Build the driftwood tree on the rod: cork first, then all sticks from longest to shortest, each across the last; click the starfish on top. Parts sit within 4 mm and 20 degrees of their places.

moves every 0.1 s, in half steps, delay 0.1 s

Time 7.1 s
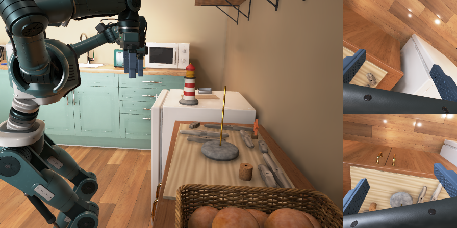C516 R467528458501600501470500595110e417488403 L463539539500600500472500596110e422494602

hold
R511496502502504491500
R527488505504510479500
R540482507507512470500
R544480506506514468500
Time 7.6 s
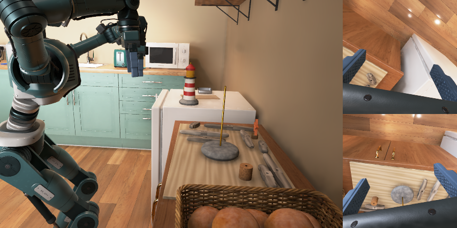C516 R470527458510599502475500597110e416488402 L463539539500600500472500596110e422494602

R544480506506514468500
R544480506506514468500
R533486504506510477500
R516492501
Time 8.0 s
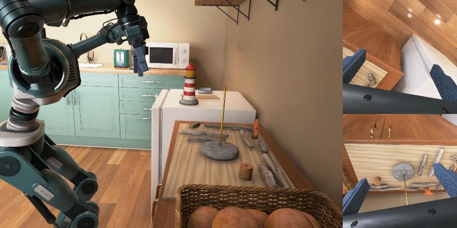C516 R479523460532595505484500599110e415489401 L463539539500600500472500596110e422494602

R504498499501502496500
hold
R500500500500500500500
hold
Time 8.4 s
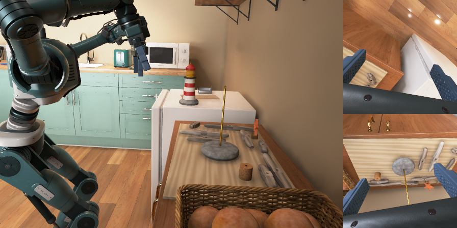C516 R480522460535593505486500599110e415489401 L463539539500600500472500596110e422494602

hold
hold
R498502498502502502500
R499504492505504503500
R497504486507508505500e493508493
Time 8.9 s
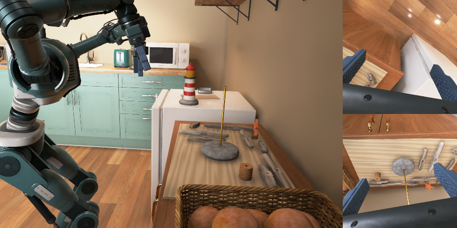C516 R480522460535594505486499599110e415490401 L463539539500600500472500596110e422494602

R497506482512512508500e488508492
R494506481514516510500e486512488
R494510479516518511500e487518486
R493512475521522514500e487522484
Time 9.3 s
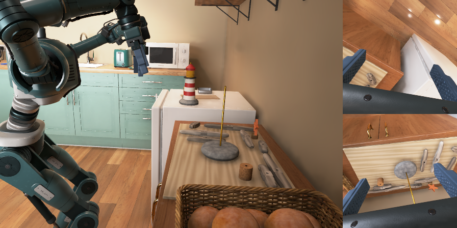C516 R480523456531595510494491599110e413492399 L463539539500600500472500596110e422494602

R493514475523524516500e484526483
R491516475526524518500e484530483
R492518477528524521500e486534482
R492520481533524524500e489536484
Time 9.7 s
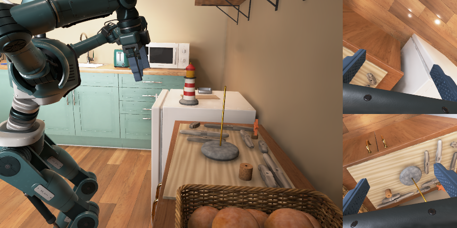C516 R478526451523595522512475596110e410497395 L463539539500600500472500596110e422494602

R491520485533524526500e491540483
R492522491536524528500e495544485
R493522497536522530500e502546487
R494522503539522531500e506548491
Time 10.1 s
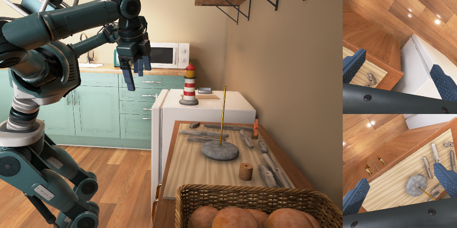C516 R476530448511590542535457583110e408506392 L463539539500600500472500596110e422494602

R496520509537518534500e509548492
R499516515537516534500e513546495
R502514520535512536500e522542500
R504512524533510536500e527542501
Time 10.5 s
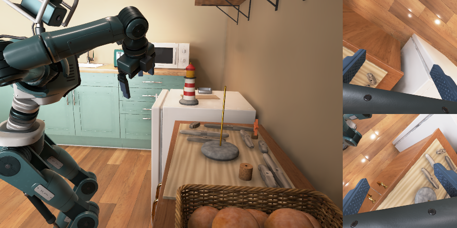C516 R476534449498576565556447564110e409516390 L463539539500600500472500596110e422494602

R505508528531508537500e529536505
R508504531529506537500
R509500535525502536500
R511498537523500536500e541526515
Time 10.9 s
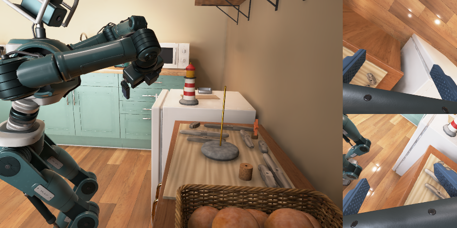C516 R477536455485557581574452547110e415523391 L463539539500600500472500596110e422494602

R513494534519500535500e538514515 Le498496502
R512492532514498532500e538504515 Le500498498
R513484536512498532500e540502517
R515484536510498533500e541494521 Le500498498
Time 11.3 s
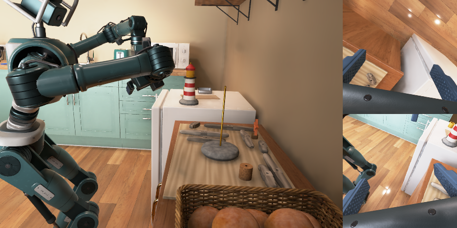C516 R479535462473540588584464542110e423527394 L463539539500600500472500596110e422493602

R514486530508498529500e534492518
R513484524505498526500e530488517 Le500498498
R513486524502498522500e528488519
R514484520502498520500e523484516 Le500500498
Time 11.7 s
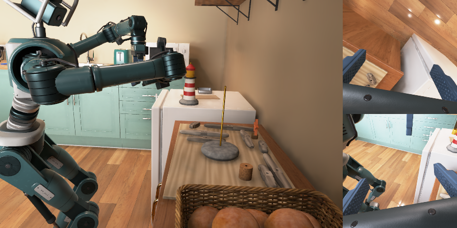C516 R482531468464527589589481542110e431526398 L463539539500600500472500596110e422493602

R511484516499500518500e519482515 Le502506502
R511484514499500515500e517482513
R509486513498500513500e514484512
R508490509500500510500e510488508
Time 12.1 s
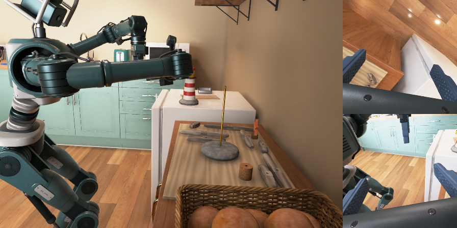C516 R485528472460522589590493543110e435522401 L463539539500600500472500596110e422494602

R507490505500502508500e507486507
R505492505499500506500
R503494504499500504500
hold
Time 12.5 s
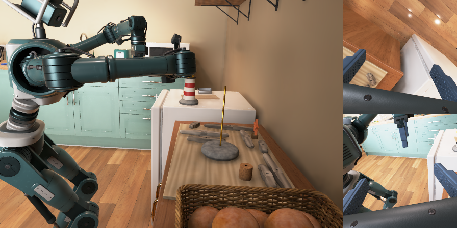C516 R486526474458520589591499543110e437520403 L463539539500600500472500596110e422494602

R500500500
hold
hold
hold
L495486527500504500500
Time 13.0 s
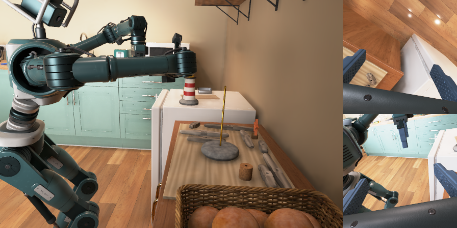C516 R486526474458520589591500542110e437519403 L463539539500600500472500596110e422494602

L488474555500510500500
L484468574500520500500
L484472576500532500500
L484478576500538500500
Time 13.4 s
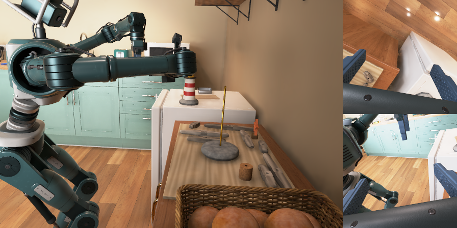C516 R486526474458520589591500542110e437519403 L461534550500600500482500598110e418494609

L482482579500540500500e464506556
L482486579500538500500e459500553
L483490581500540500500e450492550
L482496579500540502500e454500545
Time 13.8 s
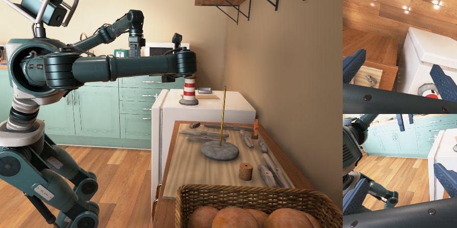C516 R486526474458520589591500542110e437519403 L457530567501600499510500599110e410495621

L482496579502538502500e456510545
L482500579502538500500e453506542
L483504581500538500500e451506540
L483506581500540500500e454512537
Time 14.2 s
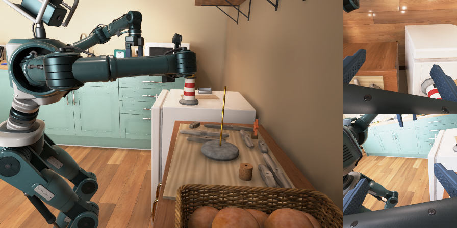C516 R486526474458520589591500542110e437519403 L454530584501600500538500593110e400496631

L483508581500540500500
L482512579500540500500
L482516579500540500500e453514529
L484520578502540500500e452510525
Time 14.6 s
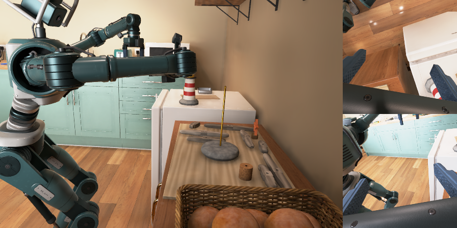C516 R486526474458520589591500542110e437519403 L450532600500600499562500578110e391500639

L484520578502538500500e456518525
L484524576500538502500e464526523
L485526572500538502500
L487522561500532500500
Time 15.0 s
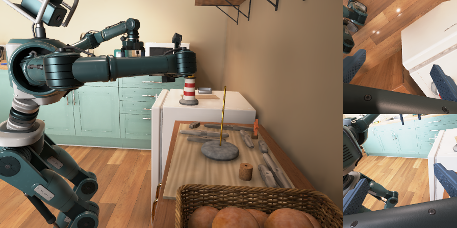C516 R486525474458520589591500542110e437519403 L447536617500600499582500558110e382504644

L489516547500524500500
L493508526502514500500
L498502509
hold
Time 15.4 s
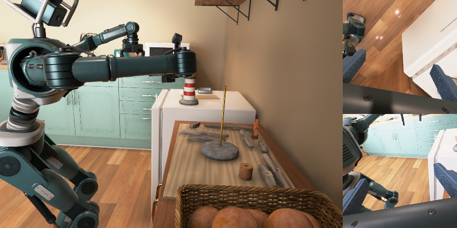C516 R486526474458520589591500542110e437519403 L445539625500600500589500545110e377507647

hold
hold
B501498501
B503494502
B505489504
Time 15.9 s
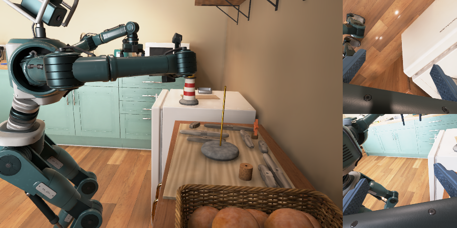C516 R486525474458520589590500543110e438519403 L446539625500600500589500545110e377507647

B507485506
B508480508
B510477509
B512473511
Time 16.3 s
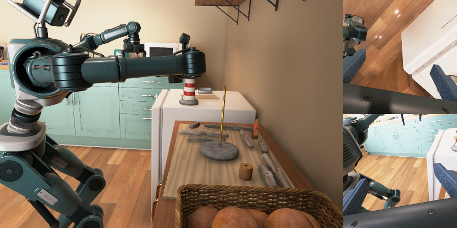C516 R492525471457520588590500544110e444519399 L448539621500600500588500547110e379507642

B513470512
B514467513
B516465514
B517463515
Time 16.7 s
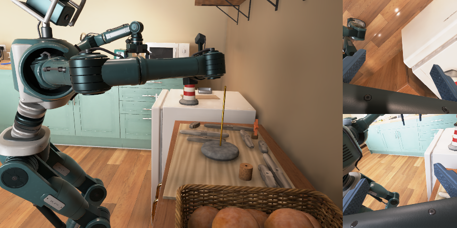C516 R503525464454520586588500547110e456519392 L454539613500600500587500550110e383507632

B517463515
B517461515
B518461516
B518461516
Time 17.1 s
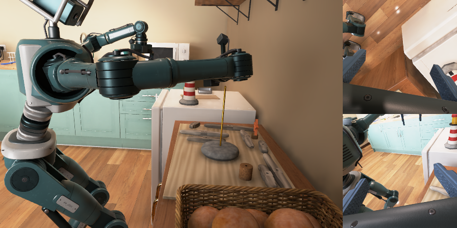C516 R517526458450520584586500551110e473519383 L461539604500600500584500554110e390507620

B517462515
B516463514
B515465514
B515467513
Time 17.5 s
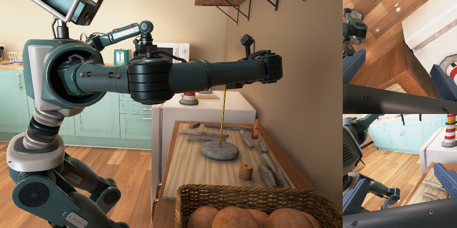C516 R531526451446520582584500555110e490519375 L469539595500600500582500557110e397507608

B514470512
B512474511
B510478509
B508481508
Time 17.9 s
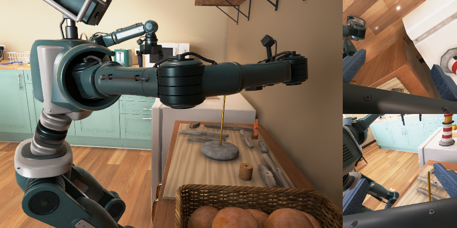C516 R542526447443520580582500558110e505519370 L475539589500600500580500560110e403507599

B507485506
B505489504
B503494502
hold
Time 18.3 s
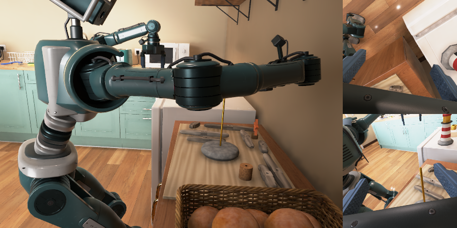C516 R547526445442520579581500559110e512519367 L478539586500600500579500561110e406507594

hold
R505498473500500500460
R510502445498500498460
R512530433488498492460
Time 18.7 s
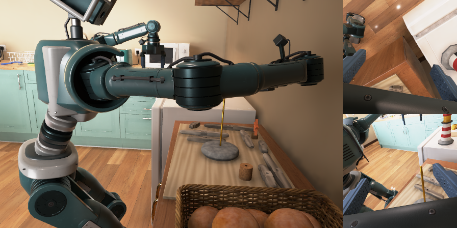C516 R548525442442520579581500559102e512519366 L478539586500600500579500561110e406507594

R509558439481494485460
R504578446474492481500
R501586451472492479500
R504594456472490479500
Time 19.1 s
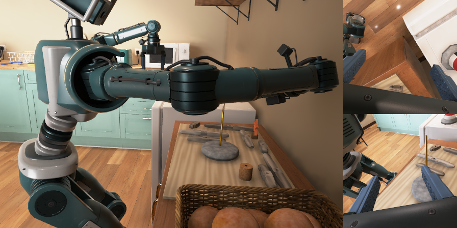C516 R549538430442537573578500562066e511521364 L478539586500600500579500561110e406507594

R513600463474490479500
R527602470475490478500e513496516
R539600478477490478500e523498526
R547592491480492479500e531500537
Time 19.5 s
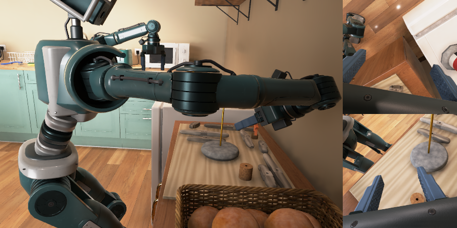C516 R553559422445558560574500567058e511522365 L478539586500600500579500561110e406507594

R546590497480492481500
R535578502483492483500
R519562504485494487500
R509534504492498491500
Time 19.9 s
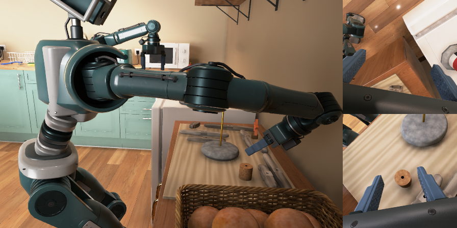C516 R561576422450572548570500572058e518523372 L478539586500600500579500561110e406507594

R502512502497500496500
R500500500
hold
hold
hold
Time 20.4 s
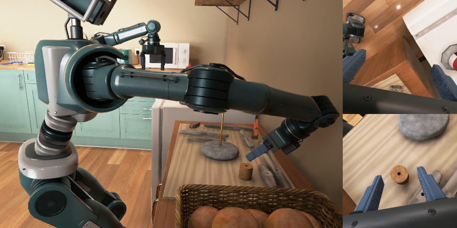C516 R562579422452574546569500572058e519523373 L478539586500600500579500561110e406507594

R489518504
R477538508
R475552509
R481552508
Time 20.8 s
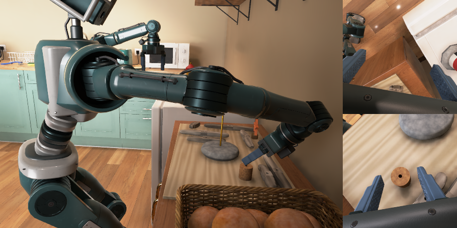C516 R559584423452574547569500572058e518524372 L478539586500600500579500561110e406507594

R489544506
R494534503
R498524502
R498516502
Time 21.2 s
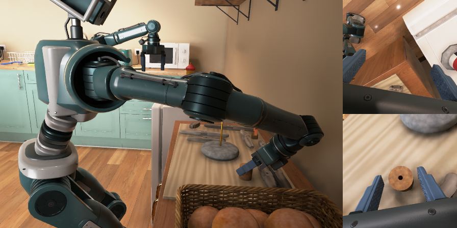C516 R557593424452574547569500572058e518527372 L478539586500600500579500561110e406507594

hold
hold
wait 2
R500500500500500500460
R500500500500500500460
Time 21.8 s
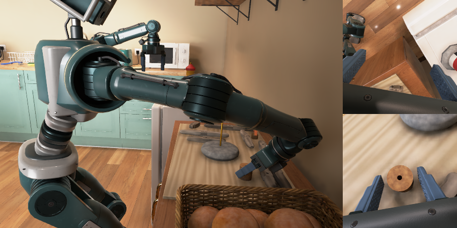C516 R557594425452574547570500572058e518528372 L478539586500600500579500561110e406507594

R500500500500500500460
R500500500500500500460
R500500500500500500461
hold
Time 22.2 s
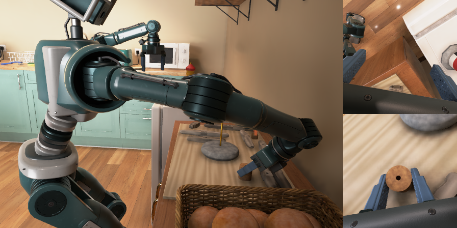C516 R557594425452574547570500572037e518528372 L478539586500600500579500561110e406507594

hold
hold
R500484500
R500462500
R497434507
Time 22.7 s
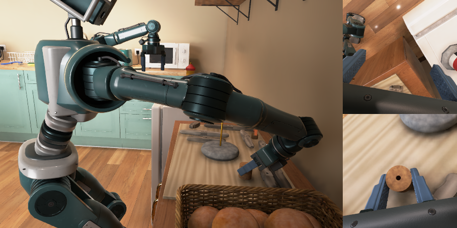C516 R557592425452574547570500572037e518527372 L478539586500600500579500561110e406507594

R492414514
R486404525e485466487
R480402534
R479402539
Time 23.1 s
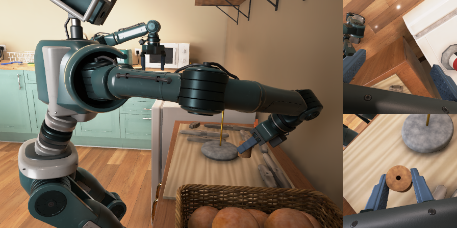C516 R555574428452575547570500572037e515523369 L478539586500600500579500561110e406507594

R477404539
R477404539
R477404541
R479404541
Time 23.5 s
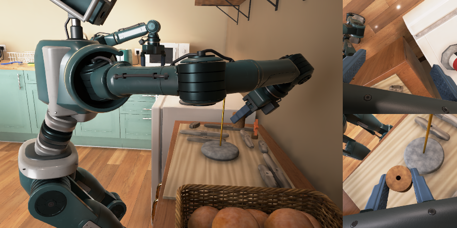C516 R550554436452574546570500572037e514518368 L478539586500600500579500561110e406507594

R477404541
R476410543e508462521
R472418548500500500500
R472446548
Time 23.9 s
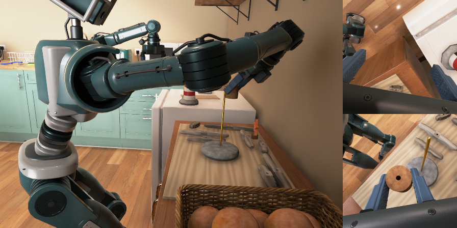C516 R545534445452574546569500572037e516511372 L478539586500600500579500561110e406507594

R474474546
R485494527
hold
R500500500
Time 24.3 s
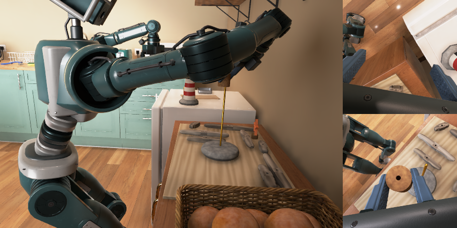C516 R540529453452574546569500572037e517508375 L478539586500600500579500561110e406507594

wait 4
R502500500
hold
hold
hold
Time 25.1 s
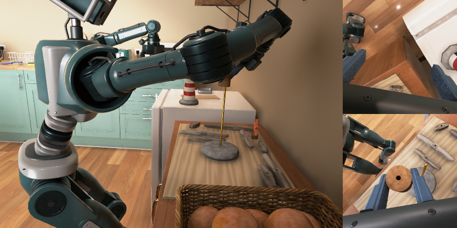C516 R541529453452574546569500572037e517508375 L478539586500600500579500561110e406507594

R510500529
R517500558
R521502567
R517502556
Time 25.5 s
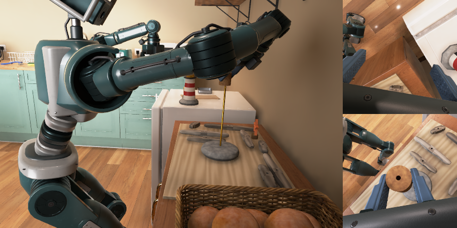C516 R543529460451574546569500572037e520506380 L478539586500600500579500561110e406507594

R511502535
R505508515
R503516504
R500522500
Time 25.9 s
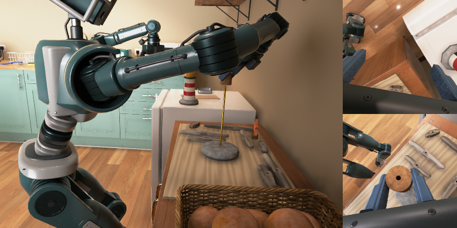C516 R545530467452574546569500572037e523505386 L478539586500600500579500561110e406507594

hold
R500506498
hold
hold
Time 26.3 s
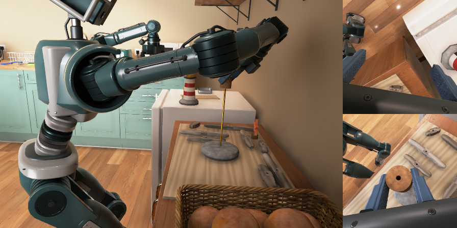C516 R545533466452574546569500572037e523507386 L478539586500600500579500561110e406507594

R500526500e499502496
R500554500
R500578500
R500588500
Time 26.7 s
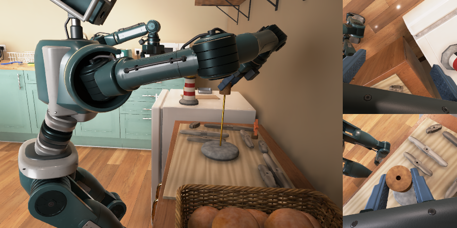C516 R545540466452574546569500572037e523508385 L478539586500600500579500561110e406507594

R500596500
R500596498
R500594498e504524499
R500596500
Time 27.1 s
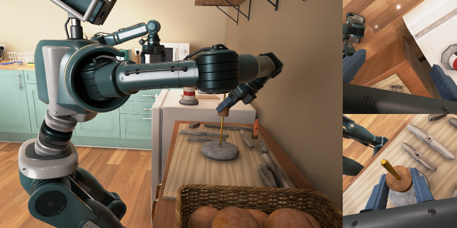C516 R545559466452574547569500572037e523515383 L478539586500600500579500561110e406507594

R500594500
R500586500
R500570500
R500554500
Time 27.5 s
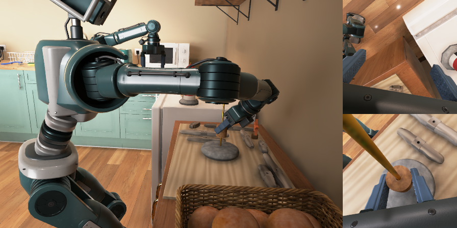C516 R545578466452574547569500572037e525521384 L478539586500600500579500561110e406507594

R500538498
R502524500500500500517
R502512500
R500504500
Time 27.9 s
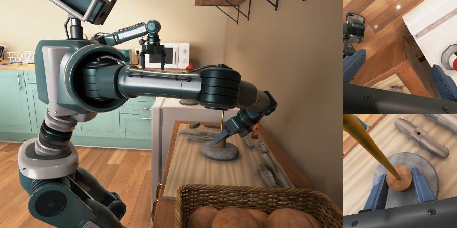C516 R545586466452574547569500572045e525524385 L478539586500600500579500561110e406507594

hold
hold
hold
R509484492
R517466483500502500500
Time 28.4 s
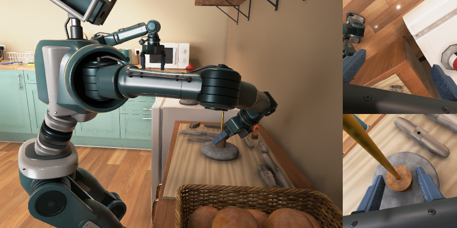C516 R545586466452574547569500572054e525525385 L478539586500600500579500561110e406507594

R530454474500514498500e488476478
R539454470500528500500
R548466464500536500500
R555482457500538500483
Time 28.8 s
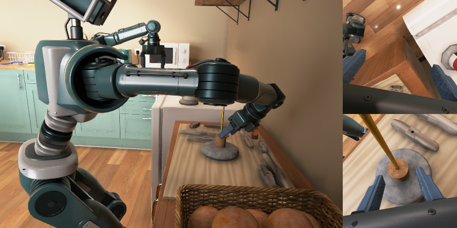C516 R551578462457574551576500565054e523521381 L478539586500600500579500561110e406507594

R557492455500536500500
R558496454500538500500
R559498456500538500500
R560500454500538500500
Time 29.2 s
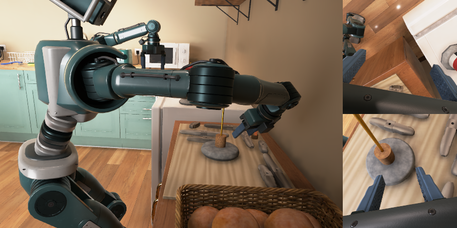C516 R562575452472574561591500542054e519521374 L478539586500600500579500561110e406507594

R558500452500538500500
R558500452500538498500
R558504454500538498500
R555512459500536500500
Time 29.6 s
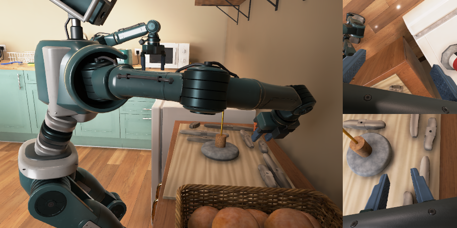C516 R575575443490574566599500515037e516523370 L478539586500600500579500561110e406507594

R540524474500532500500e495502493
R524530489500524500500e497500496
R510522500500512498500
hold
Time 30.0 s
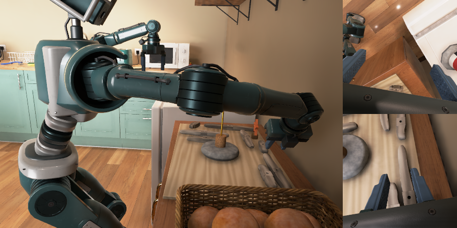C516 R583579437505574567600500493037e514523368 L478539586500600500579500561110e406507594

hold
R500500500498500500500
hold
R500498500
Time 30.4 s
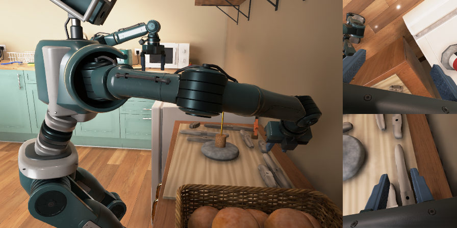C516 R584580437506574567600500491037e514523368 L478539586500600500579500561110e406507594

R500502500500500500496
R501516508502498500500
R505534515
R504546522500498500500
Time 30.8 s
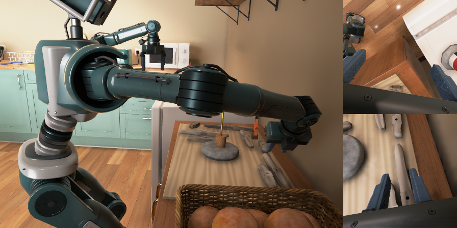C516 R584581437506574567600500492033e515524369 L478539586500600500579500561110e406507594

R504552522
R501550518
R502540510500500500500
R500526500
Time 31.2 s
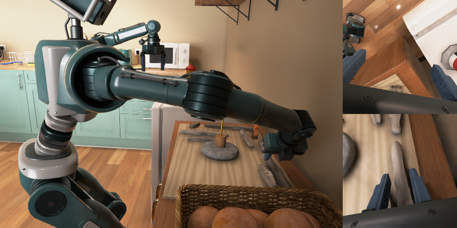C516 R585591442505574567600500493033e518527373 L478539586500600500579500561110e406507594

R500514490
R500506478
R498504470
R498502466
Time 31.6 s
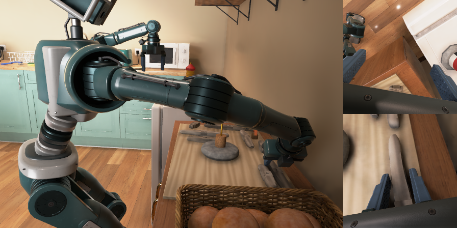C516 R585595440505574567600500493033e518528373 L478539586500600500579500561110e406507594

R500500465
R498500468
R498500470
R497500476
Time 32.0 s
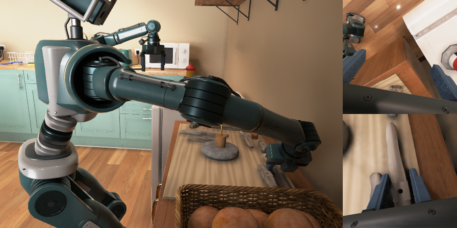C516 R585595433505574567600500492033e516529370 L478539586500600500579500561110e406507594

R499500484
hold
hold
hold
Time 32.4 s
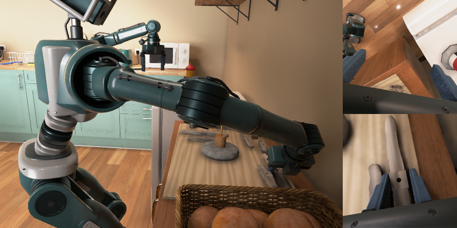C516 R584595429505574567600500493033e515529369 L478539586500600500579500561110e406507594

R500500500500500500467
hold
hold
hold
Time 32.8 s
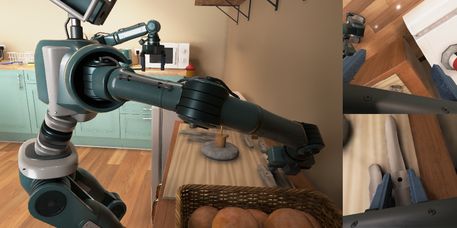C516 R584595429505574567600500493027e515529369 L478539586500600500579500561110e406507594

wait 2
R500480500500506500500
R500456500498512500500
R494426499496524501500
R485406499496532501500
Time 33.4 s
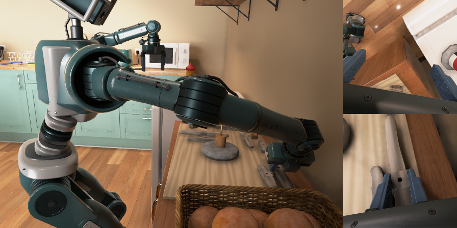C516 R584591429508575566599500488026e513527367 L478539586500600500579500561110e406507594

R475398497494538501500
R467398498493540503500
R462400503491540506500
R456404506491540506500
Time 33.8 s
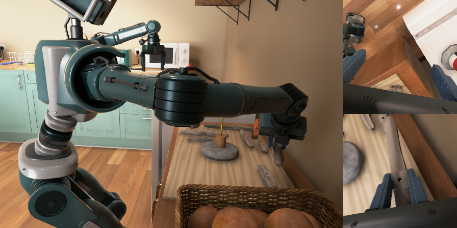C516 R580571429523578559593499464026e503524357 L478539586500600500579500561110e406507594

R451408511491540506500
R446408518493540505500
R440412528497542505500
R436418537498542502500
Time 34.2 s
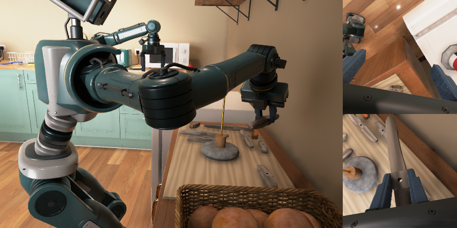C516 R569551431535582546579499439026e499524354 L478539586500600500579500561110e406507594

R435426545502540498500e515470515
R437430553503540495500e525454524
R440438560505540495500
R444448570505540493500
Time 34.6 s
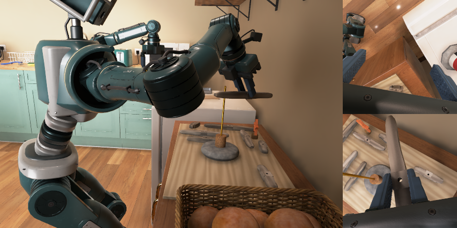C516 R556535440548581534558499419026e502517357 L478539586500600500579500561110e406507594

R455464582506540491500
R465478594506540491500
R478496600504540491500e551410621
R484510599503538493500
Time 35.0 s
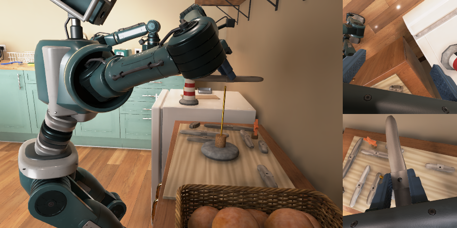C516 R546527456561577521533500406026e512502372 L478539586500600500579500561110e406507594

R483514583501532496500
R481516561502524498500
R486510531502514498500
R494504511
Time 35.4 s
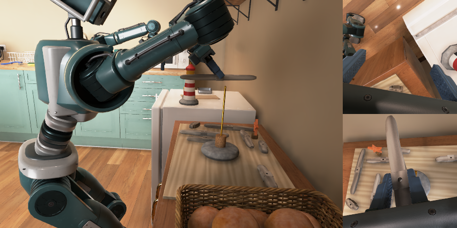C516 R542530474566574507510500401026e520489396 L478539586500600500579500561110e406507594

R500500500
hold
R501500496
R512500479
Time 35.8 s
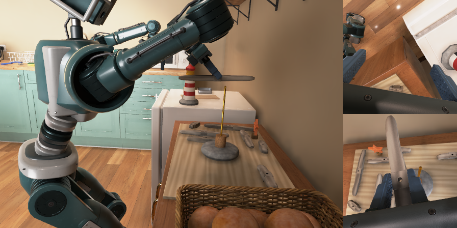C516 R542530475567574505508500400026e520489398 L478539586500600500579500561110e406507594

R525500463
R528500456
R523502463
R516506477
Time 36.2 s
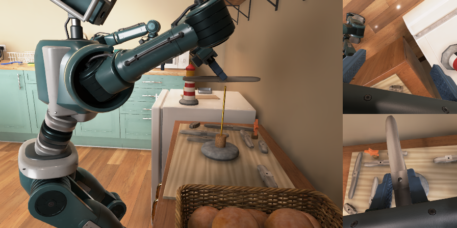C516 R546530469567574506508500400026e519492391 L478539586500600500579500561110e406507594

R508512490
R502518498
R498522500
R498516500e500500500
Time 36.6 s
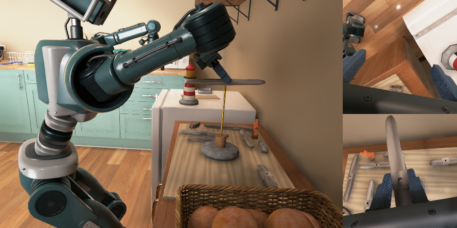C516 R548532466567574505508500400026e519494388 L478539586500600500579500561110e406507594

hold
hold
hold
hold
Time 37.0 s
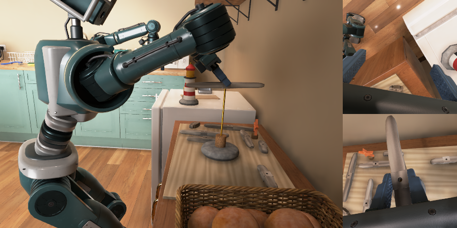C516 R547535466567574505508500400026e519494388 L478539586500600500579500561110e406507594

R500524500
R500552500
R502578500
R502590500e516530507
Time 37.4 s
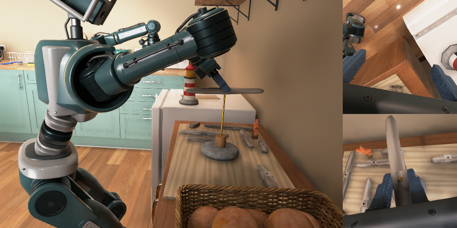C516 R548542466567574505508500400026e520496388 L478539586500600500579500561110e406507594

R500594500e516530511
R500594500e517534513
R500594500e517538515
R500586500e517538513
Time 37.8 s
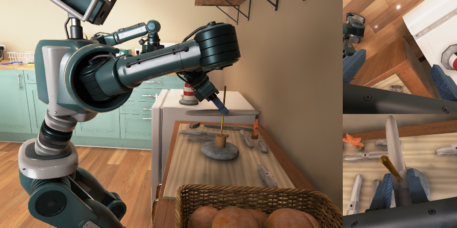C516 R548561466567574505508500400026e524503390 L478539586500600500579500561110e406507594

R500570500e513530514
R500556500
R500538500
R500524498500500500518
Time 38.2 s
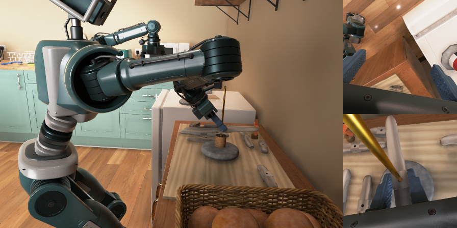C516 R548575466567574506508500400026e527510393 L478539586500600500579500561110e406507594

R500512498
R500504500
hold
hold
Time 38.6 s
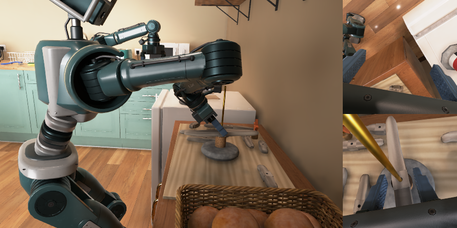C516 R548578466567574506508500400044e527512393 L478539586500600500579500561110e406507594

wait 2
L501502506505502495500
L505504515512504486500e474498501
L506506523519506474500e453498501
L509504527528510464500e439506501
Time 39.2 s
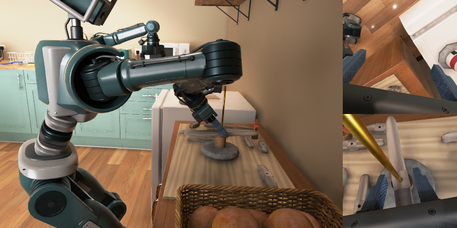C516 R548578466567574506508500400044e527512393 L478540587504600504580494560110e404507594

L513500524533516457500e429514499
L516494517536522452500e422520497
L516488501535528449500e419530493
L519482482533534449500e423534490
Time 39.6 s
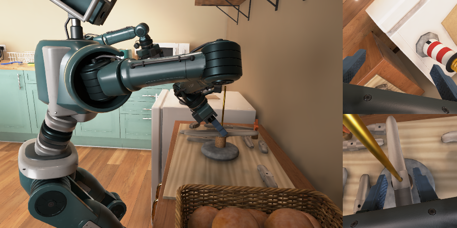C516 R548578466567574506508500400044e527512394 L481540592535591523578458546110e390510594

L517476462531538451500e428536487
L514472446528538454500e440538485
L511472439523534459500
L506476446518528468500
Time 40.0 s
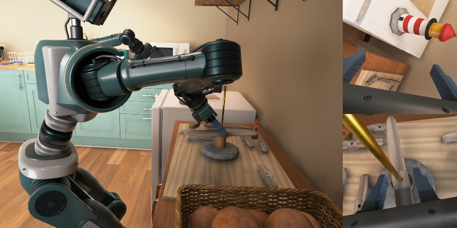C516 R548578466567574506508500400044e527512393 L484535585570566527565425514110e375517592

L503484461512518479500
L502492477506510489500
hold
hold
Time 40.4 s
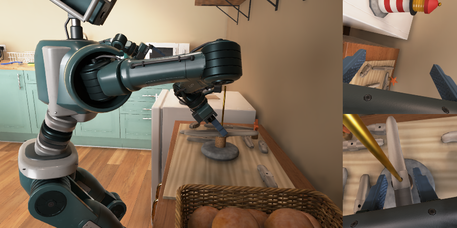C516 R548578466567574506508500400044e527512393 L485531576584550521552415497110e370523590

hold
L500498502
L507492503504502497500
L520480506508504490500
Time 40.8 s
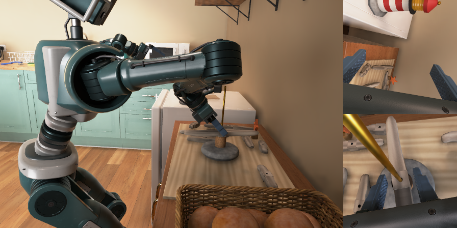C516 R548578466567574506508500400044e527512393 L485531576584550521552414497110e370523590

L534466510515508483500
L545450512522512477500
L552436508531518472500
L559428501539522468500
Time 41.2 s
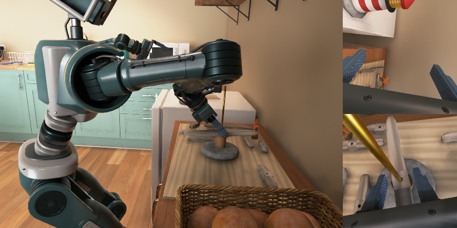C516 R548578466567574505508500400044e527512393 L493523578591536520539410482110e372521591

L563424490544528465500
L563424476550534464500
L558432461556538465500
L552446443561542468500
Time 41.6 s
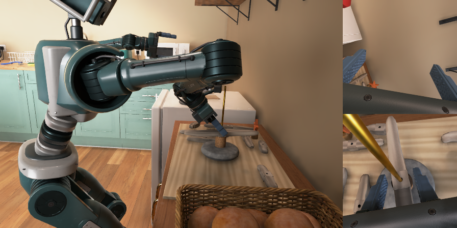C516 R548578466567574505508500400044e527512394 L506507575600507506509415448110e378516593

L545464428564548472500
L536486420563550476500
L523510418562550482500
L515534418561550486500e546496506
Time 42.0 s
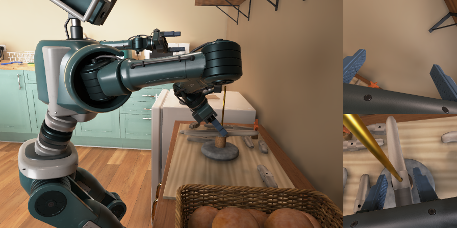C516 R548578466567574505508500400044e527512394 L514502559595492471471448420110e388514594

L506550426557550491500e544504506
L500564437554546496500
L495566450546540497500
L493564461541536500500e533504502
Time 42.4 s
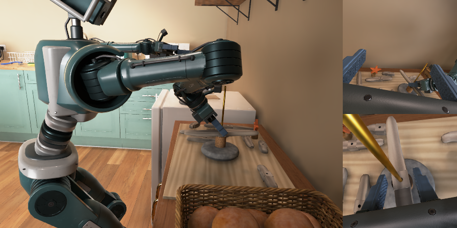C516 R548578466567574505508500400044e527512394 L515513545579506439441484421110e397513595

L493556473531528502500e527506501
L493542483523520502500e518504501
L494528491515512501500e510500500
L497512496e506504501
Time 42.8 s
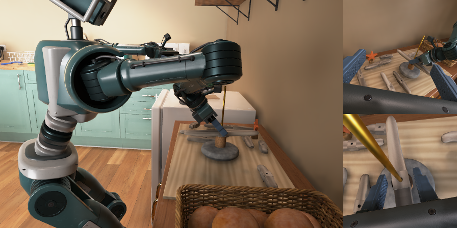C516 R548578466567574506508500400044e527512393 L513523540567520428427499432110e402514596

L500504498e502500500
L500500500500500500500
hold
L502498500500500500460
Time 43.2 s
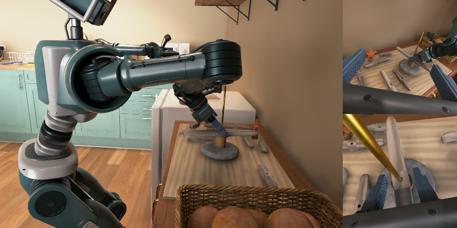C516 R548578466567574506508500400044e527512394 L513525540566521428426500433110e403514596

R492488500500496500500 L520502498500498502460
R480472500498490502500 L548508493502498502460
R460450493498482509500 L573524490507490507460
R444434486497476517500e469468443 L588540489513482514460
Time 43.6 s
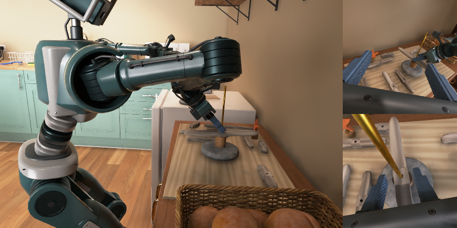C516 R545574465565575508513500401044e526511392 L520526539566523429427500432087e407513595

R455426468496472521500e453476415 L586552490516476517466
R480430451494470523500 L582564491516474519500
R515436438492470524500 L578572493516472521500
R543438437494468520500 L576576494514472522500
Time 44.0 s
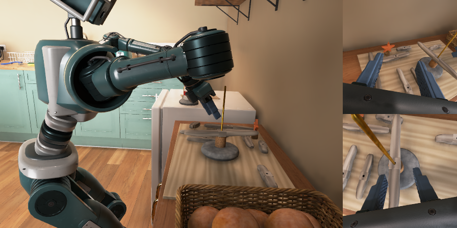C516 R538559458551584517533500406044e517507376 L537538536573539444439500421051e424505590

R566442441498466511500 L571578497514472522500
R580450450502466500500 L566582496512472522500
R589456457506468489500 L562584496513472524500
R595460464511472482500 L558588497511474524500
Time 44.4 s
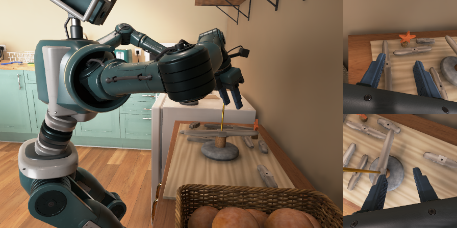C516 R552547446542586528554501416044e507514361 L552554535574555463456500410048e442494577

R592464470512480479500 L551582499508476523500
R587466475513492481500 L542578498506478521500
R579470479510498486500 L534572498506480519500e557522434
R572474480506500491500 L526566497505482517500e544534455
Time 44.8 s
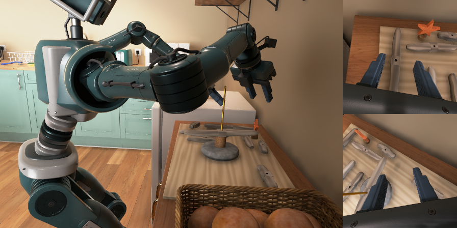C516 R571539440549577540563500422044e503518358 L562571535569569479471499404048e459493559

R556480485503500493500 L518552501505486513500e530534474
R529488492 L508528500e516520487
R508496499 L502508500500496502500e503504495
Le500498498
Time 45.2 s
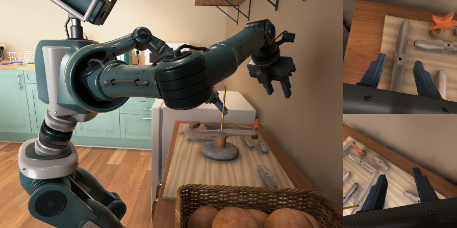C516 R581536437552575542563500423044e505517359 L565580535565575486479500402048e466499552

R500500500
hold
L504506497
L515524493
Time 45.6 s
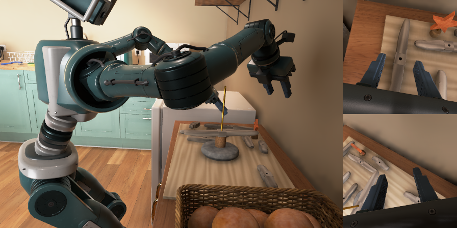C516 R581536437552575542563500422044e505517359 L565580535565575487480500402048e466499552

L524542489
L526552489
L521550492e516558499
L513544493e507552507
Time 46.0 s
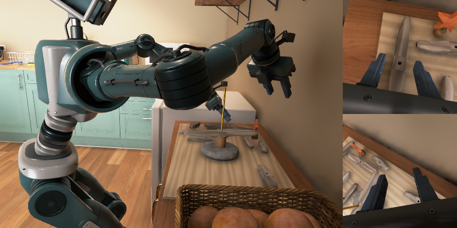C516 R581536437552575542563500422044e505517359 L570588533565575486479500402048e470507550

L508534499
L504522499
L502514500
hold
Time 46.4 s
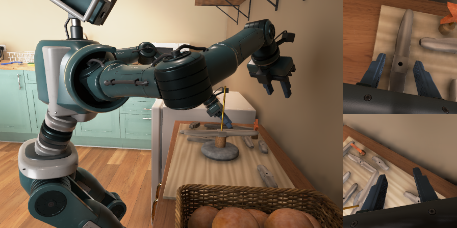C516 R581536437552575542563500422044e505517359 L571595532565575486479500402048e471516550

hold
hold
L500500500500500500460
L500500500500500500460
L500500500500500500460
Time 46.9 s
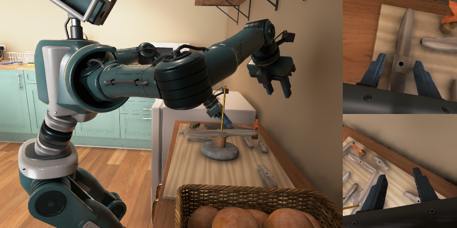C516 R581536437552575542563500422044e505517359 L572595532565574486479500402045e471516550

L500500500500500500464
hold
hold
hold
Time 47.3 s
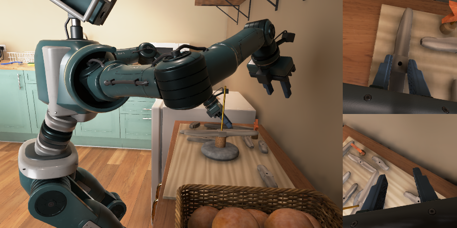C516 R581536437552575542563500422044e505517359 L572595532565574486479500402026e471516550

hold
L500482502e492494512
L500458502500502500500e486484521
L499424504500506500500e480476534
L494402503500514500500
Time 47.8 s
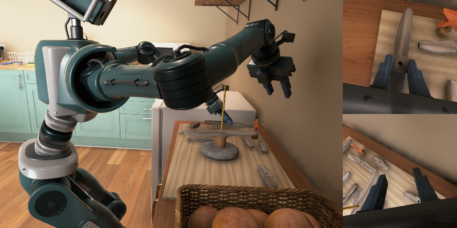C516 R581536437552575542563500422044e505517359 L572590532565575486478500402026e470515552

L493392493500526500500
L489392476500536500500
L487394462500540500500
L485398452500540502500
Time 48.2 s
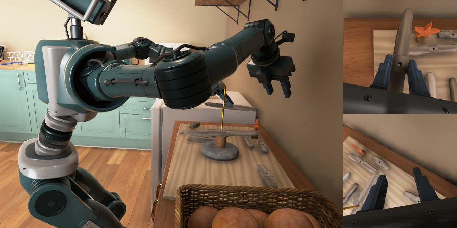C516 R581536437552575542563500422044e505517359 L570568529561575473459500409026e465510560

L482402446500538502500
L480406439500540500500
L477408435500540500500
L472414430500540500500
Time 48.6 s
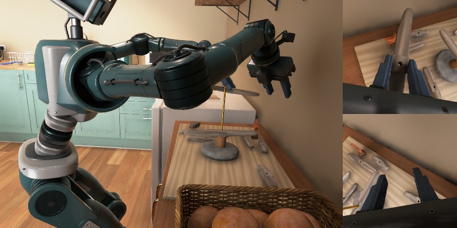C516 R581536437552575542563500422044e505517359 L565547518550575457435500424026e464506559

L467424421500538500500
L462432416498538500500
L454444409498540500500
L450456406498540498500e507480472
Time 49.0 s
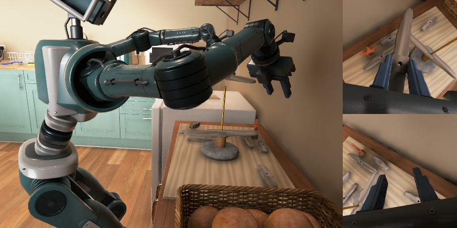C516 R581536437552575542563500422044e505517359 L558531501536575445417500445026e466501553

L445472403500540498500
L439488402500540500500
L437502404498540500500
L436514410498538500500
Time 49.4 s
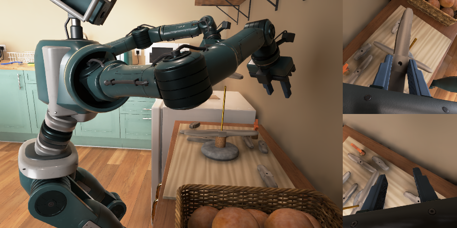C516 R581536437552575542563500422044e505517359 L546527481519575437404500471026e467498548

L447518425498532500500
L462516442500522500500
L480510467500512500500
hold
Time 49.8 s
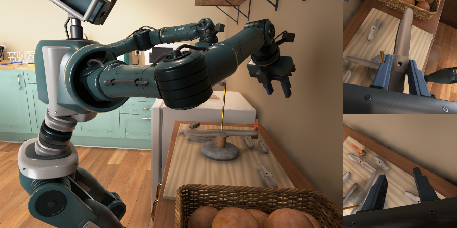C516 R581536437552575542563500422044e505517359 L536530467506575434400500492026e470500544

hold
L500500502
L504500499
L523500494
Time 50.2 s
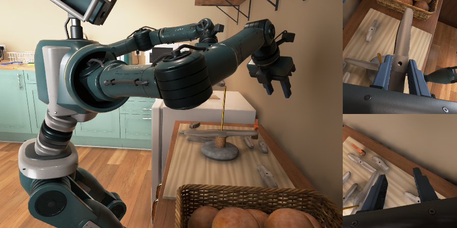C516 R581536437552575542563500422044e505517359 L535530466505574433400500492026e470501544

L542500488
L550502484
L544502487
L525506493
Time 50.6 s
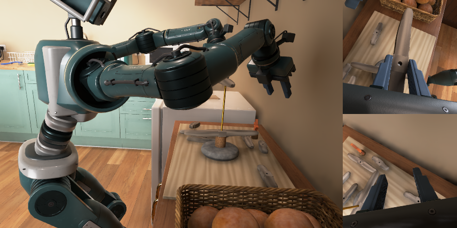C516 R581536437552575542563500422044e505517359 L543530464505574433400500492026e473503535

L512514498
L502520500
L500522500
L500516500
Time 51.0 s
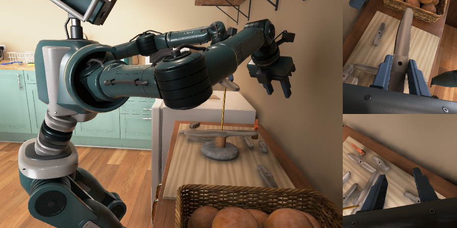C516 R581536437552575542563500422044e505517359 L546533463505574433400500492026e475505530

hold
hold
hold
L500528502
L500560502
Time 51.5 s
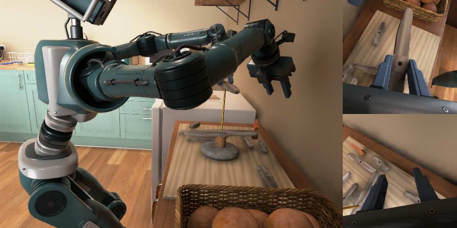C516 R581536437552575542563500422044e505517359 L546535463505574433400500492026e475506531

L500588502
L500600502e504540520
L500604502
L500602502
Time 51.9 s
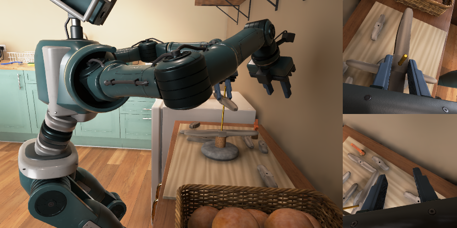C516 R581536437552575542563500422044e505517359 L546551463505574433400500492026e476513535

L500586502
L500568502
L500544502
L500530502502500500518
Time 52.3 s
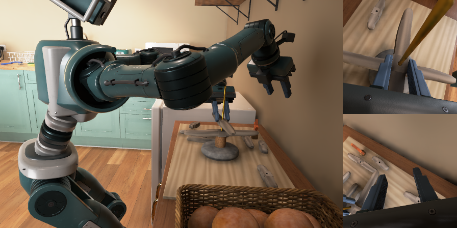C516 R581536437552575542563500422044e505517359 L546569463505574433400500492026e477523536

L500514502
L500506502
hold
hold
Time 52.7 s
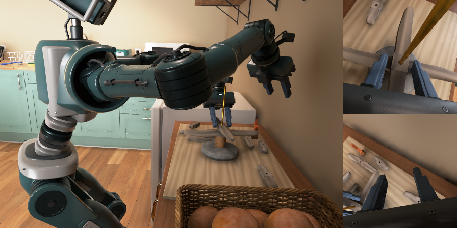C516 R581536437552575542563500422044e505517359 L546573463505574433400500492044e477525536

hold
L498484511
R497500505500500500504 L496466523
R482496526e503490504 L487444541498500500500
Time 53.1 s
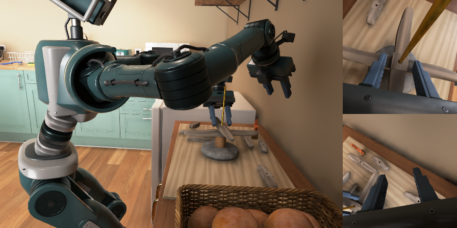C516 R581536437552575542563500422044e505517359 L546571465505575434400500492044e477524536

R465494553e510482512 L474432554
R458492581e521468526 L457432563498500500500
R456496598 L441440566498500500500
R455500604500506500500 L431454566
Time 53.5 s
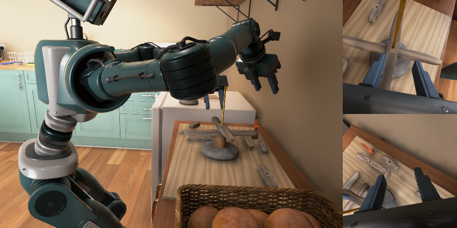C516 R574535449552575542563500422048e508513362 L539558476506574433400500492044e472516549

R452504603500512500500 L425462567498502500500
R451508597498520502500 L421472564e434476582
R450516593497528507500 L419478564498500500500e427482579
R448526589495534507500 L419486564498500500500e422488574
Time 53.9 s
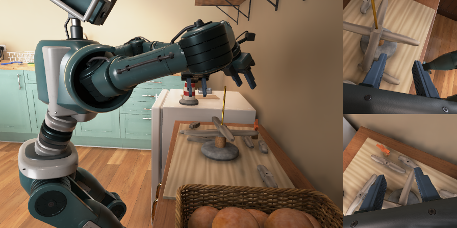C516 R564536471555576535555500416048e516504376 L524550490506573432400500492044e459510568

R447534587497534507500 L417490567e419496568
R447546583497534507500e526462623 L415494567498502500500e414500563
R449556577498534509500e518474625 L415496565
R450564571498534509500 L417502565
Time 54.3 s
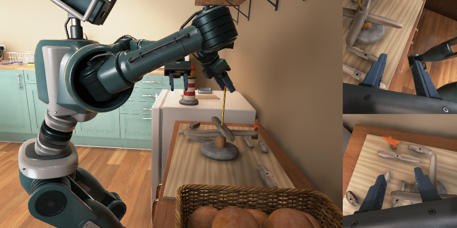C516 R552545489557580519533499406048e523494400 L506548504506572431400501492044e442509582

R450570569500534508500 L417504565498500502500
R451578564500534508500 L417508565
R455582562500534508500 L415512565
R459586555501532506500 L419516564e399520523
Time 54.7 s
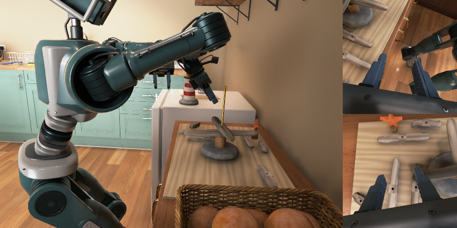C516 R542560503555584504509499400048e526495426 L489549518506571430400500492044e422512592

R463588550501532506500 L423520564e403518514
R474578535501524506500 L437518553498502500500
R488564523501518506500 L451512540
R498536511 L473506519
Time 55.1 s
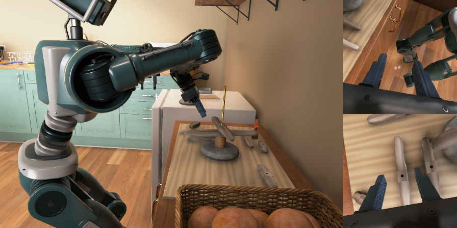C516 R536577512550586494488499401048e524504445 L474553530506571429400500492044e402516596

R498514502 L491502508
R500500500
hold
hold
hold
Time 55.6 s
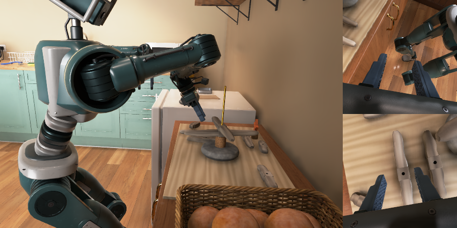C516 R535580513549587493486500401048e524507447 L472553531505571429400500493044e398518596

R506520497
R509542494
R511556494500502500500e503524507
R509552496500504500500
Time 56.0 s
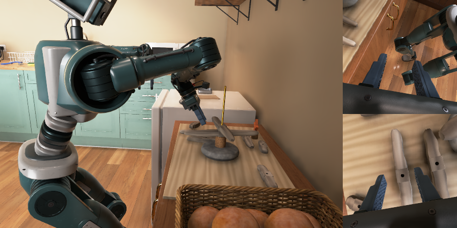C516 R537586512549587493486500401048e525510447 L472553531505571429400500493044e398518596

R506544497500504500500
R504536497500504500500
R504524499
R502514500
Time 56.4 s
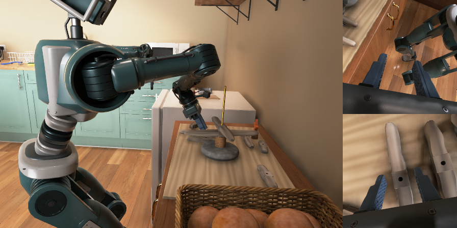C516 R538595511549587491483500401048e525514449 L472553531505571429400500493044e398518596

R500506500
hold
hold
hold
R500500500500500500460
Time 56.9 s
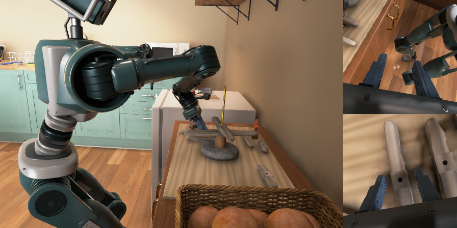C516 R538596511549587491483500401048e525516450 L472553531505571429400500493044e398518596

R500500500500500500460
R500500500500500500460
R500500500500500500464
hold
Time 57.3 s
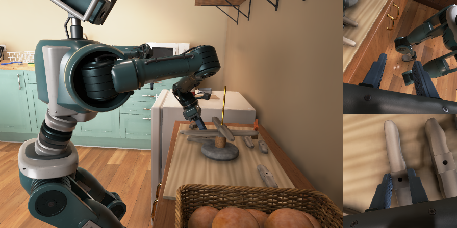C516 R538596511549587491483500401027e525516450 L472553531505571429400500493044e398518596

hold
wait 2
R500480500
R500458498
R501426494500498500500
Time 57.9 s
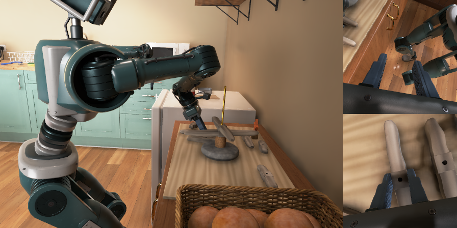C516 R538595511549587491483500401026e525515449 L472553531505571429400500493044e398518596

R501406485500494500500
R501392475500490500500
R502392467500490500500
R503396461500490500500e494438438
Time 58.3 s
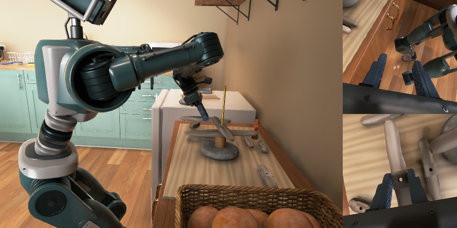C516 R538576508550587494487500401026e526505442 L472553531505571429400500493044e398518596

R502398457498490500500
R501398451498490500500
R502398447500490500500
R503404442500490502500
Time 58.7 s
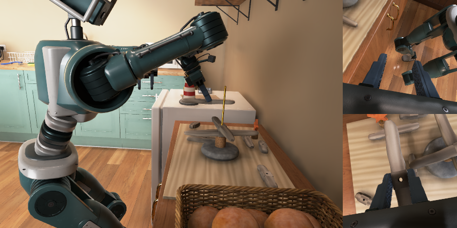C516 R539554499550586497495500400026e524493428 L472553532505571429400500493044e398518596

R503408438498488502500
R505418428498490500500
R503434420500490500500
R504462424500492500500e486500415
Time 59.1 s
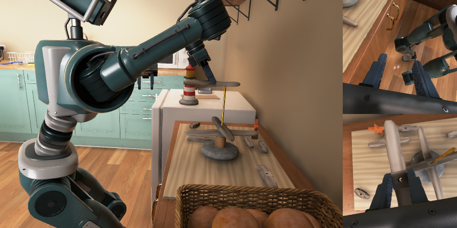C516 R539535486550587501503500400026e522487411 L472553532505571429400500493044e398518596

R504488436500494500500e489508431
R503502465e493508463
hold
R500500500498500500500 L500500500
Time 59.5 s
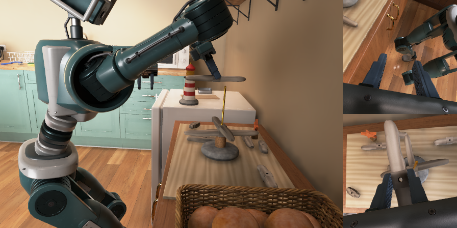C516 R540530473550586504508500400026e519488396 L472553531505571429400500493044e398518596

hold
hold
R515500485
R529500470
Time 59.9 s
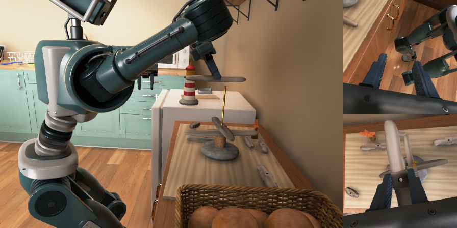C516 R540530473550587504508500400026e519488396 L472553531505571429400500493044e398518596

R534502463
R529502470
R519508482
R509514492
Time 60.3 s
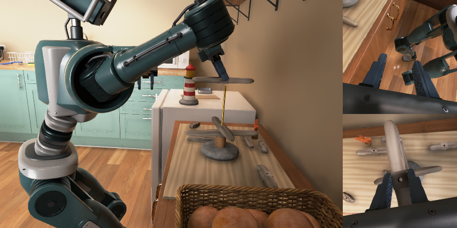C516 R546531467550587504508500400026e519492390 L472553531505571429400500493044e398518596

R502520498
R498522500
R498516500
hold
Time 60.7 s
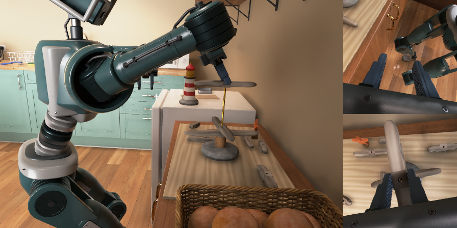C516 R547534466550586503508499400026e519494389 L472553531505571429400500493044e398518596

hold
hold
R500526502
R500554502
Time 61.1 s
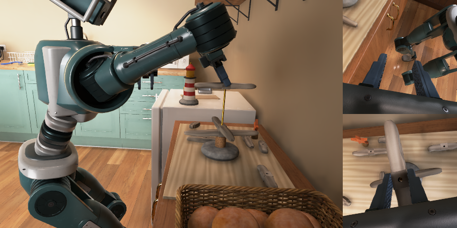C516 R547535466550586503508499400026e519494389 L472553531505571429400500493044e398518596

R500580502e512526498
R500588502e512526500
R498592500e513528502
R498588500
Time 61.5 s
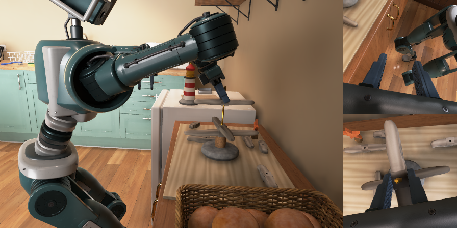C516 R547552466550586503508499400026e521499389 L472553531505571429400500493044e398518596

R500574500
R500556500
R500536500
R500524500500500500518
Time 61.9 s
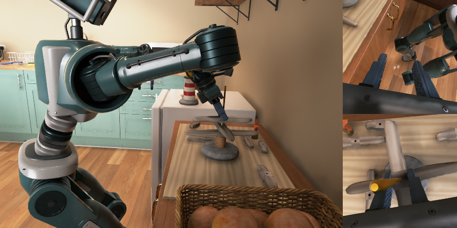C516 R547566466550587504508500400026e524505390 L472553531505571429400500493044e398518596

R500512500
R500506500
hold
hold
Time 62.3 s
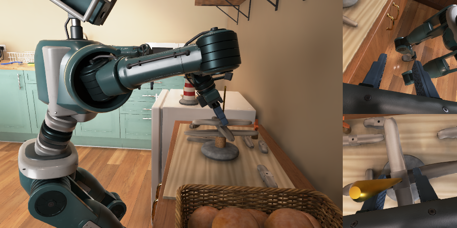C516 R547568466550587504508500400044e525506390 L472553531505571429400500493044e398518596

hold
R488484500500494500500
R473468499500486500500
R456446492500476500500
R444428486500470502500e469474453
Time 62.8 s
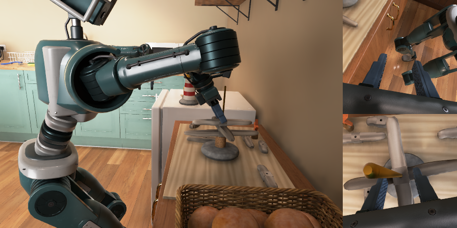C516 R545565466550587506512500401044e524505388 L472553531505571429400500493044e398518596

R454412482498466502500
R477404484499464504492
R504400489499462504500
R526402497499464504500
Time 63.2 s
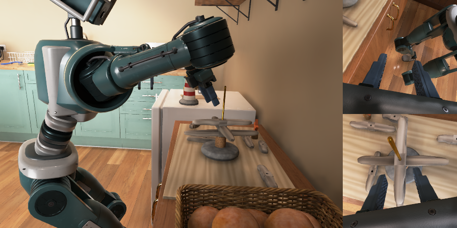C516 R536548462546587517535500407042e517501378 L472553531505571429400500493044e398518596

R547416513498464502500
R565436530498462502500
R574474549498462502500e519488537
R577508563500464500500
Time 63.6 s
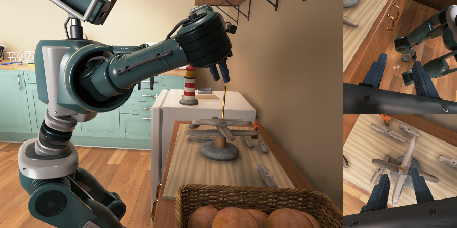C516 R544530465538588528559500419036e515500377 L472553531505571429400500493044e398518596

R572540566500464498500
R565562563500462498500
R556576557502462498500
R549584552502464498500
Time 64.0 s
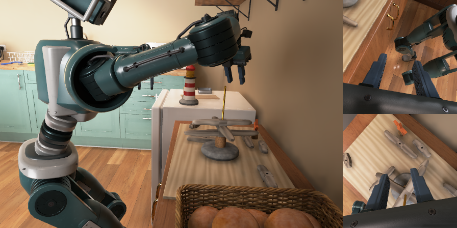C516 R559536478529588536578500437036e522501387 L472553531505571429400500493044e398518596

R544588549502464500500
R542592547502462500500
R537594544504462497500e522544543
R533594543504462497500e521546547
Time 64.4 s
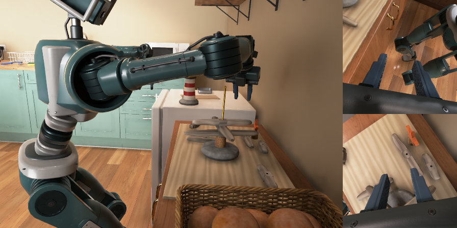C516 R569553488519588544592500460036e528510396 L472553531505571429400500493044e398518596

R528594539502464500500e517550548
R525592536502466500500
R520580529502470500500
R512560522502478498500
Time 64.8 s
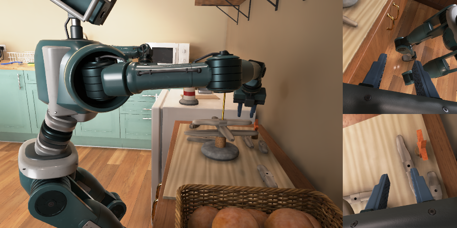C516 R575573496507587549599501485036e531520406 L472553531505571429400500493044e398518596

R504534511500488498500
hold
hold
hold
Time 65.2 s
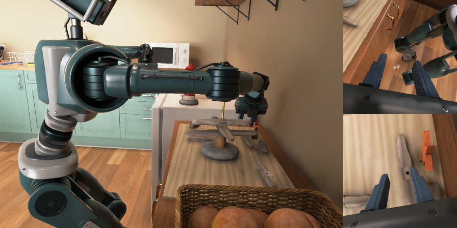C516 R577581499502587550600500495036e532525411 L472553531505571429400500493044e398518596

hold
R510520498500500500497
R515538495
R516550497
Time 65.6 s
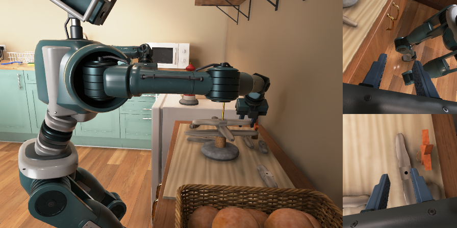C516 R578584499503587550600500495033e532526411 L472553531505571429400500493044e398518596

R512546500
R507544503
R503538506
R500528508
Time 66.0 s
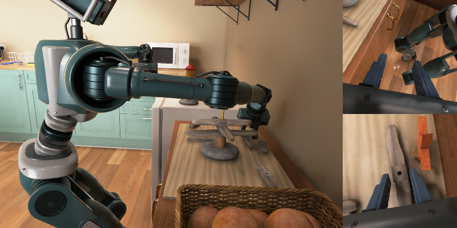C516 R580593499502587550600500495033e532531414 L472553531505571429400500493044e398518596

R500516510
R500508508
R501506506
hold
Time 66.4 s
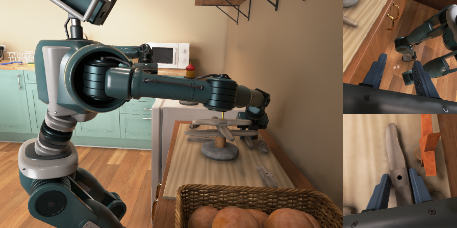C516 R580596501502587550600500495033e532534416 L472553531505571429400500493044e398518596

hold
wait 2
R500498500500500500467
hold
R500500500
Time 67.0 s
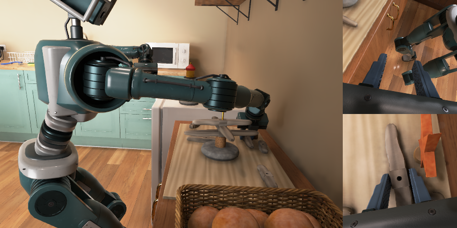C516 R580596501503587550600500495028e532534417 L472553531505571429400500493044e398518596

hold
hold
hold
R493484493
R484462489498498500500
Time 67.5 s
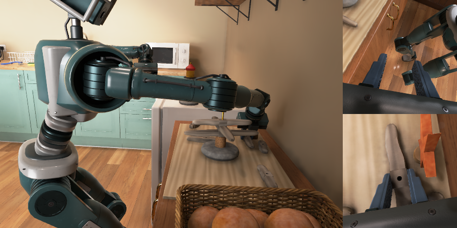C516 R581596501503587550600500495026e532534417 L472553531505571429400500493044e398518596

R473432495492498500500
R463412507486496501500
R461396511480496502500e499428516
R464394505476496503500e495422525
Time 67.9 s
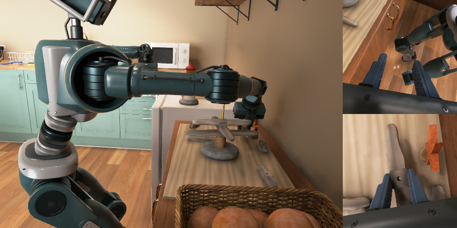C516 R575584500502589545600499497026e533526413 L472553531505571429400500493044e398518596

R472392491474496501500e493428528
R477388478474496501500e490436520
R481388467480496500500e487438505
R482394459488496500500
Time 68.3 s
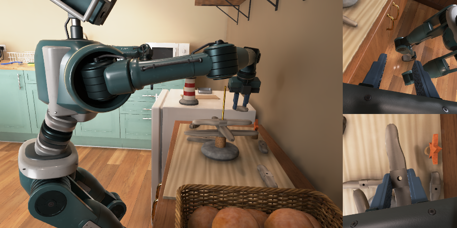C516 R569561499500596529600500500026e531511418 L472553531505571429400500493044e398518596

R475398452496496501500
R468404447504496501500
R458416439515496501500
R448426432521496502500
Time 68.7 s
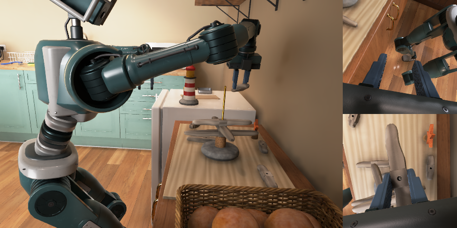C516 R564540489500597525600500503026e528501411 L472553531505571429400500493044e398518596

R439442428525496503500
R433458425527496503500
R429488424525496503500
R429512428519496503500e453540393
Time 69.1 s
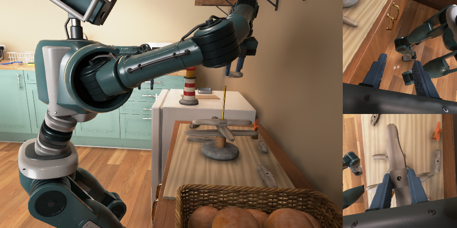C516 R551527474498591541600499505026e522502388 L472553531505571429400500493044e398518596

R439526438511496502500
R453526454507496503500
R473518477
hold
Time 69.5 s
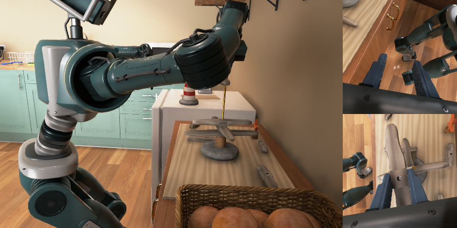C516 R539530461497587549600499508026e514510370 L472553531505571429400500493044e398518596

hold
hold
R519500513
R537500523
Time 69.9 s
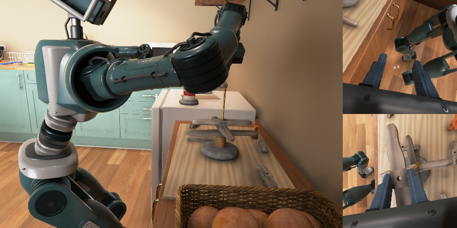C516 R538531460496587550600500508026e513511369 L472553531505571429400500493044e398518596

R542500529
R535502524
R521506514
R509510506
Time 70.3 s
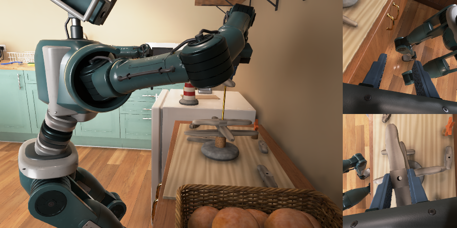C516 R545531465495587549600501508026e517509374 L472553531505571429400500493044e398518596

R502518502
R500522500
R500516500
hold
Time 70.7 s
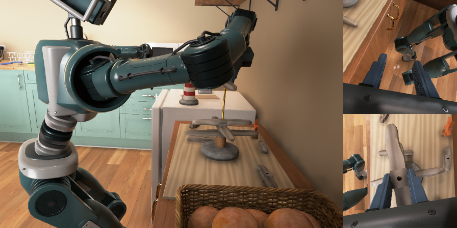C516 R546534466496587550600500508026e517510375 L472553531505571429400500493044e398518596

hold
R500530500
R500562500
R500590500e493524483
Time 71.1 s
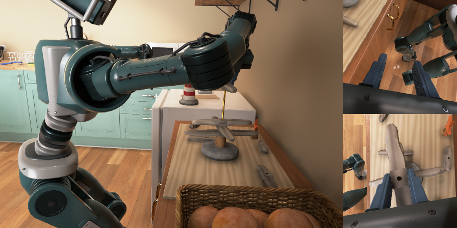C516 R546537466496587550600500508026e517511374 L472553531505571429400500493044e398518596

R502596500e493524483
R500586500e496522489
R502572498
R500550500
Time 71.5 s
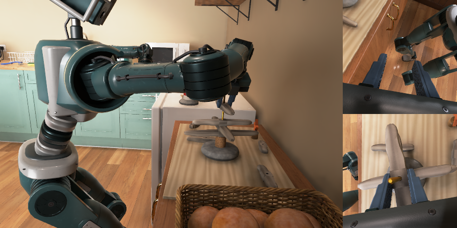C516 R546556466496587550600500508026e516516371 L472553531505571429400500493044e398518596

R500530500500500498518
R500516500
hold
hold
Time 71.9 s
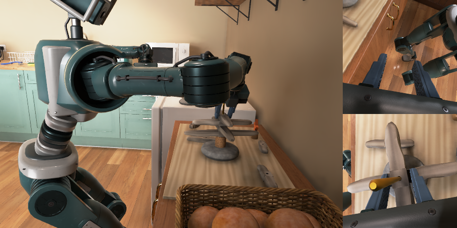C516 R546563466496587550600500508040e516519371 L472553531505571429400500493044e398518596

hold
hold
R502484489500510500500
R502466477500522500500
R496450468498532500500
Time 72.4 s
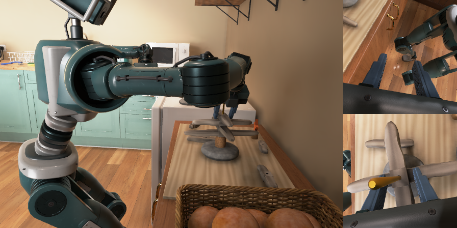C516 R546563465497587550600500506044e516519370 L472553531505571429400500493044e398518596

R491442465496536501500
R493436473496538501500
R492434481496540501504
R482440493494540501500
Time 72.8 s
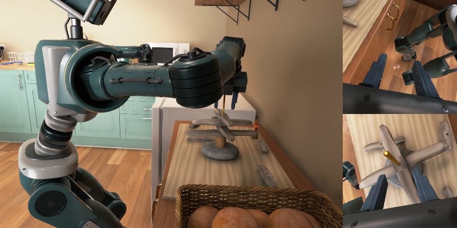C516 R545551459509588547598500481044e511517365 L472553531505571429400500493044e398518596

R471448506494540501500
R454472517494538503500
R443496523494540503500e512470522
R444516529496540503500e516468530
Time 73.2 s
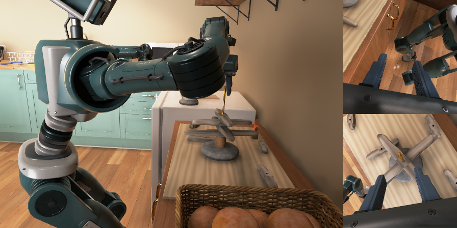C516 R539541459521589540589500454048e512512367 L472553531505571429400500493044e398518596

R449528534498540500500e522468541
R459538540498540500500e530470551
R469544542500540500500e533472565
R482548546502540500500
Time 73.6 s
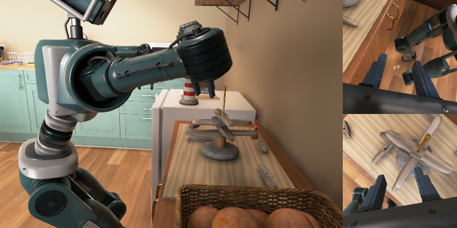C516 R529546466530590530572499431048e517506375 L472553531505571429400500493044e398518596

R493550546502540498500
R501550549504542497500
R509550547503542495500
R515550546503540495500
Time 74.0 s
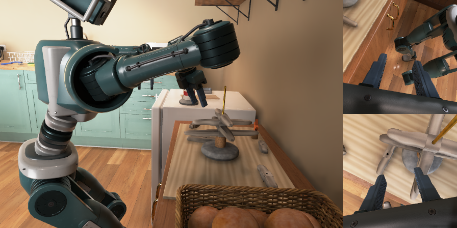C516 R526556476539590521549499413048e524502392 L472553531505571429400500493044e398518596

R517550546503540493500
R520550543503540493500e515506589
R522550541503538493500
R523552536501538494500
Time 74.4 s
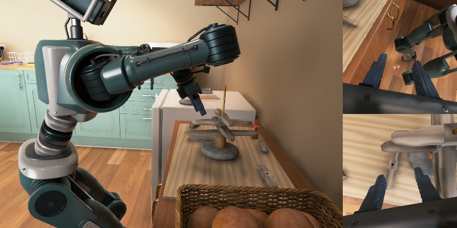C516 R530567486546588510522500402048e529503411 L472553531505571430400500493044e398518596

R522554532501538496500
R519548525502532498500
R515540515500526498500
R507522507500514500500
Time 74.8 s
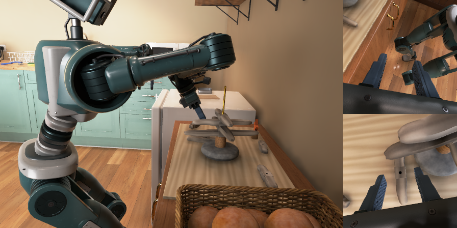C516 R534578492550587498496500400048e530508425 L472553531505571429400500493044e398518596

R503508504
R500500500
hold
R502504500
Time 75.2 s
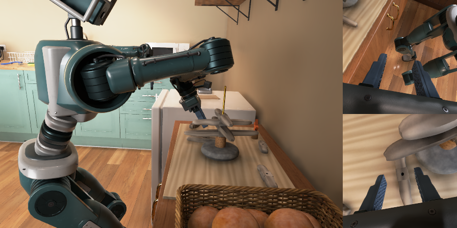C516 R535581493550587494489500401048e530510428 L472553531505571429400500493044e398518596

R506528499
R512556498500502500500
R512566498500506500500e503530516
R510558498500508498500
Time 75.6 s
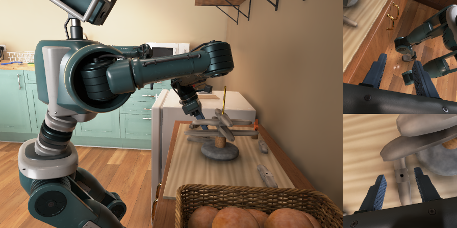C516 R537586493549587494489500401048e531513429 L472553531505571429400500493044e398518596

R504540499500506498500
R502526500500504500500
R502512500
hold
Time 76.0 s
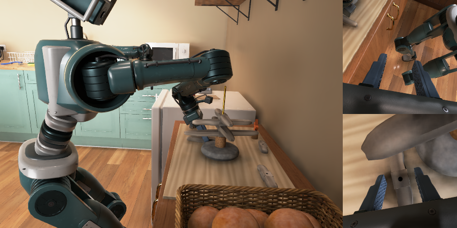C516 R538596493550586492484499401048e531518432 L472553531505571429400500493044e398518596

hold
hold
R500500500500500500460
R500500500500500500460
R500500500500500500460
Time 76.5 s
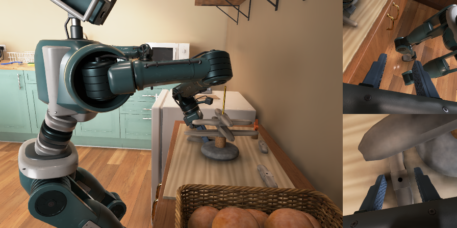C516 R538596493549587492484500401044e531518432 L472553531505571429400500493044e398518596

R500500500500500500465
hold
hold
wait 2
R501482504
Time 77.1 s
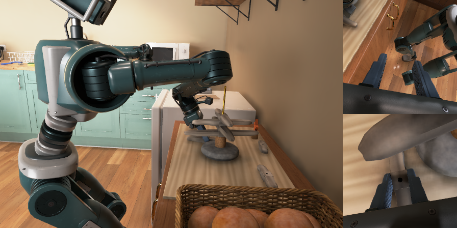C516 R538596493550586492484500401026e531518432 L472553531505571429400500493044e398518596

R500464512500498502500
R504456544501494506500
R504456573502492510500
R490442575502492512500
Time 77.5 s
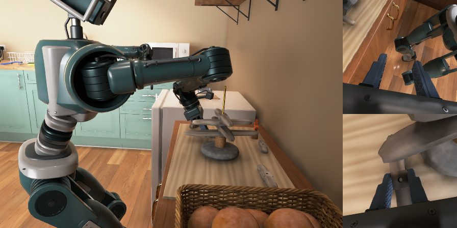C516 R538590497548587493486500401026e531516433 L472553531505571429400500493044e398518596

R476422555503492516500
R474404523503492516500
R479398496501492514500
R485396474500492508500e494446460
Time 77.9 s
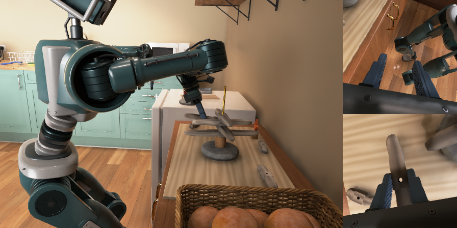C516 R535575508539592497492500400026e528510437 L472553531505571429400500493044e398518596

R493400461501492504500e493446452
R500406449499492496500
R508410437499492492500
R517416430500492488500
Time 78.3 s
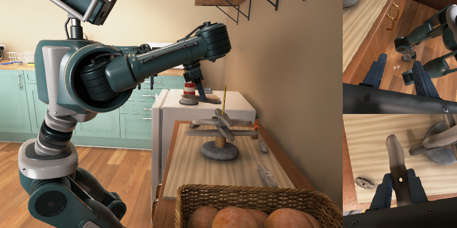C516 R533554501537593500498500400026e527499427 L472553531505571429400500493044e398518596

R523418426499492484500
R526426424499492484500
R524432424500492488500
R519456431500494492500
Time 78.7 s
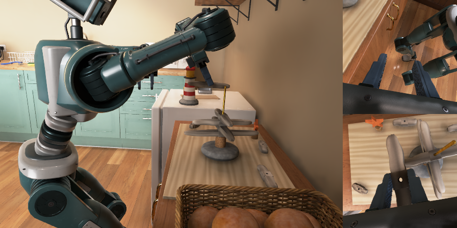C516 R537537486547588502504500400026e525493411 L472553531505571429400500493044e398518596

R514480444499496496500
R508496468
R502500487
R500500500
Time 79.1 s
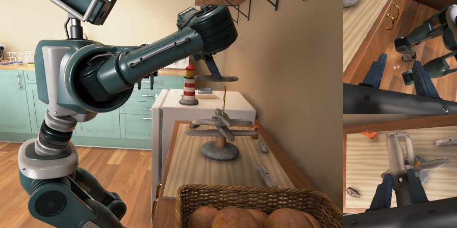C516 R541531474550587504508500400026e523494398 L472553531505571429400500493044e398518596

hold
R504500497
R515500483
R527500468
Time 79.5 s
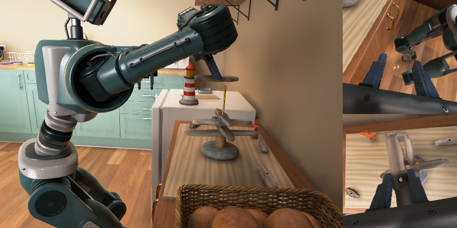C516 R541531474550587504508500400026e523494398 L472553531505571429400500493044e398518596

R531500461
R528502466e491510465
R519508480
R509512492
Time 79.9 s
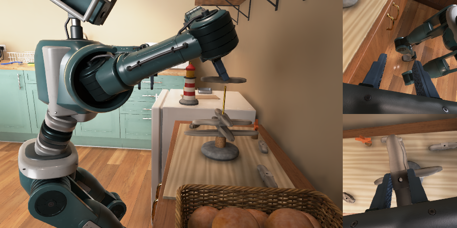C516 R546531467550587504508500400026e522497391 L472553531505571429400500493044e398518596

R502520498
R500522500
R498516500
hold
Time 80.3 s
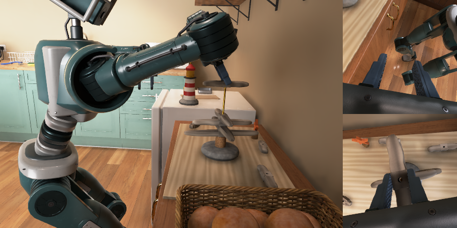C516 R548534466550586504508500400026e522499389 L472553531505571429400500493044e398518596

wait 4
R500498502
hold
hold
R500524502
R500552502
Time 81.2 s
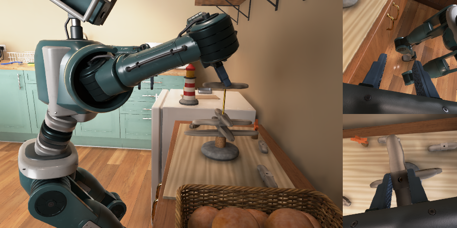C516 R548535466550587503508499400026e522499389 L472553531505571429400500493044e398518596

R500578500
R500584500
R500576502
R500560502e506518499
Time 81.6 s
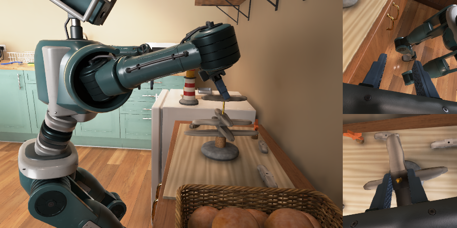C516 R548548466550586503508500400026e524504389 L472553531505571429400500493044e398518596

R500540500e502508500
R500526500500500500518
R500514500
hold
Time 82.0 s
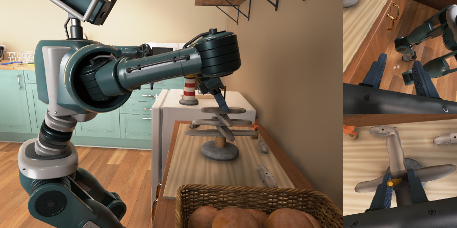C516 R548558466550587504508500400029e524507389 L472553531505571429400500493044e398518596

hold
R500500500
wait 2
R491482504500492500500
R485462507500484500500
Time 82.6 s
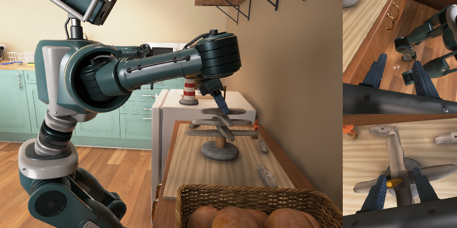C516 R548558466550587503508500400044e524507389 L472553531505571429400500493044e398518596

R505444515500474500500
R536440520500466502500
R567446518501460504500
R585460510500460502504
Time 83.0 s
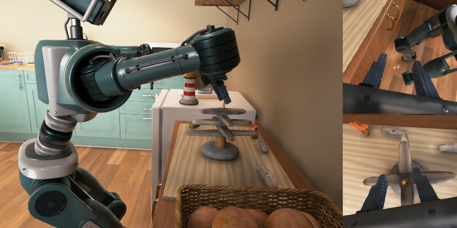C516 R549548469548587512525500403044e523505387 L472553531505571429400500493044e398518596

R594476500498460502500
R596488492498460502500
R590508479500460500500e497516486
R579528465500460500500
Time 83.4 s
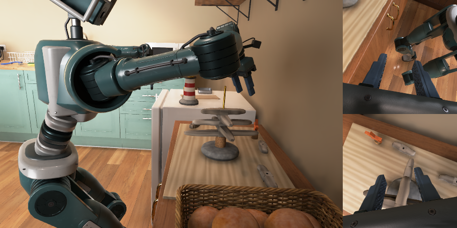C516 R568542469541588525551500414048e523508385 L472553531505571429400500493044e398518596

R559546448500460500500
R539558438500460500500
R519562429500460498500
R504562424500460498500
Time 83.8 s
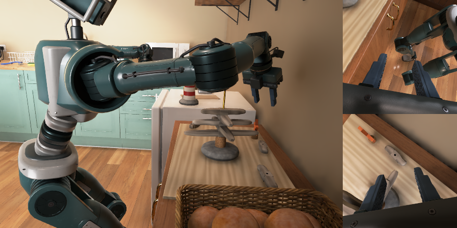C516 R581550459532588535573500432048e521514379 L472553531505571429400500493044e398518596

R493558420502460500500
R487554419502460500500
R480554416502460500500
R476554417502460500500
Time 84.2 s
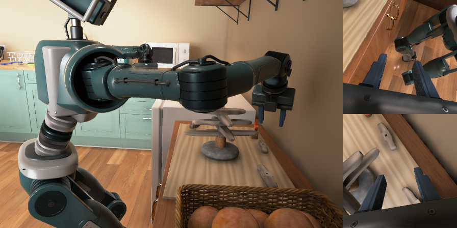C516 R581563443522587544589500455048e514521368 L472553531505571429400500493044e398518596

R474554419502460500500
R474556426500460500500
R477554445500466500500
R485548464500476500500
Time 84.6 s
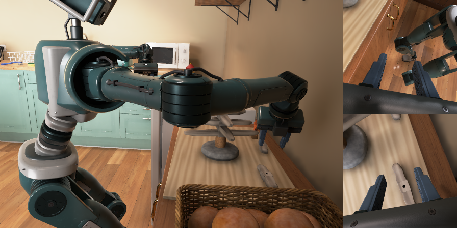C516 R576574426509587549598500482048e506525360 L472553531505571429400500493044e398518596

R493530483500486500500
hold
hold
hold
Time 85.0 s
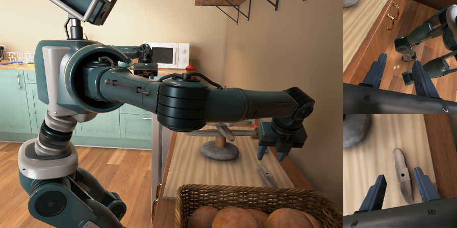C516 R574581421503587550600500493048e505527359 L472553531505571429400500493044e398518596

R501530504
R501558508
R501570508500498500500
R501556508500498500500
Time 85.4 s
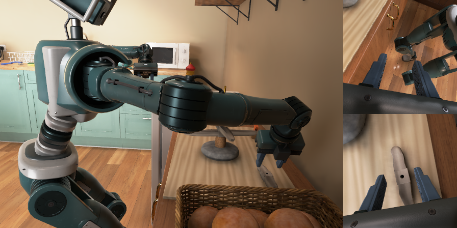C516 R574588423503587550600500494048e506528360 L472553531505571429400500493044e398518596

R501542504500498500500
R501526504
R500512502
hold
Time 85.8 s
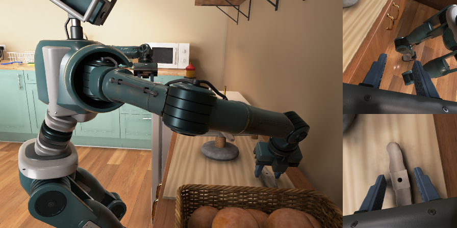C516 R574596424503587550600500495048e508529362 L472553531505571429400500493044e398518596

hold
R500500498
R500500498500500500460e502492500
R500500500500500500460
R500498502500500500460
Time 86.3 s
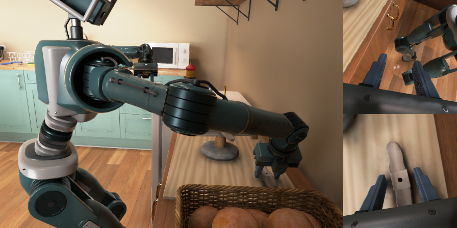C516 R574596423503587550600500495042e508529362 L472553531505571429400500493044e398518596

R500500500498500500467
hold
hold
hold
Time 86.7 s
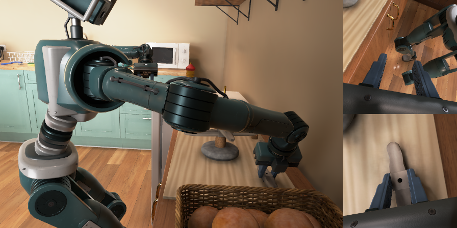C516 R574596423503587549600500495026e509528362 L472553531505571429400500493044e398518596

hold
R500482500
R498460502
R496430511502498500500
R490410522502496500500
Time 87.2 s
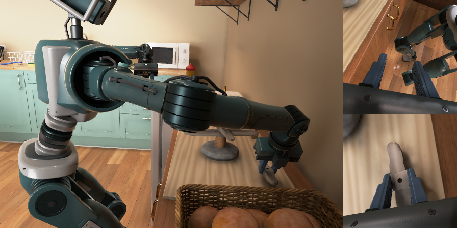C516 R574591424503587550600500495026e508528361 L472553531505571429400500493044e398518596

R484402536500494500500
R476402547498494500500
R476404554500494500500
R474404554500494502500
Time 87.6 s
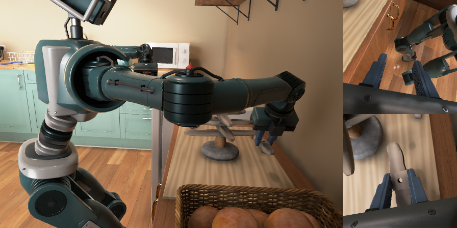C516 R570570432501587549600499499026e508525361 L472553531505571429400500493044e398518596

R476404554500494502500
R476406554500494500500e521472525
R474404556500494500500e519466525
R474406556500494500500
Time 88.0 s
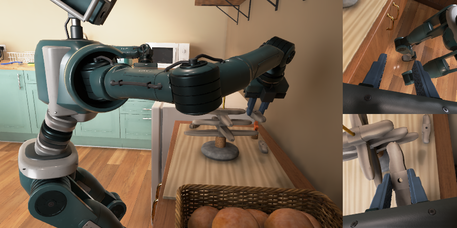C516 R565551443499587549600500503026e511521365 L472553531505571429400500493044e398518596

R472410558500494500500
R473420560500494500500
R472446558
R476472554502498500500
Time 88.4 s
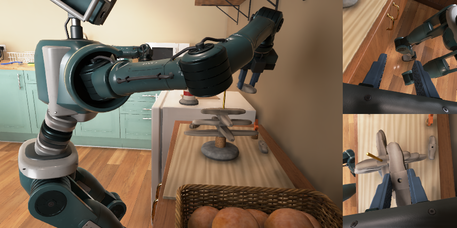C516 R559533455497587549600500507026e516514372 L472553531505571429400500493044e398518596

R486494531
hold
hold
hold
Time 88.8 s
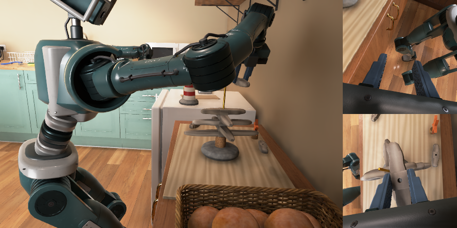C516 R556531460497587550600500508026e519512376 L472553531505571429400500493044e398518596

R500500500
R496500503
R478500514
R460500526
R455500531
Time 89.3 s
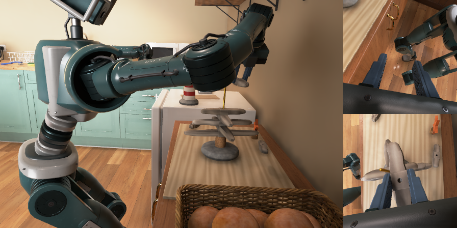C516 R554531462497587550600500508026e518512376 L472553531505571429400500493044e398518596

R460500526
R475504517
R487510507
R496518503
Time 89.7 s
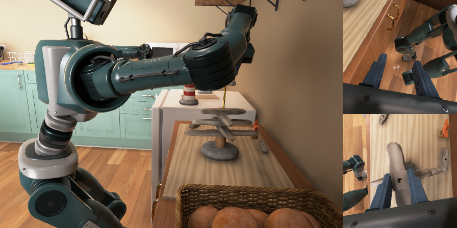C516 R546531467497587550600499508026e519511376 L472553531505571429400500493044e398518596

R500522500e497500496
R502516500
hold
R500500500
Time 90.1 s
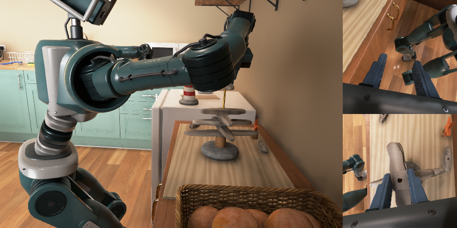C516 R546535467496587550600500508026e518512375 L472553531505571429400500493044e398518596

hold
R500504500
R500520500
R500542500
R500558500
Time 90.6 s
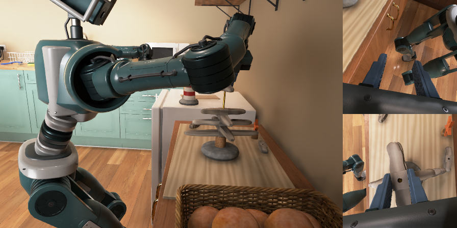C516 R546538467497587550600500508026e518512375 L472553531505571429400500493044e398518596

R500562500
R500554500
R500542500
R500528500
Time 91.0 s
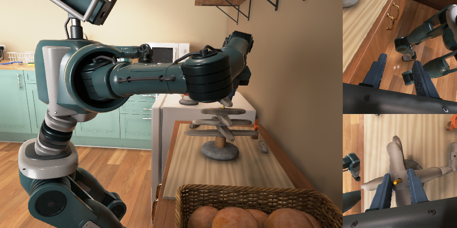C516 R546549467496587550600500508026e517517373 L472553531505571429400500493044e398518596

R500520500500500500518
R500510500
R500504500
hold
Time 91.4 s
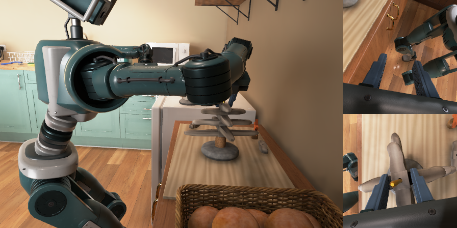C516 R546553467496587550600500508040e517518372 L472553531505571429400500493044e398518596

hold
hold
R500484490
R502462479
R505432473
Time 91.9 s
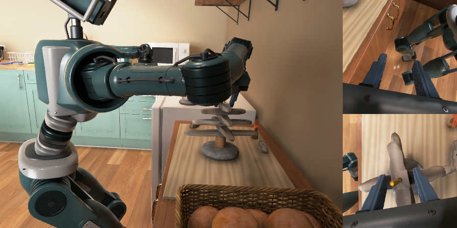C516 R546552466496587550600500508044e517518372 L472553531505571429400500493044e398518596

R508410476502500500500
R498398490502498502500e500466508
R485402509
R467432541500500500500
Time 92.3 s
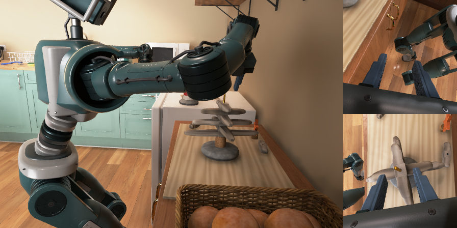C516 R547535462496586551600500508044e516514371 L472553531505571429400500493044e398518596

R454474570
R453518584498500498500
R462546578
R475556562498500500500
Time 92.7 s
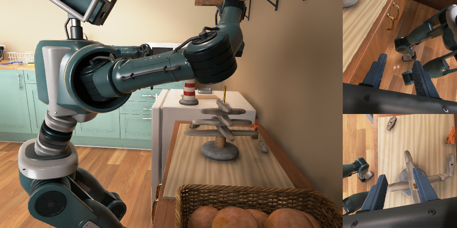C516 R539528474496586550600500508044e520508379 L472553531505571429400500493044e398518596

R487546541
R494528522e507500513
Re500496502
hold
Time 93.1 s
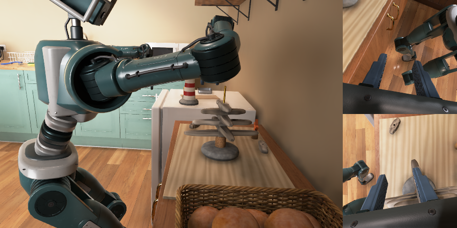C516 R535537484496587549600500508044e523509385 L472553531505571429400500493044e398518596

R500500500
hold
R500492500e500492500 L500492500e498494500
R500480500e500478500 L500478500e498480500
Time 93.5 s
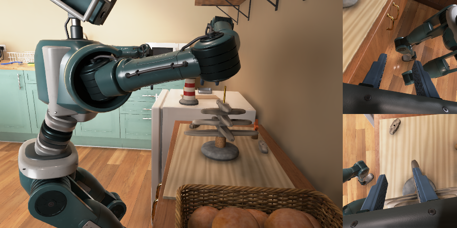C516 R535537484496587550600500508044e523508385 L472553531505571429400500493044e398518596

R500464500e500464500 L500464500e498464500
R500452500e500456500 L500452500e498456500
R500444500e500452502 L500446500e500452500
R500446500e500452502 L500446500e500452500
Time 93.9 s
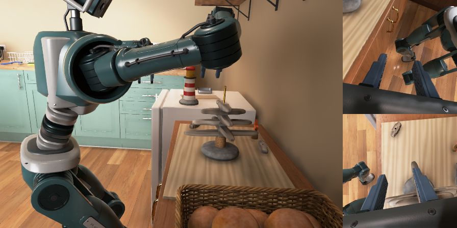C516 R535529484496587550600500508044e523502385 L472545531505571429400500493044e398511596

R500454500e500454500 L500454500e500454500
R500456500e500456500 L500456500e498456500
R500458500e500456498 L500458500e498458500
R500454500e500454500 L500454500e498456500
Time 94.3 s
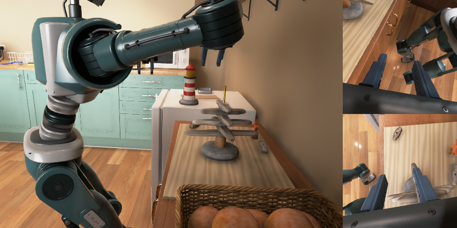C516 R535519484496587550600500508044e523492385 L472534531505571429400500493044e398502596

R500454500e500454500 L500456500e500454500
R502456500e500456500 L500456500e500454500
R502464500e500458498 L500462500e498458500
R500476500e499466496 L500474500e498464500
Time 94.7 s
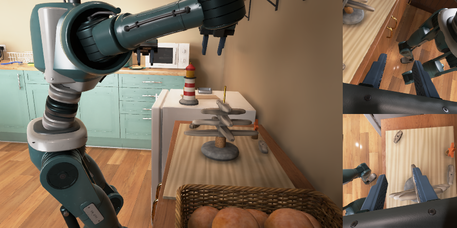C516 R535509484496587550600500508044e523482385 L472525531505571429400500493044e398492596

hold
R500498500
hold
hold
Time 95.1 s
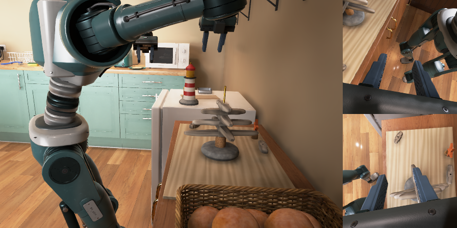C516 R535508484496587550600500508044e523478385 L472523531505571429400500493044e398488596

hold
hold
B500499495
B500499487
B500500477
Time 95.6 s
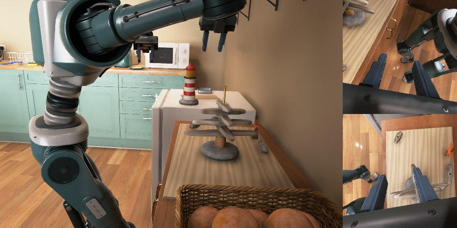C516 R535507483497587550600500507044e523478385 L472523531504571429400500493044e398488596

B500500468
B500499459
B500499451
B500499444
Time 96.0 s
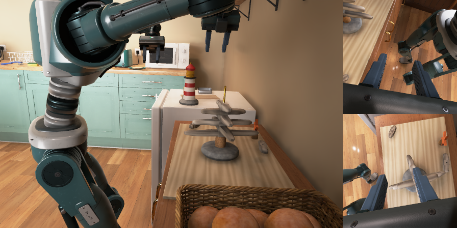C516 R537507471502587550600500497044e516478375 L479523525497571429400500503044e410488597

B499499437
B499499432
B499499425
B500499421
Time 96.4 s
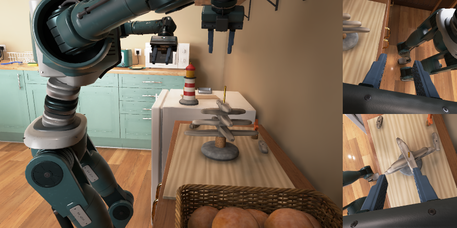C516 R536507448511587549598500479044e499478359 L490523512484571431402500522044e434488596

B500498419
B500498417
B499498415
B499499415
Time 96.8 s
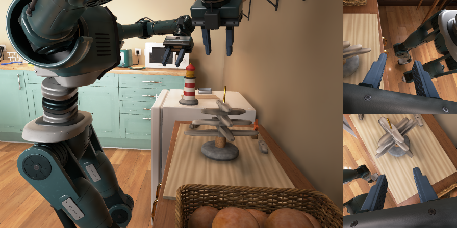C516 R529507419522587545590500456044e472478342 L499523492468571437411500545044e465488587

B499499415
B500499417
B500499421
B500499424
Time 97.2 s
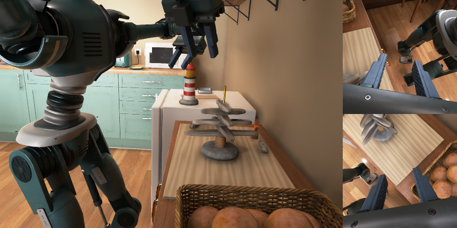C516 R516507393532587538576500436044e441478332 L504523471454571446424500565044e494488571

B500499429
B500498435
B499498441
B499499449
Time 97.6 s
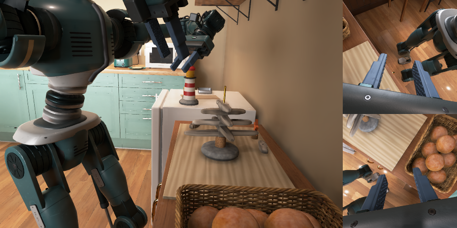C516 R500507374539587531562500422044e414478329 L504523453444571457439500579044e515488552

B500500457
B500500466
B500499474
B500499483
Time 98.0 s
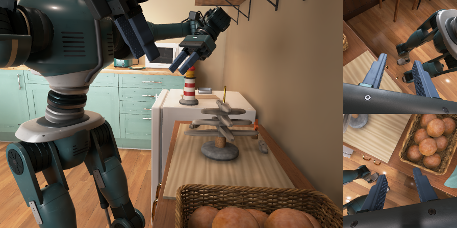C516 R489507364543587526552500415044e396478330 L503523442439571464448500586044e526488538

hold
hold
hold
hold
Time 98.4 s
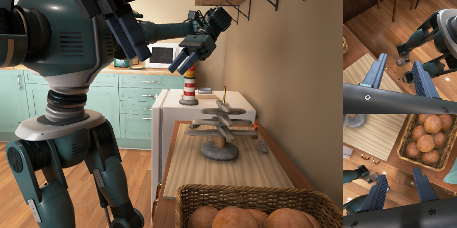C516 R487507363543587525551500414044e392478331 L502523440439571465450500587044e528488535

hold
hold
hold
L527492511500498498496
L555488524501496496500
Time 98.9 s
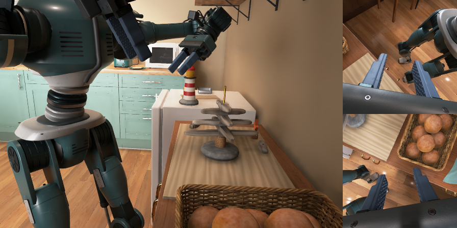C516 R487507363543587525551500414044e392478331 L502523440439571465450500587043e528488535

L579492542506488491500
L588504557512480486500
L594512564513474481500
L596518563515474481500
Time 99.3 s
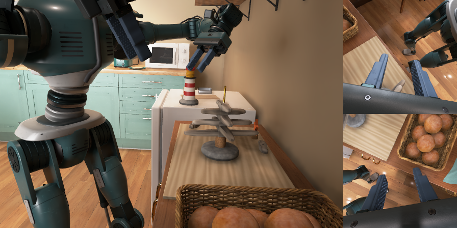C516 R487507363543587525551500414044e392478331 L519522450448577463441500581040e525489541

L597524559519474480500
L600532552519474482500
L598542544517476484500e496496503
L597554537516476487500
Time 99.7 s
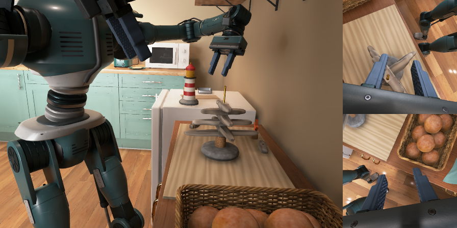C516 R487507363543587525550500414044e392478331 L540528461466587464427500568040e521490546

L591562528514474487500
L586572522511474492500
L581576521507474495500
L579578518504474497500
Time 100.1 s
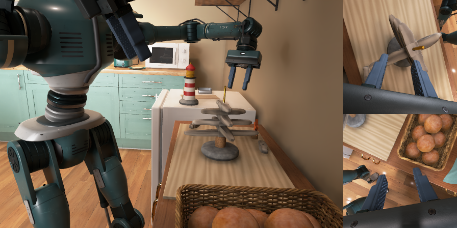C516 R487507363543587525550500414044e392478331 L558541467478592467416499554040e522491545

L576580516502474498500
L576582514498476500500
L574584514498476500500
L572586513498474500500
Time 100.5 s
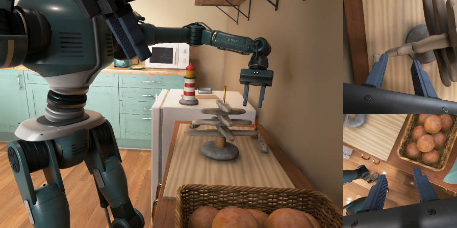C516 R487507363543587525550500414044e392478331 L575558470484592464407499538040e526494540

L567586512500474498500
L561584509502476498500
L547574503502480498500
L533562500504484497500e515518462
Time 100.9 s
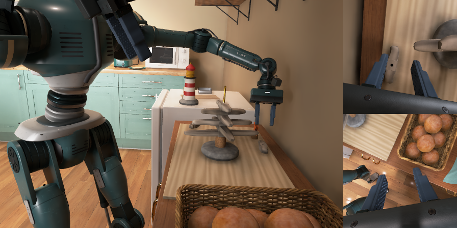C516 R487507363543587525550500414044e392478331 L588575473491592462402499521040e530500531

L516536499e508508478
hold
L500500500500498500500
hold
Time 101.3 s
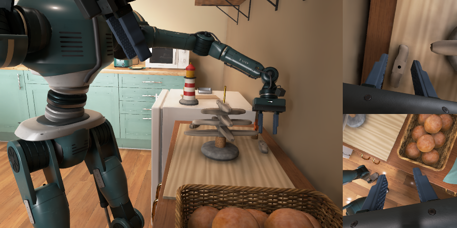C516 R487507363543587525551500414044e392478331 L591582472494593463401500516040e532503526

hold
L498520511
L496540523
L494554523500504500500
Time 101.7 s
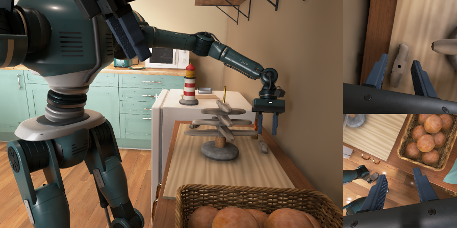C516 R486507363543587525550500414044e392478331 L591584474494593463401500515040e532503526

L495552515500508500500
L497544505500510500500
L498534500500508500500
L500524498
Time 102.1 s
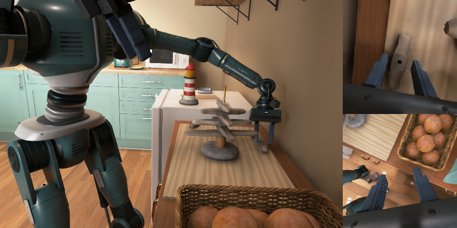C516 R487507363543587525550500414044e392478331 L590594476492593463402500521040e532509524

L500516498500502500500
L500508498
hold
hold
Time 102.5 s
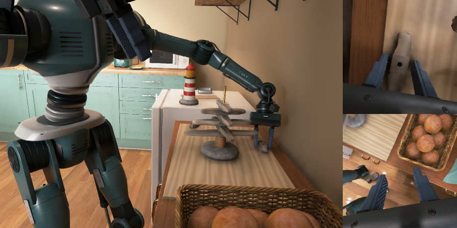C516 R487507363543587525550500414044e392478331 L590597476491593463402499522040e533511522

hold
L500500500500500500460
hold
hold
hold
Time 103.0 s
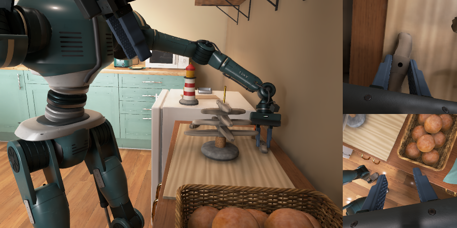C516 R487507363543587525551500414044e392478331 L590597476491593463402500522027e533511522

hold
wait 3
L500482500
L502460502502500500500
L505432505506500497500
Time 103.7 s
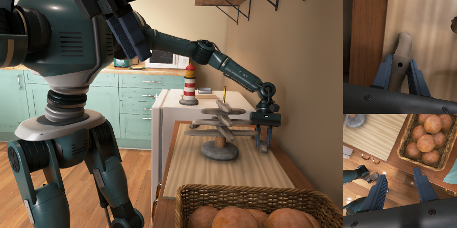C516 R487507363543587525551500414044e392478331 L590596476491593463402500522026e533511523

L508410511510502498500
L505398517516502497500
L502398522518504497500
Re500500500 L492416520514516497500e494456520
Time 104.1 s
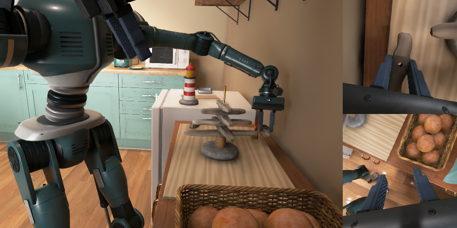C516 R487507363543587525551500414044e392478331 L591579478493595470403500523026e532501528

L483436516510530498500
L473448509508536499500
L466452504506538499500
L463452499504538499500
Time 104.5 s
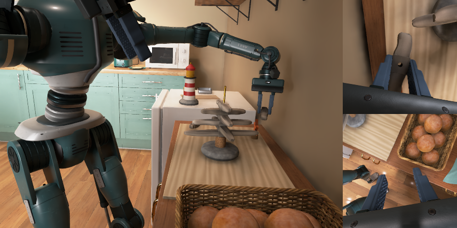C516 R487507363543587525551500414044e392478331 L588564482491597479408500539026e530494532

L461456497502538500500
L458458494498538502500
L457458490496538503500
L459458487495538505500
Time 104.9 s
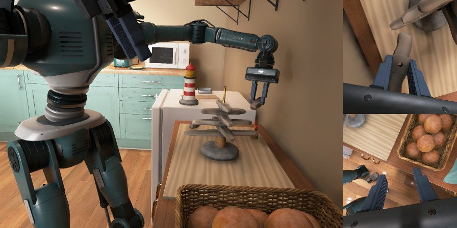C516 R487507363543587525551500414044e392478331 L580554482487598484422500563026e528491537

L459458487495538505500
L457460486495536507500
L457460486494536509500
L457462486494536509500
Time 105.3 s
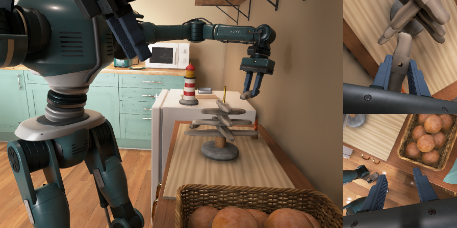C516 R487507363543587525551500414044e392478331 L571546479479597485442500581026e526490538

L457462486496536509500e503486493
L454464484498538509500e501484494
L452464485498538509500
L453470487498536509500
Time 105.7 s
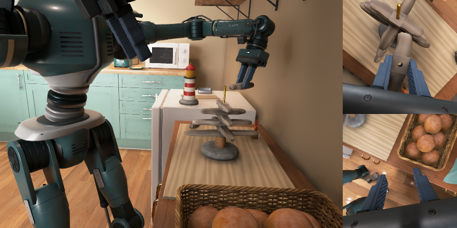C516 R487507363543587525551500414044e392478331 L562537476469595489466500594026e527487538

L453474487497536507500
L457484490499530504500
L462492493500524502500
L477498496
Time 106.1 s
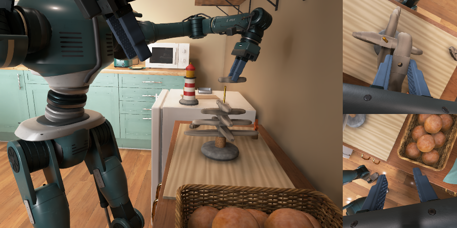C516 R487507363543587525551500414044e392478331 L552532474463593496490500599026e527486537

hold
hold
hold
L492500481
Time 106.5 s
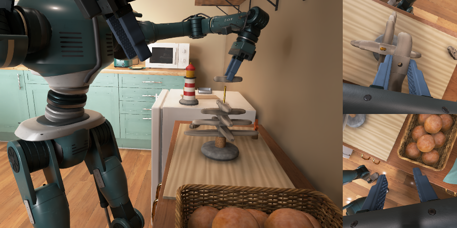C516 R487507363543587525551500414044e392478331 L549532473463593498495500600026e527486537

L485500462
L481498455500502500500
L485500462
L490504478
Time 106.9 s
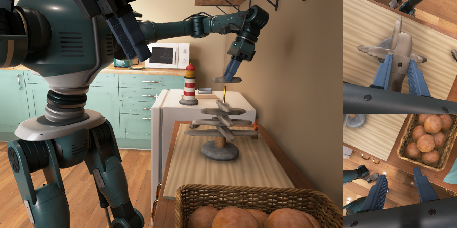C516 R487507363543587525550500414044e392478331 L546532466463593498496500600026e529486533

L496510491
L500518498
L500522500
L500516502
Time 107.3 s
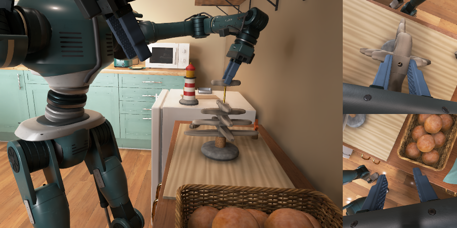C516 R487507363543587525551500414044e392478331 L545535464463593498496500600026e529486532

hold
L500500500
hold
L500504500
L500524500e500500500
L500546500e502504498
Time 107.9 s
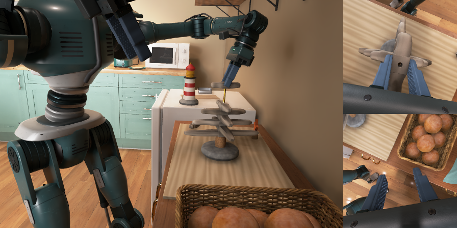C516 R487507363543587525551500414044e392478331 L545536464463593498496500600026e529487532

L500552500
L500548500
L500536500
L500524500500500500518
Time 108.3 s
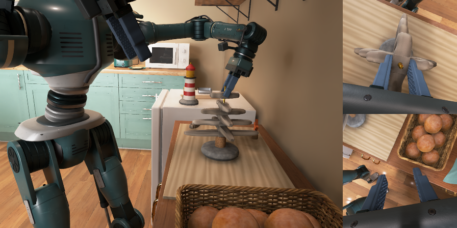C516 R487507363543587525550500414044e392478331 L545546464462593498496500600026e530488532

L500512500
hold
hold
L500500500
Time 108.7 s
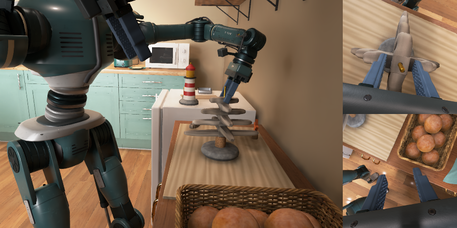C516 R487507363543587525551500414044e392478331 L545549464462593498496500600044e530489531

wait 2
L510484500500496500500
L520466500500492500500
L536446507500488498500
L545438524501484494500
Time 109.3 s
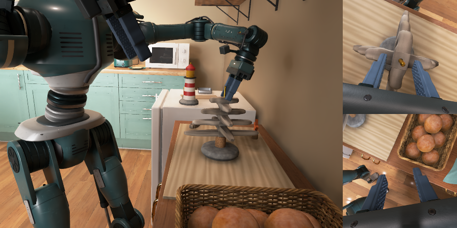C516 R487507363543587525551500414044e392478331 L547546464463593497493500600044e530489531

L541460555502480489500
L530492584503478485504
L510520598505480485500
L492536597505480485500
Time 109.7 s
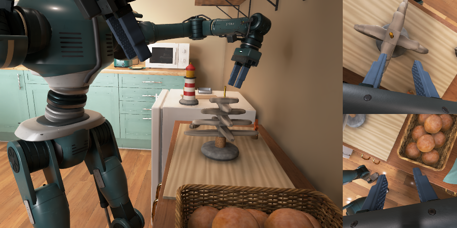C516 R487507363543587525551500414044e392478331 L556538475470595494480500598048e526488538

L477546592504480487500
L468548590504480489500
L463550586503480495500
L461550585500480502500
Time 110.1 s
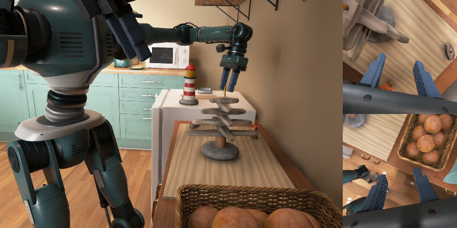C516 R487507363543587525551500414044e392478331 L552546494480598493466500594048e513495555

L461550583497480507500
L458550581494480511500e428532540
L458552581491480518500
L462550580488480521500
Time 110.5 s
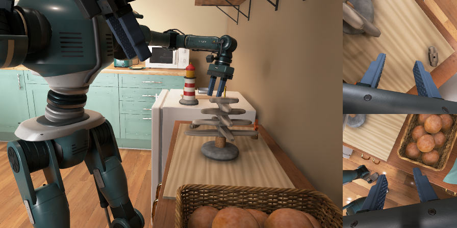C516 R487507363543587525551500414044e392478331 L544557512478597488452500588048e497502567

L463552582488480521500
L466552580487480519500
L470554579487480517500
L471556575490482514500e467516508
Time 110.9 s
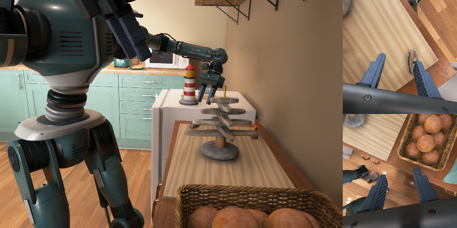C516 R487507363543587525551500414044e392478331 L536568529467591475440500580048e486505571

L478554553493484507500e478516504
L485548529496488503500
L492530514
hold
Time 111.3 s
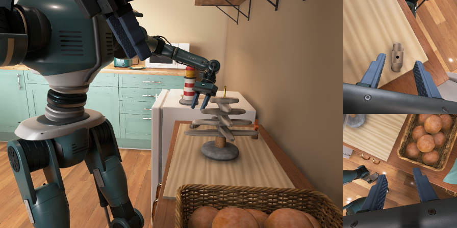C516 R487507363543587525551500414044e392478331 L532579540464587465431500572048e481507573

hold
hold
hold
L497520493
L493542485500498502500
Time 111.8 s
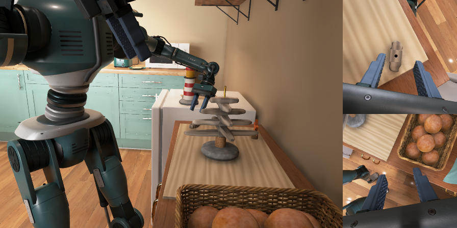C516 R487507363543587525550500414044e392478331 L531580541465587465430500572048e480507573

L491552483500494502500
L493550485500488500500
L496544491500486498500
L497534494500488500500e500514498
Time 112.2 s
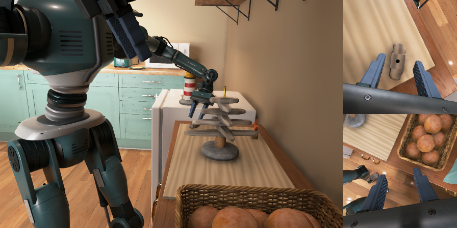C516 R487507363543587525550500414044e392478331 L530590538465587464427499569048e483508572

L497524496e500514498
L500516498500496500500e502504500
hold
L500502500
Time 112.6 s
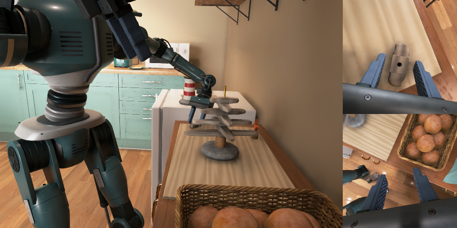C516 R487507363543587525551500414044e392478331 L529596537468587462423499564048e483510571

hold
hold
L500500500500500500460
L500500500500500500460
L500500500500500500460
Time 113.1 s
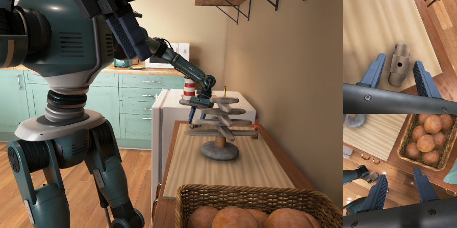C516 R487507363543587525551500414044e392478331 L529596537468587462423500564048e483509572

L500500500500500500461
hold
hold
hold
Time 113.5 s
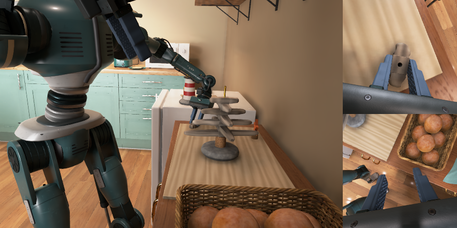C516 R487507363543587525551500414044e392478331 L529596537468587462423500564026e483509572

hold
L500482500
L502462498
L503438485500492500500
L504422469498484500500e465498509
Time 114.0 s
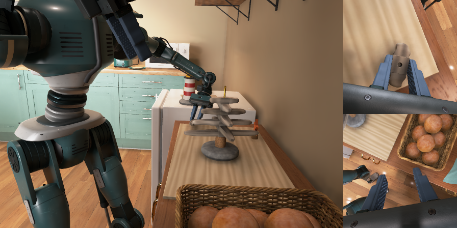C516 R487507363543587525551500414044e392478331 L529591536468587462423500564026e482509572

L504416448498480500500e465498509
L508422433500478500500e482500503
L510426423500476502500
L511426419498474500500
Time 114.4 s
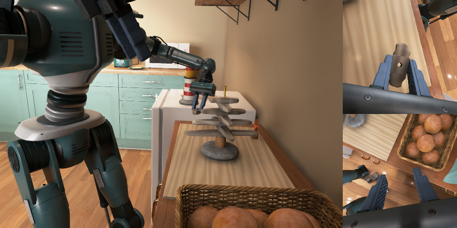C516 R487507363543587525550500414044e392478331 L531574525475587458414500551026e476508574

L509430421498474500500
L509428419498474500500e512500498
L511428420498476500500e522498496
L511428420498476500500e526498495
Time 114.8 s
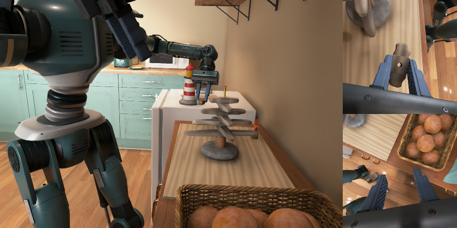C516 R486507363543587525550500414044e392478331 L532559508483587454406500535026e477507574

L509428421498476500500e535494491
L509428421498474500500e542488488
L509430421498474502500e550486484
L511430419498474500500e557484479
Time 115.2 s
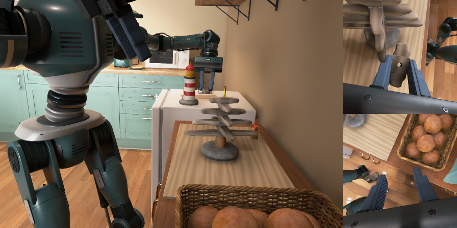C516 R487507363543587525551500414044e392478331 L534544492491587451402500517026e484505572

L511436419498476500500e561480476
L509446417500476500500e567476469
L509466427500480500500
L508484444498486500500
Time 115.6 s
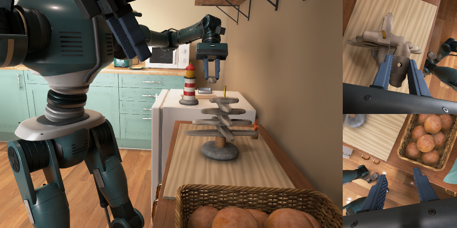C516 R487507363543587525550500414044e392478331 L536532475500587451400500500026e497501567

L504496469
hold
hold
hold
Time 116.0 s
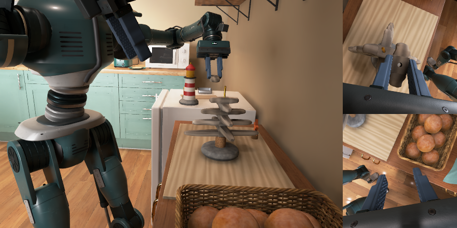C516 R487507363543587525551500414044e392478331 L537531469502586450400500496026e503498563

L500500500
L504500497
L520500488
L537500479
L542500474
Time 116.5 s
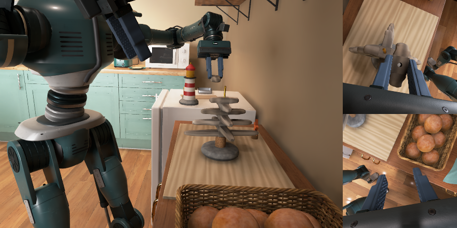C516 R486507363543587525551500414044e392478331 L539531468502586450400500496026e505498562

L536502477
L524506485
L509512494
L502520500
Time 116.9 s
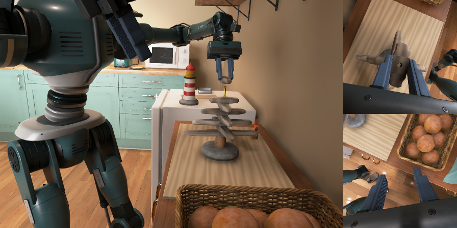C516 R487507363543587525550500414044e392478331 L546531463502587450400500496026e511495558

L500522500
L500516500
hold
hold
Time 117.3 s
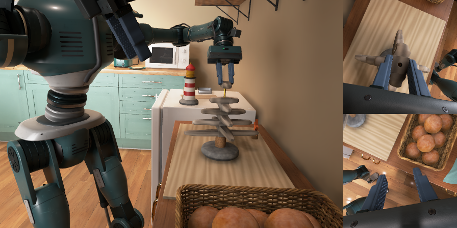C516 R487507363543587525551500414044e392478331 L546535463502586450400500496026e510496558

hold
L500520500
L500540500
L500544500
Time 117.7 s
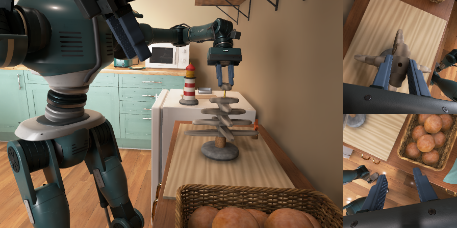C516 R486507363543587525551500414044e392478331 L546538463502586450400500496026e510496558

L500530500500500500518
L500516500
hold
hold
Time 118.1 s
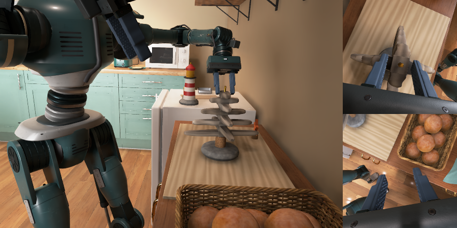C516 R487507363543587525551500414044e392478331 L546543463502586450400500496044e510496558

hold
hold
L498482513502500500500
L496466531
L499460561510504500500
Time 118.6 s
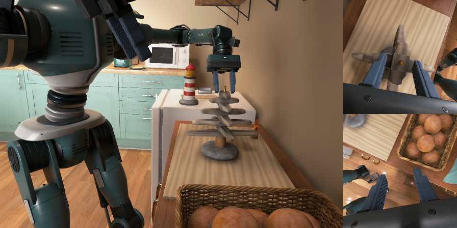C516 R487507363543587525551500414044e392478331 L546541465502587450400500496044e510496558

L510468586518508501500
L535498589525510501500
L562532580525512501504
L578556569524512499500
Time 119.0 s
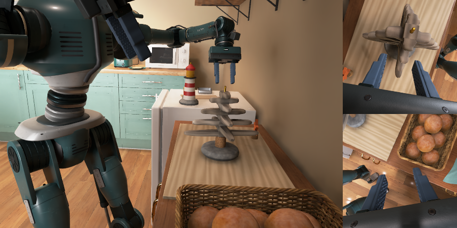C516 R486507363543587525551500414044e392478331 L550537481500592462400500501044e505497562

L582566558522512500500
L583570549518512499500
L584570543514512497500
L585570541509510496500
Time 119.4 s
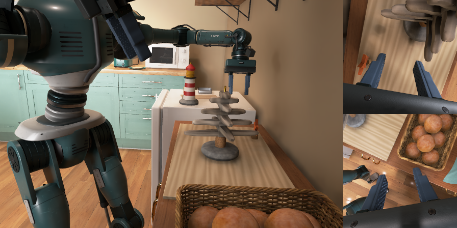C516 R487507363543587525550500414044e392478331 L568551492497597475401499510048e511496557

Re500500500 L587570540507510497500e546496453
L587568538506512499500
L584564535506512497500
L562566525506510497500
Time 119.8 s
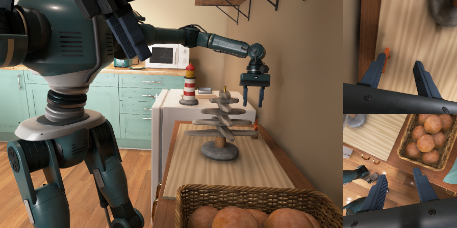C516 R487507363543587525550500414044e392478331 L585565500495598480402499518048e521496547

L537558513506506497500
L517534503
L506514499
L502502500502500498500
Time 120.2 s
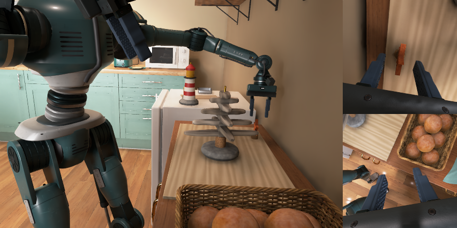C516 R487507363543587525550500414044e392478331 L592574503496598482402500522048e527499538

hold
hold
L499528506
L496556513
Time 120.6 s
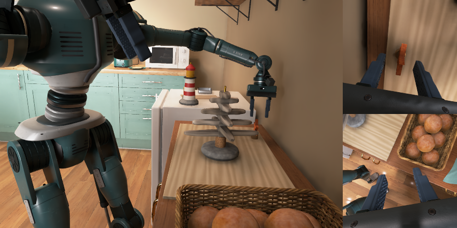C516 R487507363543587525550500414044e392478331 L592575503496598483403500522048e527499538

L497576515500498500500
L498576513500496500500
L500564508500496500500
L498550502500496500500
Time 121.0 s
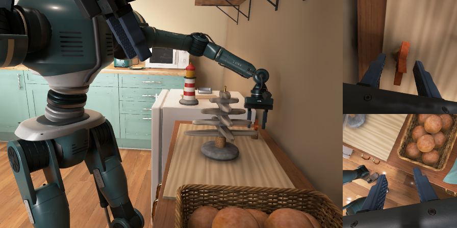C516 R487507363543587525551500414044e392478331 L592590506496598483402500521048e528504536

L500532498
L499520496
hold
L500502500
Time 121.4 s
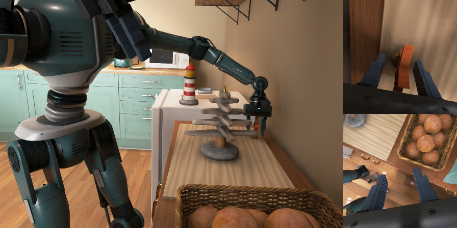C516 R487507363543587525551500414044e392478331 L591596505496598483402500519048e529507533

L500500500
hold
L500500500500498500460
L500500500500498500460
L500500500500500500460
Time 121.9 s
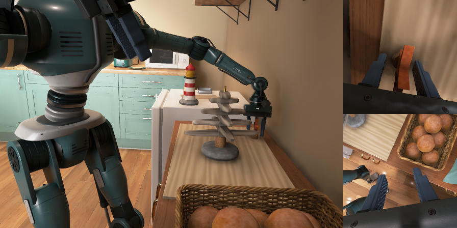C516 R487507363543587525551500414044e392478331 L591597505497598483402500518041e529508533

L500500500500500500463
hold
hold
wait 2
L500482500
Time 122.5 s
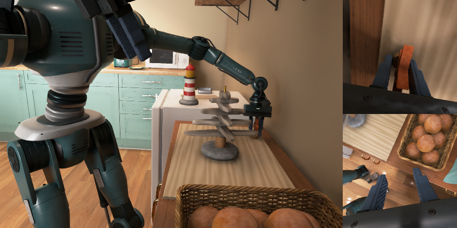C516 R487507363543587525551500414044e392478331 L591597505497598483402500518027e529508533

L498462498500504500500
L493438493500514500500
L483428487500526500500e492460524
L476424480500536500500e490464524
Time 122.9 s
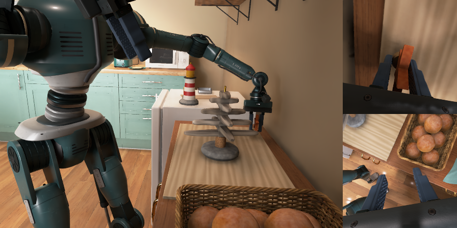C516 R487507363543587525551500414044e392478331 L591590505496598483403500522027e528504536

L467430474500538500500
L464436470500538502500
L461438469500538502500
L461438467500540500500
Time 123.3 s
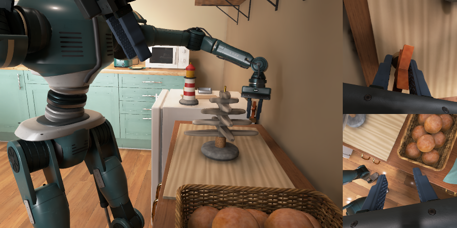C516 R487507363543587525551500414044e392478331 L585575500492599485412500547027e525498542

L461438469500540500500
L461436469500540502500
L461436467500538502500
L461438467500538500500
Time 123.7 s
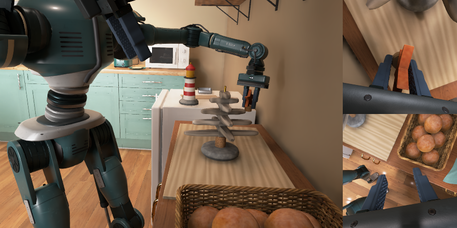C516 R487507363543587525551500414044e392478331 L577561494488599488429500570027e523495544

L461438469500538500500
L461436469500540502500
L461436469500540502500
L461438467498540500500e503480493
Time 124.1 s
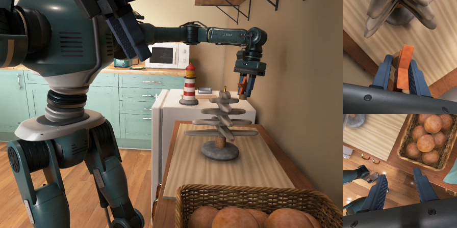C516 R487507363543587525551500414044e392478331 L568548487485599492451500587027e522493545

L461440467498538500500
L457446465500538500500
L454454464500536502500
L458470463500532502500
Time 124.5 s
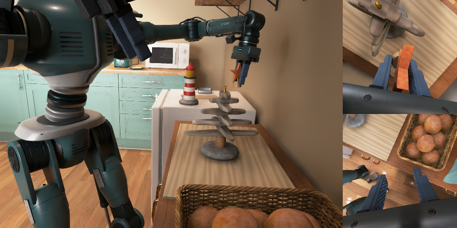C516 R487507363543587525551500414044e392478331 L560535481484599496478500597027e523489543

L466486470500524500500
L478496482500514500500
hold
hold
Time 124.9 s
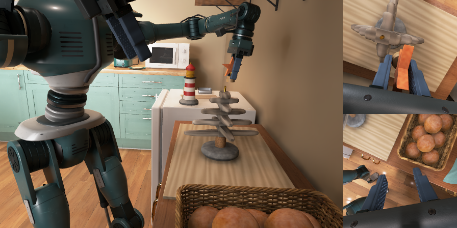C516 R487507363543587525551500414044e392478331 L553531474483599499496500600027e525488540

hold
hold
L488500478
L474500458
L468500451
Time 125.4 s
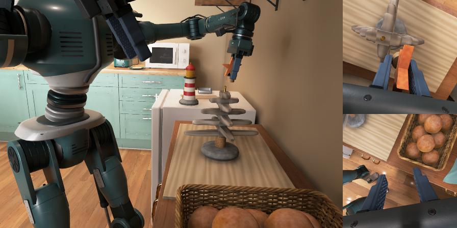C516 R487507363543587525551500414044e392478331 L552531473483598499495500600027e525487539

L474502458
L483506475
L492512489
L498520498
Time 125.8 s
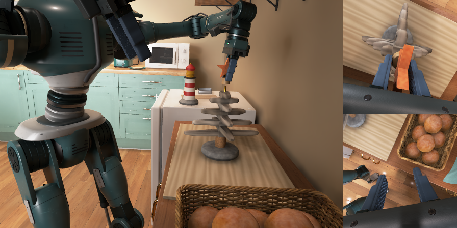C516 R487507363543587525550500414044e392478331 L546532465483599500496500600027e528486535

L500524500e498498502
hold
hold
L500500500
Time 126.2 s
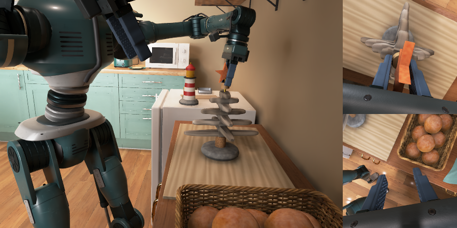C516 R487507363543587525551500414044e392478331 L546536465483598499496500600027e528486535

hold
L500502500
L500508500
L500516500
L500520502
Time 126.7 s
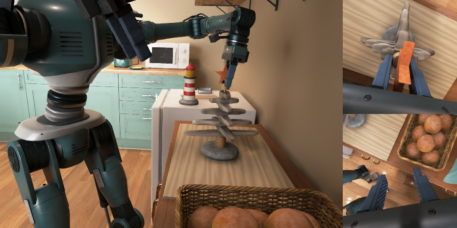C516 R487507363543587525551500414044e392478331 L546537464483599499496500600027e528487535

L500522502
L500528502
L500534502
L500540502
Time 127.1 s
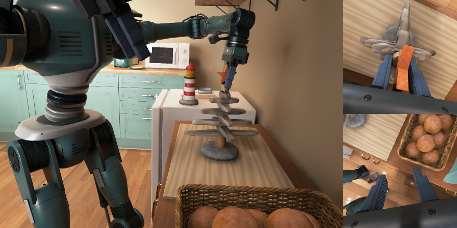C516 R486507363543587525551500414044e392478331 L546537464483599499496501600027e528487535

L500542502
L500538502
L500534502
hold
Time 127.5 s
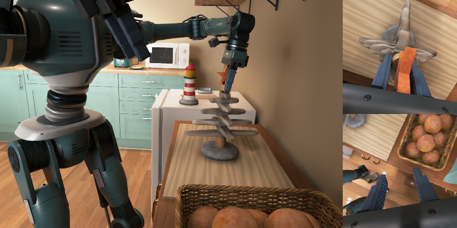C516 R486507363543587525550500414044e392478331 L546540464483599499496500600027e528488535

hold
hold
L498532502
L498536502
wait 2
L498524502
L498510502
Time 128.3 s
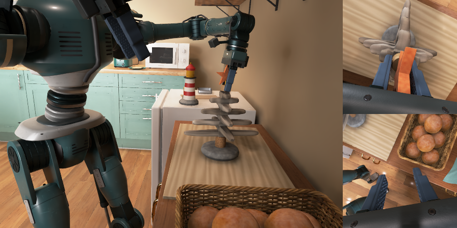C516 R486507363543587525551500414044e392478331 L546540464483599499496500600027e528488535

L498502500
L498498500
L498496500
hold
hold
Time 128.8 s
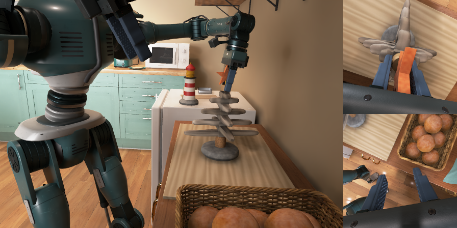C516 R487507363543587525551500414044e392478331 L546540464483599500496500600027e528488535

L498498500498500500523
L500500500
L500502500
hold
hold
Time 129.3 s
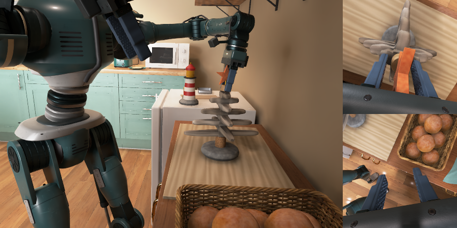C516 R486507363543587525551500414044e392478331 L546540464483599499496500600046e528488536

hold
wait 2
L504480501
L508454500
L510424500
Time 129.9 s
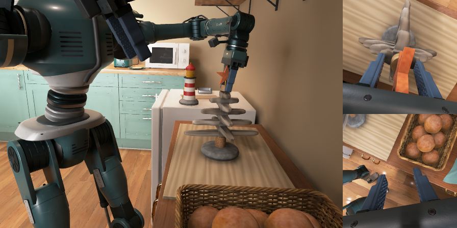C516 R487507363543587525551500414044e392478331 L547539465483599499496500600050e528488536

L504408501
L473412499e497468494
L438432495
L413452494
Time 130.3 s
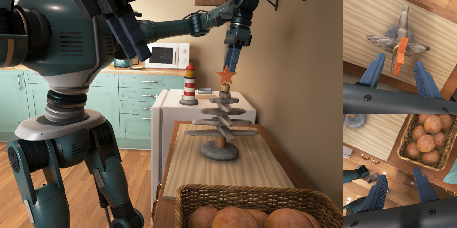C516 R487507363543587525550500414044e392478331 L546521465483599499496501600050e528483534

L407460493500500502500
L418472495
L436480498
L463488499
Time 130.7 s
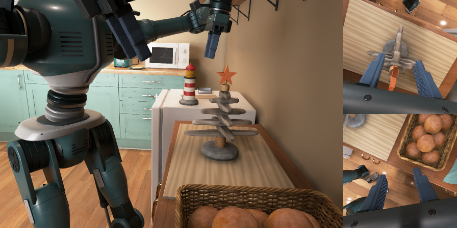C516 R487507363543587525551500414044e392478331 L528513464483599499496500600050e526480536

hold
hold
hold
hold
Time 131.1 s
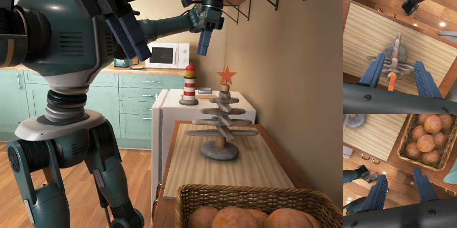C516 R487507363543587525551500414044e392478331 L524511464483599499496500600050e526479536

hold
hold
hold
hold
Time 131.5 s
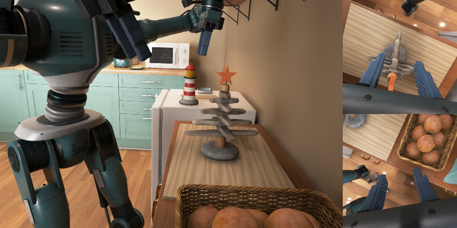C516 R487507363543587525551500414044e392478331 L524511464483598499496500600050e526479536

hold
hold
hold
hold
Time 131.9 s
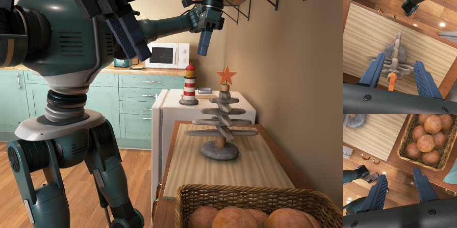C516 R487507363543587525551500414044e392478331 L524511464483598499496500600050e526479536

done
